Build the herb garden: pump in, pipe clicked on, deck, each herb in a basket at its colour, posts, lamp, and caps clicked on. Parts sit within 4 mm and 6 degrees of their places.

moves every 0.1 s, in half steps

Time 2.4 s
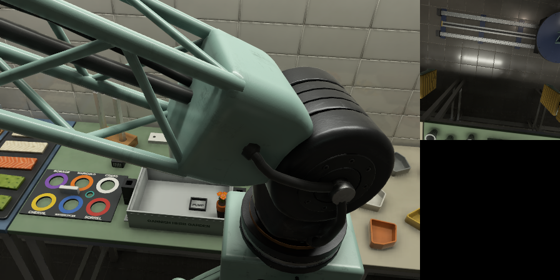C539 R519626303500600500400500510176e412496283

R500500500500500500460
R499506516500504500460
R497516537500508500460
R497530565500516500460
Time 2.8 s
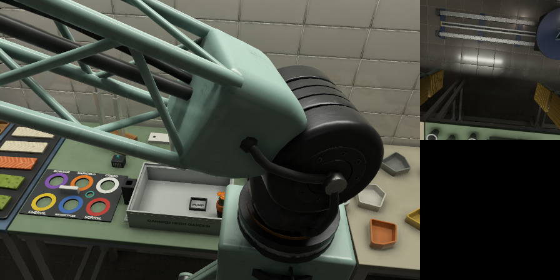C539 R519629307500600500401500514152e413497285

R496538586500528500460
R493542600500536500460
R492544605501538499460
R493544603501538499460
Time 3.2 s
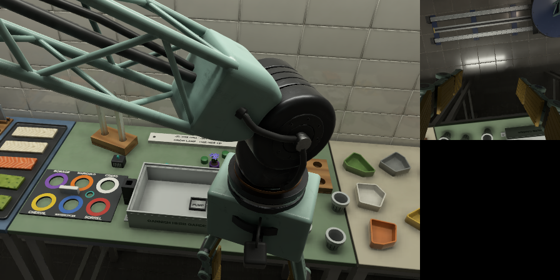C539 R518638327500600499408500538094e417500294

R493544603503540500460
R495544605503540500467
R493546603504540499500
R493546603504540499500
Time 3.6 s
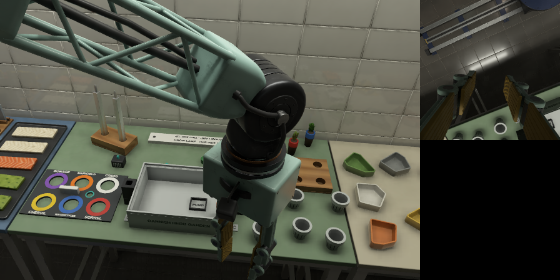C539 R516647349500600498422501563054e422505305

R493544603504540499500
R495544605503540500500
R492546605503540500500
R493546603504540499500
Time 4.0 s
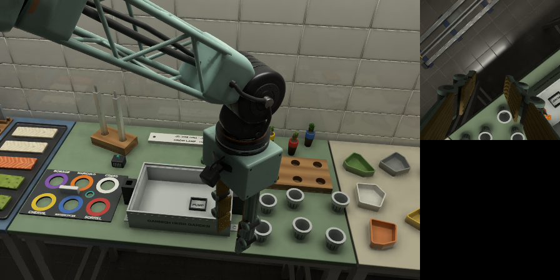C539 R515656370499600498444501583054e427511318

R494544602504540499500
R493544603504540499500
R495546605504540499500
R493546603504540499500
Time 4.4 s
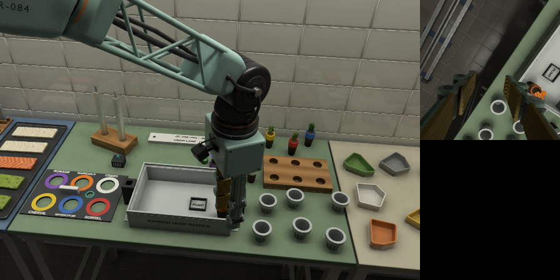C539 R513665392499600498470501595054e431519332

R495546605504540499500
R494546605504540499500
R495544605504540499500
R494542599504536499500
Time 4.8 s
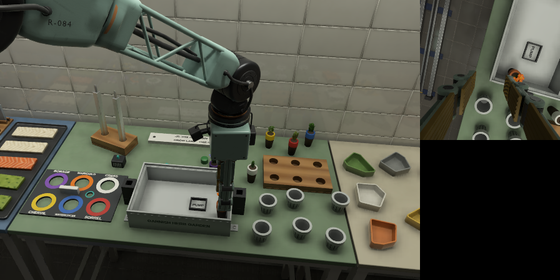C539 R512674413499600499499501600054e434530346

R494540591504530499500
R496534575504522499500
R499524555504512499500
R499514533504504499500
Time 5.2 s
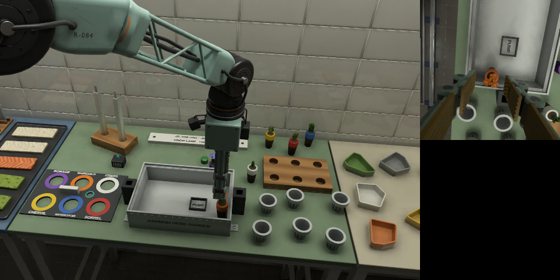C539 R511681427499600499512501599054e436539356

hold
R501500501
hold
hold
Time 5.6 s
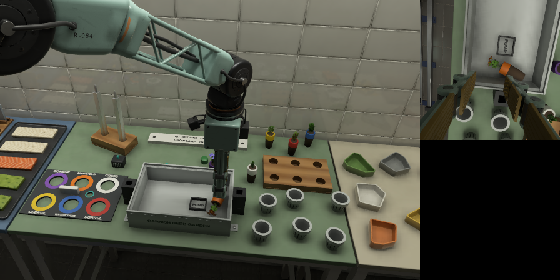C539 R511681428500600500512500599054e436539357

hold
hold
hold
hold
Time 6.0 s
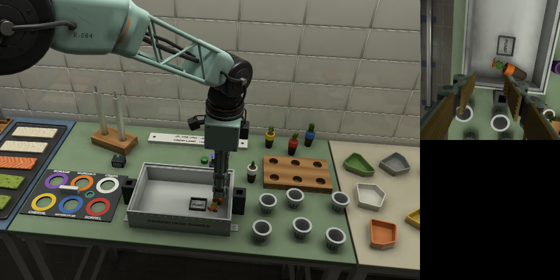C539 R511681428500600500512500599054e436539357

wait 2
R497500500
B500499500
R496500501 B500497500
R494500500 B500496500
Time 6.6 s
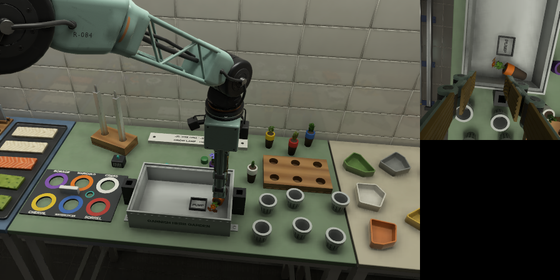C539 R511681428500600500512500599054e436539357

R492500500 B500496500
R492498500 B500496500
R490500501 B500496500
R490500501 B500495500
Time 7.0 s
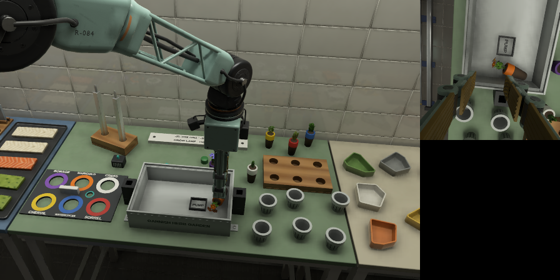C539 R510681428500600500512500599054e437538356

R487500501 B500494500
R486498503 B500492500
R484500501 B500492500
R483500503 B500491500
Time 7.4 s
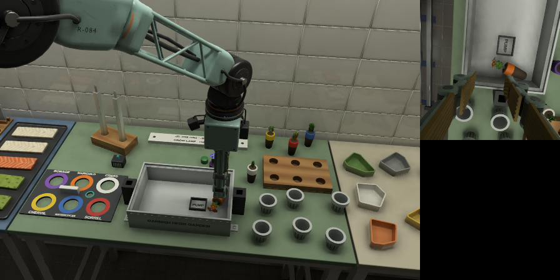C539 R511681428500600500512500599054e438537356

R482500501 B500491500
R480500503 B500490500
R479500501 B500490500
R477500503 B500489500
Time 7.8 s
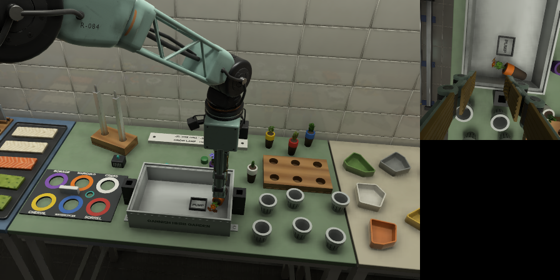C539 R510681428500600500512500599054e439535356

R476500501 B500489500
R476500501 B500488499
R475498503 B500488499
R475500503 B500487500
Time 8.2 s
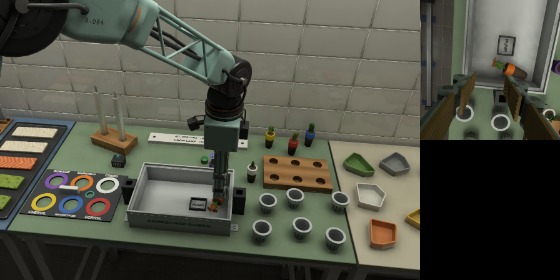C539 R511681428500600500512500599054e441533355

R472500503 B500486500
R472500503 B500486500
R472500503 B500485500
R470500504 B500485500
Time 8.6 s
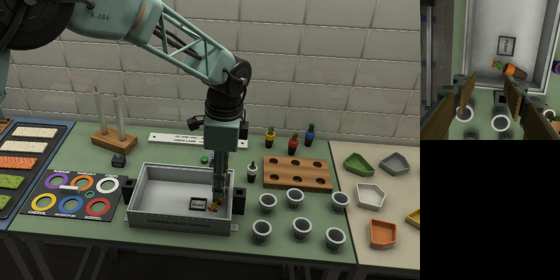C539 R510681428500600500512499599054e444531355

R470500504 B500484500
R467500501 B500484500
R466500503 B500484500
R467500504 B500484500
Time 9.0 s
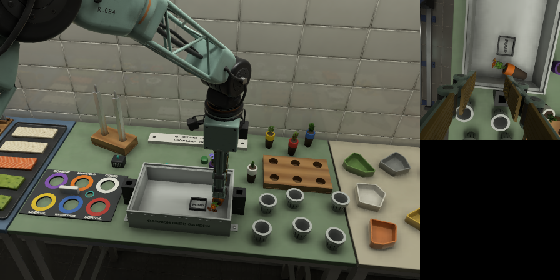C539 R510681428500600501512499599054e447528355

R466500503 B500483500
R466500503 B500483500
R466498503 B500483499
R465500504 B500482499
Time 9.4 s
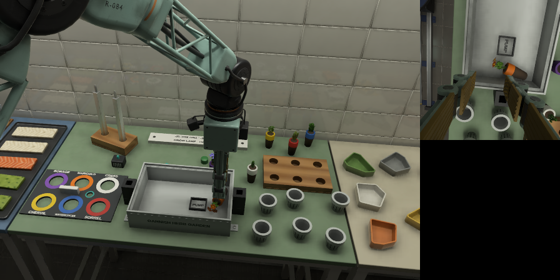C539 R510681428500600500512500599054e450526354

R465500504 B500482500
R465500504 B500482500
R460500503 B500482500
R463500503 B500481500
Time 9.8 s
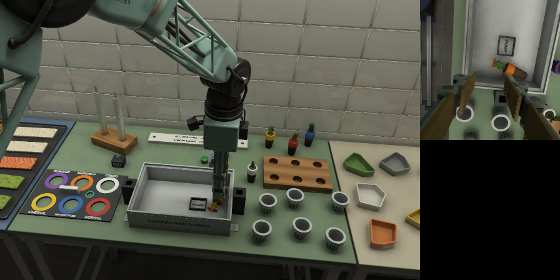C539 R510681428500600500512500599054e453524354

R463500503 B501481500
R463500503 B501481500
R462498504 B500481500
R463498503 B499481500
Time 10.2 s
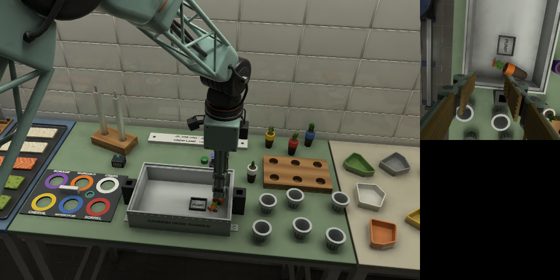C539 R511681428501600500512499599054e456522353

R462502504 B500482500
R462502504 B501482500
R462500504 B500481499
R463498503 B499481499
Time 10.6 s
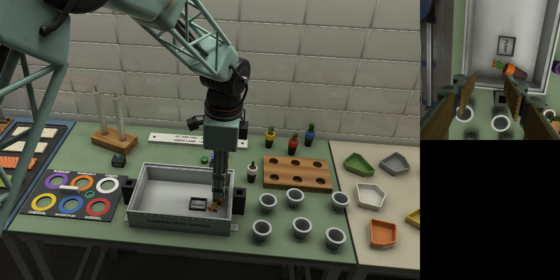C539 R511681427500600500513500599054e460520353

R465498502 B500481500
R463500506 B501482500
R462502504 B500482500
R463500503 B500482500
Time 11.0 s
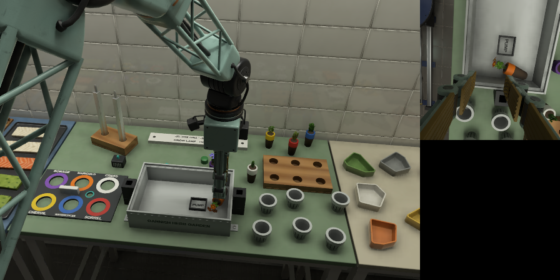C539 R510681427500600500513500599054e463518352

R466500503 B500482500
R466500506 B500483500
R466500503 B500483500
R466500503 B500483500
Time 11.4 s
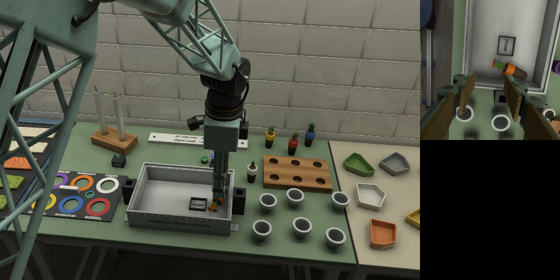C539 R510681428500600500513500599054e467517352

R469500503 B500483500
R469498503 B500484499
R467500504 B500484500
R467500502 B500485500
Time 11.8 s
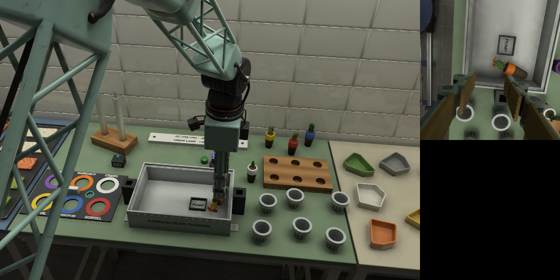C539 R511681428500600500513500599054e470516351

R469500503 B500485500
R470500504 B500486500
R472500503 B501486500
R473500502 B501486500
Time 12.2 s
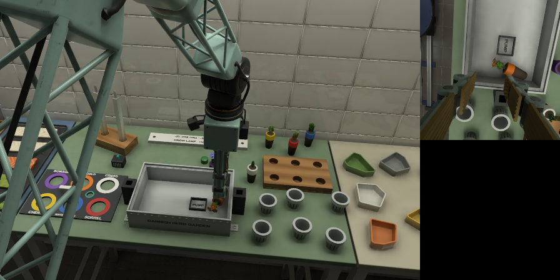C539 R511681428500600500513500599054e472515351

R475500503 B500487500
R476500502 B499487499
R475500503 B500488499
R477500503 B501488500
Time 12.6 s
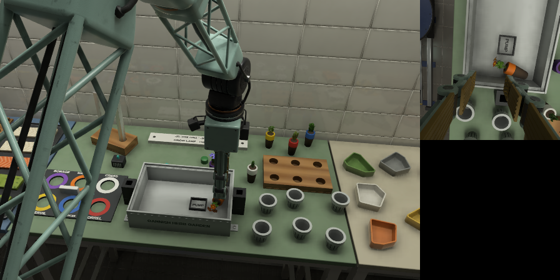C539 R511681428500600500513500599054e475514351

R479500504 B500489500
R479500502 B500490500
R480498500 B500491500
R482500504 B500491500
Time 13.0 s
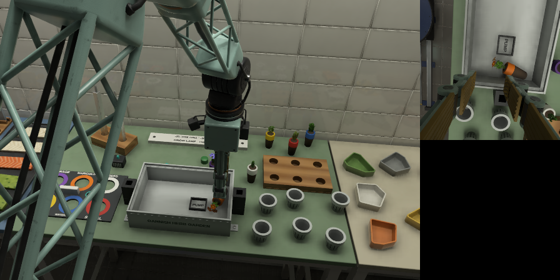C539 R511681428500600500513500599054e477513351

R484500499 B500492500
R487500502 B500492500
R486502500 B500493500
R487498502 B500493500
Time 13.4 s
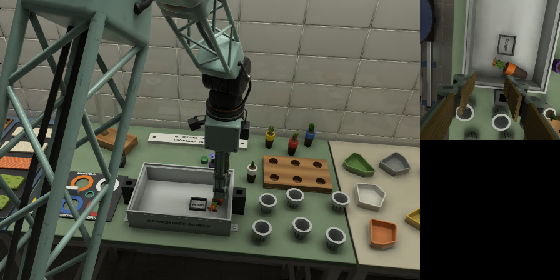C539 R511681427500600500513500599054e479513350

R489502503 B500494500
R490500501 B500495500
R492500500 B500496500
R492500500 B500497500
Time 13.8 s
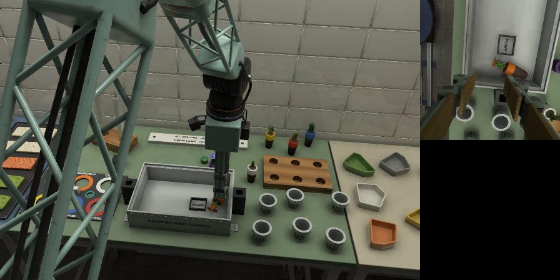C539 R511681428500600500513500599054e480513350

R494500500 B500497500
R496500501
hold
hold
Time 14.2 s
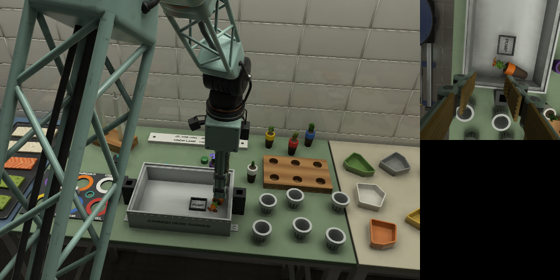C539 R511681428500600500513500599054e480512350

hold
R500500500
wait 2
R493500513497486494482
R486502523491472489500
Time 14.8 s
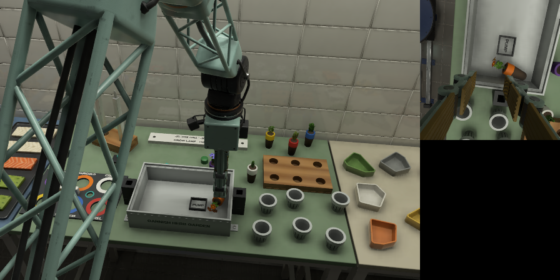C539 R510681429502600499507501600048e479513351

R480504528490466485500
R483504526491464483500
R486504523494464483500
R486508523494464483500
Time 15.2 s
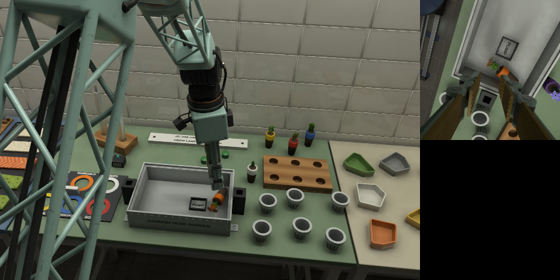C539 R507682434514599495482507598036e473515357

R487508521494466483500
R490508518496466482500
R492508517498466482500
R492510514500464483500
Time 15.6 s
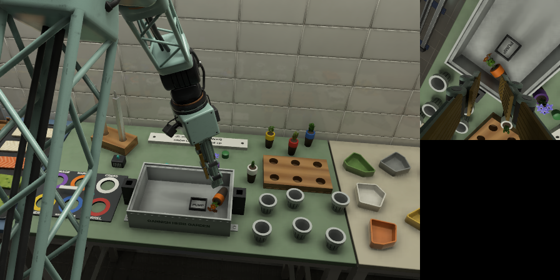C539 R505684438527596497460514590036e466517360

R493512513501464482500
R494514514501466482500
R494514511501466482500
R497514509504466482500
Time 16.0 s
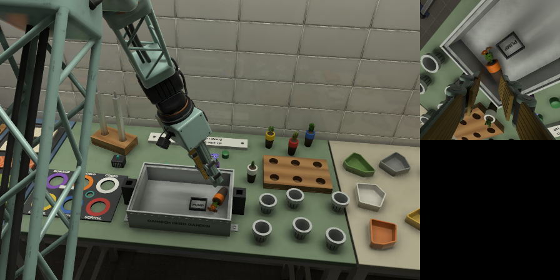C539 R504687441538592506440520578036e461517362

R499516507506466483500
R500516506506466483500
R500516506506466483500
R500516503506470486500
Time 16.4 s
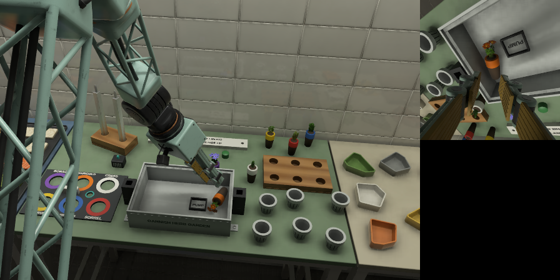C539 R504690442546587519426525562036e457517362

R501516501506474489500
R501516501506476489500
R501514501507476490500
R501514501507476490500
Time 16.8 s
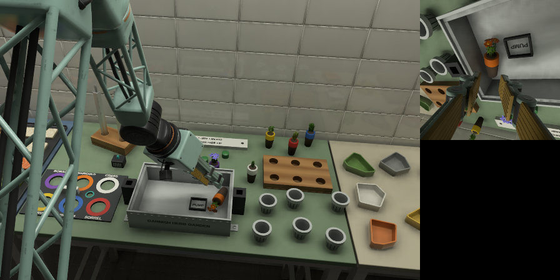C539 R504693442548582531418529550036e457518363

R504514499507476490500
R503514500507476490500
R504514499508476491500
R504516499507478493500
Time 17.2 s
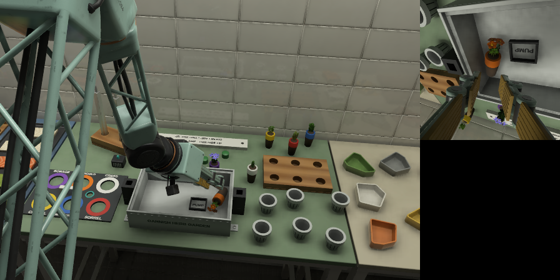C539 R505696442547577543413532537036e459520365

R504520496506482494500
R504524499504488496500
R504518499
hold
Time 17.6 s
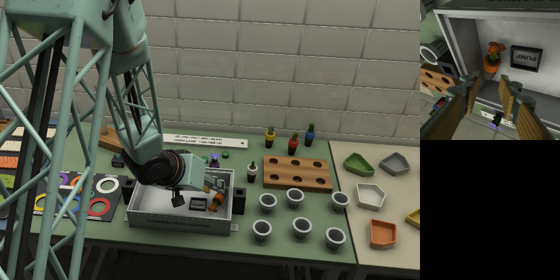C539 R506700441546575548411533532036e462523369

hold
hold
R503510497
R504518493
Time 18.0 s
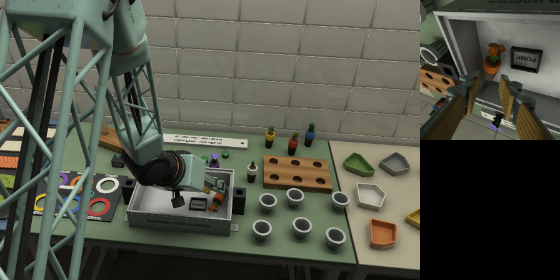C539 R506701441546575548411533532036e462523369

R506524494
R506522494
R506520494
R504518496
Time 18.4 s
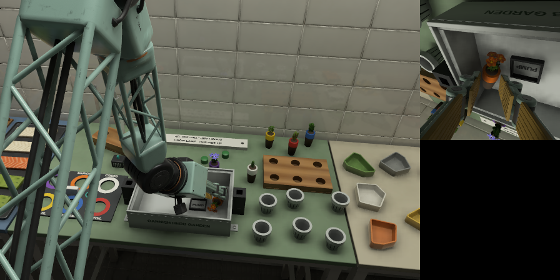C539 R507705440546575548411533532036e464527372

R503512497
R504508499
R501506499
R501504499
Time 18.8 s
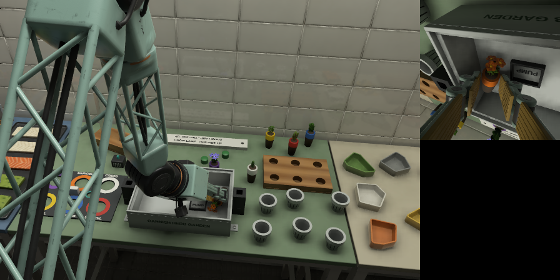C539 R507707439546575548411533532036e465528374

hold
hold
R500500500500500500495
hold
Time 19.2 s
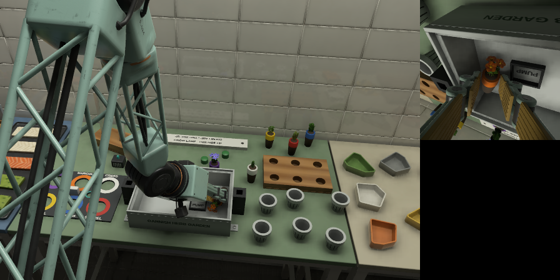C539 R508707439546575548411533532033e465528374

hold
R500502500500500500497
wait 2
R494478506
R486452514
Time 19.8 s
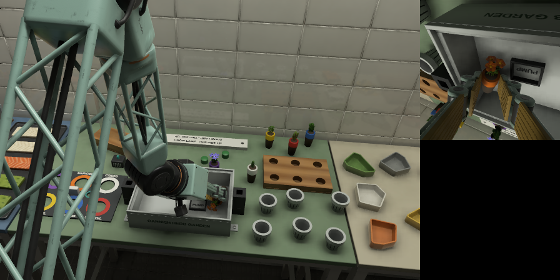C539 R507705440546575548411534532032e464528373

R475422523
R466410531
R464418534496502501500
R466434534494504503500
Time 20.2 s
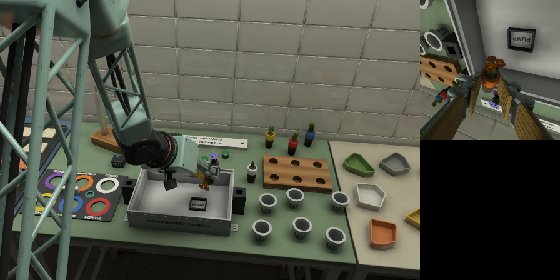C539 R500688446545576546411533532032e457516361

R473460530492508503500
R480474520490510504500
R485486516490510504500
R486488514490510507500
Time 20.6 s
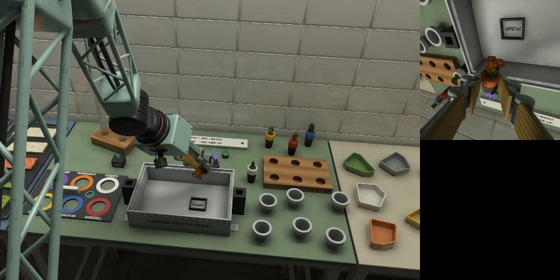C539 R496683450546580537413533536032e453514358

R487488516490510507500
R485488516490510507500
R483492517489512509500
R480492517486514509500
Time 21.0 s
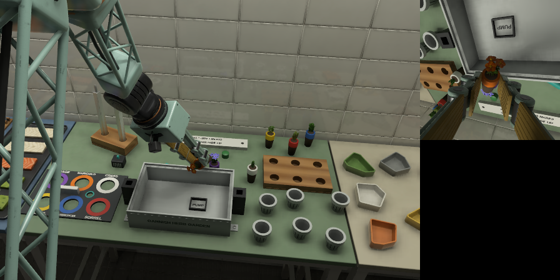C539 R493681454544586527414531540032e451514359

R479492521485516510500
R476494524483516511500
R473496530482520516500
R466498534479524519500
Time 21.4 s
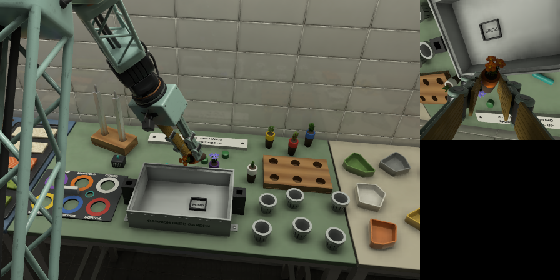C539 R488679459538592510417529548032e450518365

R462500538478524523500
R462504538478524523500
R465508538479526524500
R465512538482526524500
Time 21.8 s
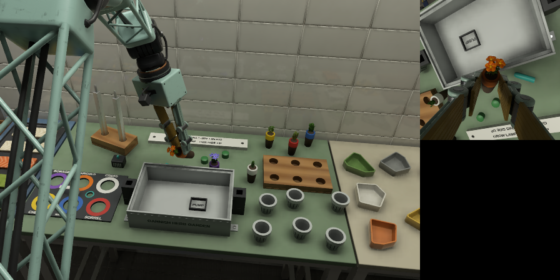C539 R479680467523597489422525558032e452530377

R465514538483526526500
R465514536485526527500
R466518537483526528500
R468520536485526530500
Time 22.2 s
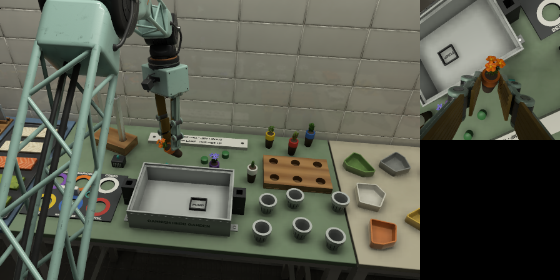C539 R472682475502597475430519568032e457544390

R468524536488526530500
R468524536488526530500
R471524536489528531500
R471526536490528533500
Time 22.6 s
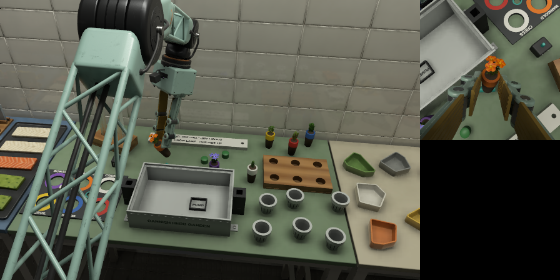C539 R464687482478592469440513579032e465561400

R469524534493528533500
R469526534493528533500
R469530534493528533500
R471530533495528534500
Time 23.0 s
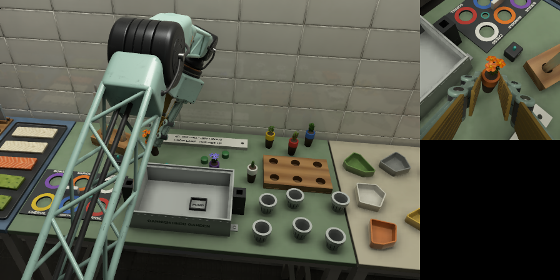C539 R457691490454584470453505588032e473576407

R471530536497528534500
R471528536499528533500
R472526531500522525500
R476524527500516517500
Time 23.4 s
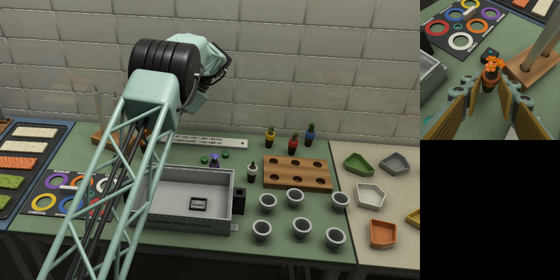C539 R451696497435572477466499594032e480587410

R486514517
hold
R501502499501502501500
hold
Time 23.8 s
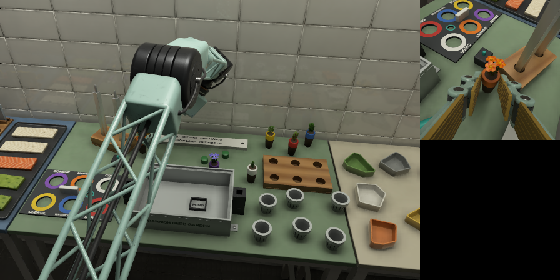C539 R450698498433571479469498595032e481590411

R500504500
R500512500
R500522500
R500524500
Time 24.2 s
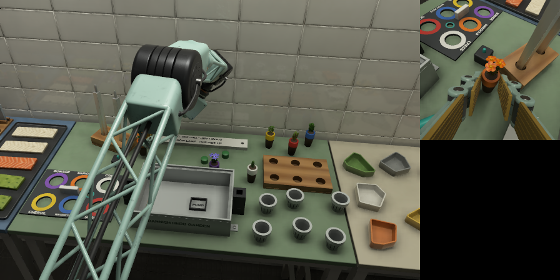C539 R450701498433571479469498595032e481591411

R500518500
R500510500
R500508500500500500518
hold
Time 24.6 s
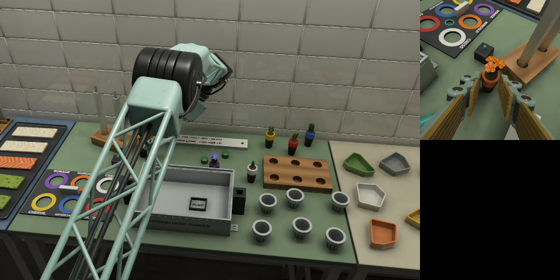C539 R450703498432571479469498595040e481592412

hold
hold
hold
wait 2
R509478503
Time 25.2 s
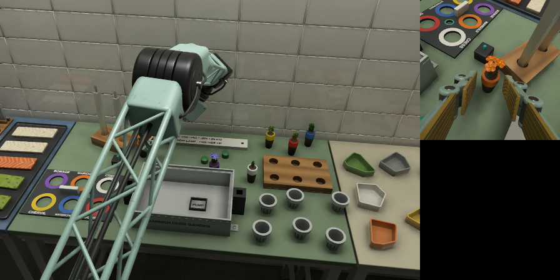C539 R450703498432571479469498595050e481592412

R518454504
R528426500501494496500
R531420491504486490500
R525428480506478486500
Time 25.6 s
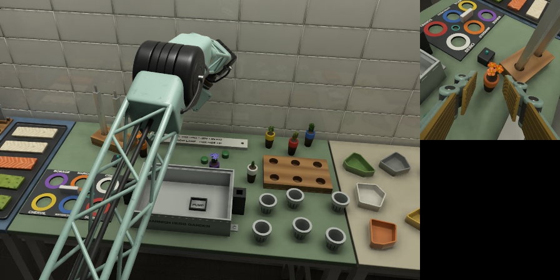C539 R455690498435573478465497594050e482587409

R518448467507470482512
R507472456507466479500
R498486448508464477500
R494498443511464477500
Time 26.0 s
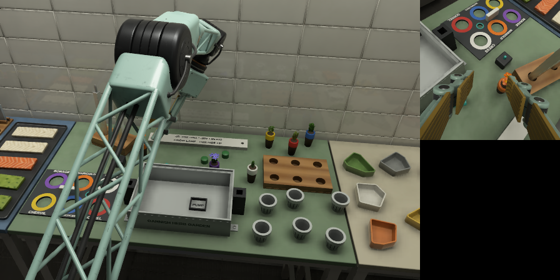C539 R457683490451582471446497584062e475574405

R491506444513464479500
R483510446513466479500
R476514451514466480500
R466516461515466481500
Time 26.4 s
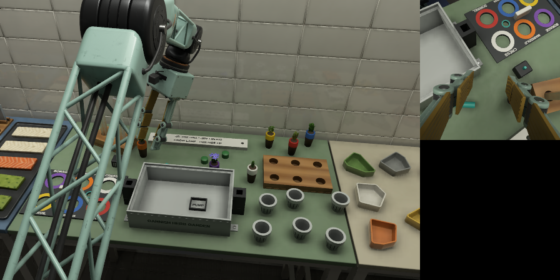C539 R454685479468590471428497569062e465558398

R457516472515464481500
R449516489517466483500
R445514502518466484500
R446512512520466486500
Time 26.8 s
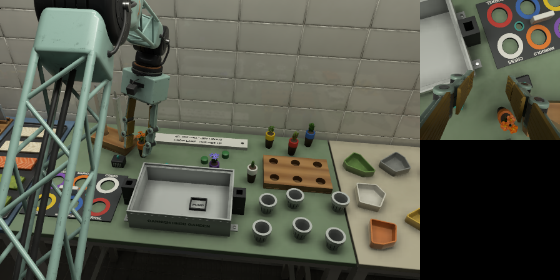C539 R444689476485596477413498549062e452549393

R448510519521468487500
R449512523521468490500
R451512524523468491500
R449516526524468493500
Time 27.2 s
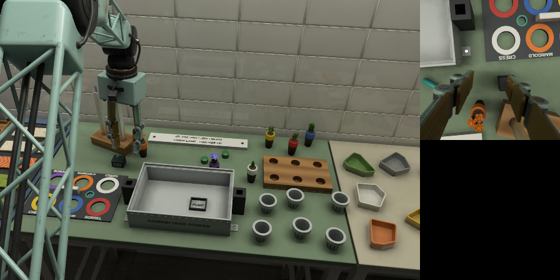C539 R434691480496599488404500528062e440544390

R451518524523470494500
R461524520517478497500
R473526513510488499500
R486518506
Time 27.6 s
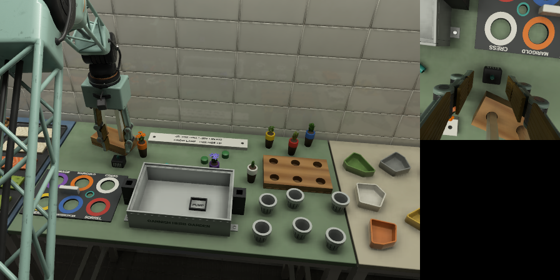C539 R426696484500600499401501511062e433543389

hold
hold
hold
R501516501
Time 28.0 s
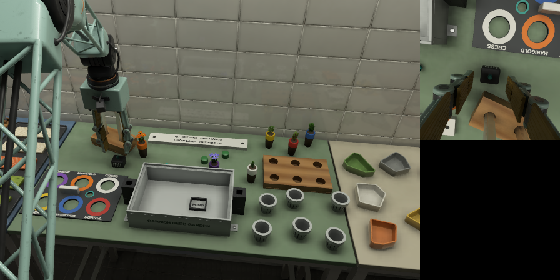C539 R425697485500600500401500511062e433543389

R501532501
R500548500
R499548499500498500500
R500540500
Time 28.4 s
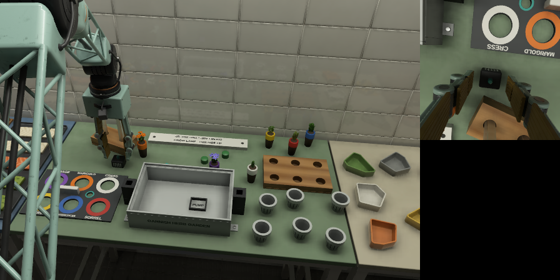C539 R425705485500600500401500511062e433548392

R500532500500500500488
R500518500
R500510500503500500477
hold
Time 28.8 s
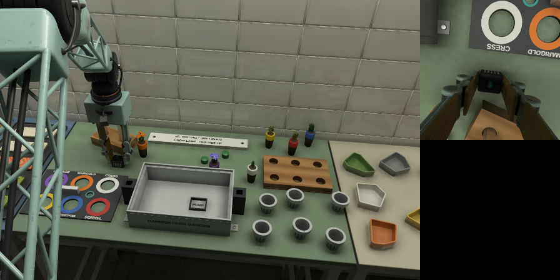C539 R425709485500600500401500511041e433550394

R500504500500500500500
R500504500500500500496
R500504500500500500500
hold
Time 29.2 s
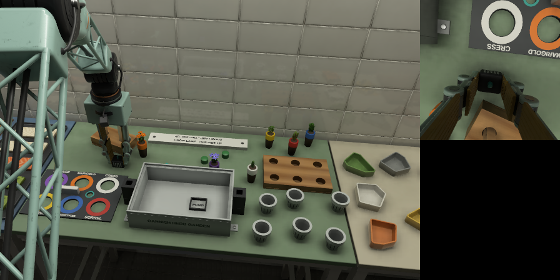C539 R425709485500600501401500511041e433550394

hold
R501478499
R503450497
R514414491
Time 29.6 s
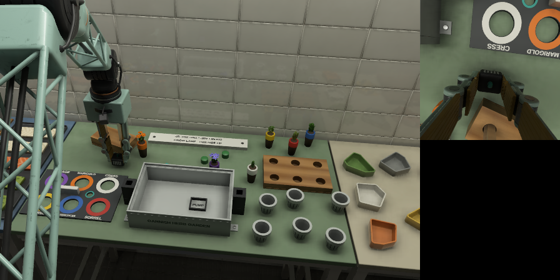C539 R425705484500600501401500511041e433547392

R528402483
R549408467
R569424453
R587452443
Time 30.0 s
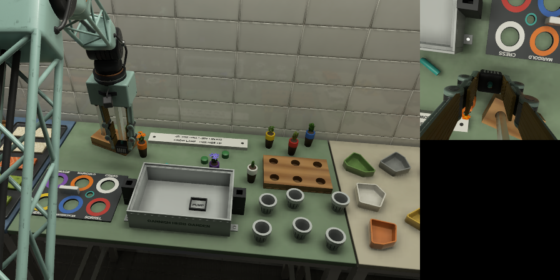C539 R434687478500600502401500511041e439534381

R596474437
R600494436
R601506434
R600516436497498497500
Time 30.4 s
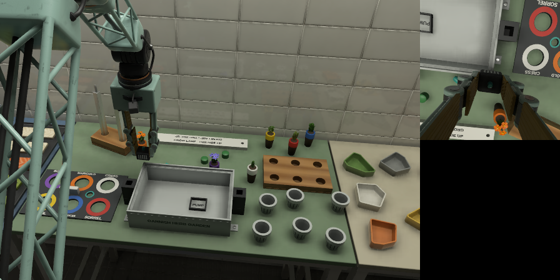C539 R454684465499600502401499511041e450525373

R600520436
R598524434
R598524434
R598528434
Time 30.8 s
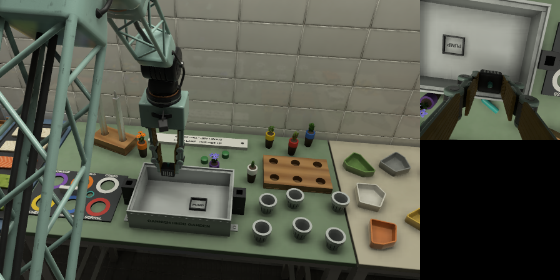C539 R474689452499600501400499510041e462522367

R597532438
R584542446
R570548454
R544548470
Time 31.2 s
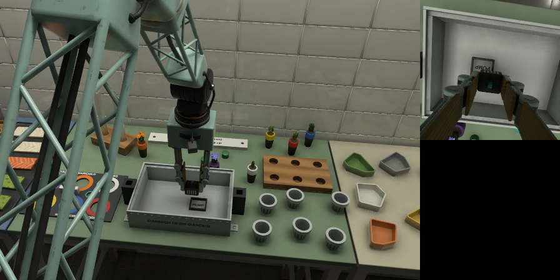C539 R492697440499600501400499510041e473522366

R523540486
R507524496
hold
hold
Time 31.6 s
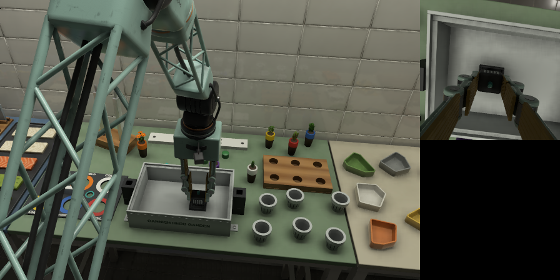C539 R495703439500600500400500510041e475525368

hold
R499512499
R499524499
R499528501
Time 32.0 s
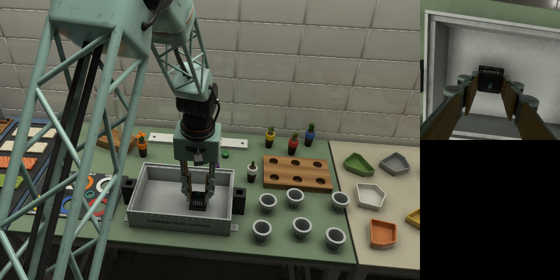C539 R495705438500600500400500510041e475526370

R499520501
R500510500
R500508500501500501515
hold
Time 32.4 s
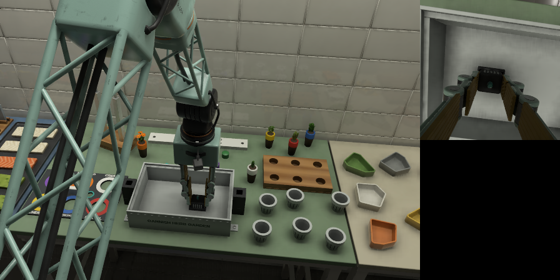C539 R495708439500600500400500510041e476528371

R500502500500500500500
hold
hold
hold
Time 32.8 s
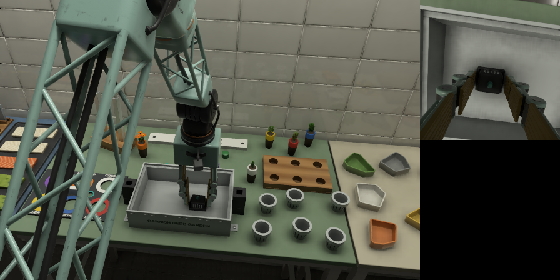C539 R495708439500600500400500510056e476528371

hold
hold
R499474501
R496450507500498500478
R486428523500486500500
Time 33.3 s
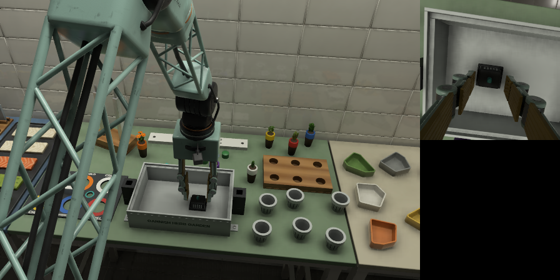C539 R494701440500600501400500508056e475526369

R476428538500474500500
R466438554500464500500
R462448561500460500500
R458462568500460500500
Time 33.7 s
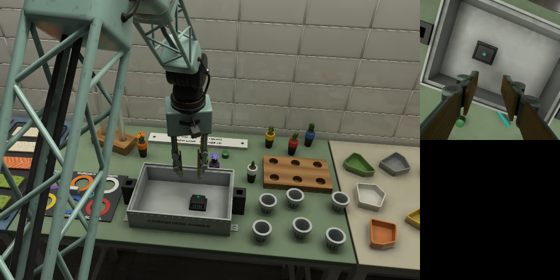C539 R488689451500600500401501483038e469522367

R455470571499460501500
R455476571500458500500
R455484574501458501500
R454494572501460501500
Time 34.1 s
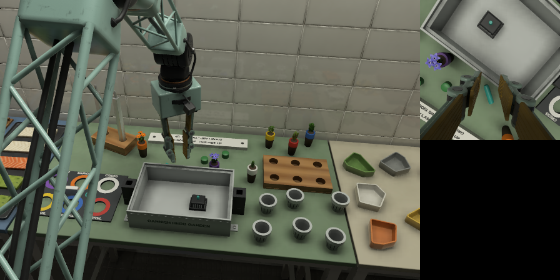C539 R478684465500600499411500455034e463527373

R455506574501460501500
R458528565503460500500
R464548557504460501500
R473568541504464501500
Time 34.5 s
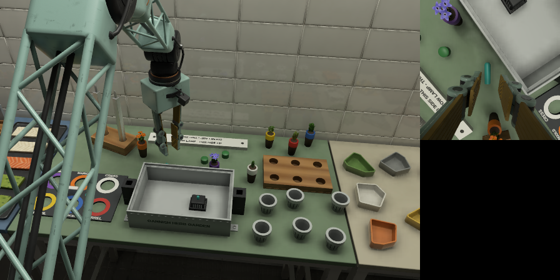C539 R470690478500600499427500432034e459536382

R486578528503472500500
R493568513503484500500
R496552504
R500526500
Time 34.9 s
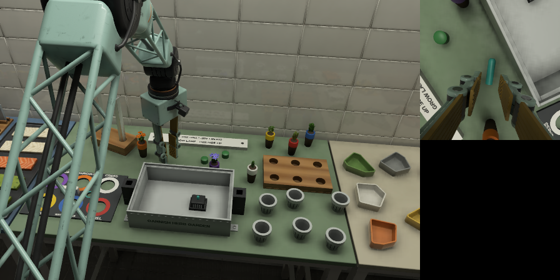C539 R469703480501600499434500425034e458544389

R500510500
hold
R500498500501500501500
hold
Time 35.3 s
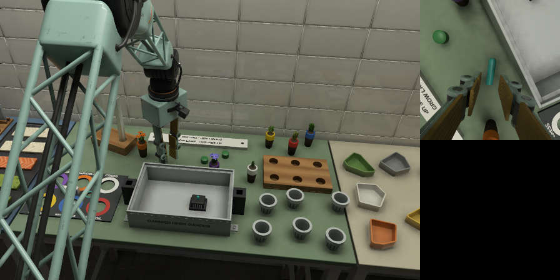C539 R469703481500600500434500425034e458544389

hold
R499518499
R500536500
R500544500
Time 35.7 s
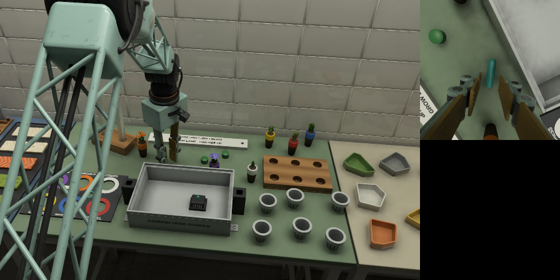C539 R469708481500600500434500425034e459546391

R500534500500500500490
R499522499
R500514500500500500474
R500506500
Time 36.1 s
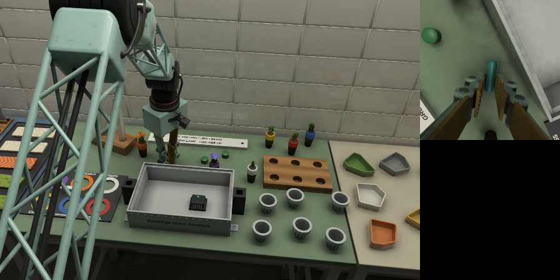C539 R469712481500600500434500425015e459549393

hold
hold
R500498511501496499500
R502494521500490500500
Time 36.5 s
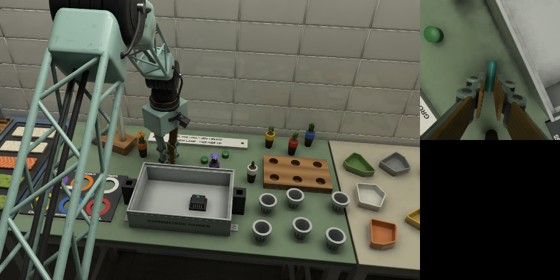C539 R469712482500600500435500424014e459550393

R502494533500486500500
R503498537500484500500
R503504534501486501500
R503510528503488500500
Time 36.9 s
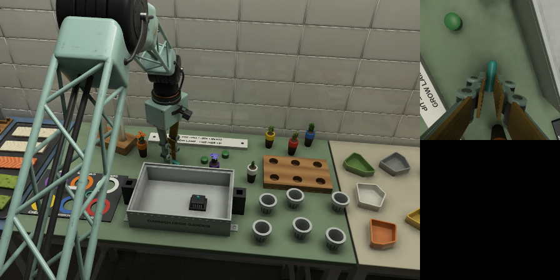C539 R469712489500600499444499417014e459554397

R502506516503492500500
R499502507501496499515
hold
R500502500
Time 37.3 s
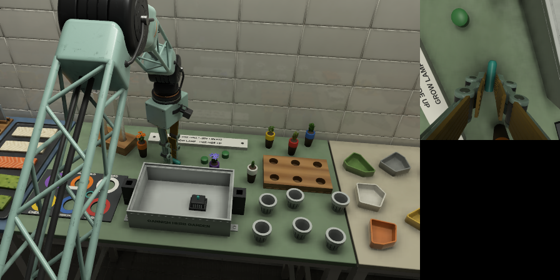C539 R469713490500600499446500416025e459556398

hold
R504500499503500503500
R518494487509500511500
R535488476514500523500
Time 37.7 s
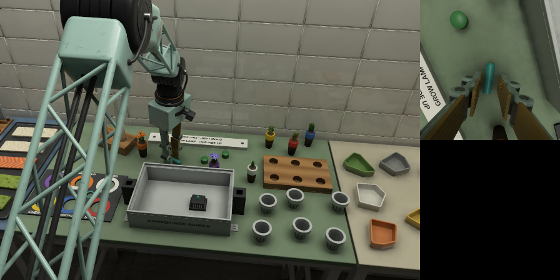C539 R471712489496600503446500416030e461554396

R538484476519500530500
R527484484519500532500
R510488493519500532500
R500488500519500532500
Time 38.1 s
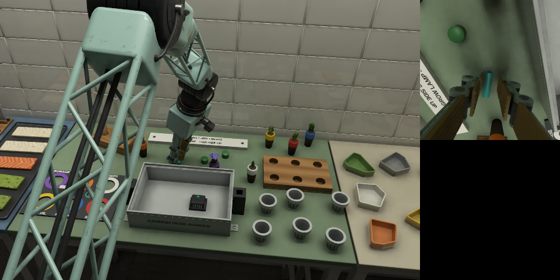C539 R476709486476596516446500416030e474548389

R497492503520500531500
R499494504520500531500
R500492500519500532500
R501492501517500531500
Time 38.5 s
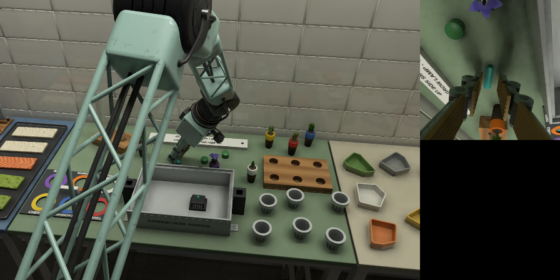C539 R475708486457586528446500416030e484548387

R500496503513500521500
hold
hold
R501500499
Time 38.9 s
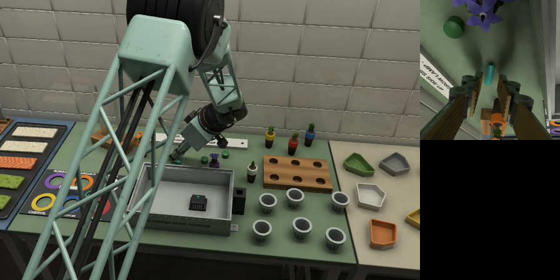C539 R475708487452582531446500416030e489550387

hold
hold
R501512501
R501522504500500500494
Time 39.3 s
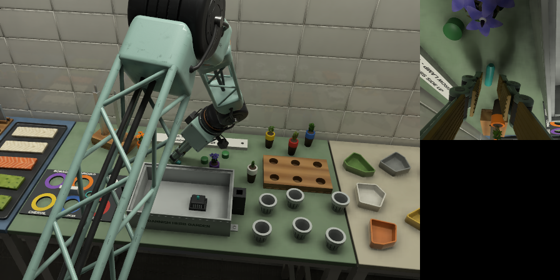C539 R475709487452582531446500416030e489550387

R501522504
R501512501500500500479
R501506499
hold
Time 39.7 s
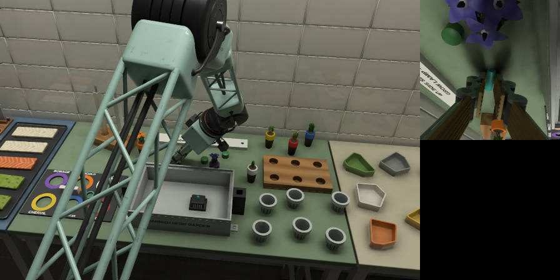C539 R475711487452582531446500416015e490553388

hold
R500480500
R499454499
R501422493497500497500
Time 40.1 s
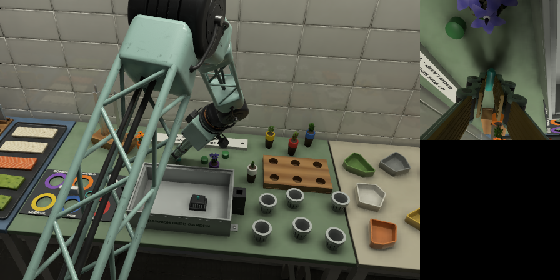C539 R475705487452582531446500416014e489550386

R503410489494500492500
R504422482486498483500
R504442482481500473500
R504460482477500466500
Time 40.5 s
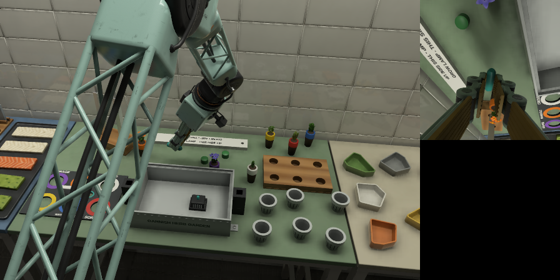C539 R476691483463590524445500416014e483538379

R505462477476500465500
R510466473476500465500
R511474469476502465500
R511478463477502463500
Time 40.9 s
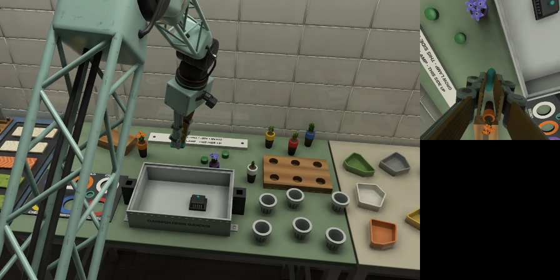C539 R479684477484598510445500417014e472532376

R512484459476502462500
R515490459474500463500
R515494459474500463500
R514498457474502463500
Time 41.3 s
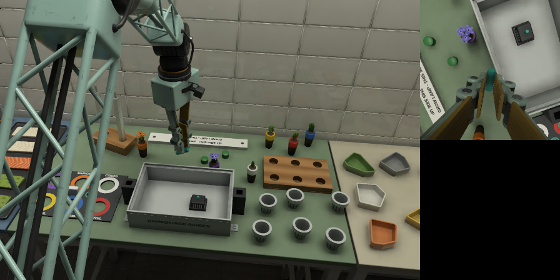C539 R482682469508600495444500417014e462530377

R512502456474502463500
R512506456474500463500
R515510456474500463500
R512510456476502465500
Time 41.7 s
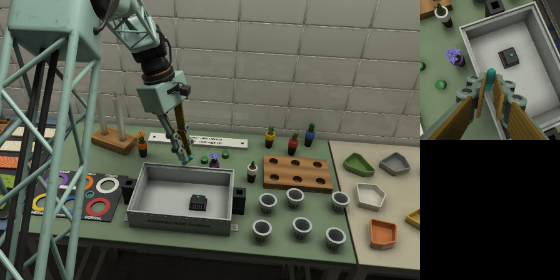C539 R485683460530593480444500417014e454534381

R514510457476502465500
R514510457473502465500
R514514457473502465500
R512516459474502463500
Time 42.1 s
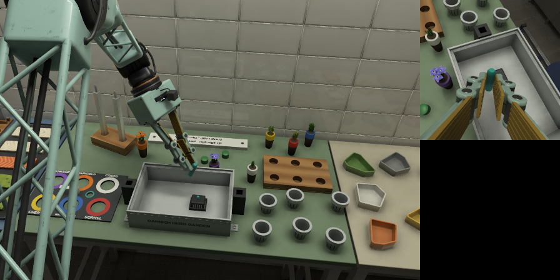C539 R487685451549580465442500418014e446542388

R512518459474500463500
R511526460476500465500
R511532463476500468500
R508536472483500478500
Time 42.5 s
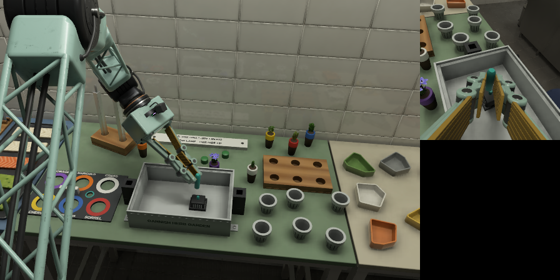C539 R490690444565561454442500418014e439554397

R504536482490500487500
R501524490
hold
hold
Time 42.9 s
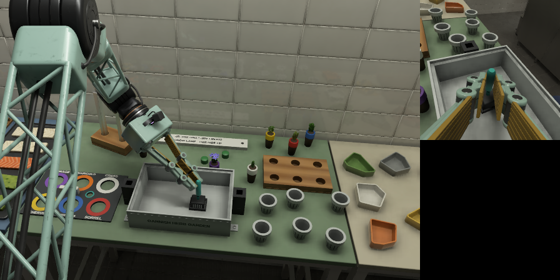C539 R490694442567557453442500418014e437560401

hold
R499510499
R497518500
R497522500
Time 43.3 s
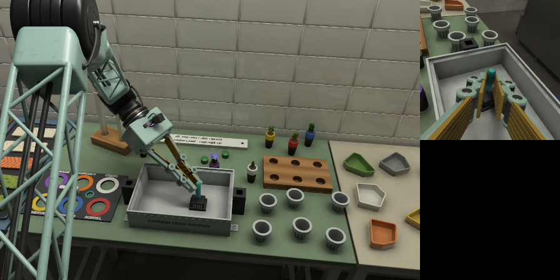C539 R490696442567557453442500418014e438561401

R499522501
R500520500501500501500
R500518500
R500518500
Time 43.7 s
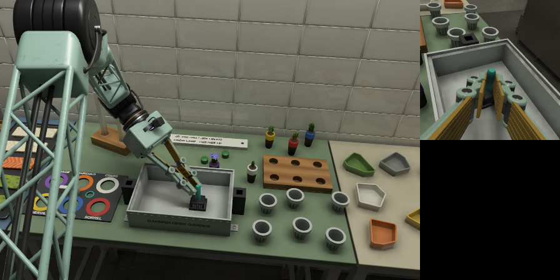C539 R490699442567557453442500418014e437563403

R500524500
R500528500
R501530499
hold
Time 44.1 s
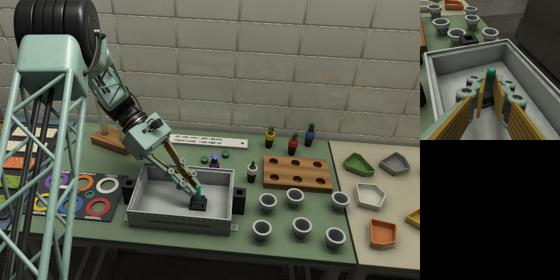C539 R490700442568555452442501418015e436566404

R501522499
R501512499
R501504499
R501502499
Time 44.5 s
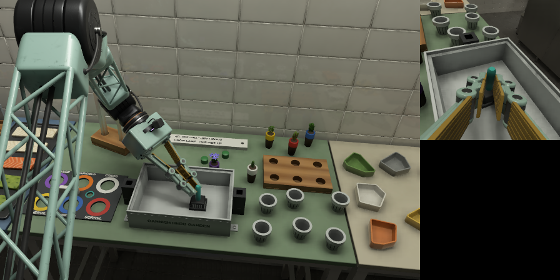C539 R490700442567557453442500418014e437564403

hold
hold
R500502500
R500500500500500500517
hold
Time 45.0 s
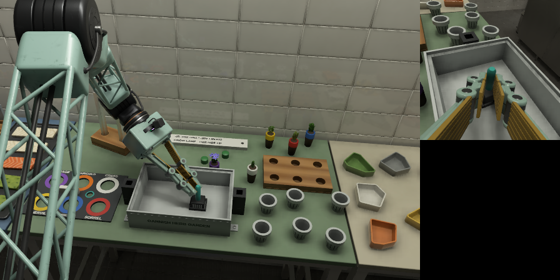C539 R490700442567557453442500418014e437564403

hold
hold
hold
hold
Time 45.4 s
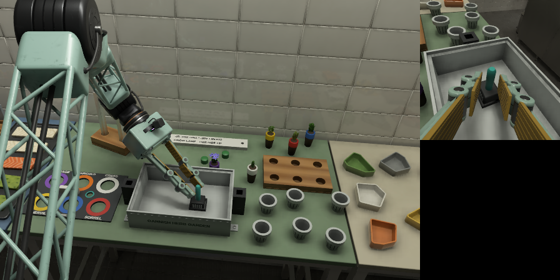C539 R490700442567557453442500418032e437564403

R500496500
R499478499
R492456500501500501500
R469440503504498507500
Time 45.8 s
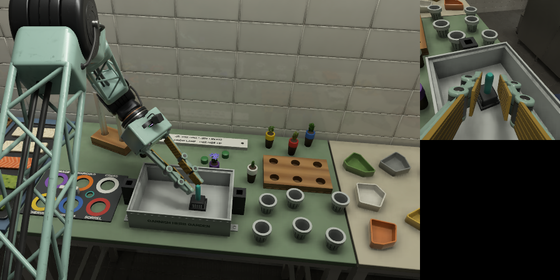C539 R489694442567558453442500418032e437561401

R441440506507494513503
R415454506511488517500
R401472506516484524500
R394488508516482530500
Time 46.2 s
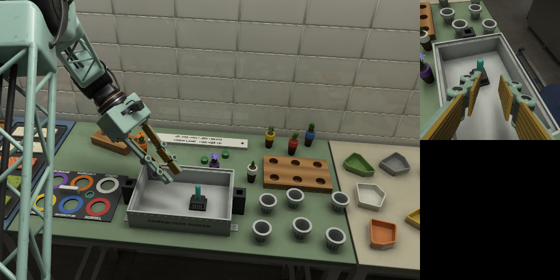C539 R471686443562570465451501413035e430546390

R393496509516484532500
R393504509514484534500
R391506511514484534500
R393508509513484535500
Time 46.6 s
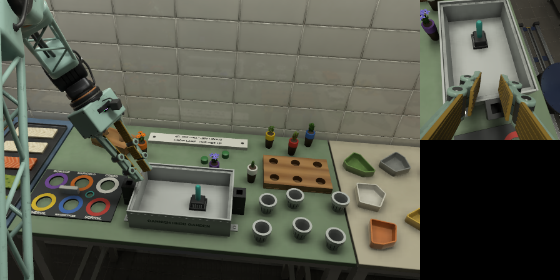C539 R449686445550584480462501407035e423534380

R391510508513484535500
R393508509512482537500
R391508511510482538500
R391508511509482537500
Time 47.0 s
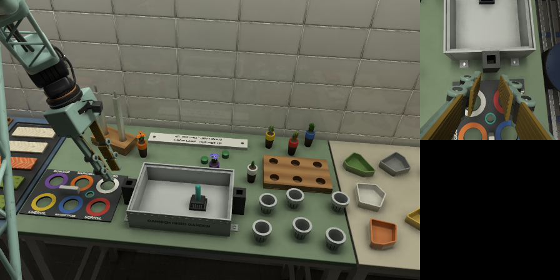C539 R426688447531595492475500403035e419527371

R393510509507484538500
R393514509507484538500
R395520509506484540500
R408530508505484532500
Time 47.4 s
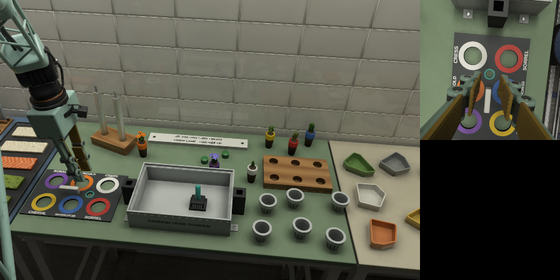C539 R405691448510599499486500401035e417524368

R427538506504488527500
R452544506502494518500
R477538503
R493522501
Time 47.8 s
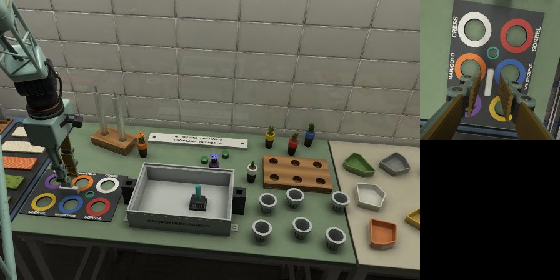C539 R396699449501600500491500400035e416527371

hold
hold
R501502501
hold
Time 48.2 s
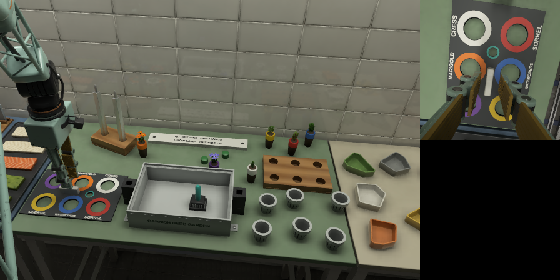C539 R396699449500600500490500400035e416528372

hold
R500524500
R500546500
R500558500
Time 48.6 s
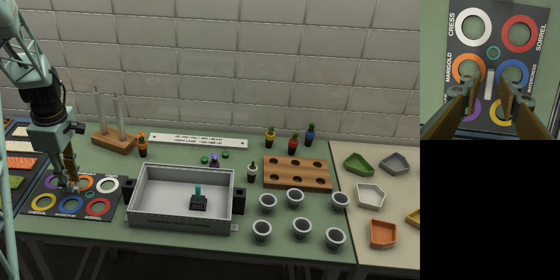C539 R396705449500600500490500400035e415530374

R500546500500500500487
R500528500
R500516500501500501475
R500504497
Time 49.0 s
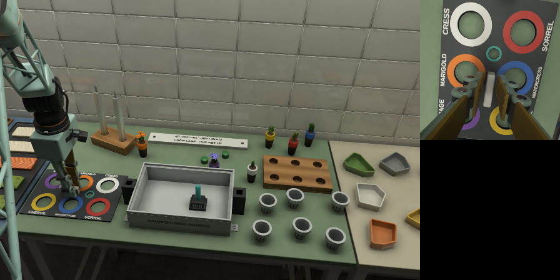C539 R396711449500600500490500400017e415534378

hold
R499502501
hold
R500502503500500500495
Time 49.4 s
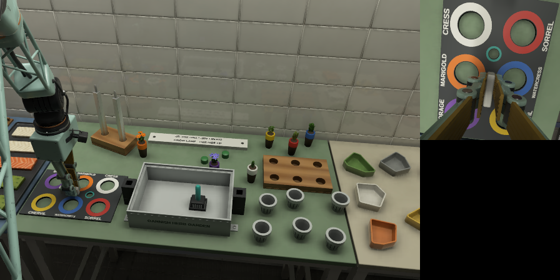C539 R396711449500600500490500400013e415534377

hold
R500498503
R500478500
R500452500
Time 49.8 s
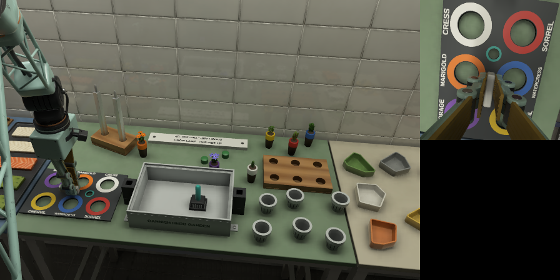C539 R396708449500600500490500400013e415533377

R507418499
R516398498
R531390497
R547396495
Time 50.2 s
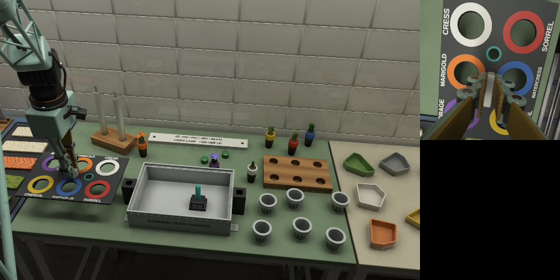C539 R400688449500600501490501400013e419523367

R566414492
R585428491
R599448488
R607466488
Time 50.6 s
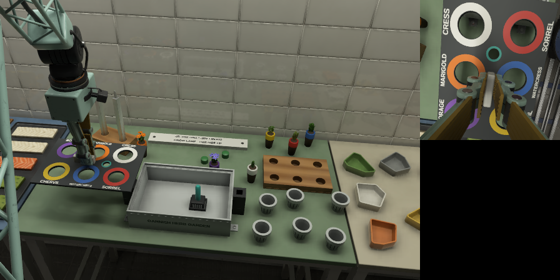C539 R418675447499600501490500400013e430514358

R612484489
R614494489
R614508486
R613516488
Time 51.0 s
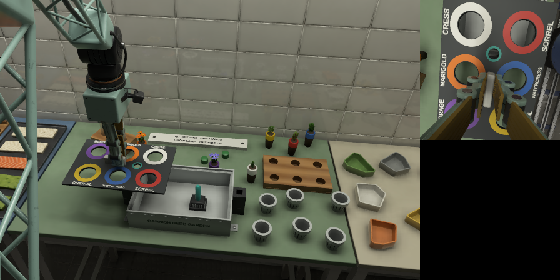C539 R441674444498600500490500400013e442511356

R613522488
R613526488
R610530488
R607532488
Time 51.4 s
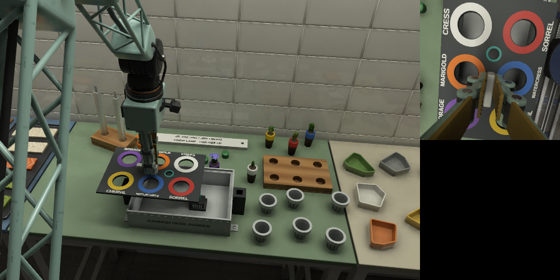C539 R464680442498600500491500400013e454513357

R600530489
R588526491
R566520492
R545516494
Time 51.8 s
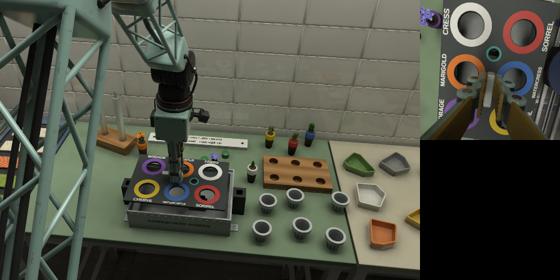C539 R480685440498600500490500400013e464515359

R523508497
hold
hold
hold
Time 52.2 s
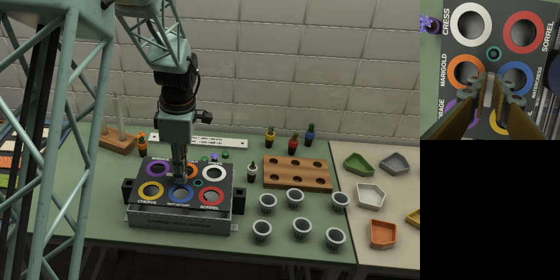C539 R482686440500600500490500400013e465516359

R500518503
R500536503
R500544503
R499532499
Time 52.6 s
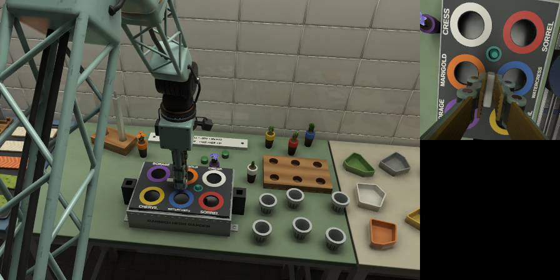C539 R482692440500600500490500400013e466519363

R499518499
R499510499500500500515
hold
hold
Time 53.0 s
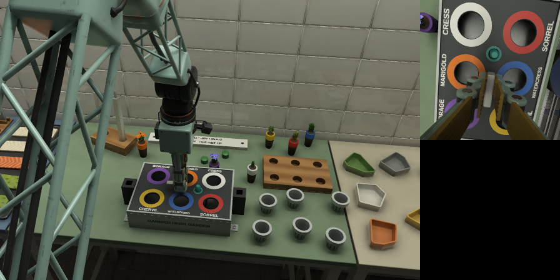C539 R482694440500600500490500400019e466520365

hold
hold
hold
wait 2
R504478499
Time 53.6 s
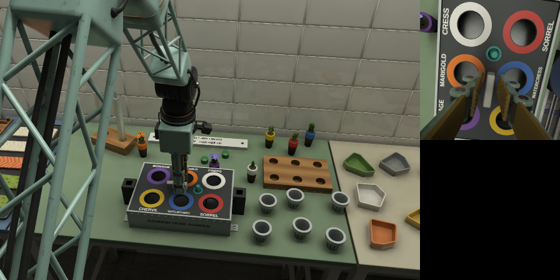C539 R482694440500600500490500400028e466520365

R511456494
R535442481500506500500
R561450470500514500540
R583470458500522500540
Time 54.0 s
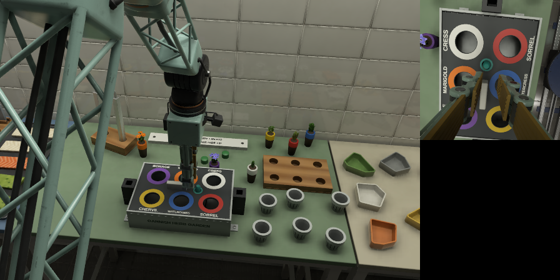C539 R491684436500600501484500401034e469515357

R593488451500526500540
R599506451499526499534
R600512450499526499500
R599518448499528499500
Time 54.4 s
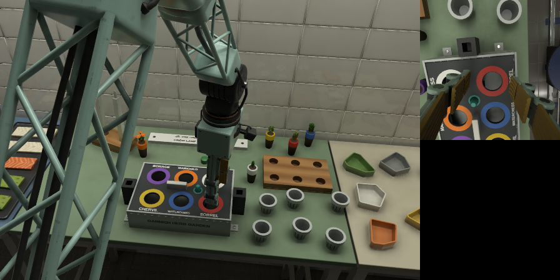C539 R511685425499600501466501406074e480513351

R597520450497528497500
R597522453497528497500
R596522454497526497500
R589524455499524496500
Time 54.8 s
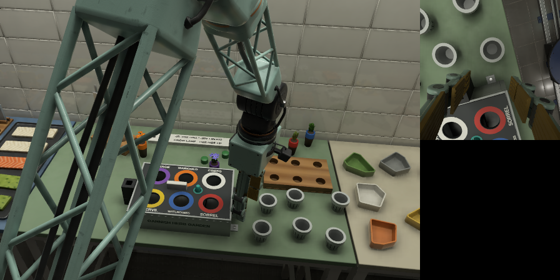C539 R531689415498600501448500414074e492515348

R575526461499520496500
R549528473499512496500
R531526486500506497500
R513518496
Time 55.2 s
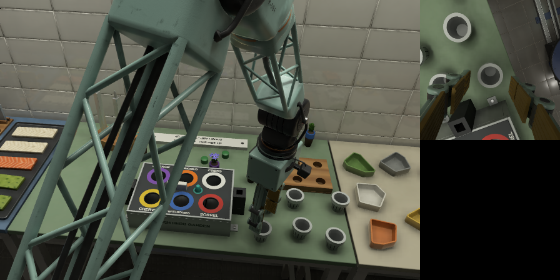C539 R540694411499600501441500419074e500518347

hold
hold
hold
R500518500
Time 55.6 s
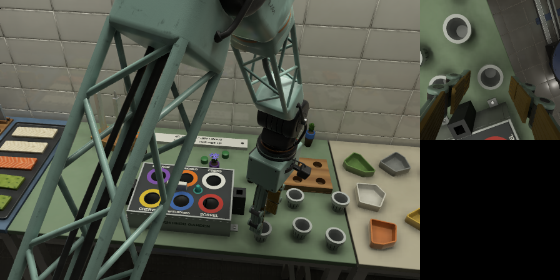C539 R540695411500600501441500419074e500518348

R497534500
R497540500
R497530500500500500488
R500518500
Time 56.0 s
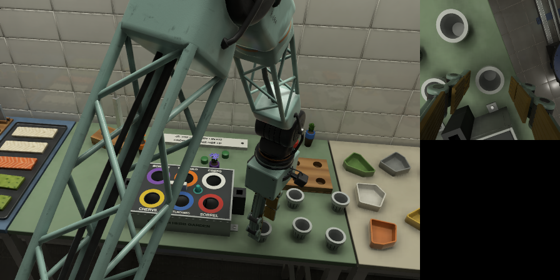C539 R540702411500600500441500419074e502522352

R501514501500500500476
hold
R500502500
hold
hold
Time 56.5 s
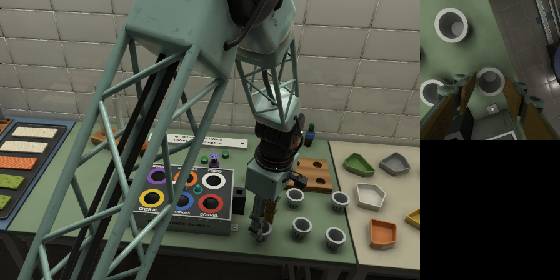C539 R540703411500600500441500419053e503523353

R500476500500500500495
R497448500
R487414504
R475402512
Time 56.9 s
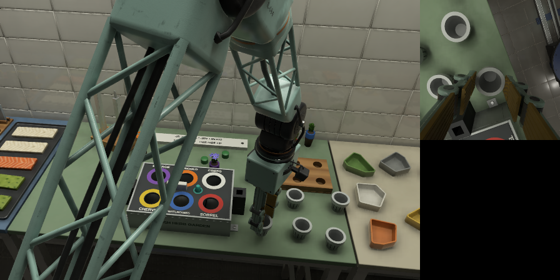C539 R539694411500600501441501419053e499517347

R451406522497502500500
R427424532499504501500
R406460545499504501500
R394488548
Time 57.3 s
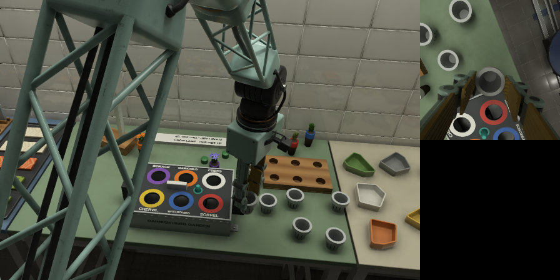C539 R526678417501600500440501420053e487510343

R400512547500502503500
R410520540
R432520529501502504500
R454516522
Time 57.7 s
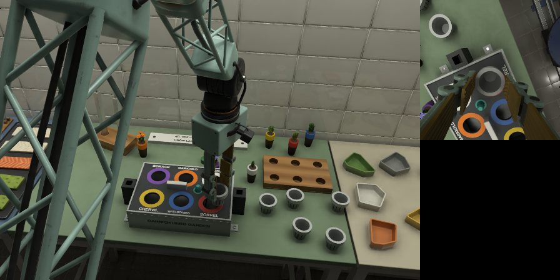C539 R507681425501600499439500421053e477511349

R477510511
R492504506
hold
hold
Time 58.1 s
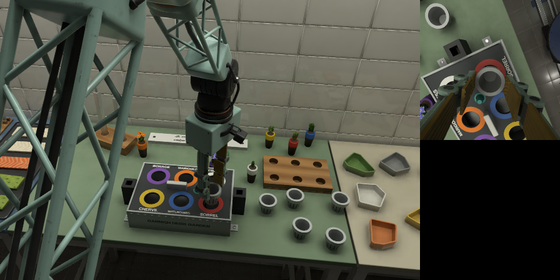C539 R504682426500600500438500421053e477512350

R500518500
R497534500
R499548501
R499546501
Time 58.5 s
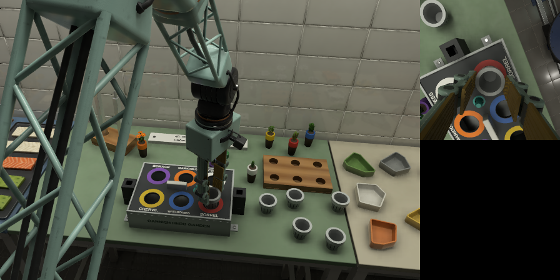C539 R504688426500600500438499421053e478514354

R500536500
R499528499
R499514499
R500508500501500499511
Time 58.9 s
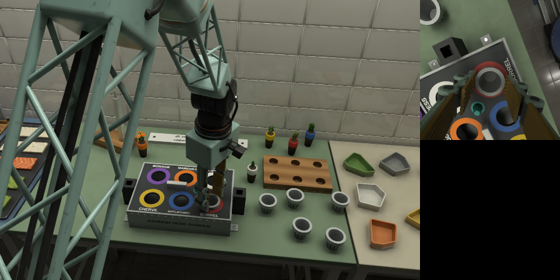C539 R504694426500600500438500421053e479517357

hold
hold
hold
hold
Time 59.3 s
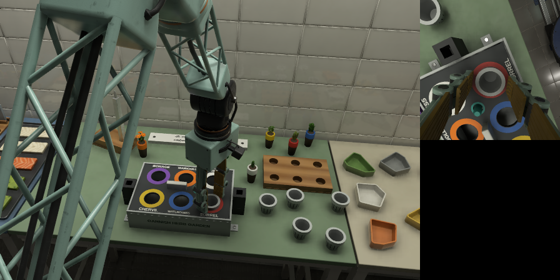C539 R504694426500600500438500421064e479517357

hold
R507478501
R517458503500502500510
R547452510500508500500
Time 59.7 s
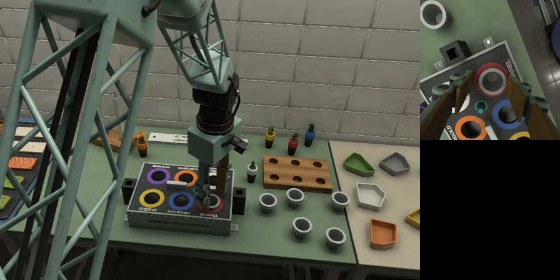C539 R506689427500600501438501422066e479515355

R576466516499512501500
R602484525499516501500
R612496523500516500500
R613506525501516499500
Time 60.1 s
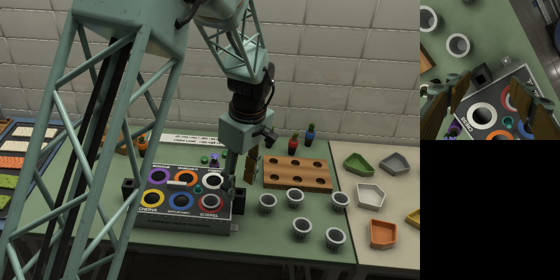C539 R527685431499600500430499429074e488518355

R612514523500516497500
R599526522500516497500
R581538518500514497500
R554542511
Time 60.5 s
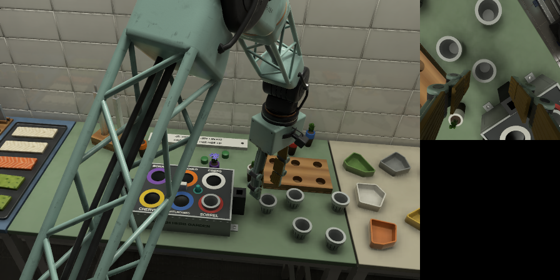C539 R545691436498600499423498437074e501527359

R528536505
R510524501
hold
hold
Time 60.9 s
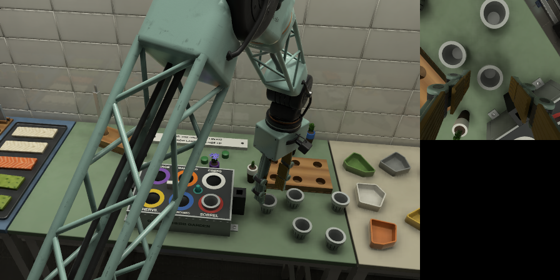C539 R548695436499600499422499437074e504530362

hold
R499516501
R497532500
R499540501
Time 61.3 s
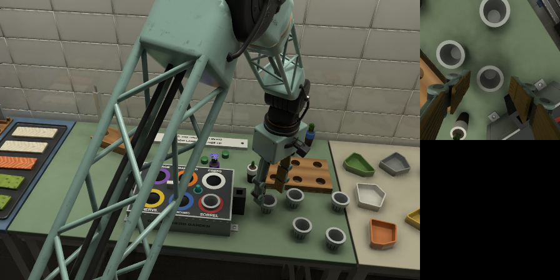C539 R547699436500600500423500437074e504532363

R500534500500500500488
R500522500
R500512500501500499477
R499504499
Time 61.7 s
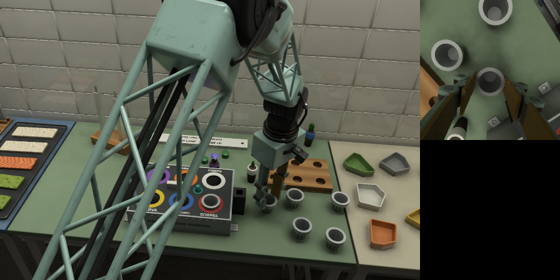C539 R547703436500600500423500437052e505534365

hold
R500502500
R500502500500500500496
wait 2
R500478500
R499450501
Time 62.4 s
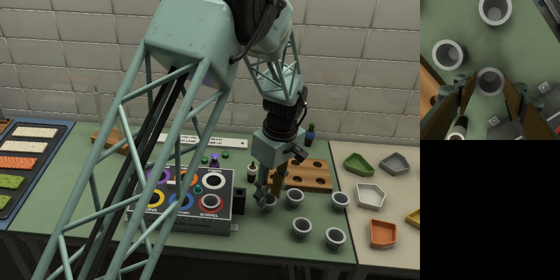C539 R547700436500600500423501437052e505533364

R493416501
R484402504
R469394509
R451402516
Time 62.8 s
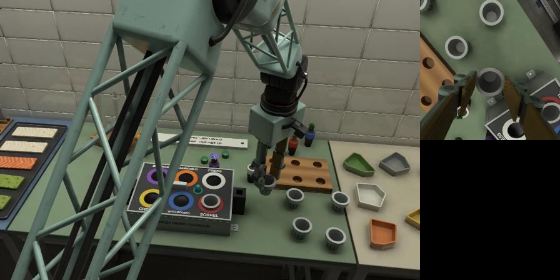C539 R543680437501600501422501437052e498524357

R427430526
R406460533499498501500
R394496536
R393520535499498501500
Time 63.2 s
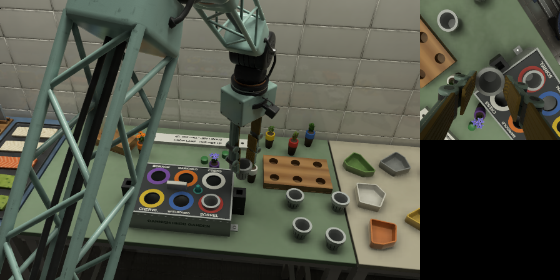C539 R524674443502600500423501436052e487518356

R404538532500498503500
R418540526
R439532519
R458522514
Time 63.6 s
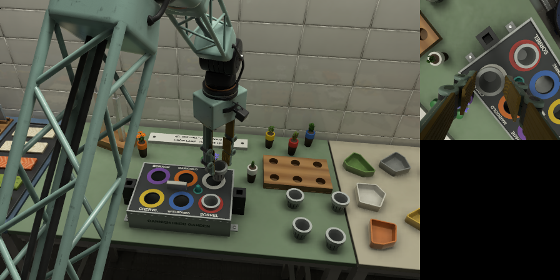C539 R508681449501600500424501436052e479521362

R479512507
hold
R500500500
hold
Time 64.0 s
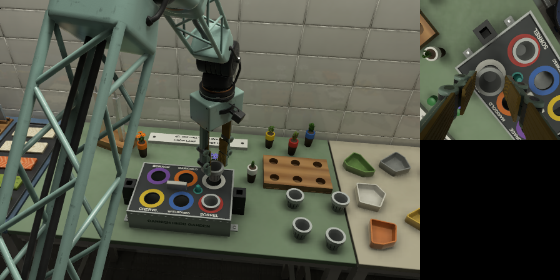C539 R507682449500600500424500436052e478521363

R500504500
R499516499
R497532500
R499544501
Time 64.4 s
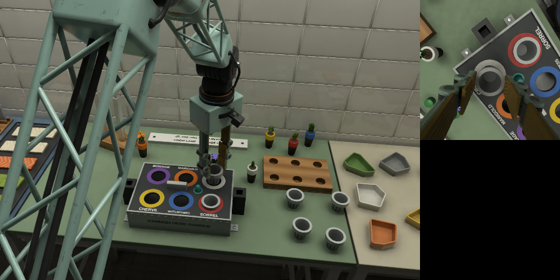C539 R506686449500600500423500436052e478523364

R500548500
R500538500
R500528500
R500514500
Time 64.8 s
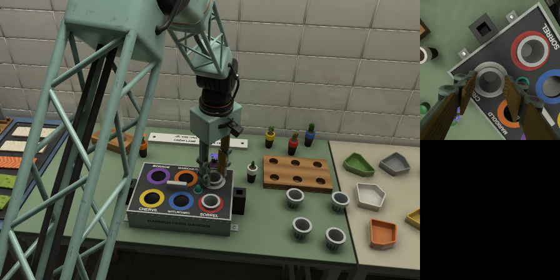C539 R506694449500600500423500436052e480527368

R500506500500500500512
R500502500
hold
hold
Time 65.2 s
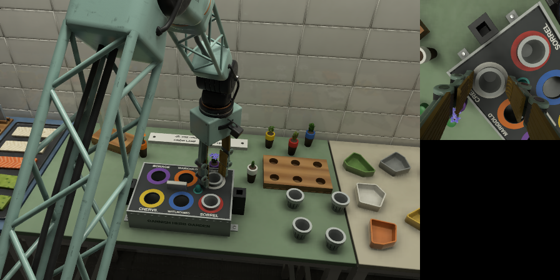C539 R506694449500600500423500436064e480527369

hold
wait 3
R504480499
R513462498500502500510
R541456495500508500500
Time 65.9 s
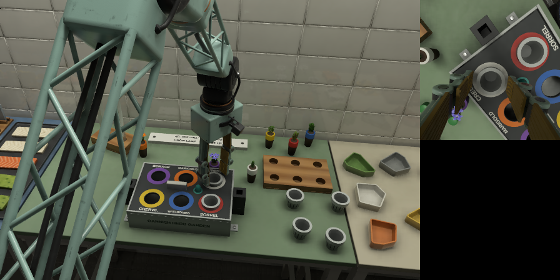C539 R508690449500600500423500436064e480525367

R569470492500516500500
R593488488500522500500
R602498485500526500500
R606510486500528500500
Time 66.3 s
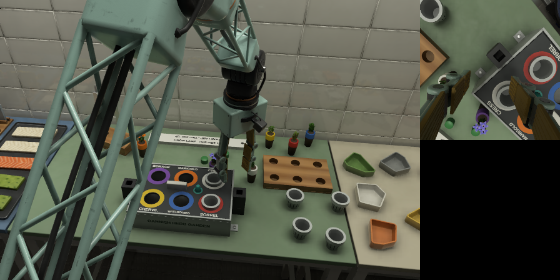C539 R524686447500600500415500448074e489526364

R605512488500528500500
R603510486499528499500
R605510488500526497500
R605514488500526497500
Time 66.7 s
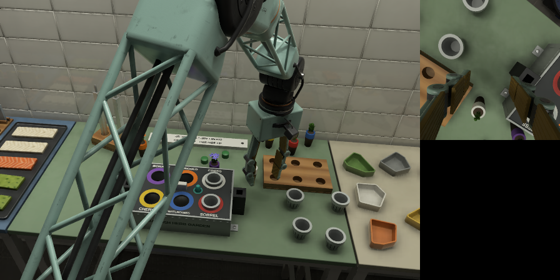C539 R546688445498600500406498465074e502531364

R603512486500526497500
R592514489501524496500
R576518491501520496500
R552522493
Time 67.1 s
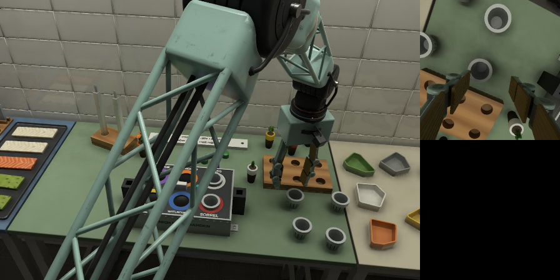C539 R565691442498600500402499482074e513537363

R531524497500504497500
R513516498
R503506500
R500500500500500497500
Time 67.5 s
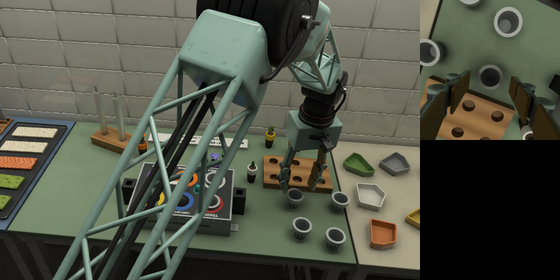C539 R569695442499600500401499484074e516540364

hold
hold
R497518500
R497534500
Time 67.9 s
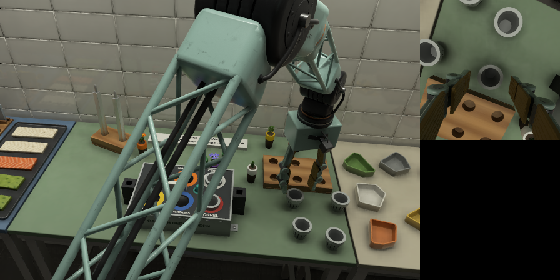C539 R569695441500600500401500484074e515540364

R499542501
R500532500500500500488
R500520500
R500512500501500499476
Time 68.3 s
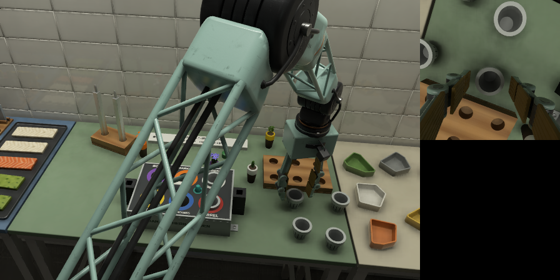C539 R569702442500600500401500484073e517543367

R500506500
R500502500
R500502500500500500497
hold
R500502500
hold
R500498500
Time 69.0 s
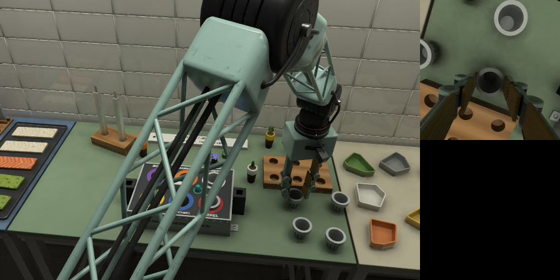C539 R569703442500600500401500484051e517543367

R499478501
R496452501
R477424503
R458412506500502500500
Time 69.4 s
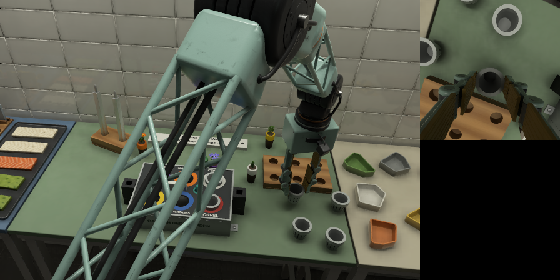C539 R567695442500600501401500484051e514538364

R431420508
R412434509
R397454511499502501500
R391464514
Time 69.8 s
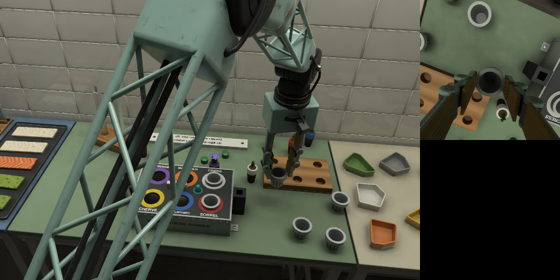C539 R550680444501600501401501485051e501527360

R388476514497502503500
R387482515497502503500
R386488514
R384490512500502503500
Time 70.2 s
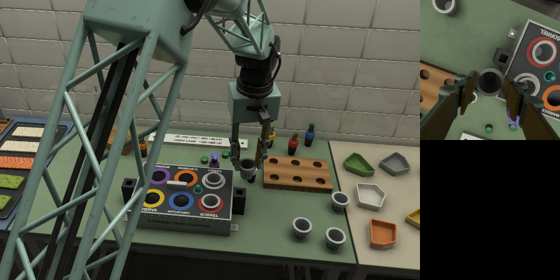C539 R527676446502600500401502487051e488522359

R386492514
R386494514500502503500
R386496514499502504500
R387502512499502504500
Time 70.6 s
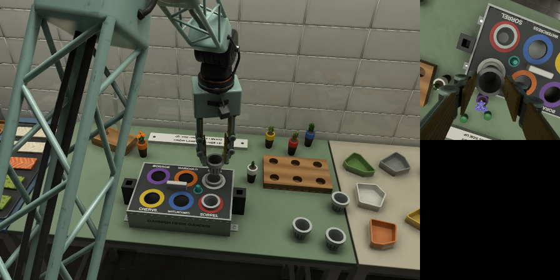C539 R504675449502600500401502488051e475518360

R398514512500502503500
R415526509500502503500
R446536506
R473536504
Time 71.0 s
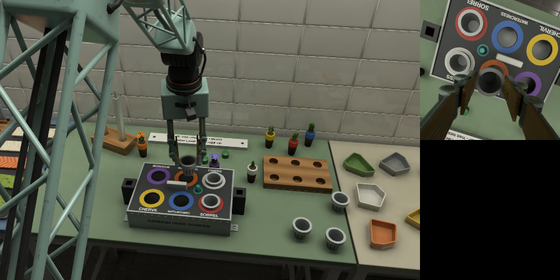C539 R486679451502600500401502490051e466518363

R493522501
R497508500
hold
hold
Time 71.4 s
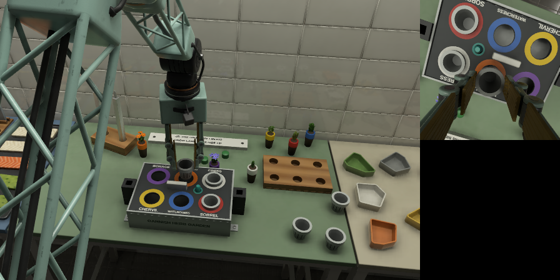C539 R485682451501600500401501490051e466520364

R500516500
R500534500
R499548501
R500548500
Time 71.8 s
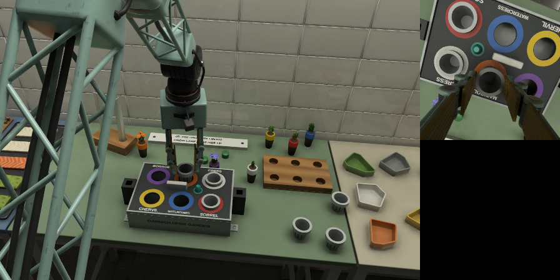C539 R485688451500600500401500490051e467522367

R500538500
R500526500
R500514500
R500508500500500500513
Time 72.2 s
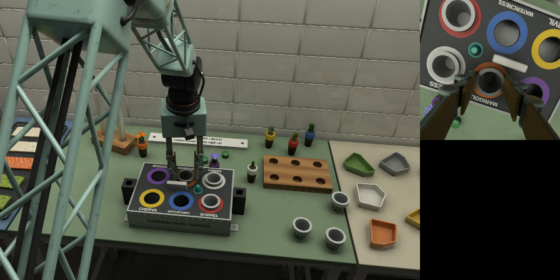C539 R485694451500600500401500490051e468525370

hold
hold
hold
hold
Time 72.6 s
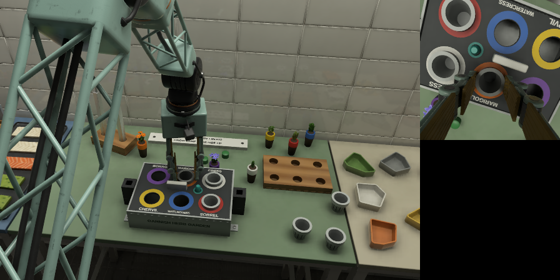C539 R485694451500600500401500490051e468525370

hold
hold
hold
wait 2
R503476497
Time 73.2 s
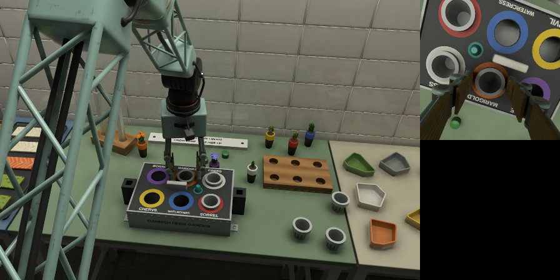C539 R485694451500600500401500490064e468525370

R511454494500500500510
R537440483
R566448473
R590466460
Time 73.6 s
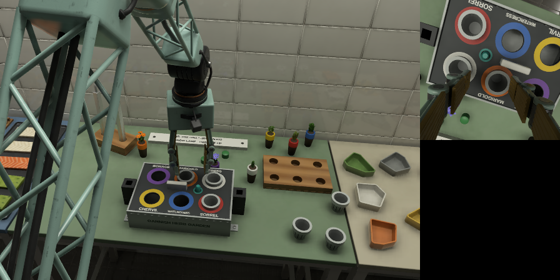C539 R492684448500600500401500490074e470520363

R601482454500502500500
R604500454
R604508451
R604514451
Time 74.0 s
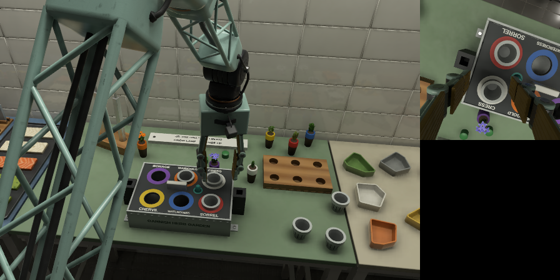C539 R513683439499600501400499490074e482518357

R604516451
R604516454
R604516454
R604516454497502497500
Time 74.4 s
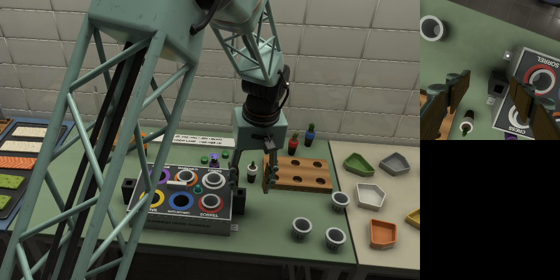C539 R534686429499600501400499490074e495520353

R603516453
R603516453
R601516454500502497500
R594518458
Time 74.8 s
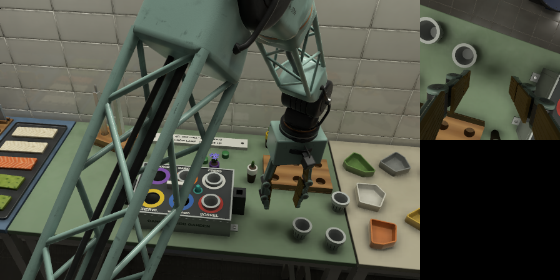C539 R556689419498600500400498492074e507523350

R582522463
R555526473
R532528484
R513518496
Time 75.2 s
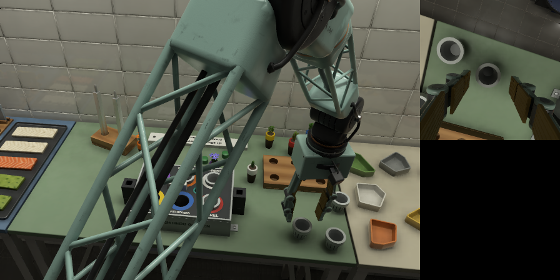C539 R568694413498600501400498492074e516527348

hold
R500498500
hold
R500504500
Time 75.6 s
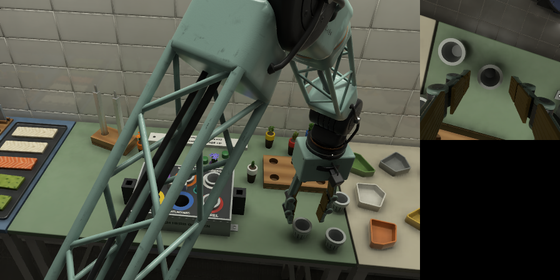C539 R569695413500600500400500492074e516527349

R499516501
R499532501
R500538500
R500534500500500500488
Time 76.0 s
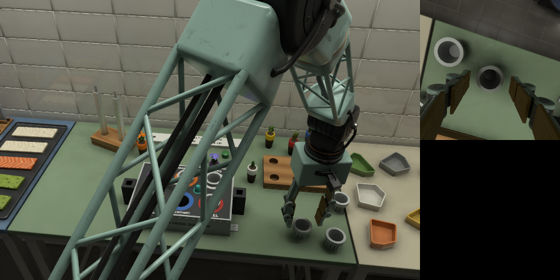C539 R569700413500600500400500492074e518529351

R500522500
R500512500501500499475
hold
R500502500
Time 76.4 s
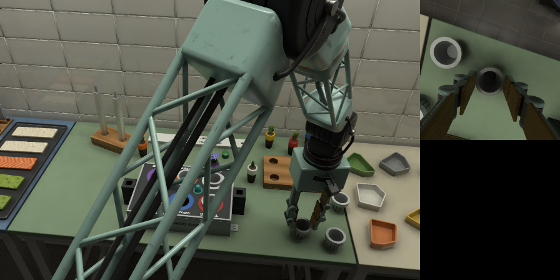C539 R569703413500600500400500492053e518531352

hold
R500502500500500500495
hold
hold
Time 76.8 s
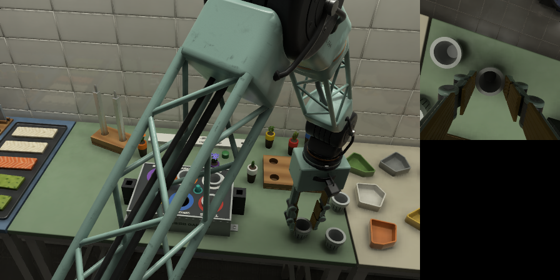C539 R569703413500600501400500492052e518531352

R497480500
R489456503
R460434506
R431436513
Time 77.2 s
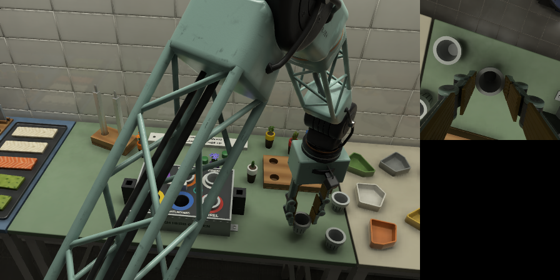C539 R566695414500600501400500492052e514526349

R407446518
R395456518
R391464519497498503500
R391468519
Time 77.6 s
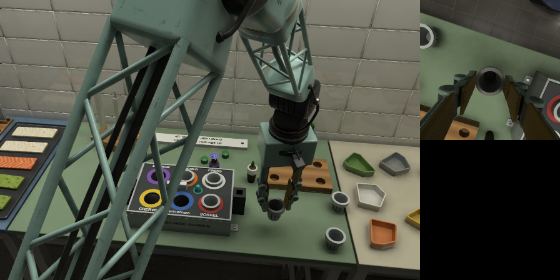C539 R545686417502600501400502492052e499517347

R391468519
R390468521
R390468521500498506500
R390470521
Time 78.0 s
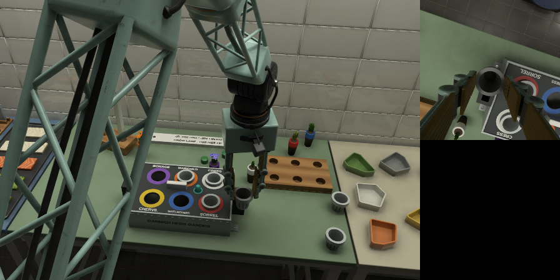C539 R523679421502600500400502491052e485511346

R388472519
R388474519
R388484519
R390494521500498503500
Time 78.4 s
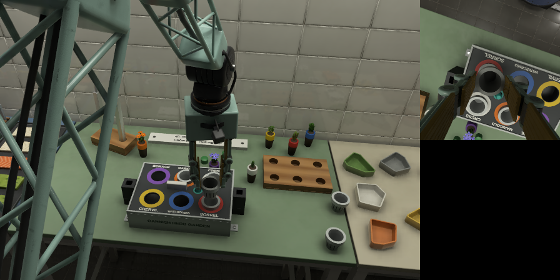C539 R501674425502600500400502491052e472507345

R400516519
R418532515
R452544509
R479540504
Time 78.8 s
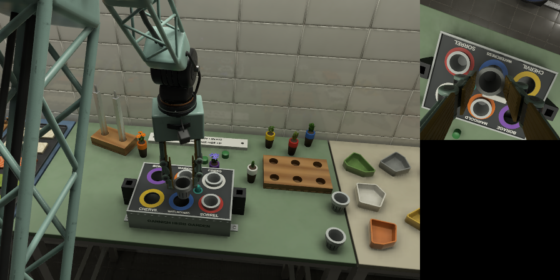C539 R484679428502600500401502490052e464508349

R494526503
hold
R500500500501500501500
hold
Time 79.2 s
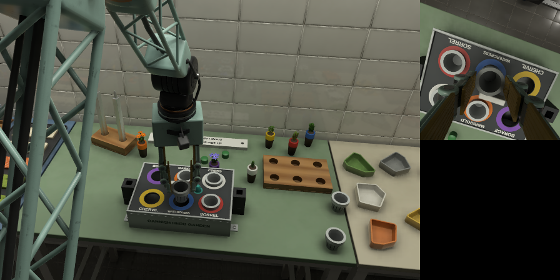C539 R483682428500600501401500490052e465510351

R500500500
R499502499
R500516500
R499532501
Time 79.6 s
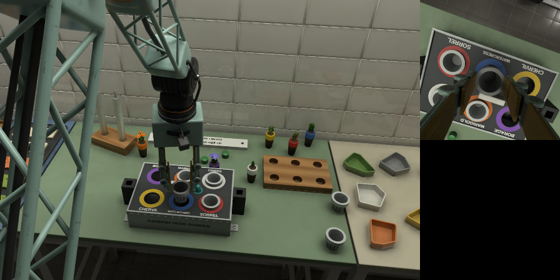C539 R483683428500600501401500490052e465510352

R499546501
R499546501
R500538500
R500526500
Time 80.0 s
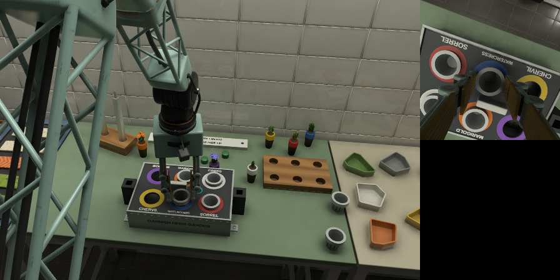C539 R483692429500600500401500490052e467515357

R500514500
R500508500500500500512
R500502500
hold
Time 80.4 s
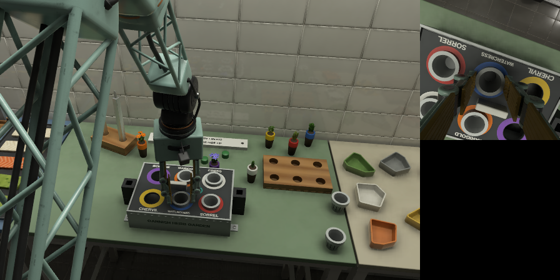C539 R483694428500600500401500490055e467515359

hold
hold
hold
R507478499
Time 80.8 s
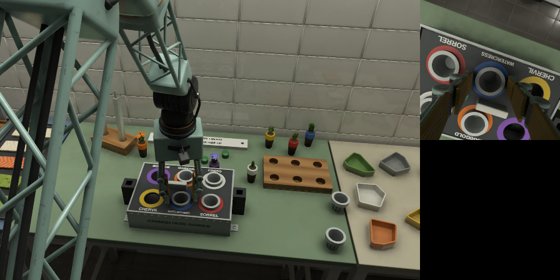C539 R483694429500600500401500490064e467516359

R518458496500500500509
R552454487
R583468481
R607486477
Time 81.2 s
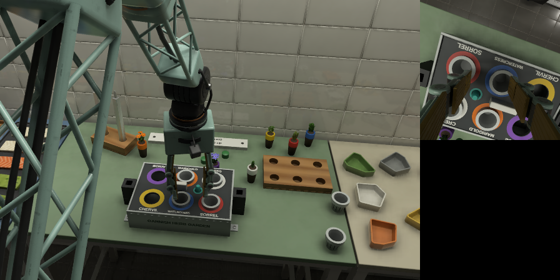C539 R492686427500600501401500489074e471512352

R613498474
R617508475
R619508474
R616506474500498497500
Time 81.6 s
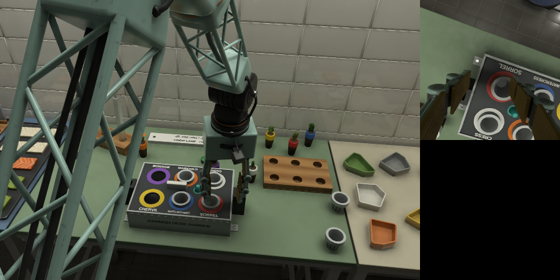C539 R516687421498600501401498489074e485514350

R616508474
R616508474
R616508474499500496500
R616508474
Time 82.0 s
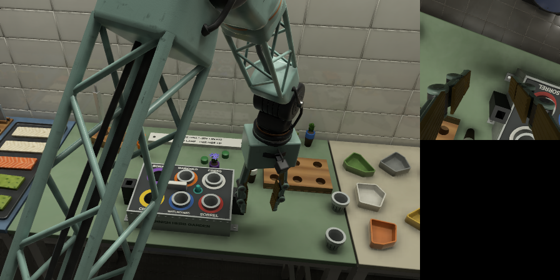C539 R540688416498600501401498488074e498517347

R616508474
R617508475
R616508474
R616508474499498496500
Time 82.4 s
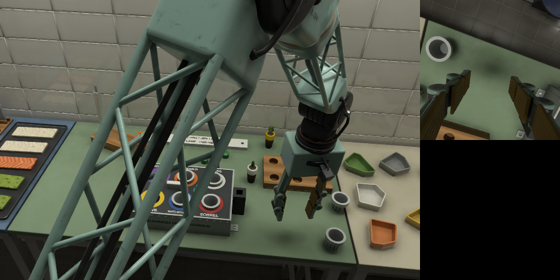C539 R563689411498600500401498488074e512522345

R614508475
R606510478
R593514479
R566522487
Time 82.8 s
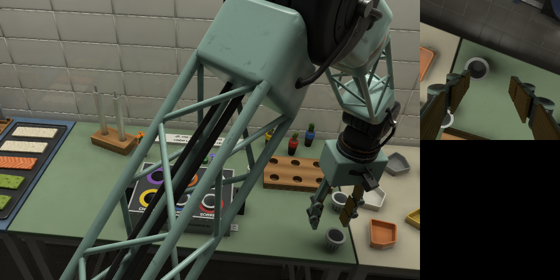C539 R585691406498600500401498487074e525528343

R541526493
R517518497
hold
R499500501
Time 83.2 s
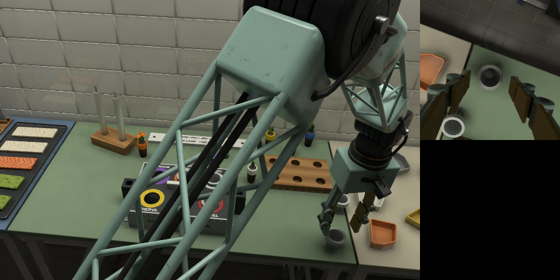C539 R590695405499600500401499487074e528531343

hold
R500502500
hold
R500508500
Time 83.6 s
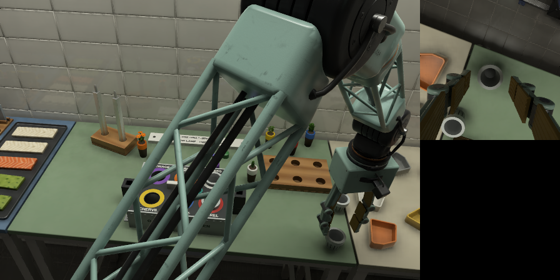C539 R590695405500600500401500487074e528531343

R499524501
R499536501
R500538500
R500528500501500499488
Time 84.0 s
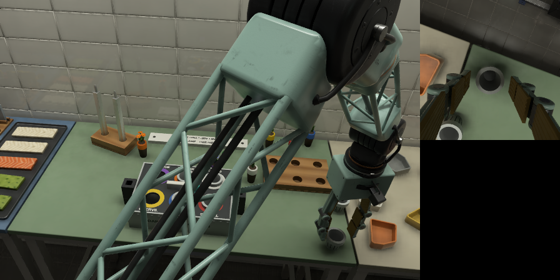C539 R590702405500600500401500487074e530534346

R500516500
R500508500500500500476
hold
R500502500500500500500
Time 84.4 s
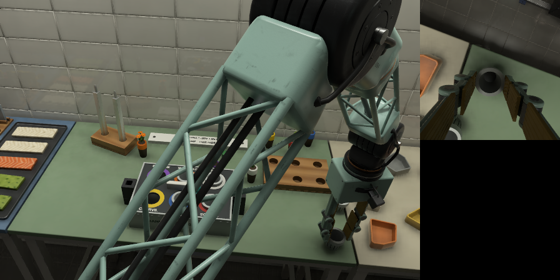C539 R590703405500600500401500487051e531535346

hold
hold
R497480500
R490456501
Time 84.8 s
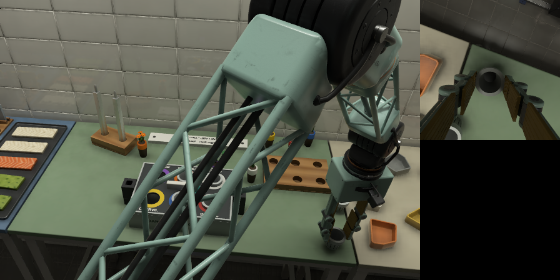C539 R590701405500600500401500487051e530534346

R462440507
R432442515
R408456519
R398464521
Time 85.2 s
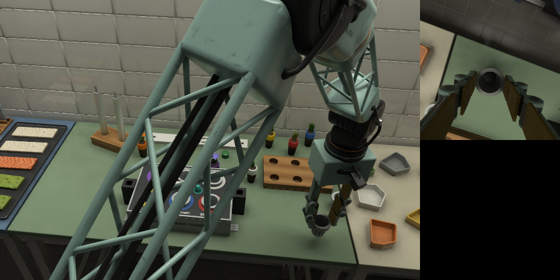C539 R575690408501600501401501487051e519525343

R393474521
R391478522
R390478521
R391480522500502503500
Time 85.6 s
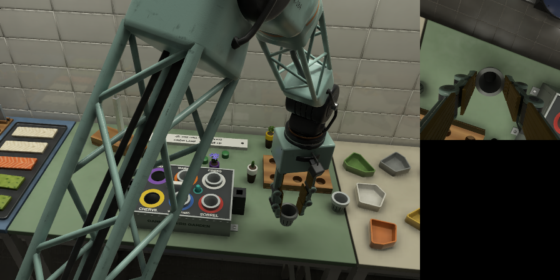C539 R553685412502600500401502488051e505518344

R391480522
R391478522
R390478524499500504500
R391478522
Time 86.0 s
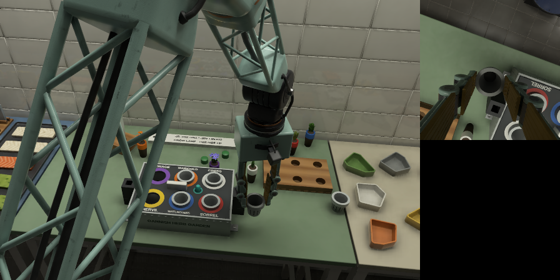C539 R531681416502600500401502489051e491512344

R391480522
R391480522
R391478522
R391480522
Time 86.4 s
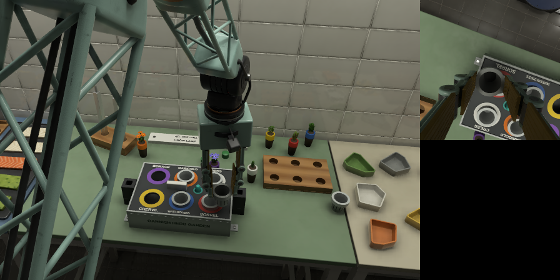C539 R509676421502600500401502489051e478508344

R391480522
R390480524
R390484524
R390488524500502506500
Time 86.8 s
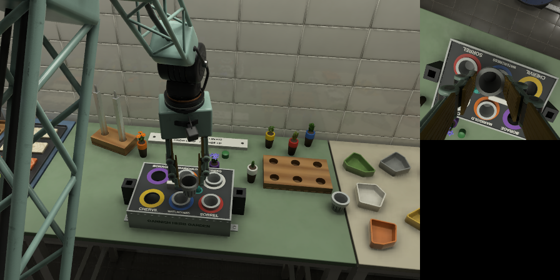C539 R486673425502600500401502489051e466505343

R390496524
R393508523
R407528521
R428540516
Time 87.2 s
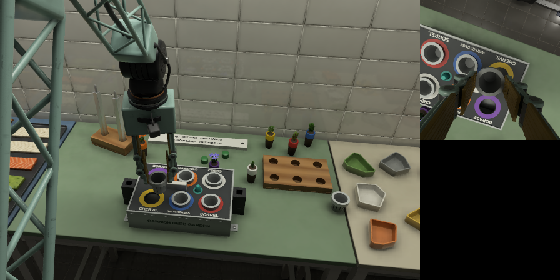C539 R466675429501600500401501490051e456506346

R456546510
R480540506
R494524500
R499508499501500501500
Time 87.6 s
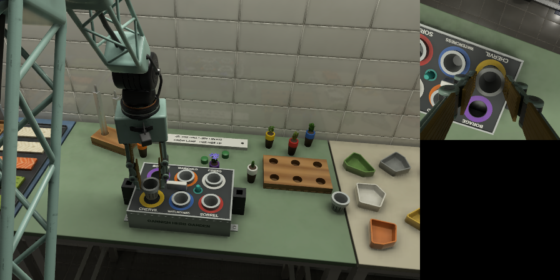C539 R462682430500600500401500489051e453509352

hold
hold
R501518501
R500534503
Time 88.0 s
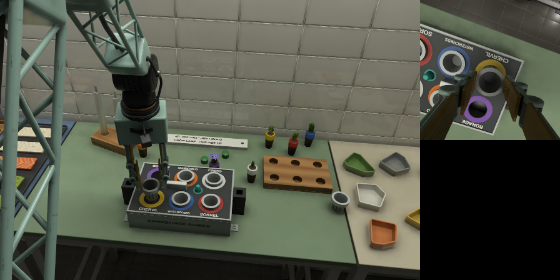C539 R462684430500600500401500490051e454510352

R499548501
R499546501
R500538500
R500528503
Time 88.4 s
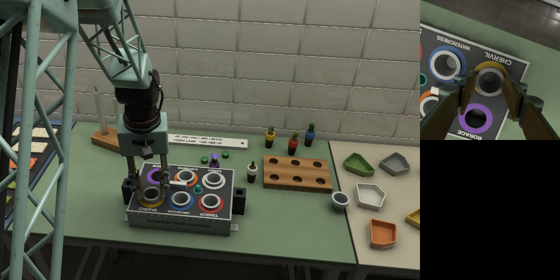C539 R462693431500600500401500490051e454514359

R499512499
R499506499500500500512
R500504500
hold
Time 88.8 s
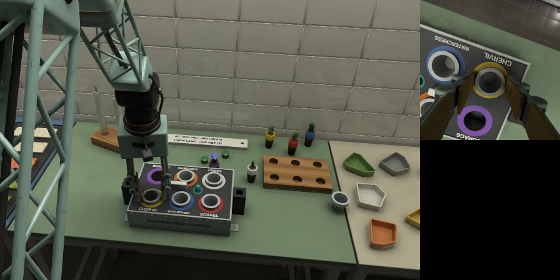C539 R461694430500600500401500490064e454515360

hold
hold
hold
R504476499
R514452500500500500510
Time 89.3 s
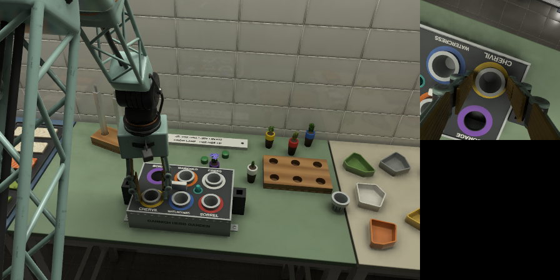C539 R462693431500600500401500490064e454514359

R541438501
R572446506
R599466508500502500500
R612482506
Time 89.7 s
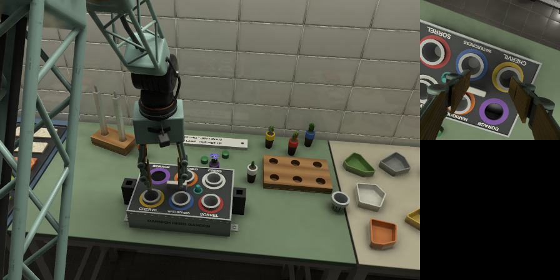C539 R474682431500600500401500490074e461510353

R616498508500502500500
R617506506
R617512506500502497500
R616514505
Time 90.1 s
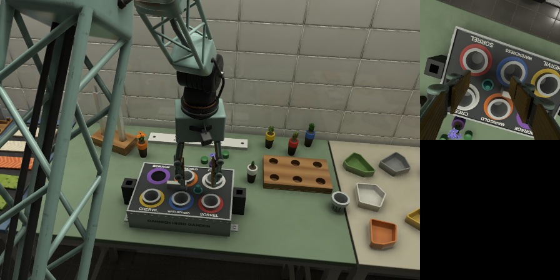C539 R498683433498600500400498491074e474514354

R616514508
R615514506500502497500
R616516508
R617516506501502496500
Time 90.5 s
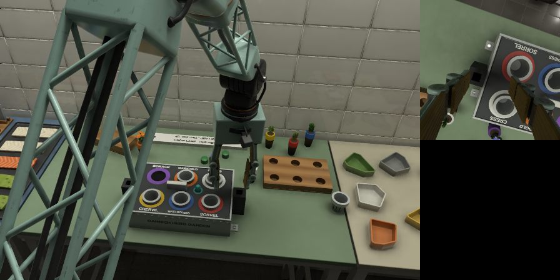C539 R522685434498600500400498492074e488519356

R615514506501502496500
R616514508
R616516508500502494500
R617516506
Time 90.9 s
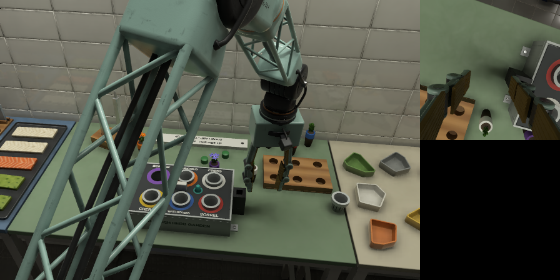C539 R545688435498600500400498493074e501526358

R615514506501502496500
R616514508
R616516508501502496500
R616516508
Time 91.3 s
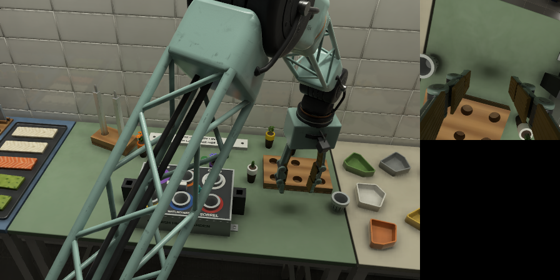C539 R569691437498600500400498495074e515536360

R616514505501502496500
R615514506
R606514506501502496500
R592514506
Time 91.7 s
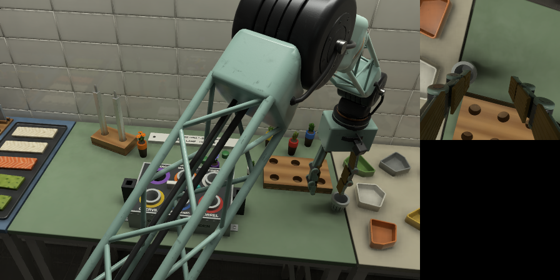C539 R592693438498600500400498496074e528547361

R571510505
R550508504
R525504503
R509502503
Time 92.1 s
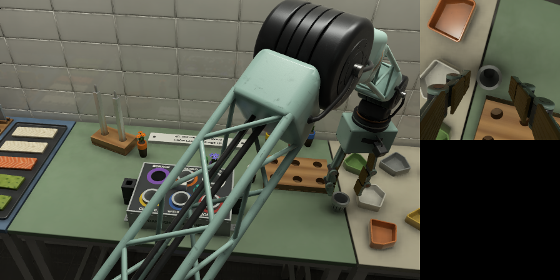C539 R603695439499600500400499496074e535553362

hold
hold
hold
hold
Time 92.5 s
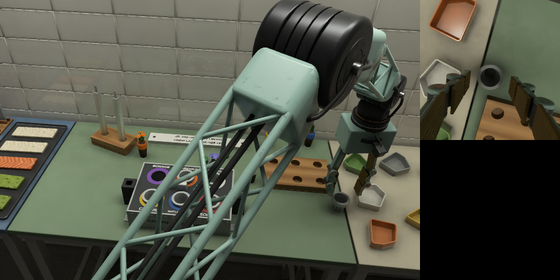C539 R603695439500600500400500496074e534553362

R500516500
R499534501
R499542501
R500532500500500500488
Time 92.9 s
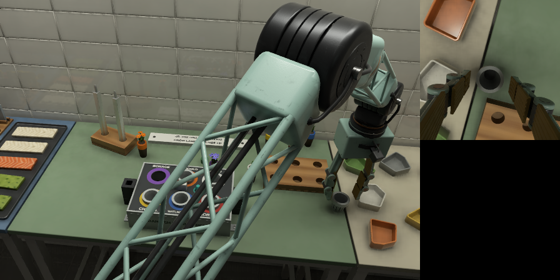C539 R603700439500600500400500496074e535555363

R500518500
R500512500500502500476
R500506500
R500504500
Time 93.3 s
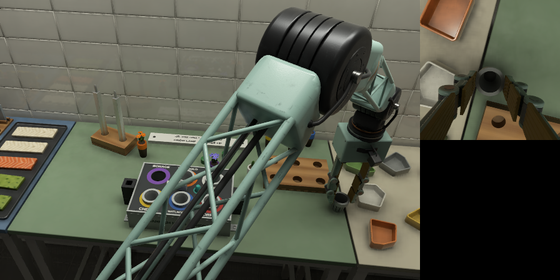C539 R603703439500600500400500497052e536557364

hold
R500504500500500500497
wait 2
R499478501
R493450501
R470422502
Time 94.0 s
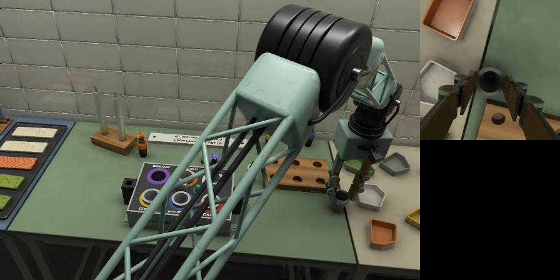C539 R603699439500600500400500497051e535554363

R445414505500498500500
R418424509
R401438512
R388458514499498501500
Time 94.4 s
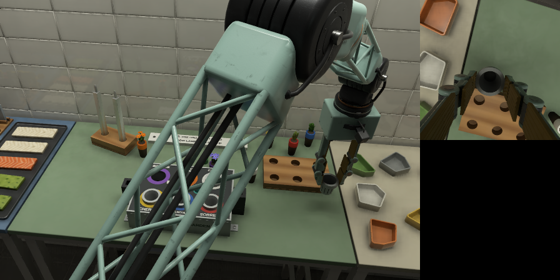C539 R588683440501600501400501496051e523540360

R384468512
R383476511
R381482512497498503500
R380488514
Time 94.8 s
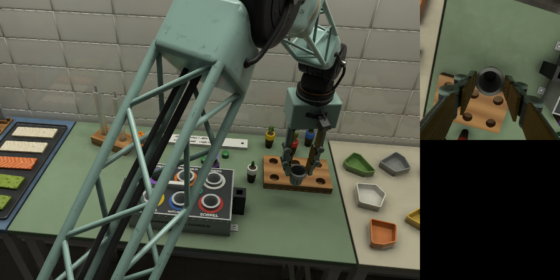C539 R564678443502600501400502495051e508530359

R380492514499498504500
R381494512
R381494512500498503500
R380494514
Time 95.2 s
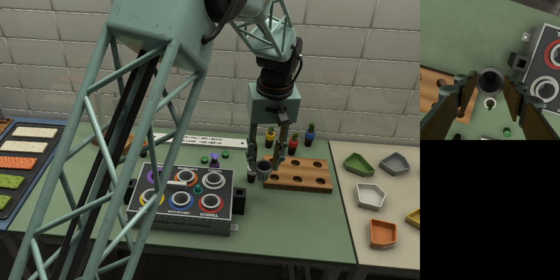C539 R539676445502600501400502494051e494524359

R378496512499498504500
R380494514499498504500
R380496514
R380496514499498504500
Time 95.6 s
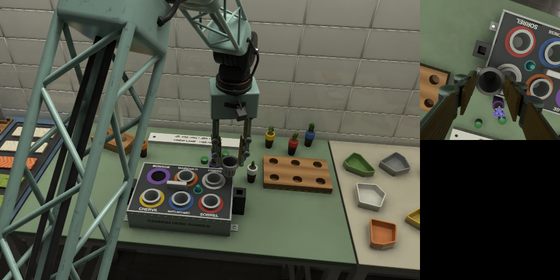C539 R514675448502600500400502493051e481519359

R380494514
R381496512500496503500
R381496512
R381498512
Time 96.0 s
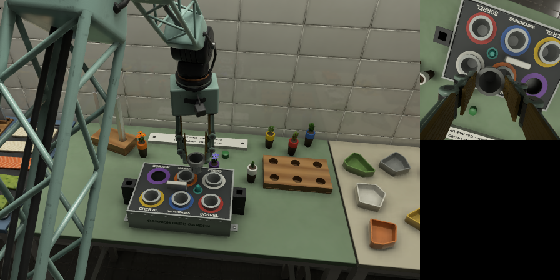C539 R490674450502600500400502491051e467517360

R383502514499498504500
R393514512
R410526512
R439536508
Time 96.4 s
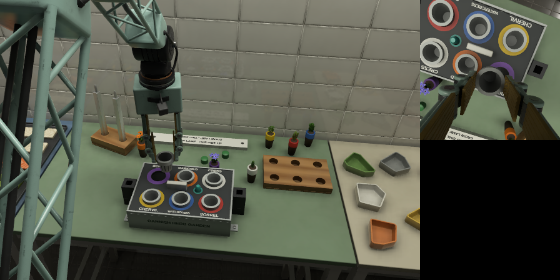C539 R468677453502600500401502490051e456517363

R469536503
R492526500
hold
hold
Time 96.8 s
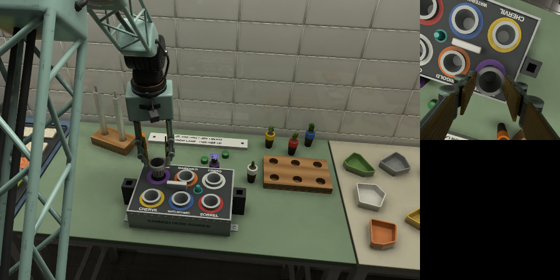C539 R464682453501600499401501490051e455519365

hold
R499516501
R499534501
R499548501
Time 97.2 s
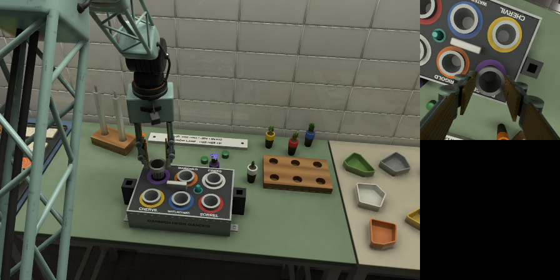C539 R464685453500600500401500490051e455521367

R499546501
R500536500
R500526500
R500514500
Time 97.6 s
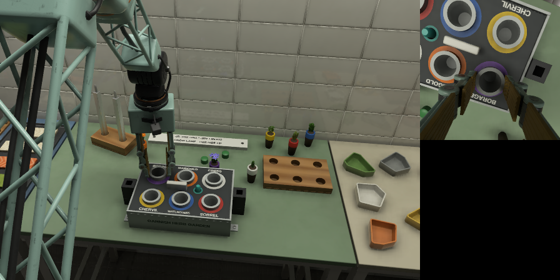C539 R464693453500600499401500490051e455524371

R500508500501500499512
R500504500
R500500500500500500500
hold
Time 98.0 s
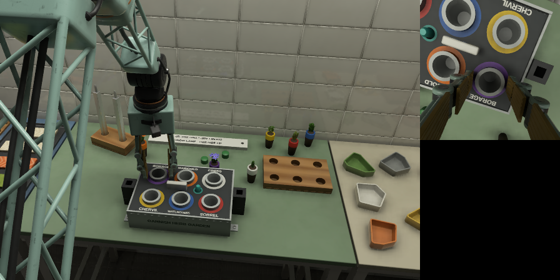C539 R464694453500600500401500490064e455525372

hold
hold
R504478501
R514458506500500500490
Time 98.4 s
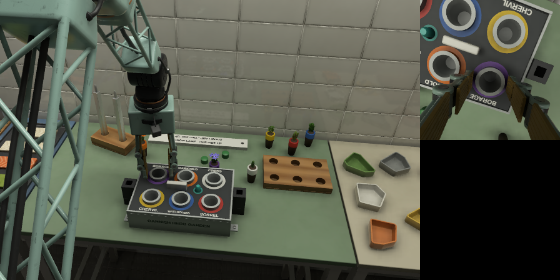C539 R464693454500600500401500490064e455524371

R544450515500502500500
R572460529500504500500
R595476537499506501500
R601486540500506500500
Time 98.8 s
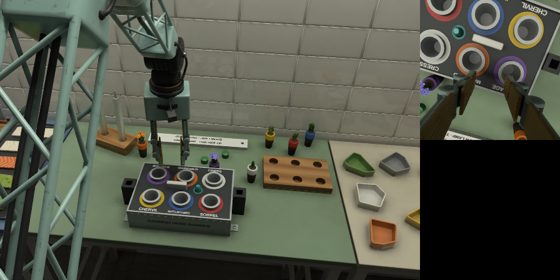C539 R477684459500600500400500492054e462524370

R605496542501506499500
R604498540501508499500
R596496539
R584498535501504499500
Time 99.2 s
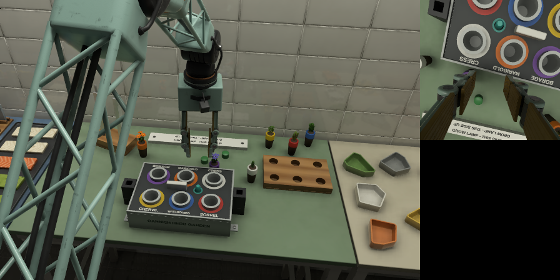C539 R497683467499600499400499497054e474530374

R564500526501504496500
R545500517
R523502508
hold
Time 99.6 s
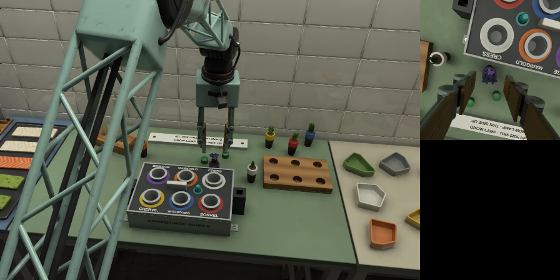C539 R507683471499600499400499499054e479534376

R499500501501500499500
hold
hold
R499520499
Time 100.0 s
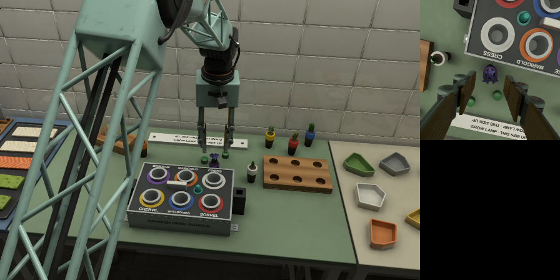C539 R507683471500600500400500499054e479534376

R499544499
R500566500
R501570501
R500558500
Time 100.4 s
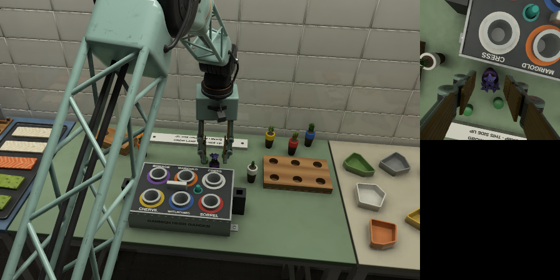C539 R507696471500600499400500499054e480539381

R500542500501500499488
R500524500
R500512500501500501477
R500506500
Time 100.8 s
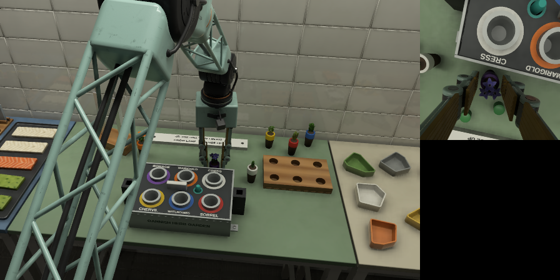C539 R507701471500600500400500499037e481542383

R500502500500500500500
hold
hold
hold
R500482500
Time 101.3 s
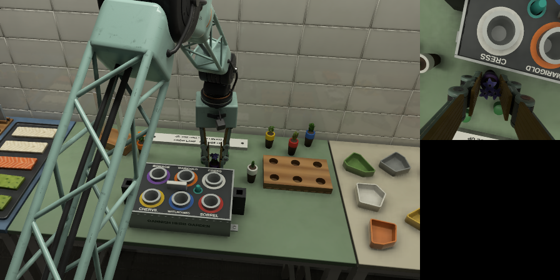C539 R507701471500600500400500498032e481542383

R499456499
R496426499
R490410496
R477404492
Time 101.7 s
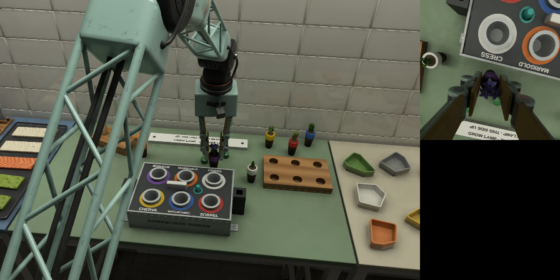C539 R506688471500600500400500498032e479535378

R465404485500498500500
R445418476500496500500
R428440471497494500500
R411466465497494500500
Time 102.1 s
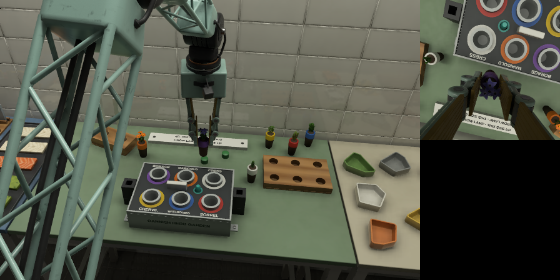C539 R496671466501600501400501496032e471524368

R405492463496494501500
R404512458497494503500
R406524461497494503500
R416530465
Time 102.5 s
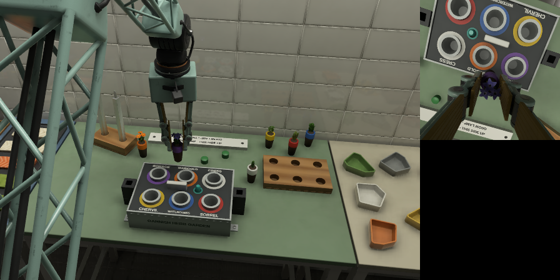C539 R476672458501600501400501492032e461518363

R429530472499496501500
R448524479
R465516485497498503500
R482508493
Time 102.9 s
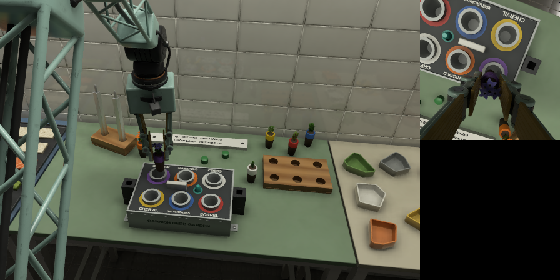C539 R465677453501600500401501490032e455517363

R494504497
hold
hold
R499518501
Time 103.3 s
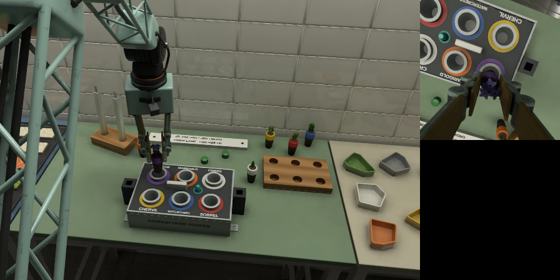C539 R464677453500600499401500490032e455517363

R499536501
R499552501
R500554500
R499542499
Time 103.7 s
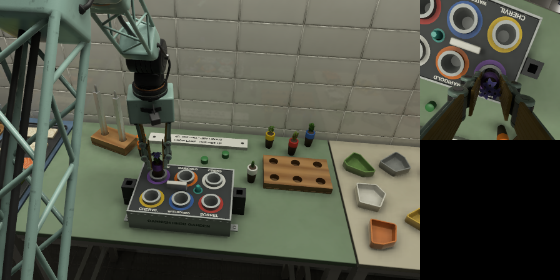C539 R464686453500600499401500490032e455521368

R500530500
R500516500
R500508500503500500515
hold
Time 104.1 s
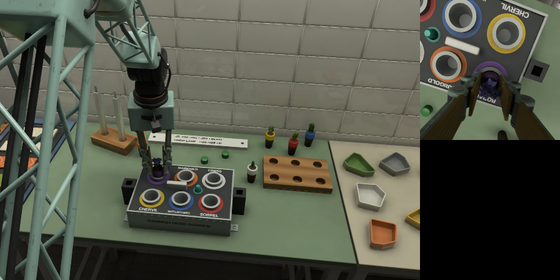C539 R464691453500600499401500490033e455523370

hold
hold
hold
hold
hold
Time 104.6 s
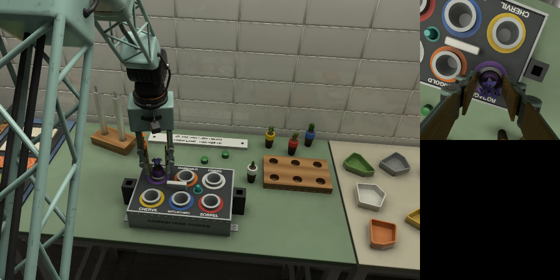C539 R464691453500600500401500490048e455523370

hold
R500478500
R500452503
R494422514
R488414530
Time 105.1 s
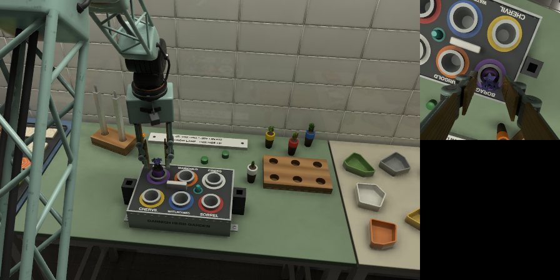C539 R463682454500600501401500490048e455519365

R475426557497498500500
R464450577497498500506
R457490595499496499500
R456514599500496500500
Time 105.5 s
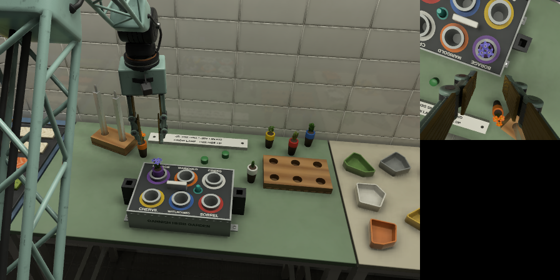C539 R457671468500600499401500488054e451523370

R456532599
R457544598501498501500
R460546587504496501500
R465542575
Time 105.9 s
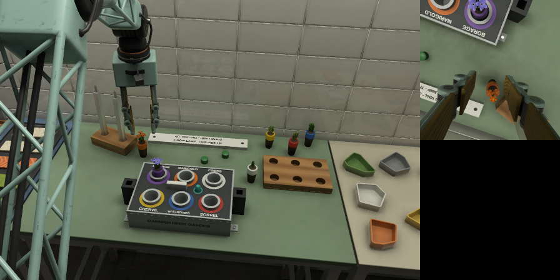C539 R448678488500600498401500486054e446538385

R474534555
R481524540
R492514523
hold
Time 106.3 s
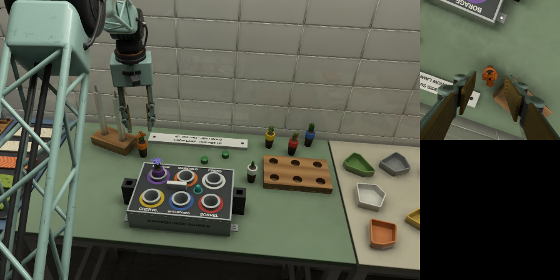C539 R444683496500600499401500486054e444546391

hold
hold
R500522500
R500544500
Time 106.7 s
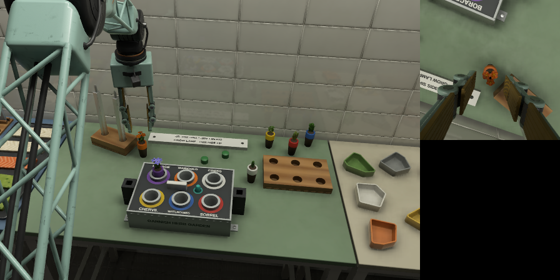C539 R444684496500600500401500486054e444546391

R500566500
R500570500
R499560499
R500544500501500499488
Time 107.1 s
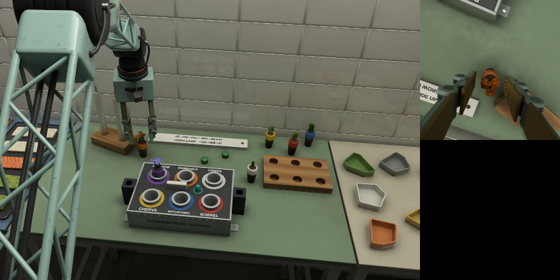C539 R444697496500600500401500486054e444551395

R501524499
R500514500500500500479
R500506500
hold
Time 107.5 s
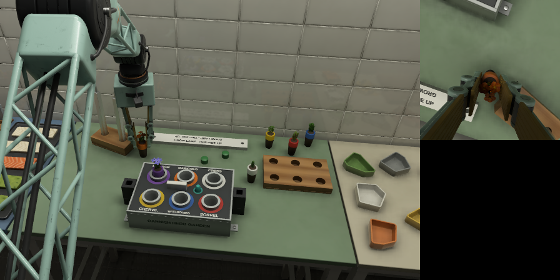C539 R444701496500600500401500486032e444553397

R500502500
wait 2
R501480499
R506454494
R518428479
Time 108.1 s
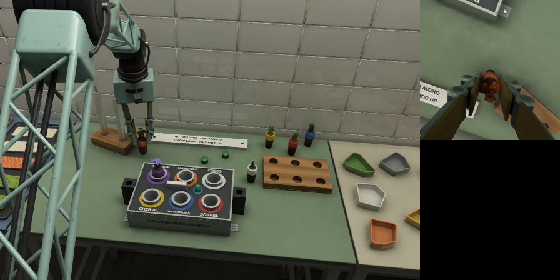C539 R445695496500600500401500486032e445551395

R535420462
R550426443
R562436432500502500500
R569452424
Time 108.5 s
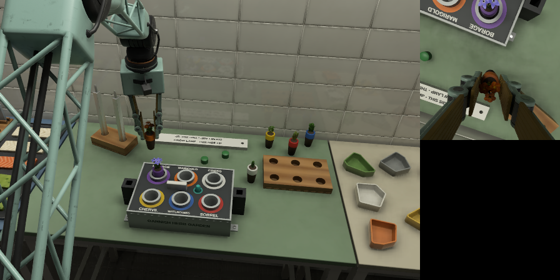C539 R456681484500600502401500486032e450536383

R571460422497504500500
R573466420
R574470419
R576474417496502499500
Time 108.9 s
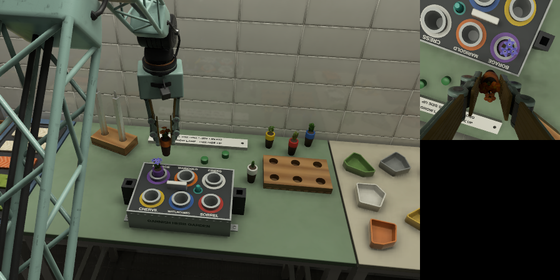C539 R471674467499600502401500488032e457524370

R574480419
R567494426496502499500
R557510436496502499500
R538524459
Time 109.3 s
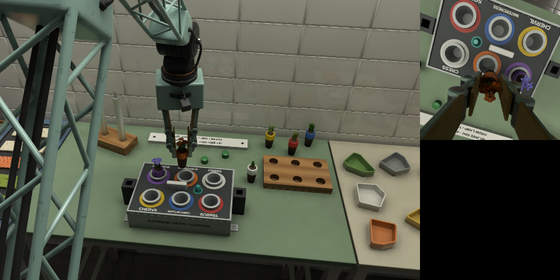C539 R484674453499600502401499490032e464517361

R521530479
R507522493
hold
hold
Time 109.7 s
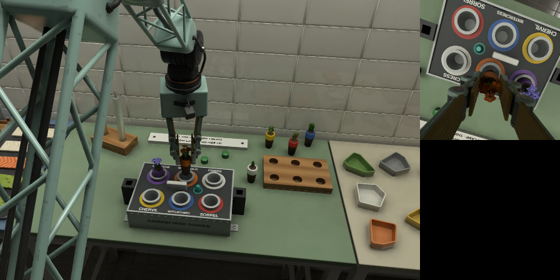C539 R485677451500600500401500489032e466518361

hold
R500520500
R500538500
R500552500
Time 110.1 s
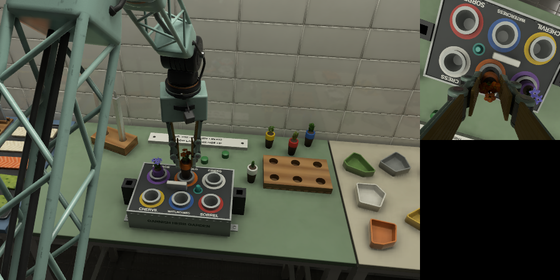C539 R485682451500600500401500490032e466519363

R501550501
R501542499
R500532500
R499516499
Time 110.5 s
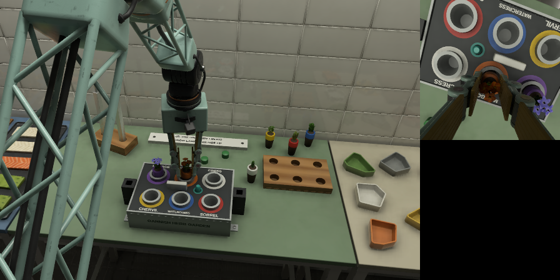C539 R485690451500600500401500490032e467523368

R500506500500500500515
hold
hold
hold
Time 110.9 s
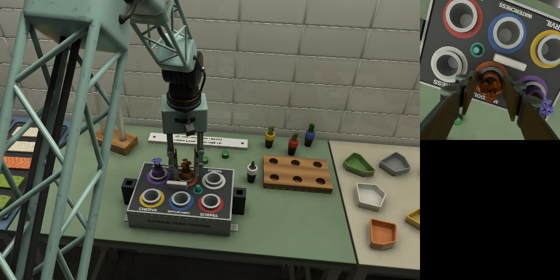C539 R485691451500600500401500490048e468524369

hold
hold
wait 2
R500476500
R500448500
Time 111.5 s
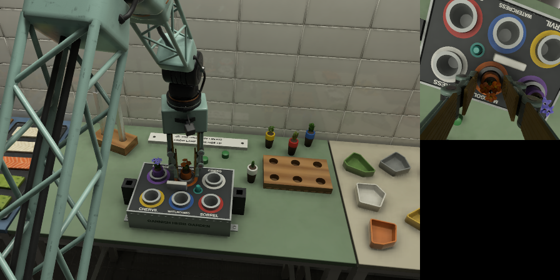C539 R485689451500600500401500490048e467523368

R504416501
R511406508500502500506
R534422528
R556450546
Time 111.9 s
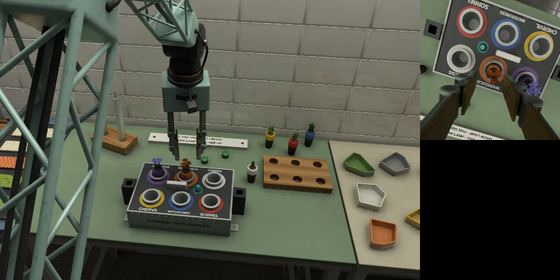C539 R488672453500600501400500490054e467517361

R575488566499502501500
R584508571
R591520576501504499500
R591524576
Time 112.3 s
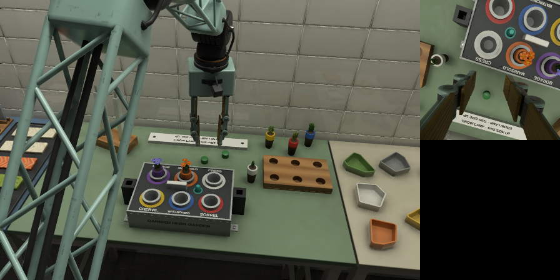C539 R504671467499600499400499492054e476527370

R593522574
R591522576503502497500
R591524576
R591524576503504497500
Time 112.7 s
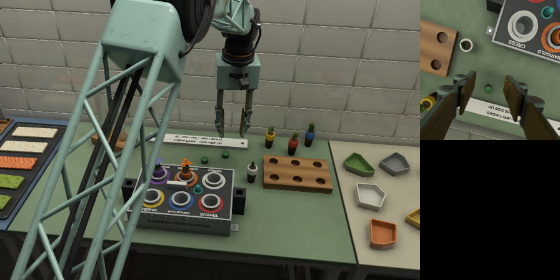C539 R523675482499600498400499493054e487543382

R591524576
R591524576
R588522576506502497500
R588522573
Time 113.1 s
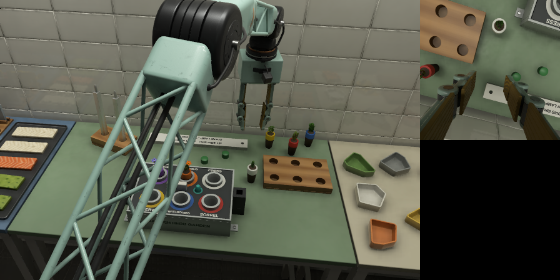C539 R541678497499600498400499495054e498564393

R575522563504502499500
R563520553503502497500
R554516545
R546512539
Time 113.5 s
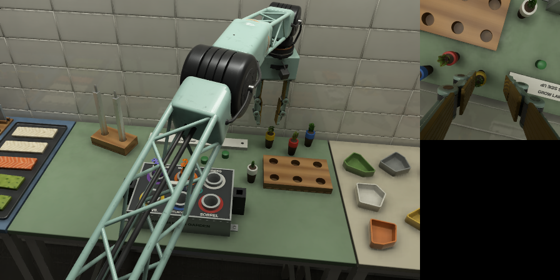C539 R554681508499600499400499496054e507589402

R533512529
R516508515
hold
hold
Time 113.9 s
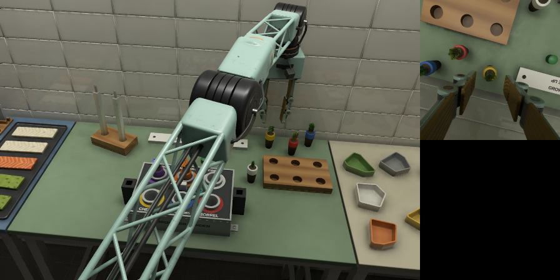C539 R558683512500600499400500496054e510601405

hold
hold
R500520500
R499544501
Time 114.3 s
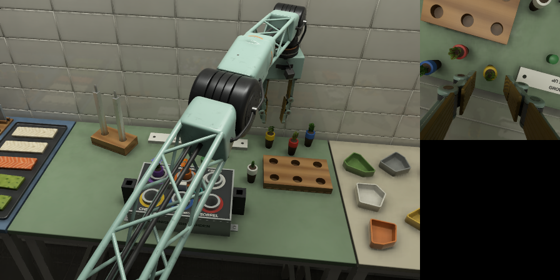C539 R558684512500600500400500496054e509600405

R500566503
R500570500
R501558501
R500544500503502500488
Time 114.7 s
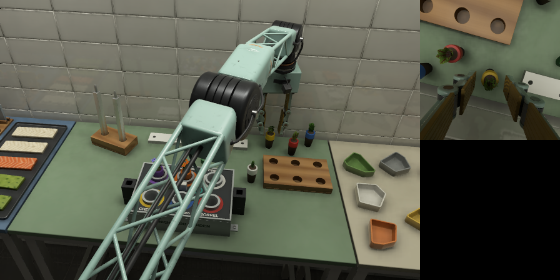C539 R558697512500600499400500496054e510603405

R500524500
R500510500501500499477
R500506503
R499504501500500500500
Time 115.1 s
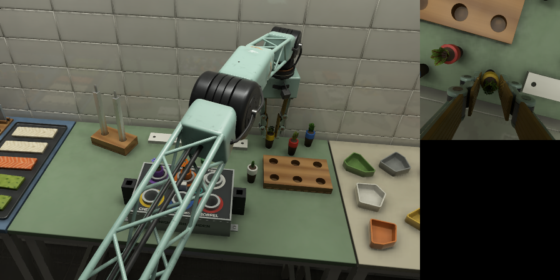C539 R558700512500600500400500497032e509602405

R500504500
hold
hold
R499480499
R496452496
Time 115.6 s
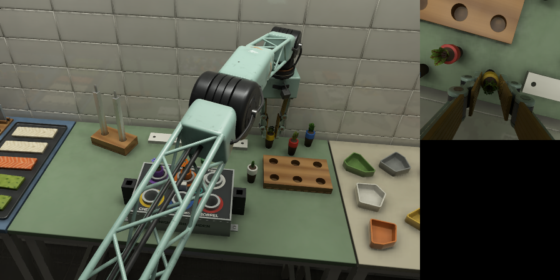C539 R558700512500600500400500497032e509602405

R481422485
R467412473
R453420459
R447434454500498500500
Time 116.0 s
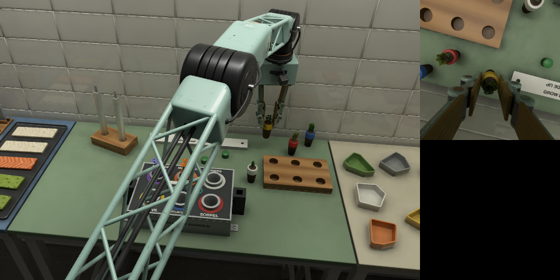C539 R552684507500600501400500497032e505582399

R439446448
R430448443
R422452434496498501500
R417458430
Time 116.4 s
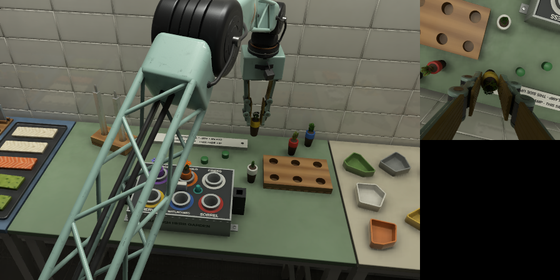C539 R539674495501600502400501496032e495556389

R415464430497498503500
R415468427497498503500
R413472429
R412476427496498501500
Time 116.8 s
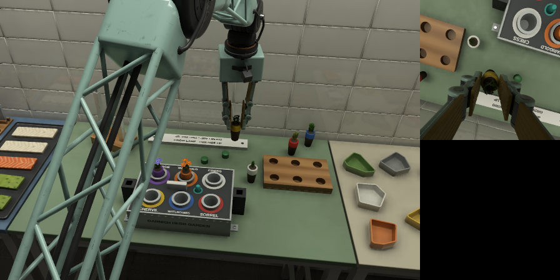C539 R521667480501600502400501494032e484536376

R413476429496498501500
R412476427
R413478429496498504500
R412480427
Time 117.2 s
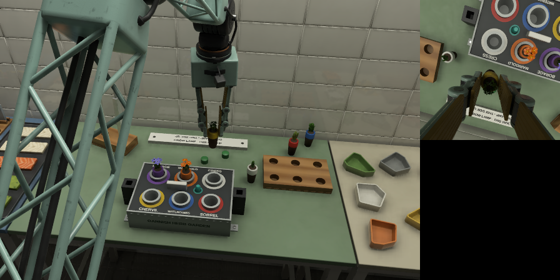C539 R503663465501600502400501493032e473521364

R412484427494496503500
R412488427
R412492427
R412500427497498503500
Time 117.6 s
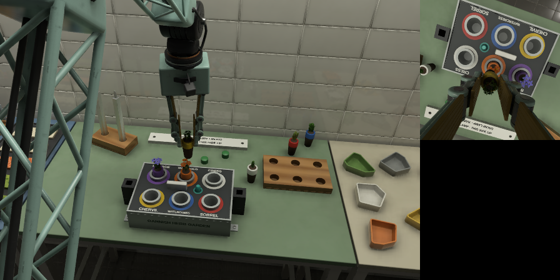C539 R485660450501600502400501492032e463510352

R410510429
R413526429
R422540437496498504500
R440558452
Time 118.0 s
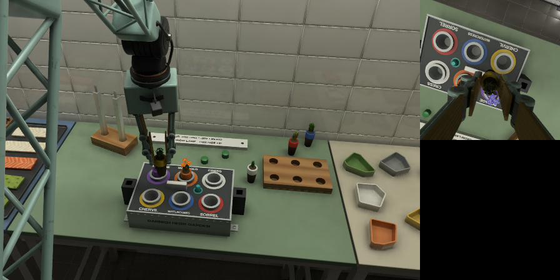C539 R467665435501600502400501490032e455504344

R462564471
R480558486
R491540494
R499520499499500501500
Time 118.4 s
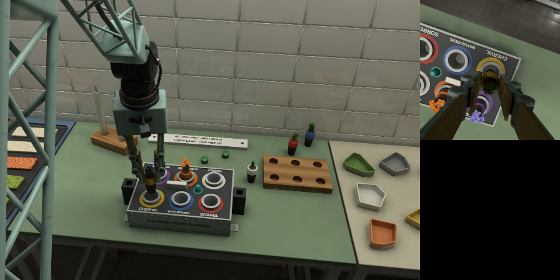C539 R462676430500600501401500490032e453507348

hold
hold
hold
R499518501
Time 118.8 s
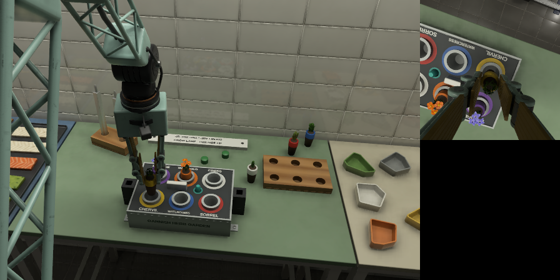C539 R462677430500600500401500490032e453507349

R499536501
R499552501
R499552499
R500542497
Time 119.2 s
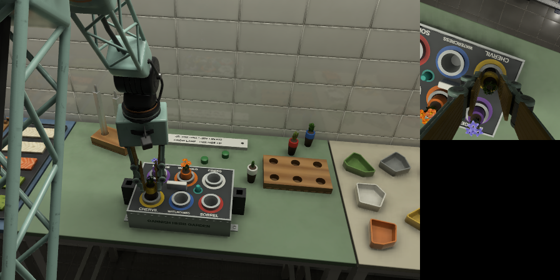C539 R462686430500600500401500490032e454511355

R500530500
R500516500
R500508500500500500516
R500502500
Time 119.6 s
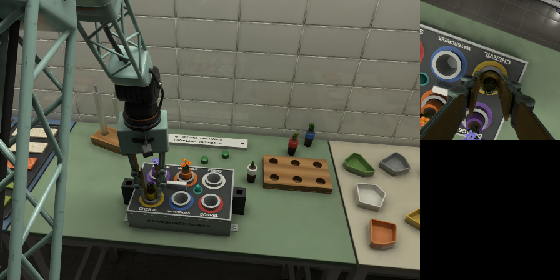C539 R462690430500600500401500490032e454513358

hold
hold
hold
hold
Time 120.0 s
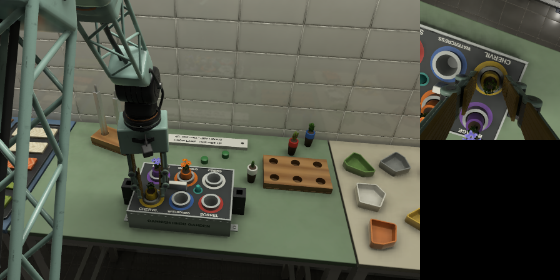C539 R462691430500600500401500490048e454513358

hold
hold
R500478500
R500452500
R504422501
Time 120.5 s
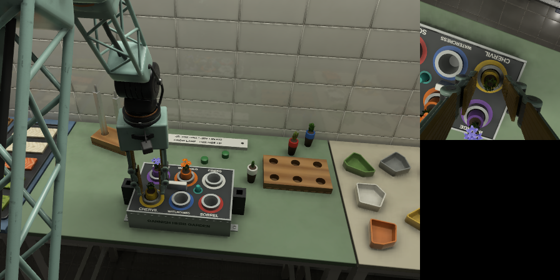C539 R462686430500600500401500490048e454511355

R511410506
R528406514
R548416522500502500506
R572446535
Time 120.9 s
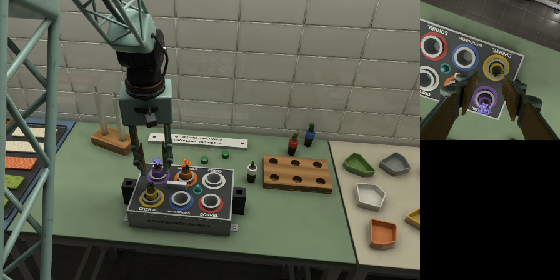C539 R467668433500600501400500490050e455505345

R591476542
R599504547499502499500
R599522547499504499500
R598530546
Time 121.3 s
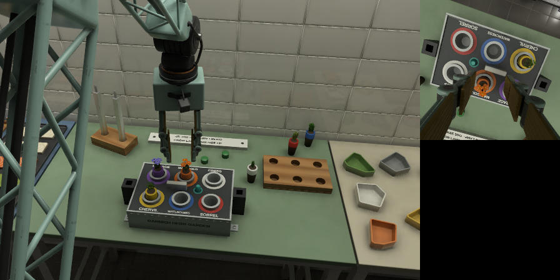C539 R485666442499600500400499492054e465510351

R601534546
R599532544503504497500
R598534546
R598534546
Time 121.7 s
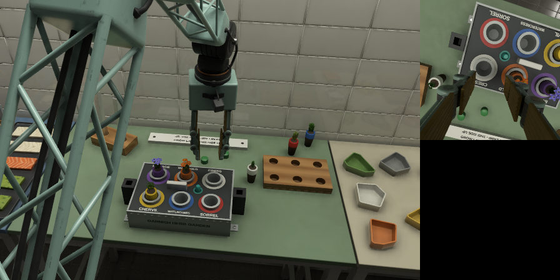C539 R505672451498600499400498494054e477519360

R598534546501502496500
R597532544501504496500
R597532544
R589530540503502497500
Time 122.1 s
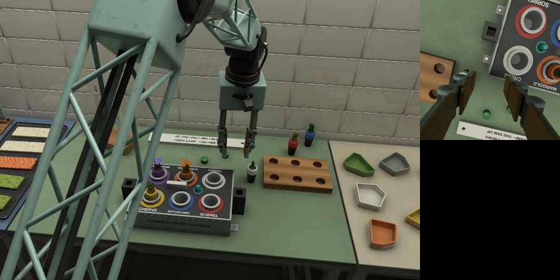C539 R525678461499600499400499496055e488530369

R577528536
R558522526503502497500
R541516518
R521508510
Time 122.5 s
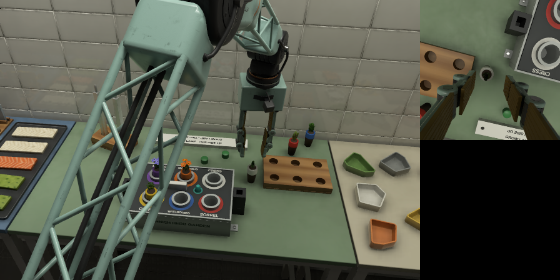C539 R537682466498600499400498497054e496539374

hold
hold
hold
R500522500
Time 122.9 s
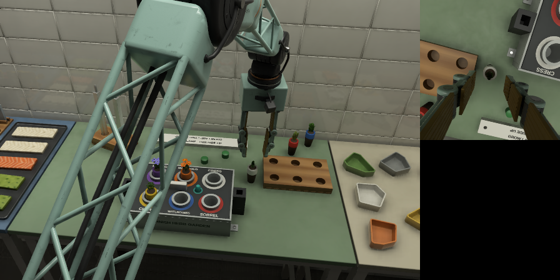C539 R538683467500600500400500497054e496539374

R500544500
R500566500
R500568500
R500558500
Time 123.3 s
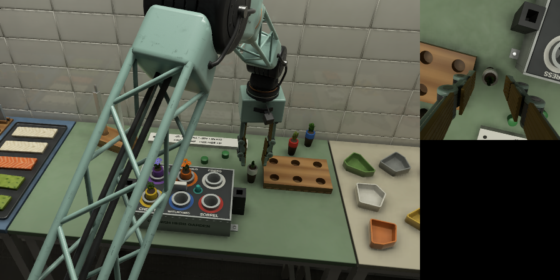C539 R538694467500600500400500497054e498544378

R500544500501500499488
R500526500
R499512501501500499476
hold
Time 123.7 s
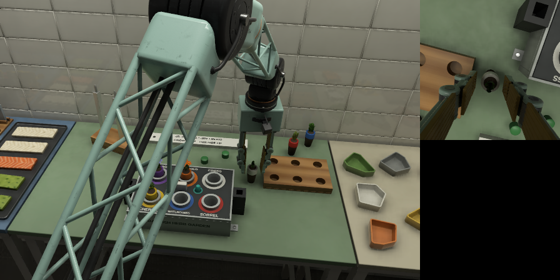C539 R538701467500600500400500497044e498546380

R499502499
hold
hold
hold
R500476500
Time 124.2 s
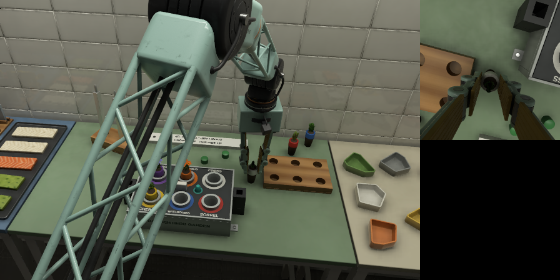C539 R538701467500600500400500497032e498546380

R499450499
R491416494
R480402489500498500500
R459404479499496501500
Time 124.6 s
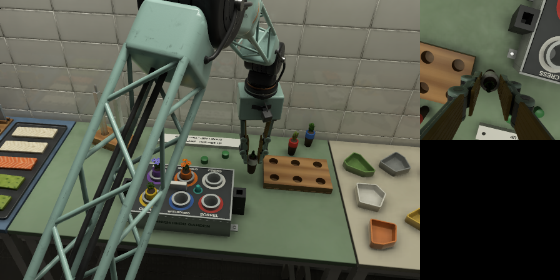C539 R536686466501600501400501497032e495538374

R438416467499494501500
R419450454499494501500
R408476446497494500500
R408502448496494501500
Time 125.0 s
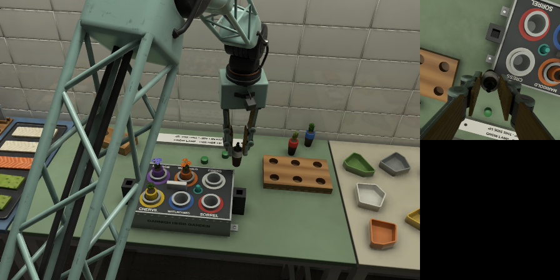C539 R521674457501600502400501492032e484524364

R418512455497496503500
R439516465497496503500
R457514475
R477508489
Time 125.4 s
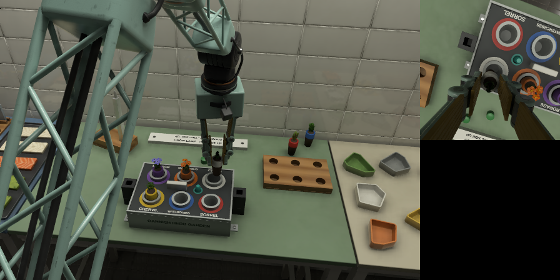C539 R508677450501600501401501490032e477519360

hold
hold
hold
hold
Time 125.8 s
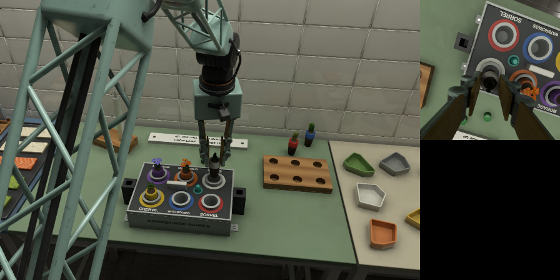C539 R507677449500600500401500490032e477519361

hold
R500520500
R499538501
R499554501
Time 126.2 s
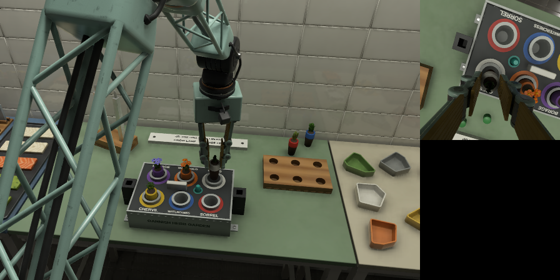C539 R507681449500600500401500490032e478521363

R500552500
R500542500
R500530500
R499516499
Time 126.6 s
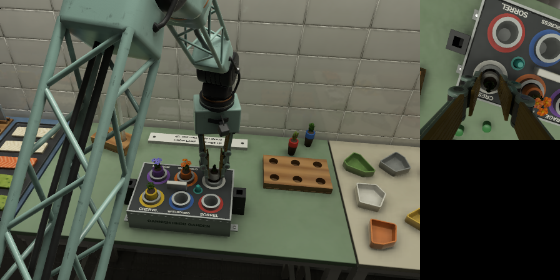C539 R507690449500600500401500490032e479525367

R500510500501500499515
hold
hold
hold
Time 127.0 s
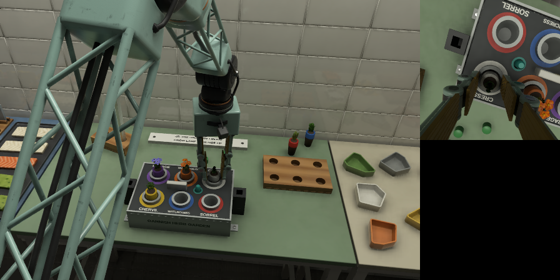C539 R506691449501600500401501490048e479525367

hold
hold
hold
R500478500
R500452500
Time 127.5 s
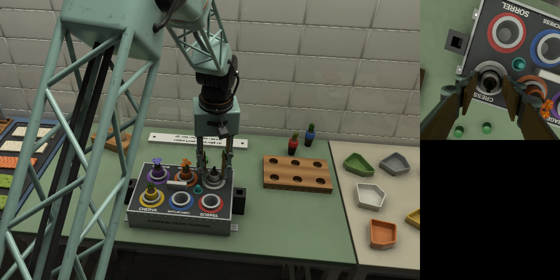C539 R507690449500600500401501490048e479525367

R504420501
R510410507501500501506
R528420522
R550444538501500501500
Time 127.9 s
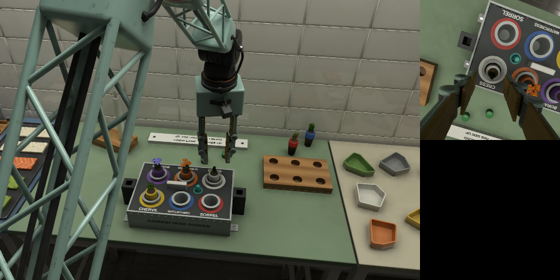C539 R509673451500600502401501490054e478519360

R571480553501500501500
R585504562
R591518567503500500500
R590522569506500500500
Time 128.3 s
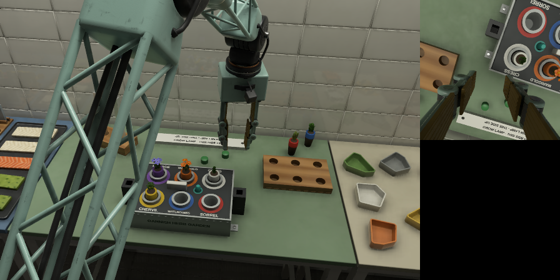C539 R525671463499600502401499490054e487527367

R590520566507500499500
R591520567
R592524569506500497500
R591524567507500499500
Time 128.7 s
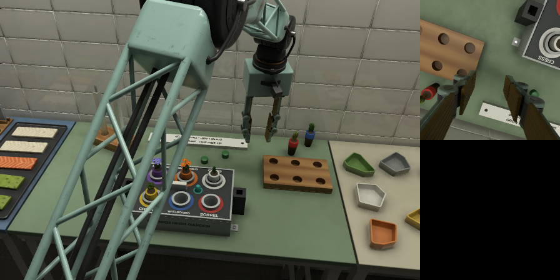C539 R543675476498600503401499490054e498542376

R591522567508500497500
R592522569508500497500
R590522569508500497500
R591522567
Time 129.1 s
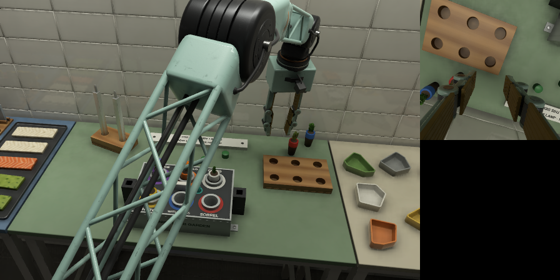C539 R561678490498600506401499489054e510560385

R583522562507500499500
R573520555
R555516541507500496500
R537512531
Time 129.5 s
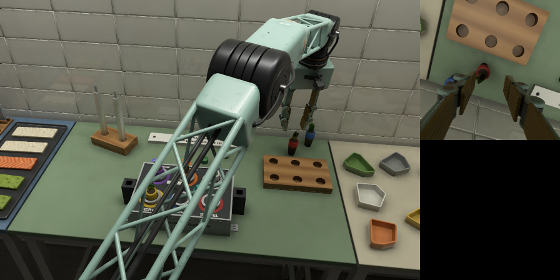C539 R575682500498600508401499489054e519581392

R520506517
hold
hold
hold
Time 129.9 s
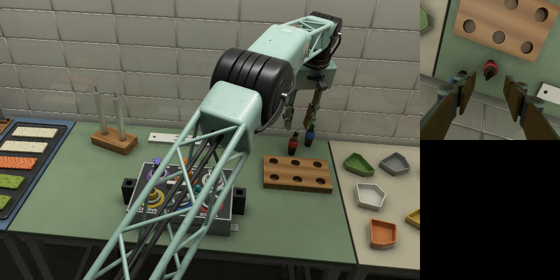C539 R578682502499600510401500489054e520584393

R501522501
R500544503
R500566503
R499568501
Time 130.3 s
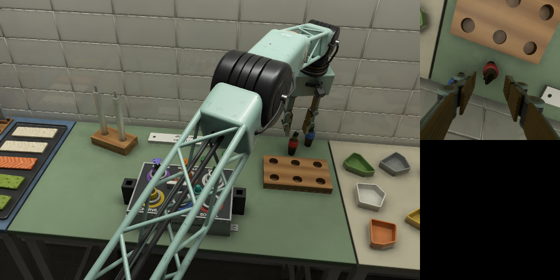C539 R578690503499600510401500489054e520586394

R500558500
R500544500500500500488
R500524500
R500512500500500500478
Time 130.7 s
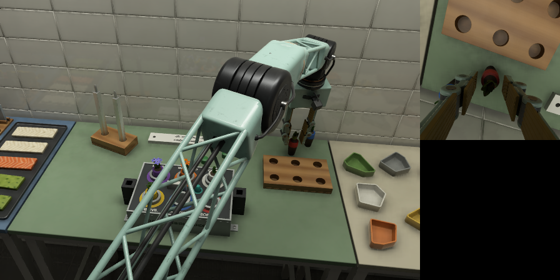C539 R578700503499600509401500489042e521590395

R500506500
R500504500500500500497
hold
hold
R499480499
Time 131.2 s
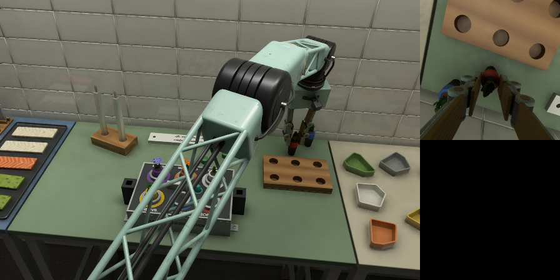C539 R578700503499600510401500489032e521590395

R494454492
R477430475
R459428456
R443440444500500500500
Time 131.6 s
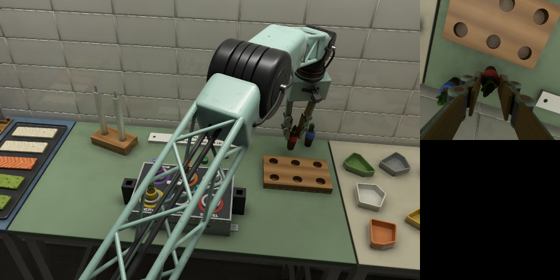C539 R574689498499599510401500489032e518576390

R434452433
R426466424
R422474420
R419480417
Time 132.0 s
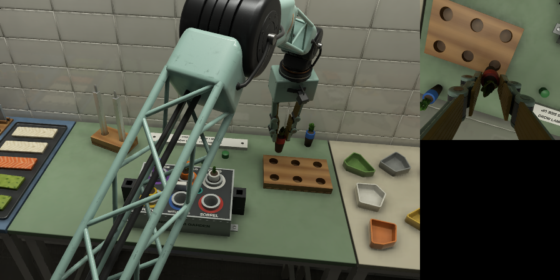C539 R559681483500599512401501489032e507550378

R419484414
R419486414
R417486416
R417486416
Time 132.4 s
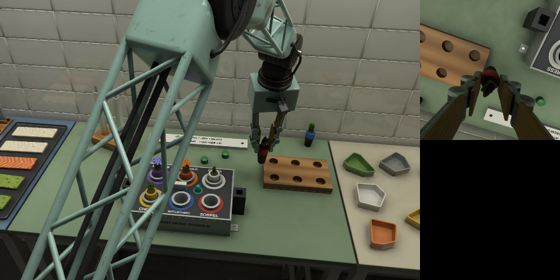C539 R542678466500599512401502490032e497531366

R419488417
R419486417
R417488416
R419488414
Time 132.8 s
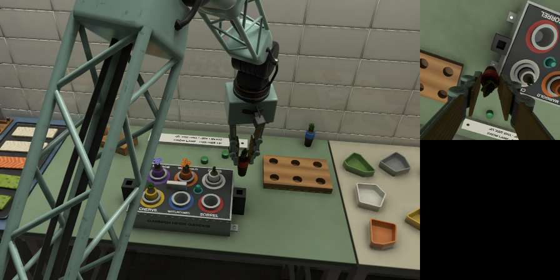C539 R525676448500599512401502490032e487518355

R420488416
R422490423
R429494430
R447504445
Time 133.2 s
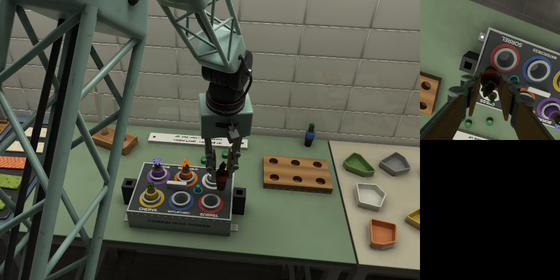C539 R509674432501599512401502490032e477507343

R464516462
R481518482
hold
hold
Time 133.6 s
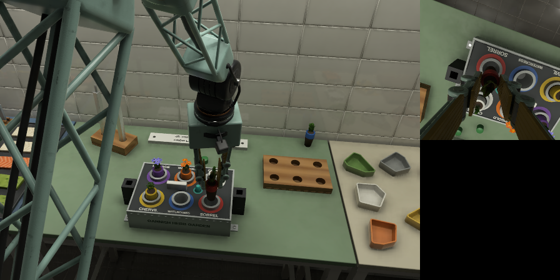C539 R504676426500599511401501490032e475506342

hold
hold
hold
R501502501
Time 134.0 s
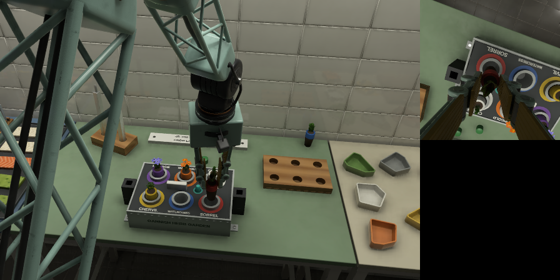C539 R504676426499600510401500489032e476507342

hold
hold
hold
R500516500
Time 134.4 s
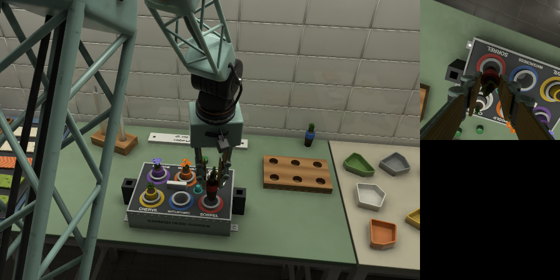C539 R505677427499600510401500489032e476507343

R500536500
R500552500
R499552499
R499542499
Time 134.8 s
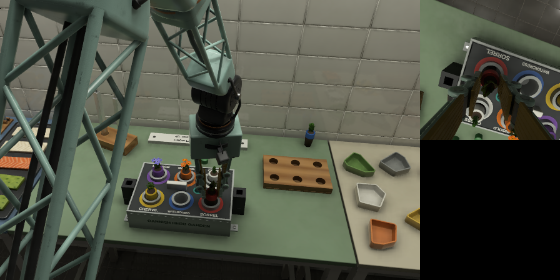C539 R504687427499600509401500489032e478511348

R499530501
R500516500
R500510500500500500516
hold
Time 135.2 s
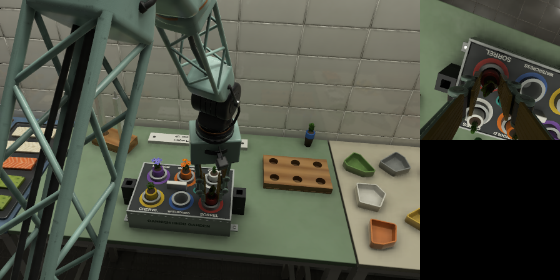C539 R504690427499600510401500489032e479513351

hold
hold
hold
hold
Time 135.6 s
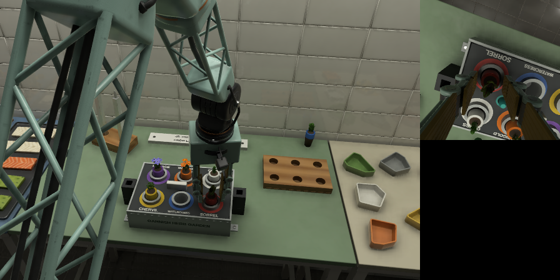C539 R504690427499600510401500489048e479513351

hold
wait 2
R500476500
R500450500
R503420503
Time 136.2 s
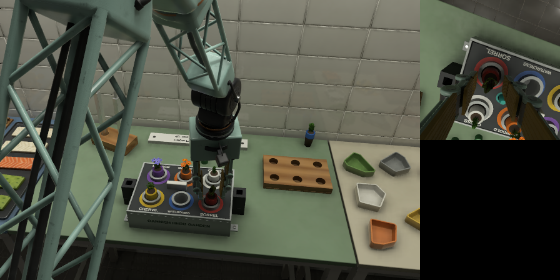C539 R504685427499600510401500489048e478510348

R510410510500500500506
R529418528503502500500
R548442545
R568478565504500501500
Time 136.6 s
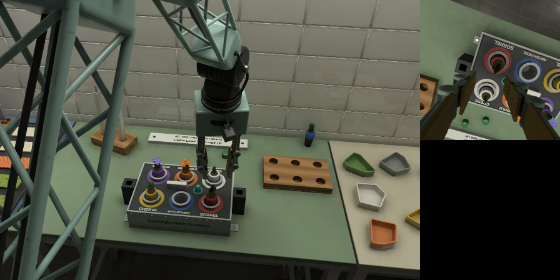C539 R510669432499599512400501490054e477506341

R577502576504500501500
R583512579506502500500
R584516583507502499500
R584516580508500500500
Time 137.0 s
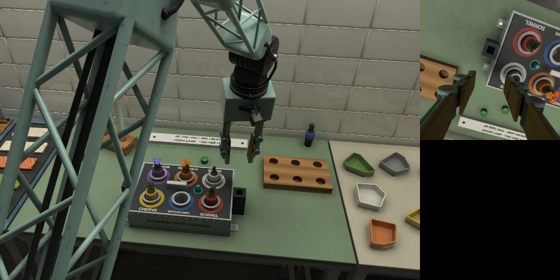C539 R525670447498599513400499491054e487515351

R584516580510500499500
R584516580510502499500
R583514579508502497500
R584516580508502497500
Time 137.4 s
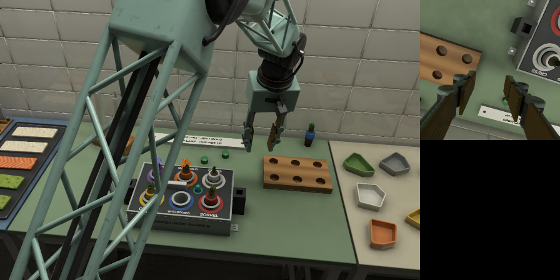C539 R542673463497599517400499491054e498527361

R581516580510502499500
R584516580511502497500
R584516580
R583518581510500499500
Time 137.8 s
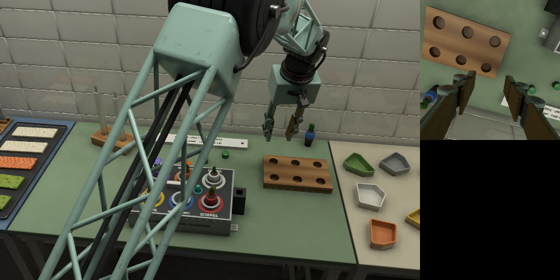C539 R559675479497598520400499492054e508541370

R583518581511502497500
R584516580511502497500
R583516581511502497500
R583518581
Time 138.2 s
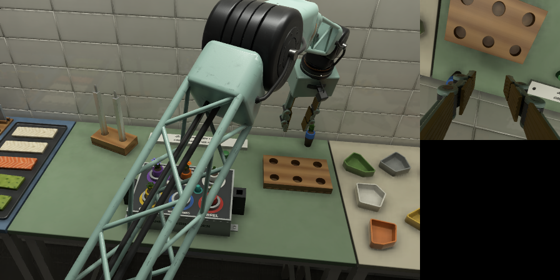C539 R576678495497597524400499492054e518560380

R584518580510502499500
R574516573511502497500
R564514563
R549510553508500497500
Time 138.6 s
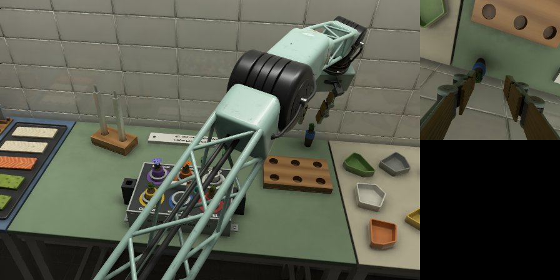C539 R591680509497596527400499493054e528586389

R539512541
R524510524
R510502513
hold
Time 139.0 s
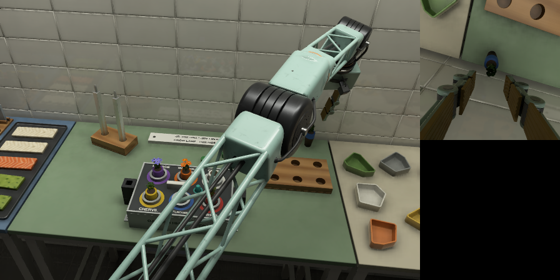C539 R596682514497596529400500492054e532601392

hold
R500522500
R500544500
R500564500
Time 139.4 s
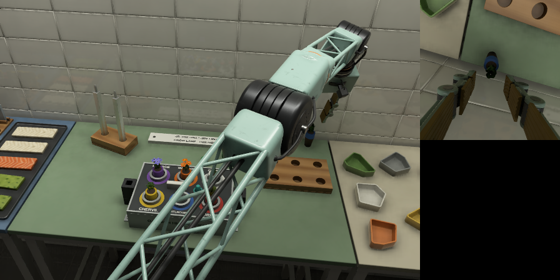C539 R596686515498596529400500493054e532600392

R501568501
R500558500
R500546500501500499488
R500526500
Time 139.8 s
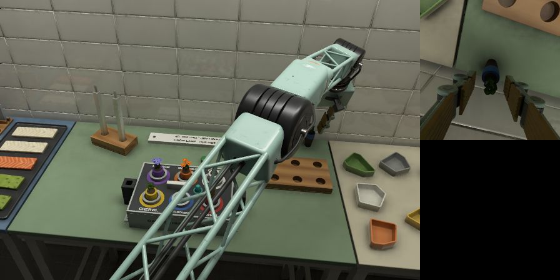C539 R596698515498596529400500492054e532603392

R500512500500500500477
R500506500
hold
R500502500500500500497
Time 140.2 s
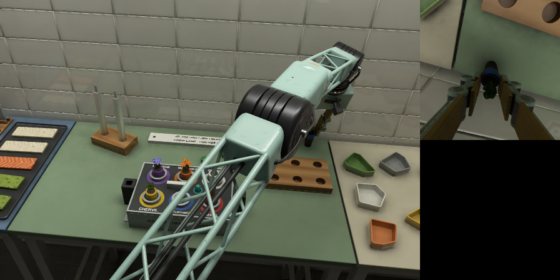C539 R595700515498596529400500492032e532603393

hold
hold
R499478499
R494454497
R479432485
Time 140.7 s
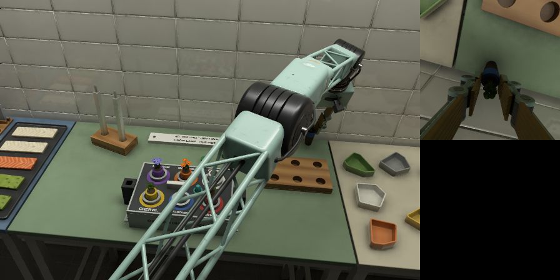C539 R595696514498595530400500492032e532600392

R463432472500498500500
R449434461500496500500
R440442452499492499500
R432454447497492500500
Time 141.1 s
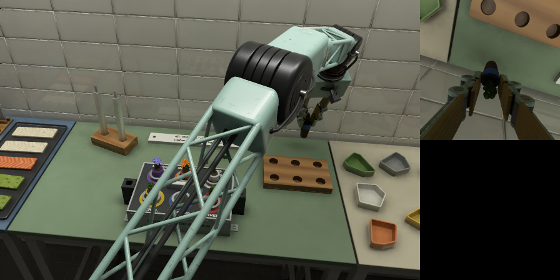C539 R586683507498595531401501490032e525575385

R422460440496490501500
R413464434497490503500
R409468430497488503500
R409470430496488501500
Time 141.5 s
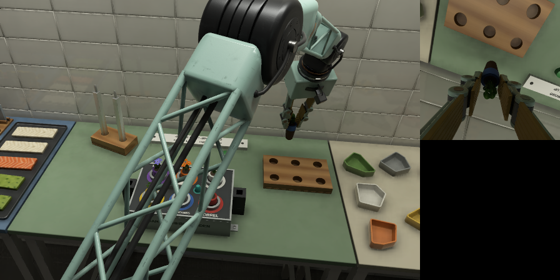C539 R569676494496595532401502483032e514550375

R410474431494488503500
R408474431494488503500
R409474433494488503500
R410472431494488503500
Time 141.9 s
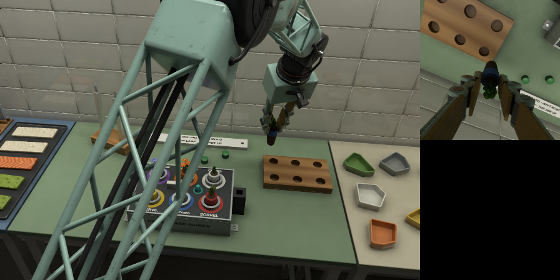C539 R550670480495595531403502476032e503532364

R410474431494488503500
R408474431496490504500
R408474434496490504500
R409476433494488503500
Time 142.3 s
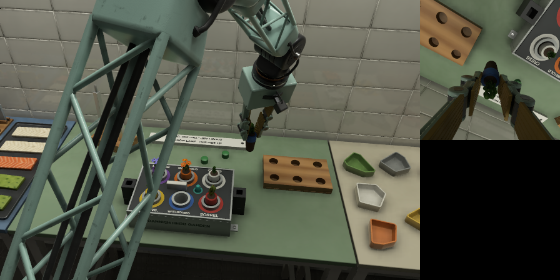C539 R532665465493595530405502470032e492518353

R409476433494488503500
R409480433496488504500
R410484431496488504500
R408488431496488504500
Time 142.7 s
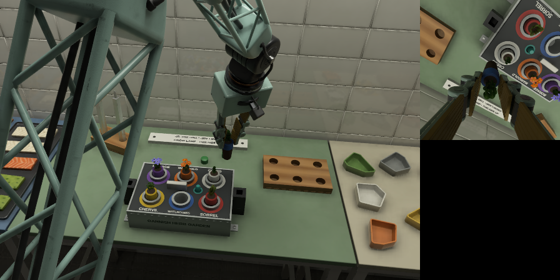C539 R513661451490595529407502462032e482508342

R406494433496488504500
R408504431494488503500
R409520433494488503500
R415534438497490503500
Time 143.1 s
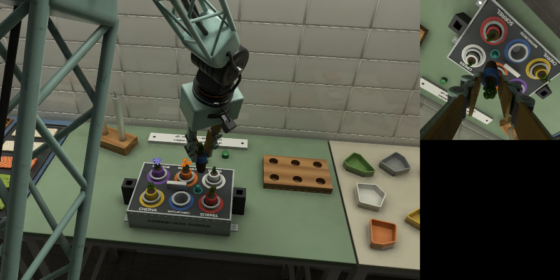C539 R494662436488595528410502456032e472500332

R433552451497492503500
R453562468497494503500
R476560485
R490546493
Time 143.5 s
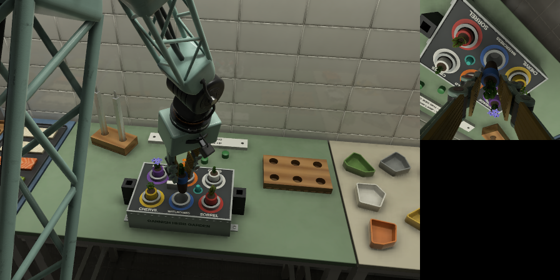C539 R484673428487595527412502452032e470501335

R497522497
hold
hold
R501500501
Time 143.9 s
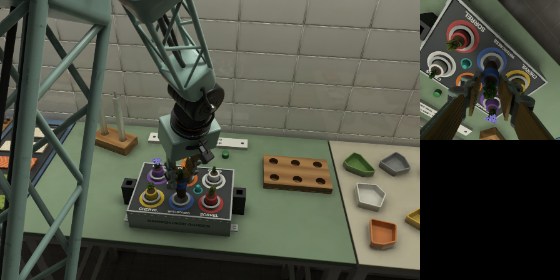C539 R483676428486595526412501452032e471502337

R500506503
R499520501
R499536499
R500550500
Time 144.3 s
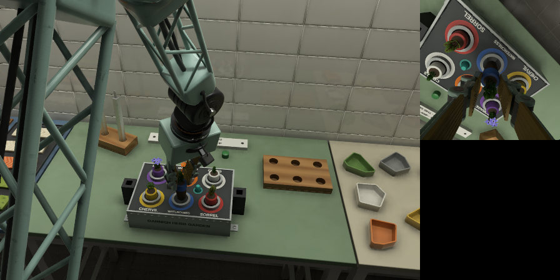C539 R483680428486596526412500452032e472504340

R499552499
R500542500
R499530499
R500516500
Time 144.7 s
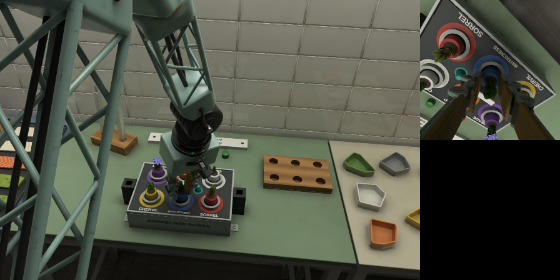C539 R483689428486596526412500452032e474508346

R500508500500500500516
hold
hold
hold
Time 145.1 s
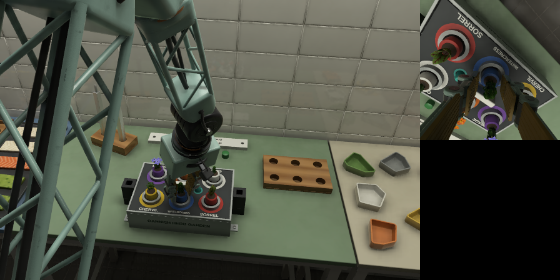C539 R483690428486595526412500452048e474509347

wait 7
R499500499
hold
hold
R500496500
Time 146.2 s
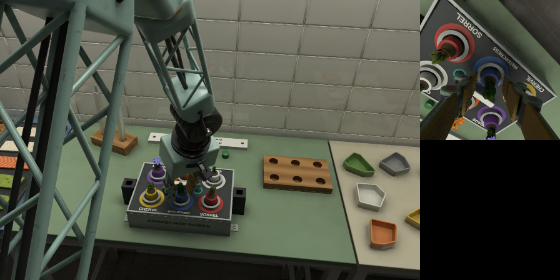C539 R483690428486596526412500452048e474509347

R500474500
R497448503
R490420513500502500500
R483408526497504500500
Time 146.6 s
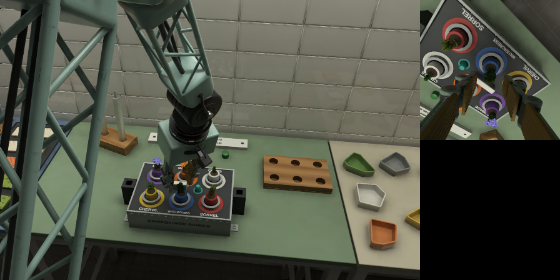C539 R482678430486595527412500453048e471504340

R476414536496510499500
R471428544494518497490
R462442553494522497500
R455448560493524499500
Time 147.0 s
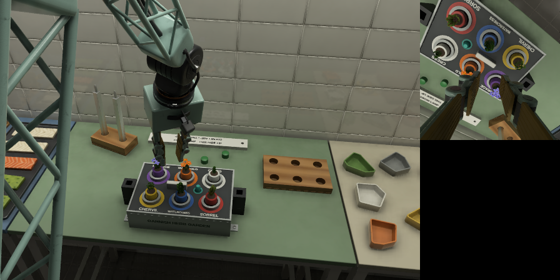C539 R475663439491597524407500464038e463500335

R450452568493526499500
R445458578491528497500
R438466585491530497500
R434472592492530500500
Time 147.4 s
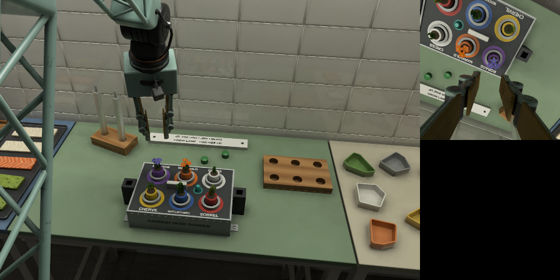C539 R464655455498598518401500485038e455503342

R430476594492532500500
R431482595493532501500
R430486597493532501500
R431488595493530501500
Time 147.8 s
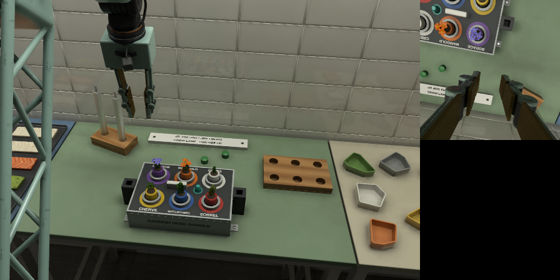C539 R450650474501599510400501508038e447512357

R430488597493530501500
R430492597494532503500
R430490597494532503500
R429492595494530506500
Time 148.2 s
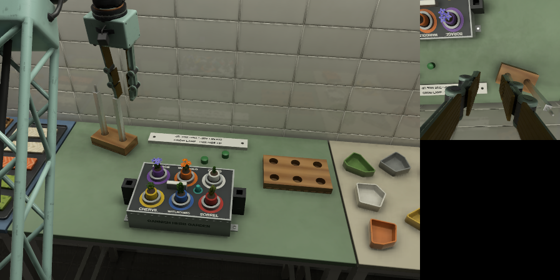C539 R436647493503600503405502530038e440527375

R434496590494526506500
R444502577497522506500
R459512558500514503500
R475520537
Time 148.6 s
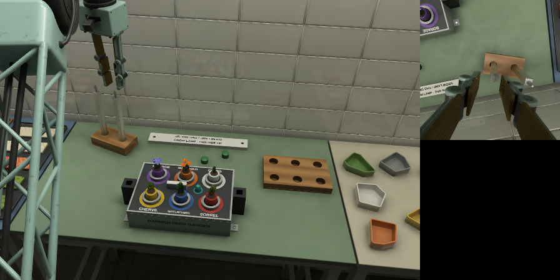C539 R426647507501600499410502543038e434545390

R487516516503500503500
R494508506503500503500
hold
hold
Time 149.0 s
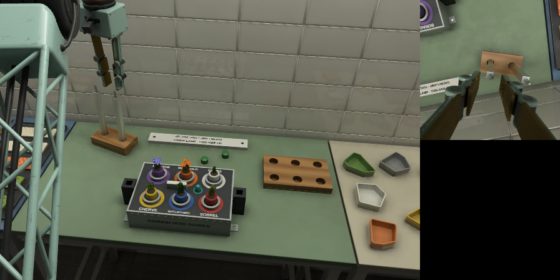C539 R425649508500600500410500543038e434547392

R500524500
R500546500500498500500
R500572500
R499580501
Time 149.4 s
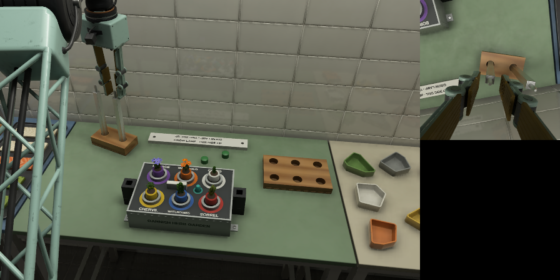C539 R425659508500600499409501542038e434549393

R500582500
R500576500
R500562500
R500544500501498501488
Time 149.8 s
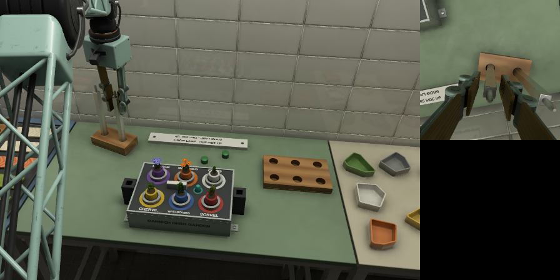C539 R425674509500600499409501542038e433554396

R500524500
R500510500501500501474
R500506500
hold
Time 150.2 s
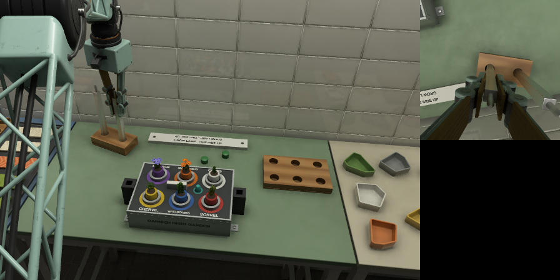C539 R425676509500600500409500542017e434554397

hold
R500480500500500500493
R501452499501500499504
R508416491
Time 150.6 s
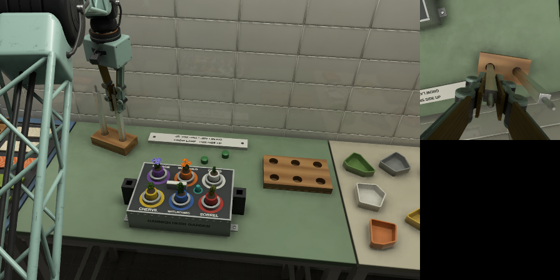C539 R425670508500600501409500542017e434552396

R520400486
R544404470497496500500
R563416456497494500500
R579434443497492500500
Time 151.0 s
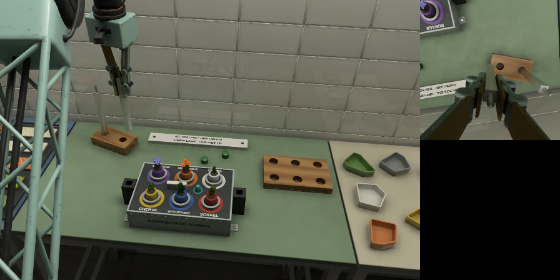C539 R434652502500600501408500539017e438541387

R586446436497492500500
R590460434497492500500
R593466434497492500500
R594472433496492499500
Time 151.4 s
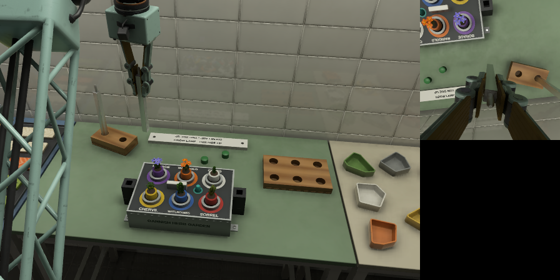C539 R453643488499600502406499533017e448527375

R596476431496490499500
R596480431497490497500
R597482430497492497500
R596484431497492497500
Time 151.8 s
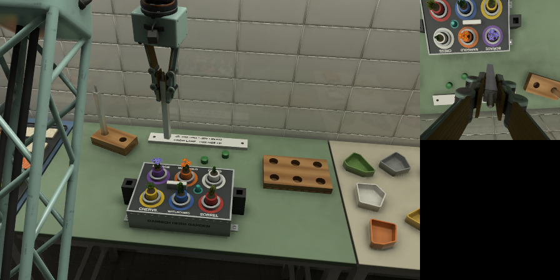C539 R472639474499600501404499527017e457518363

R597486433497490497500
R596488431497490497500
R597490430496492499500
R597494430497492497500
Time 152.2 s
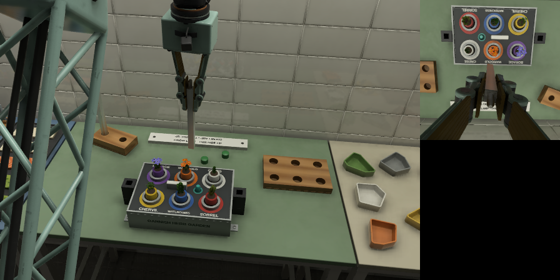C539 R492637460499600501402499521017e465511353

R598500431497492497500
R596506431497490497500
R596514431497490497500
R593528434497492497500
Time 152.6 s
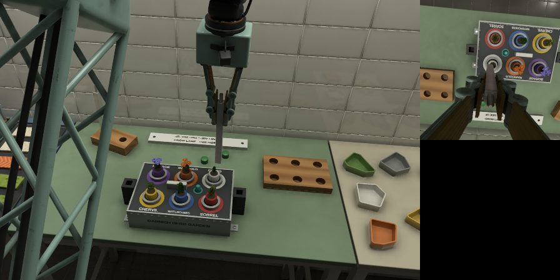C539 R512639446499600501401499514017e474507344

R586540438499492499500
R570558451499494499500
R549568464497496497500
R527564481
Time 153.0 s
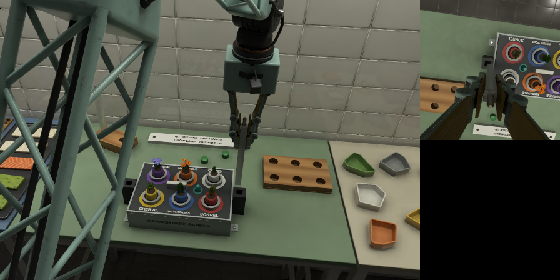C539 R525651436499600500401499510017e482508342

R510548493
R503526497
hold
hold
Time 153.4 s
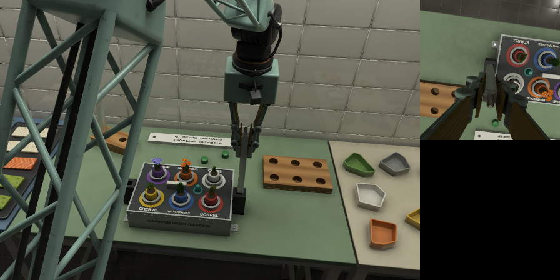C539 R526656436500600500400500510017e483510344

hold
R499518501501498501500
R499538501500496503500
R500556503
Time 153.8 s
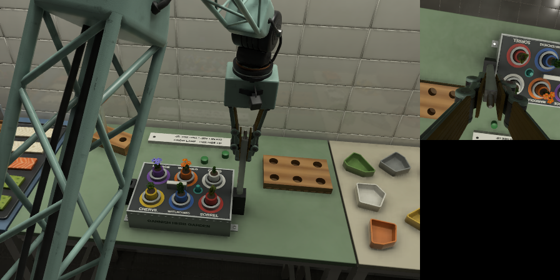C539 R525661436499600500400499508017e484511346

R500556500
R500546497
R500532500
R500516500
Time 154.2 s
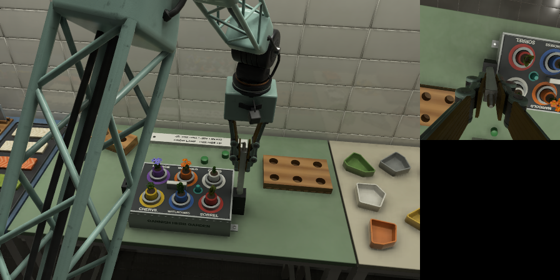C539 R525669436499600500400499508017e486514350

R500510500500500500519
R500504500
hold
hold
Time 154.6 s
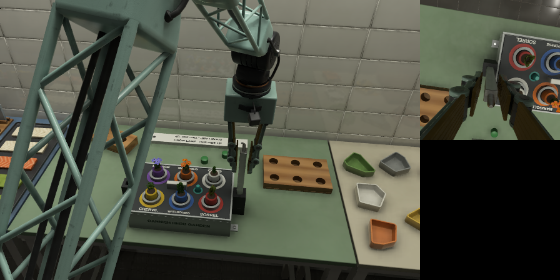C539 R525670436499600500400499508036e486515351

hold
hold
hold
hold
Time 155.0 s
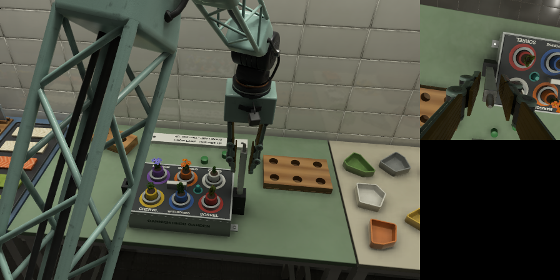C539 R525670436499600500400499508036e486515351

hold
hold
hold
hold
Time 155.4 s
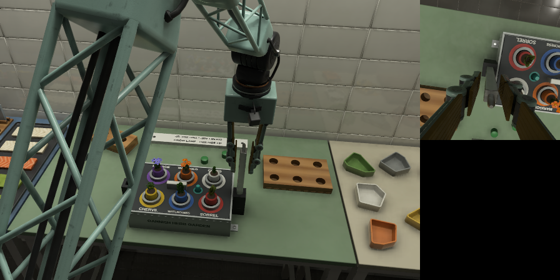C539 R525670436499600500400499508036e486515351

hold
hold
hold
R502500524
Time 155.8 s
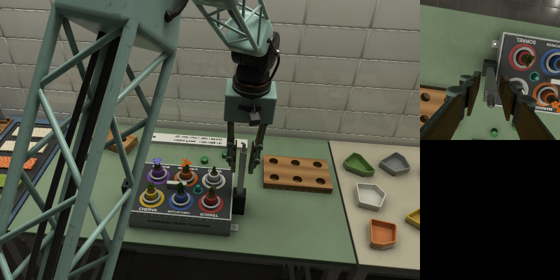C539 R525670436499600500400499508036e486515351

R500500551500500500503
R487498579500502500500
R467492588
R437486584501504499500
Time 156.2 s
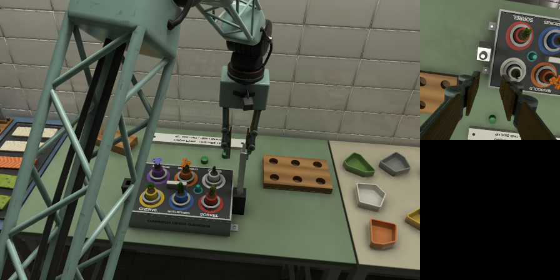C539 R521669452499600499400499509039e485520359

R416484574501508499500
R402480563503510500500
R399478560503508500500
R397478556503508500500
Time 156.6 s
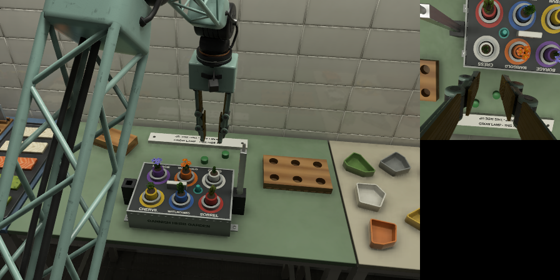C539 R502665465500600499401500515039e475523366

R396478557503510500500
R397480556503510503500
R399480557503508503500
R400480556501508501500
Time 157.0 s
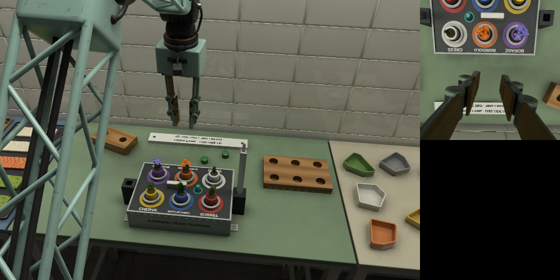C539 R481660476501600500402501522039e464525371

R397480556501508501500
R397482556501508501500
R399480555503510503500
R400480556503510503500
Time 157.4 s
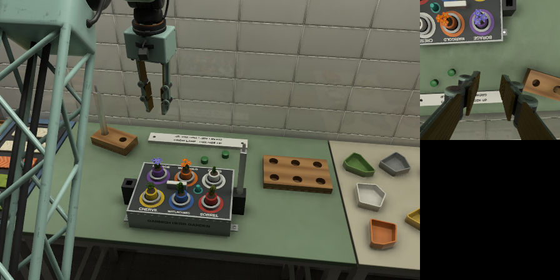C539 R459656488501600500404501529039e453529377

R400480556500508503500
R399480557500508503500
R399482557501508501500
R399480557503508503500
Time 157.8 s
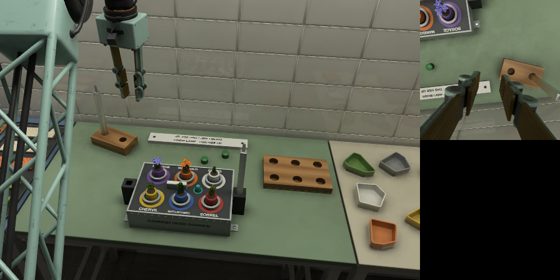C539 R439652499501600499406501535039e442537384

R399480557503510503500
R400482556501510501500
R400482556501508501500
R406488553501506501500
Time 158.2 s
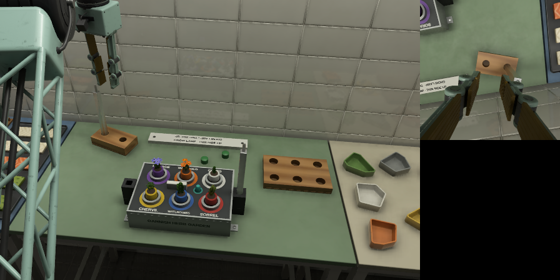C539 R418647511501600499409501540039e431549393

R418494546501506501500
R439506536
R463516523
R486514511503500503500
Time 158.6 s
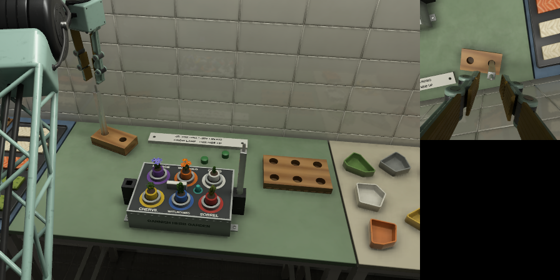C539 R407649517501600499410501543039e424562400

hold
hold
hold
R500524500
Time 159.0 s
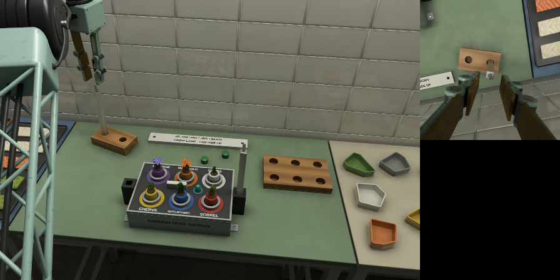C539 R407649517500600500410500543039e424561400

R500546500
R501572501
R501580501
R500582500
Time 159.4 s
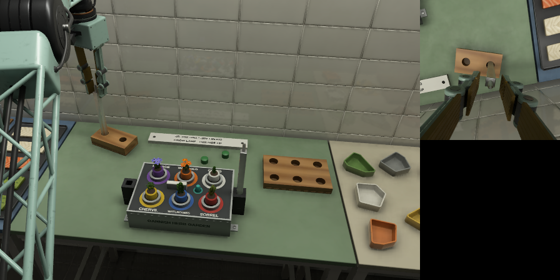C539 R407664517500600500410500543039e424563401

R500576500
R500560500
R500544500500498500487
R500526500
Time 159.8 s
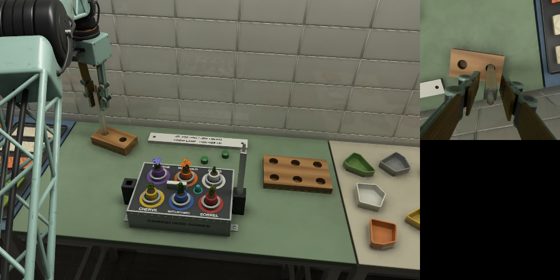C539 R407675517500600499409500542039e424566403

R500514500503500500474
hold
R499500499
hold
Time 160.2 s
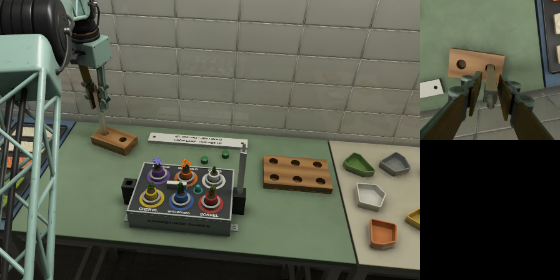C539 R407677517500600501409500542025e424565403

hold
hold
R501500501499500501493
hold
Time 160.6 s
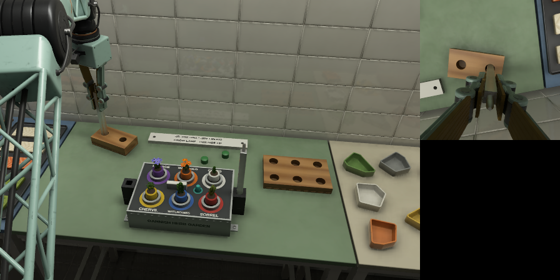C539 R407677517500600500409500542017e424566403

hold
hold
hold
R499476499
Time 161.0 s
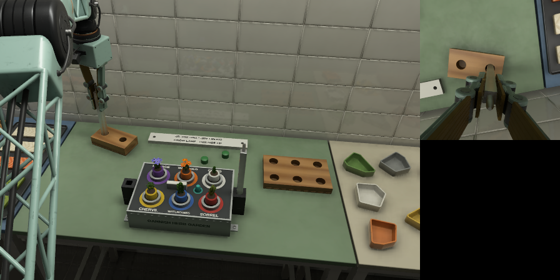C539 R407677517500600500409500542017e424566403

R500452497
R506430489
R514430474500498500500
R528440446499492499500
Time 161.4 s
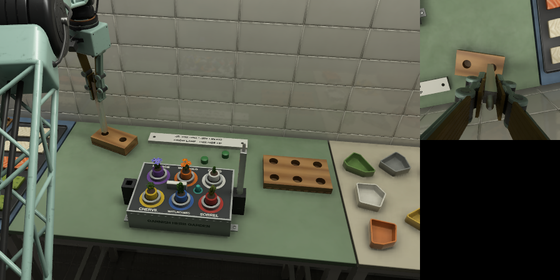C539 R408664514500600501409499541017e425559399

R539454420499488499500
R545472406499488499500
R549482402497488500500
R550486401496486499500
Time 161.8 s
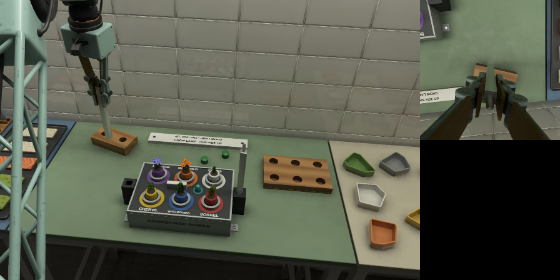C539 R418658495500600502405499533017e430538384

R550486401494486500500
R547486401494486500500
R549486402496486499500
R550488403496486499500
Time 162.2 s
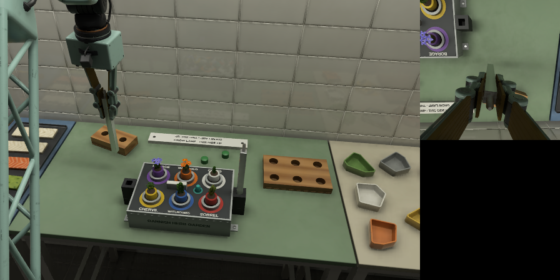C539 R428656474499600502403499522017e436522368

R549488402494486497500
R549488402494486497500
R549490405496488499500
R545492412494488500500
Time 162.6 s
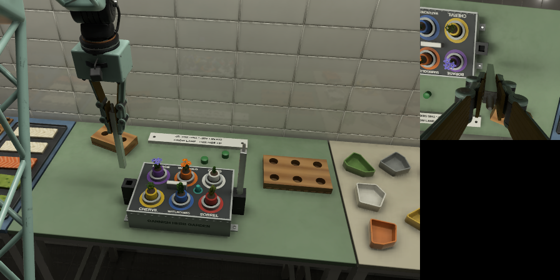C539 R438654454500600502401499513017e441510353

R538498425494490500500
R526510447
R517518469
R508514489
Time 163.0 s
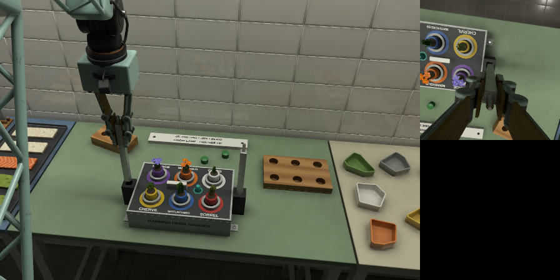C539 R443656444499600500400499510017e444505346

R503506497
hold
hold
R500518500501498499500
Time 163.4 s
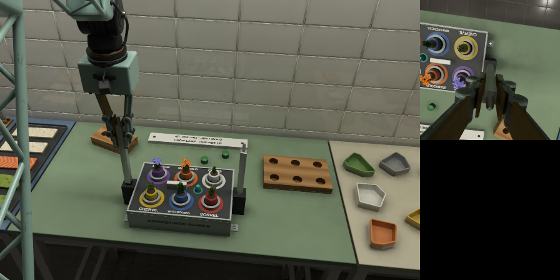C539 R443657444500600499400500510017e444506347

R500538500503496500500
R500556500
R500556500
R500546500
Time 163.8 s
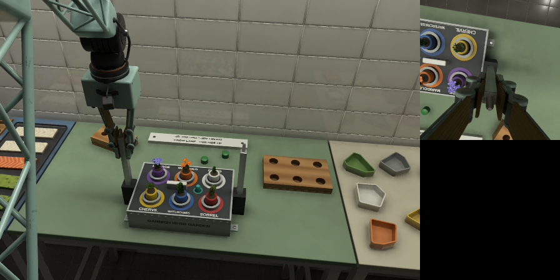C539 R443667444500600500400500508017e444508351

R499532499501500499500
R500518497
R500508500501500499519
R501502501500500500500
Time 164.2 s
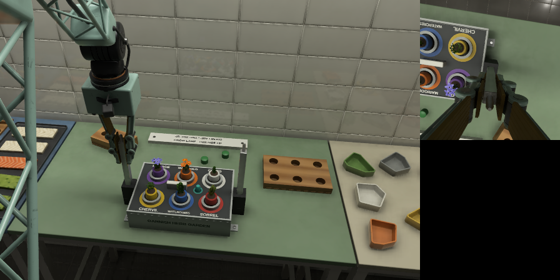C539 R443671444501600501400500508017e443510353

hold
R500502500
hold
hold
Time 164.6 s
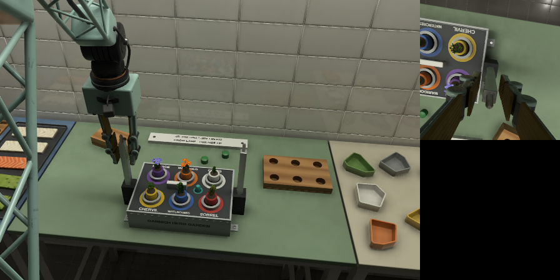C539 R443671444500600501400500508036e443510353

hold
hold
hold
hold
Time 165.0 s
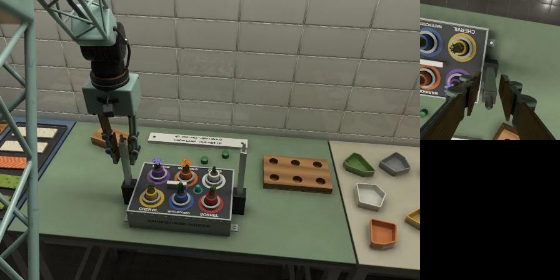C539 R443671444500600501400500508036e443510353

hold
hold
hold
hold
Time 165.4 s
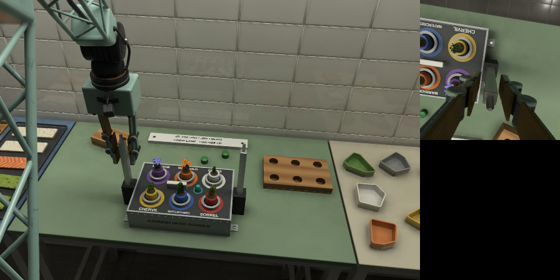C539 R443671444500600501400500508036e443510353

hold
hold
hold
hold
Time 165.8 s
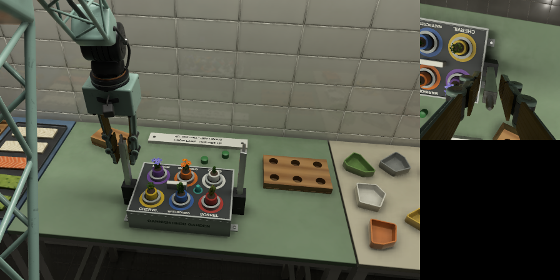C539 R443671444500600501400500508036e443510353

hold
hold
hold
hold
hold
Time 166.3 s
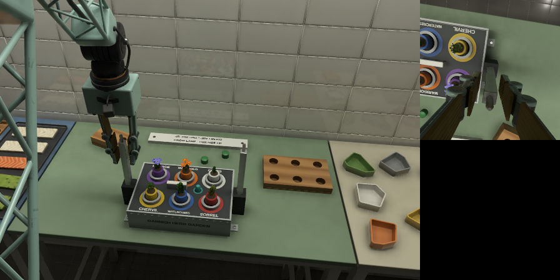C539 R443671444500600501400500508036e443510353

hold
hold
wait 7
R502500527
R506502554500502500500
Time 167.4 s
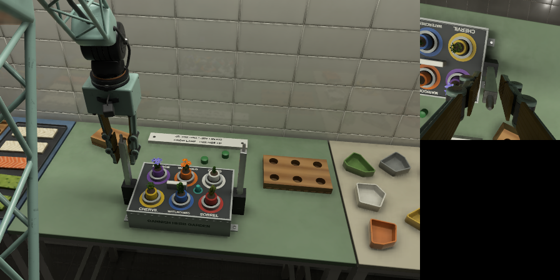C539 R443671445500600501400500508036e443510354

R516508583500508500500
R525514592500516500532
R532518587501526501500
R535522573501536501500
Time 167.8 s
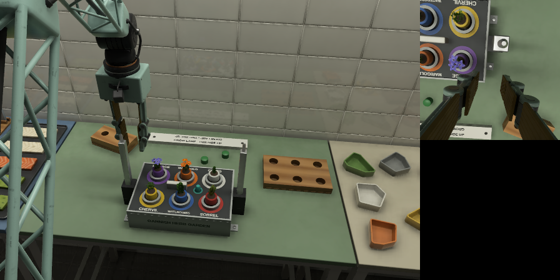C539 R447673463500600499402500519049e446520367

R536522561503540500500
R536524558504542499500
R539528555504542499500
R541528552504542499500
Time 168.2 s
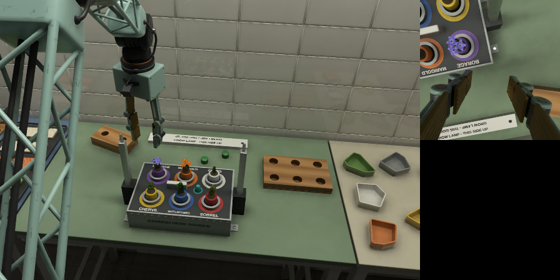C539 R455678475500600499411500546068e450529376

R543528551503542500500
R543528551503542500500
R544530549501540499500
R543530548503540497500
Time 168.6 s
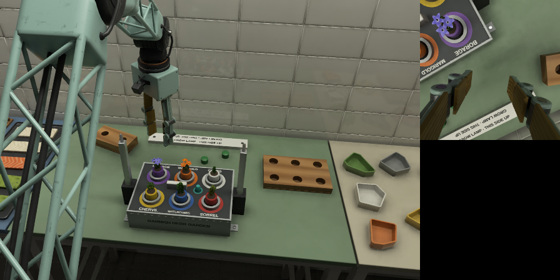C539 R464684485500600499429501570068e455539385

R543530548503542497500
R544530546504542499500
R546532548503540500500
R546532548503540500500
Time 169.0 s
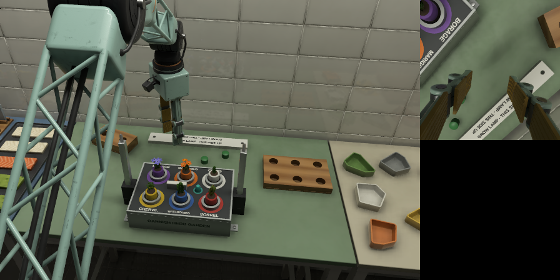C539 R473690495500600499453501588068e460549393

R546530548503540500500
R544530546504540499500
R543530548504540499500
R543532548501542499500
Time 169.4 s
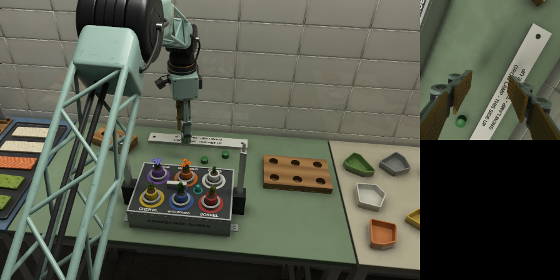C539 R482696505500600499480501598068e466561400

R547532549501540499500
R546530548504538499500
R539524541504528499500
R527520532504516499500
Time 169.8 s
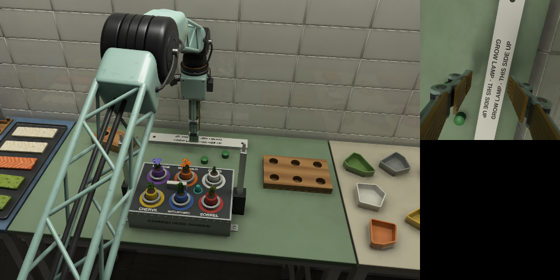C539 R491702514500600499506501600068e471575406

R516514518
hold
R501498501501500499500
hold
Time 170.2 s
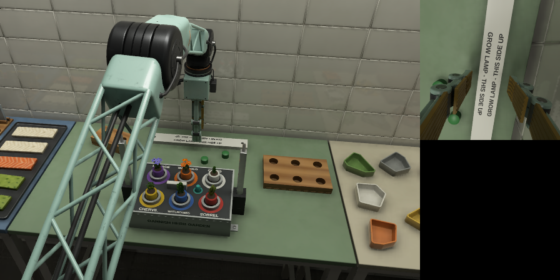C539 R493703516500600500509500600068e472578408

hold
R499518499
R500534500
R500544500
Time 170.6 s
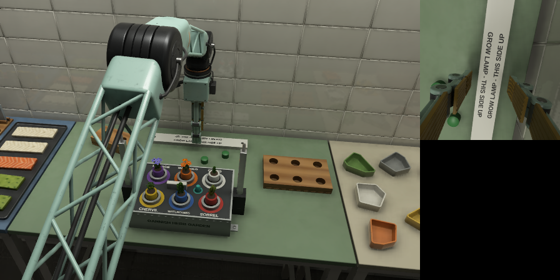C539 R492706516500600500509500600068e472579408

R501534499500500500488
R500520500
R500512500501500501475
R500506500
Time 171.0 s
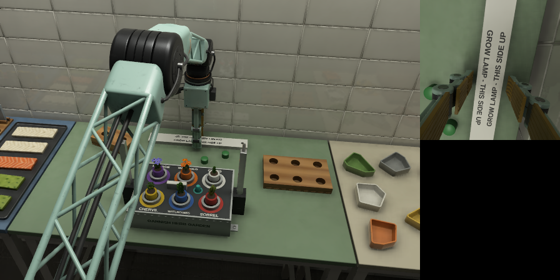C539 R493712516500600500509500600058e472582410

hold
R500502500
hold
R500502500501500499494
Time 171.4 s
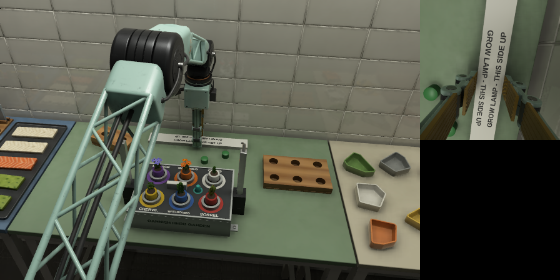C539 R493712516500600500509500600047e473582409

hold
hold
R500478500
R500450497
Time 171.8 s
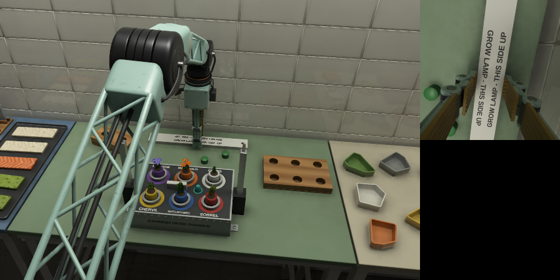C539 R493711516500600500509500600047e472581409

R497416486500500500500
R497400472
R495398453
R492398439
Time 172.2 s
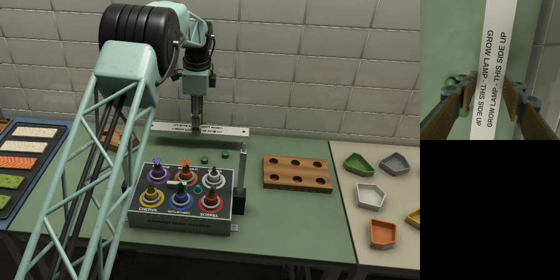C539 R492693511500600501509499600047e471565402

R491406429
R492412422
R492418417
R489422414
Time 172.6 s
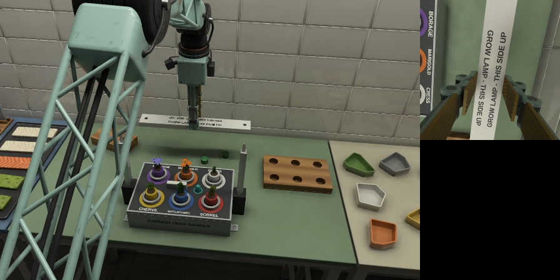C539 R490675496500600502509498600047e469544387

R489426411
R489428408
R489430405
R488430407
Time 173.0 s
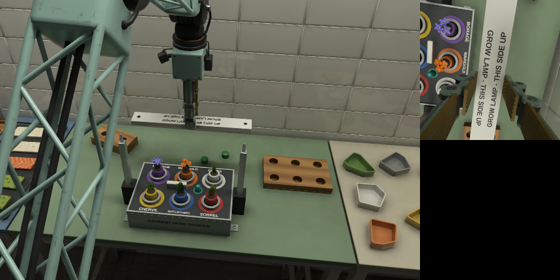C539 R488661477500600502509497600047e467525370

R488432404
R489434405
R488434404
R488438404
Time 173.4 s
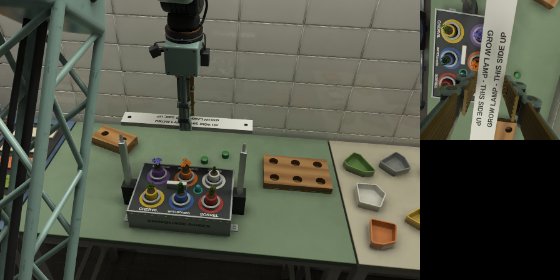C539 R486647458500600502509498600047e464510352

R489452408
R491470418
R494496443
R497516469
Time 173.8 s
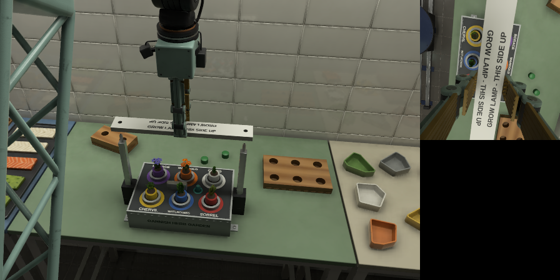C539 R484641441500600502509498600047e461501337

R500520489
hold
hold
hold
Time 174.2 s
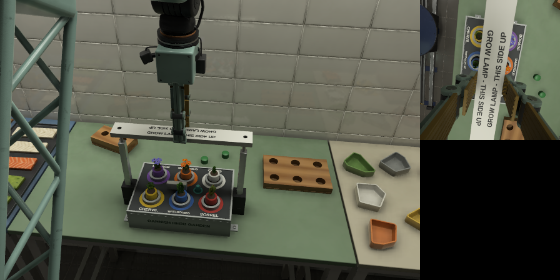C539 R484643440500600500509500600047e462502338

R499518501500502500500
R499536501
R499542501
R500530500
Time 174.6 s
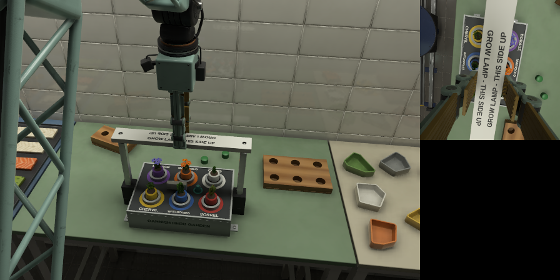C539 R484649440500600500510500600047e462504341

R500518500
R500512500501500501515
hold
R499500499500500500500
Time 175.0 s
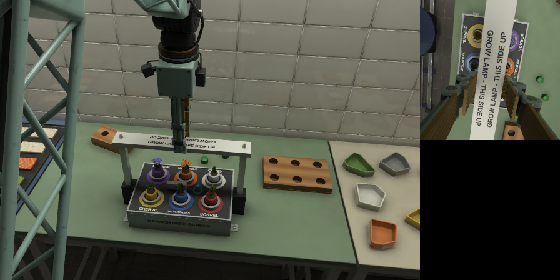C539 R484652440500600500510500600050e462504342

R500500500
hold
hold
hold
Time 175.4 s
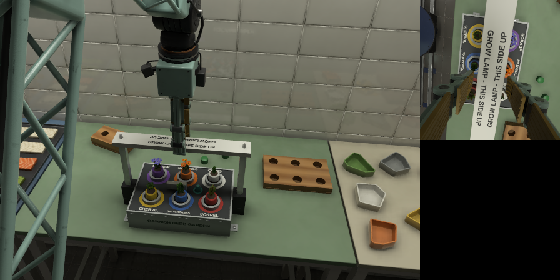C539 R484652440500600500510500600062e462504342

hold
hold
hold
hold
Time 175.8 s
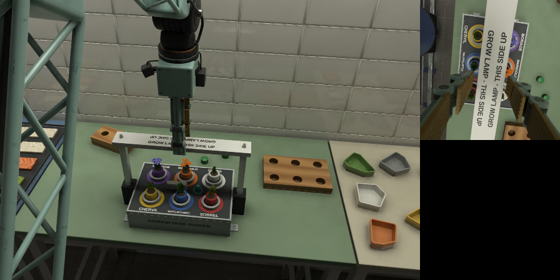C539 R484652440500600500510500600062e462504342

hold
R500478503
R501456507
R507446524
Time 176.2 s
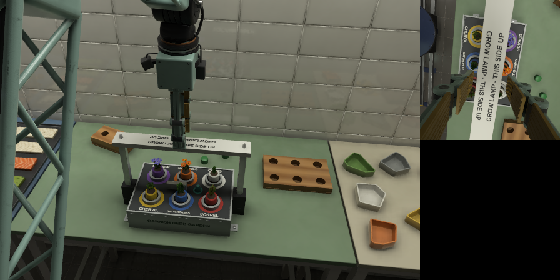C539 R484646440500600500510500600062e462503341

R515460548500500500484
R525492578499498501500
R529520593500496500500
R531544603500496500500
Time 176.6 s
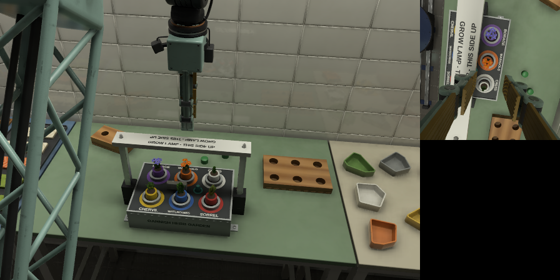C539 R489645456499600499508501600046e465509350

R531554600501496499500
R528562595504496499500
R526572590
R523582579506496497500
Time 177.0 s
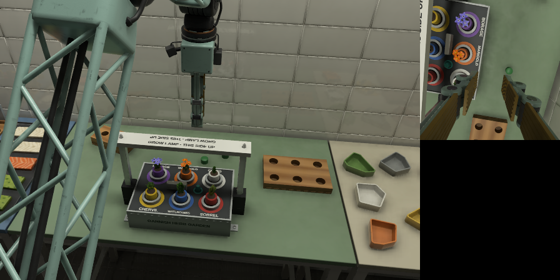C539 R495658475499600498506502600046e470525369

R520590571
R517598559504496499500
R513602549504496499500
R510610538504496499500
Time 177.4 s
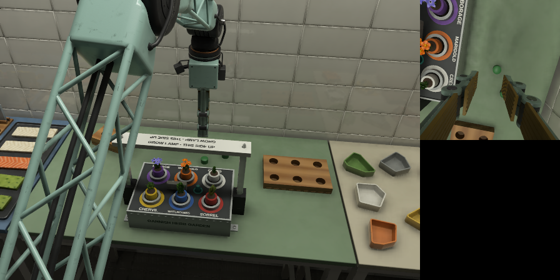C539 R498677486499600498503502600046e473540383

R507610530504496499500
R506604520
R503592511
R500570503504498499500
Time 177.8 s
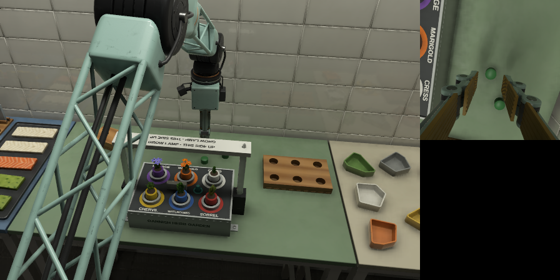C539 R499697490500600498501502600046e476552392

R499548501
R500524500
hold
hold
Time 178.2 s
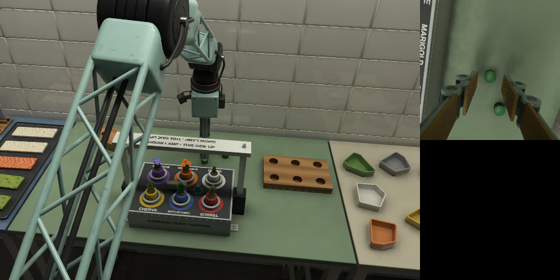C539 R499702490500600499501501600046e476554393

hold
R500520500
R500538500
R500546500
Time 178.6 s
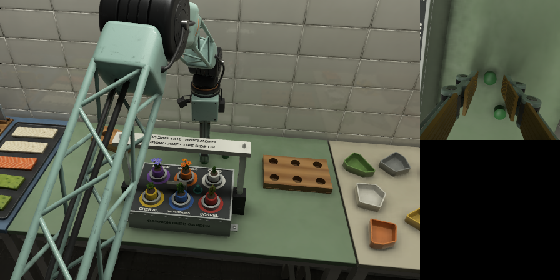C539 R499707490500600499501501600046e476555394

R500538500501500501488
R500524500
R500514500501500499471
hold
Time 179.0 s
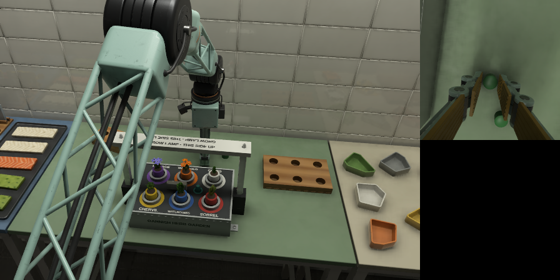C539 R499711490500600500501500600025e477558396

R499500501
hold
R500502500
hold
R500502500500500500490
R500498500
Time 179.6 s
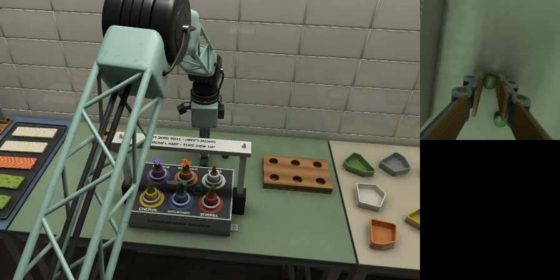C539 R499711490500600500501500600024e476558396

R500476500
R501448499
R503412494
R504396490499500501500
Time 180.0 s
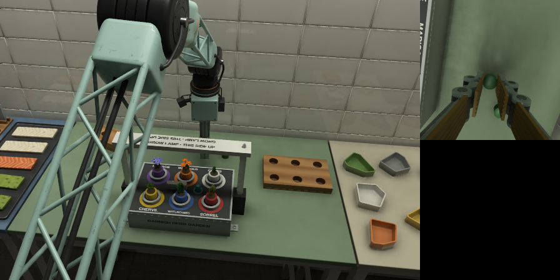C539 R499702489501600501501499600024e476553393

R508384483
R513386476497498500500
R518390464
R522392455497496500500
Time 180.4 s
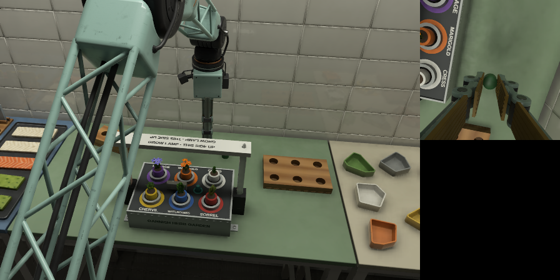C539 R501679485501600501500499600024e475539382

R528398443
R531404435496496501500
R536414426
R540424419497496500500
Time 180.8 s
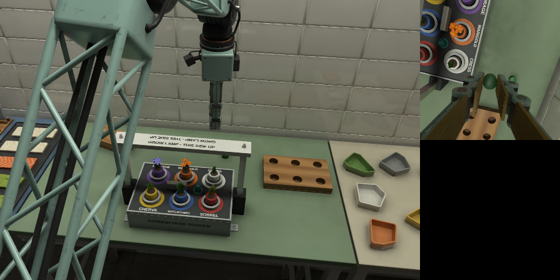C539 R507659472501600501497499600024e476525368

R545432412497496500500
R546436408
R547440406494498500500
R546446405494496500500
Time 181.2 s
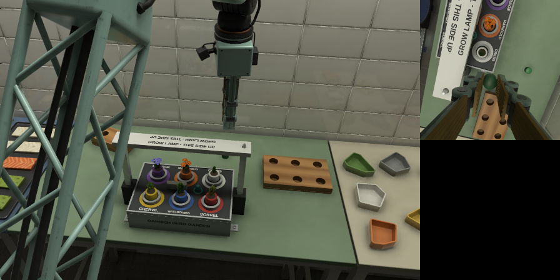C539 R517645454500600502495498600024e478513351

R545460409
R540478416496498499500
R529502442
R515522467
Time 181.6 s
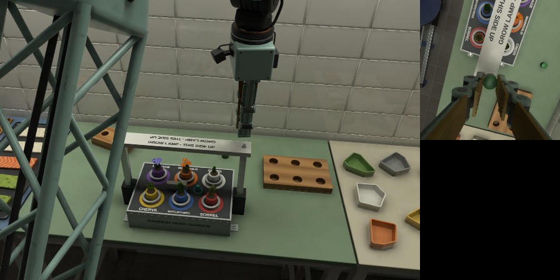C539 R524640437500600502493498600024e480505339

R508524489
hold
hold
hold
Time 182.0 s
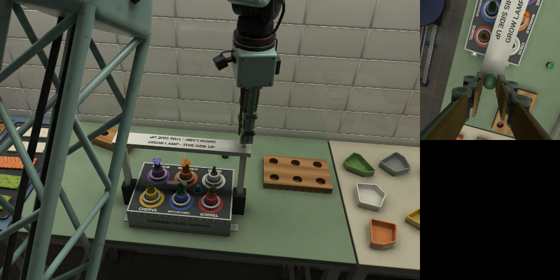C539 R525642436501600500493500600024e480506339

R500502500
hold
R500506500
R500514500
R500520500
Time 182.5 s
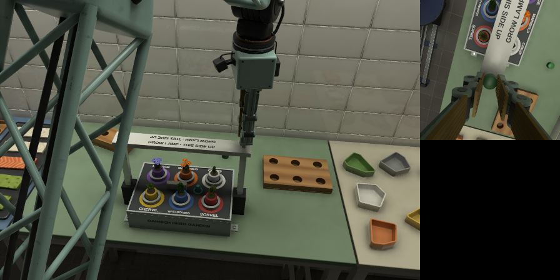C539 R525644436501600500493500600024e480506340

R500522500
R500520500
R500520500
R500520500
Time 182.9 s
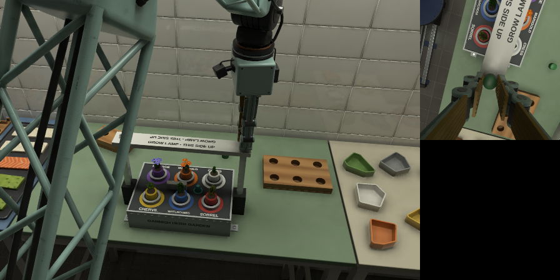C539 R525648436501600500493500600024e481507341

R500524500
R500530500
R500534500
R500536500
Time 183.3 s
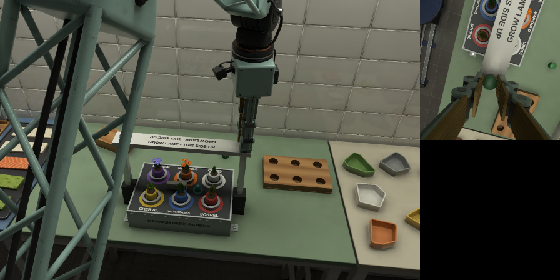C539 R526649436501600501493499600024e481507342

R499534499499498501500
R499522499
R499506499
R500500500
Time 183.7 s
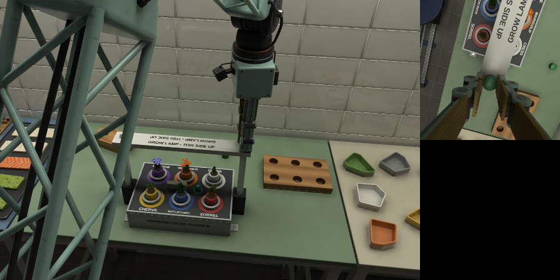C539 R525649436501600500493500600024e481508342

R500498500
hold
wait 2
R499500499
R500500500500500500518
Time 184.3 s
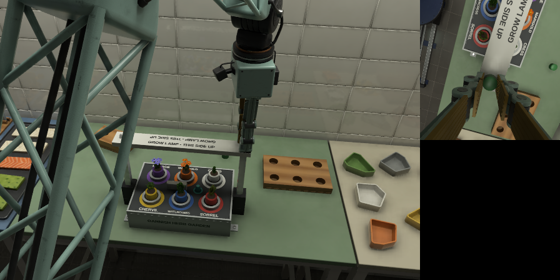C539 R525649436501600500492500600024e481508342

hold
hold
hold
hold
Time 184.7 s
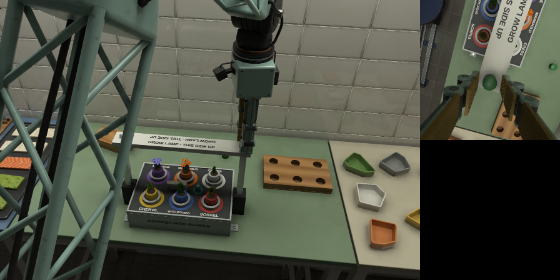C539 R525649436501600500492500600042e481508342

hold
R499498499
R500478500
R499456504
R497440517
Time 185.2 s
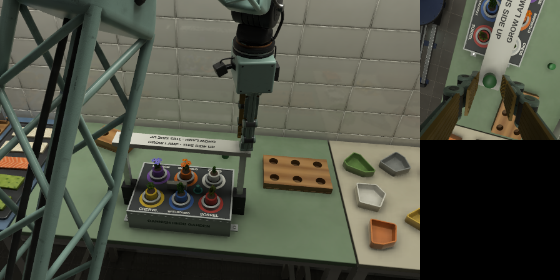C539 R525645436501600500492500600042e481507340

R496444533
R493478558
R491514578499500501504
R488550592
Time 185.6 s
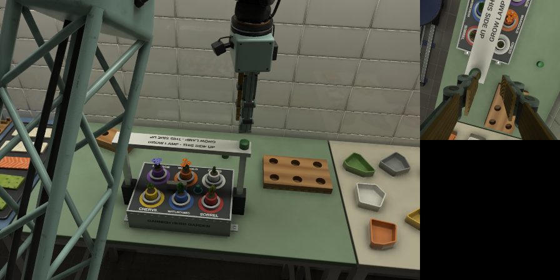C539 R524639446501600500492500600042e480510346

R489566591
R489574585
R489580585
R491582581
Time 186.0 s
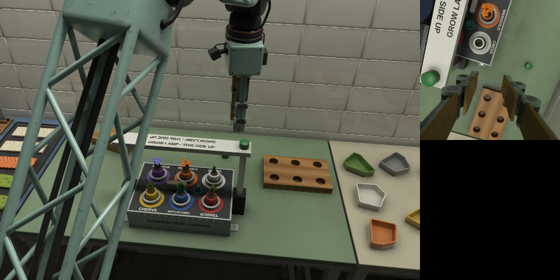C539 R522653464500600498493502600046e483523363

R489582579
R489584576
R489586576
R492588574
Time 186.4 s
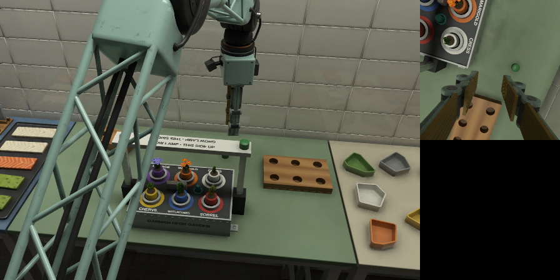C539 R520669479500600498493502600046e485538378

R492590571
R492594565
R492596559
R493592547
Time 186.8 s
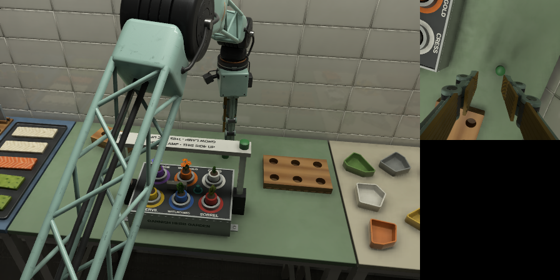C539 R518687493500600498493502600046e486555391

R495584534
R497566520
R499548510
R500526503
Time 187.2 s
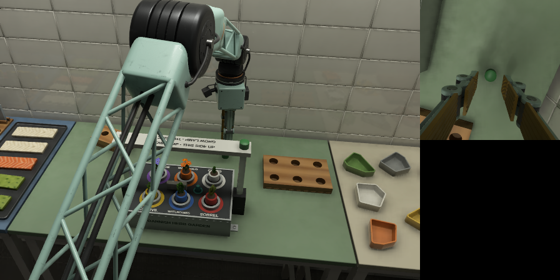C539 R518701498500600499493501600046e486564397

hold
hold
hold
R499520501
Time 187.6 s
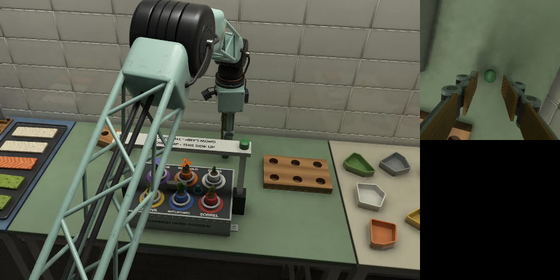C539 R518702497500600500493500600046e486564397

R500538500
R500546500
R500536500500500500488
R500520500
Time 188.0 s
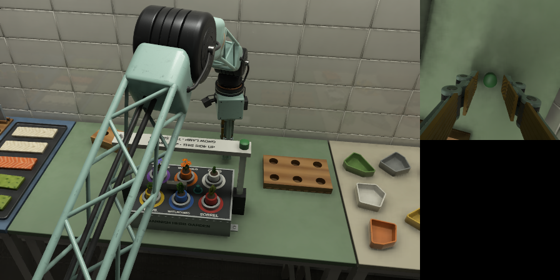C539 R518710497500600499493501600046e487568399

R500514500500500500471
hold
R500504500
hold
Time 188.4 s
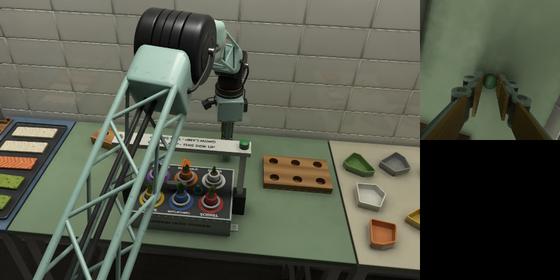C539 R518711497500600499493501600025e487569400

hold
R497478500501500501490
R494452497
R481418485500500500500
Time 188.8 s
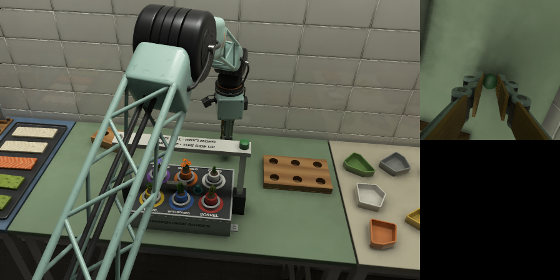C539 R517707497500600500493500600024e487566398

R466406475
R449404464
R440410458
R432418452
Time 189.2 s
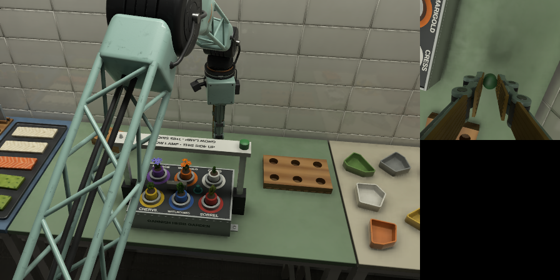C539 R508688491501600502493498600024e480549389

R427420448
R426426447
R425428445
R422430445
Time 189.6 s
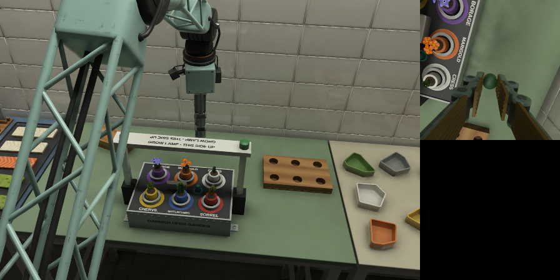C539 R493673480501600502492498600024e470532377

R420430444
R423430444
R423430444
R423430444
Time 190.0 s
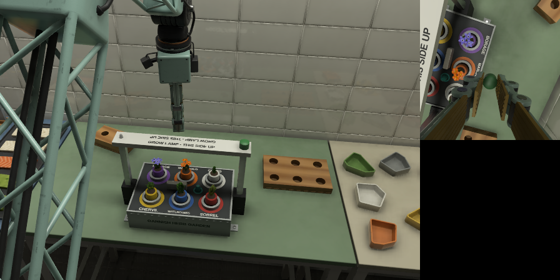C539 R477658468501600502492499600024e460519364

R422430445
R422432445
R420434444
R418440441
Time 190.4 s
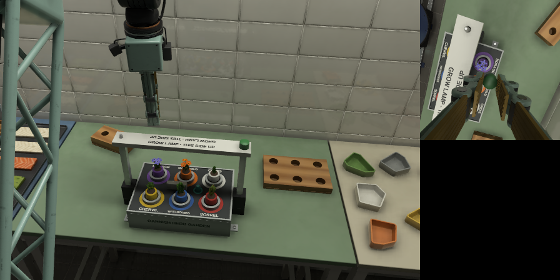C539 R461645457501600501493499600024e452508350

R416448440
R422470445
R433496454
R456522471
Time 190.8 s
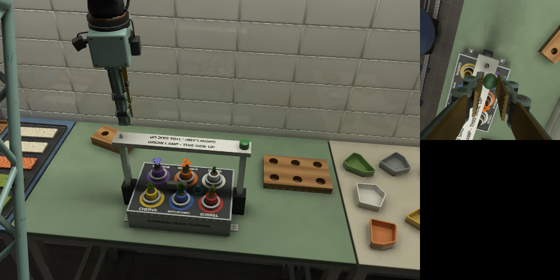C539 R446638446501600501493499600024e445501339

R479532485
R494526497
hold
hold
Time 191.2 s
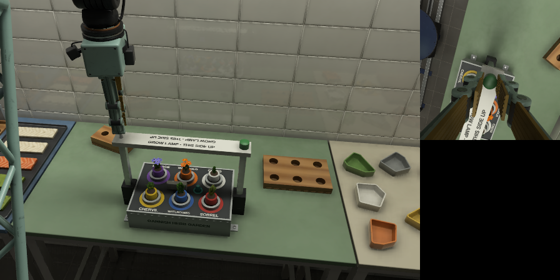C539 R443642444500600499492501600024e444502340

R500500500501500499500
hold
hold
R500508500
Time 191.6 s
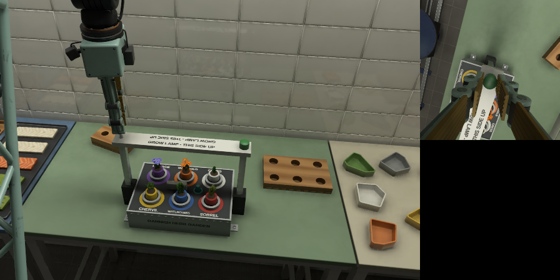C539 R443642444501600500493500600024e444502340

R500518500
R500524500
R500522500
R500518500
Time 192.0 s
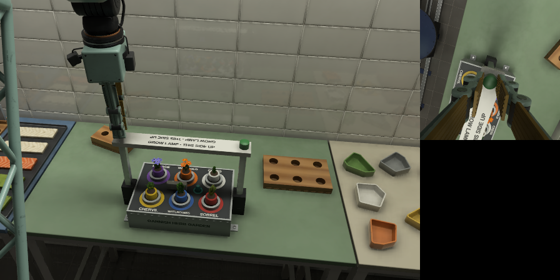C539 R443646444501600500492500600024e444503342

R500520500
R500522500
R500530500
R500534500
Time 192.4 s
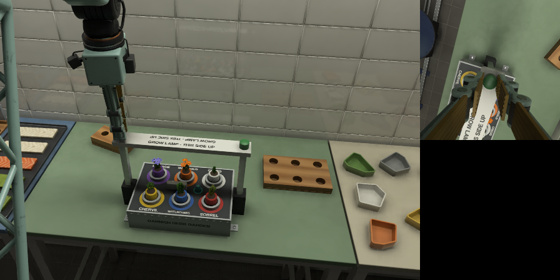C539 R443648444501600501492499600024e444503342

R500536500
R500536500
R500530500
R499514499
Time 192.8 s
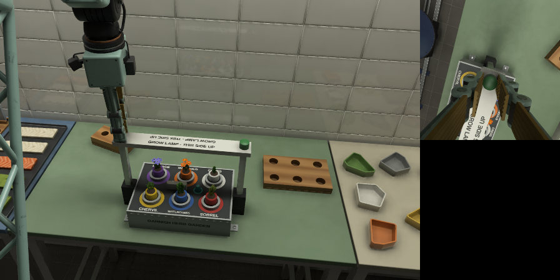C539 R443649444501600500492500600025e444503343

R499502499
R500500500
hold
hold
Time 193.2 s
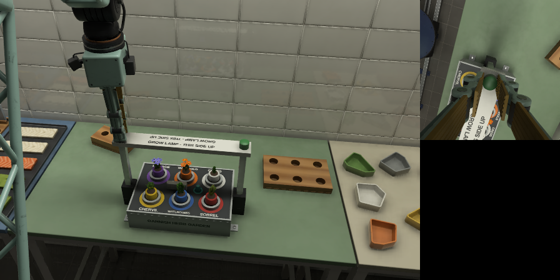C539 R443649444501600500492500600024e444503343

hold
R499500499500500500517
hold
hold
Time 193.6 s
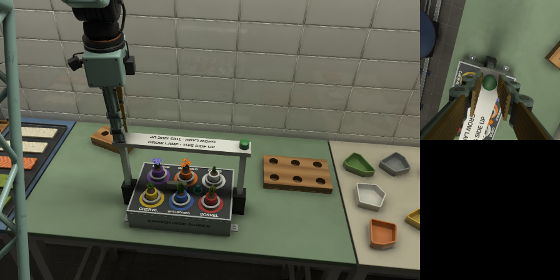C539 R443649444501600500492500600036e443503342

hold
R501496499
R501478499
R500458494500500500518
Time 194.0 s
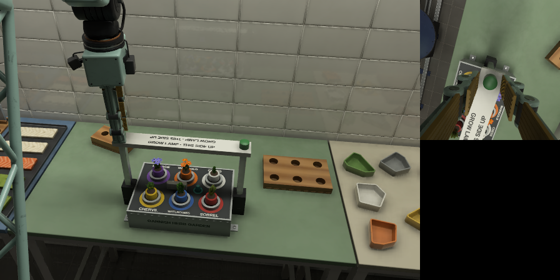C539 R443647444501600500492500600042e444503342

R497440475
R495434453
R494442435
R494458432
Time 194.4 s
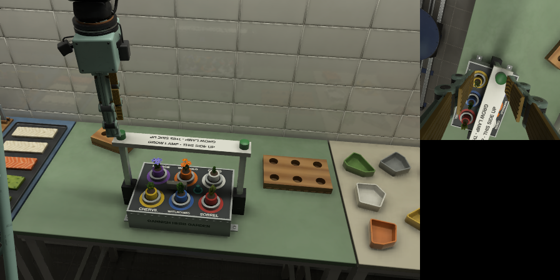C539 R442635435501600501492499600060e443496329

R494476443
R495486459
R497496480
hold
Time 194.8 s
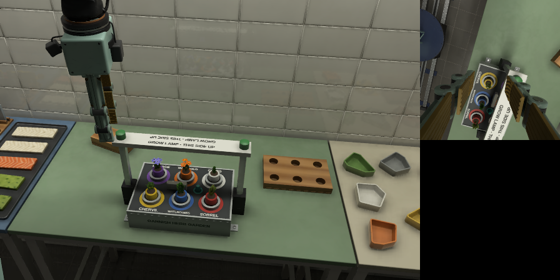C539 R441631426501600501492499600060e443493320

hold
hold
hold
hold
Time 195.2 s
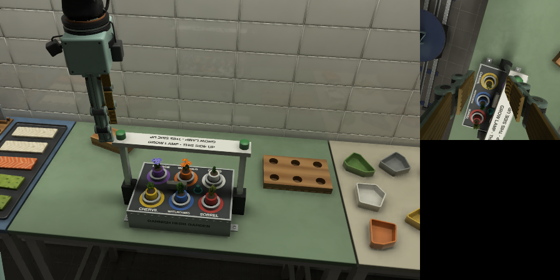C539 R441631426501600500492500600060e443493321

hold
hold
hold
hold
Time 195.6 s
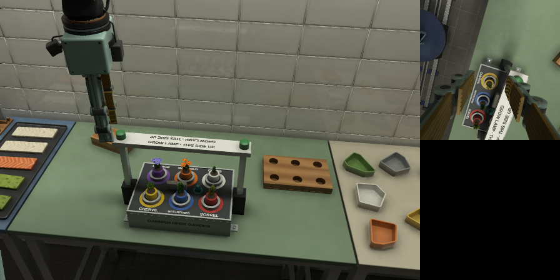C539 R441631426501600500492500600060e443493321

hold
hold
hold
hold
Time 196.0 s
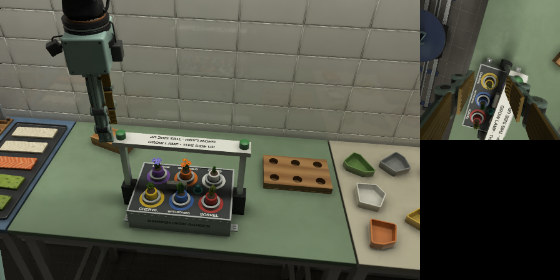C539 R441631426501600500492500600060e443493321

done
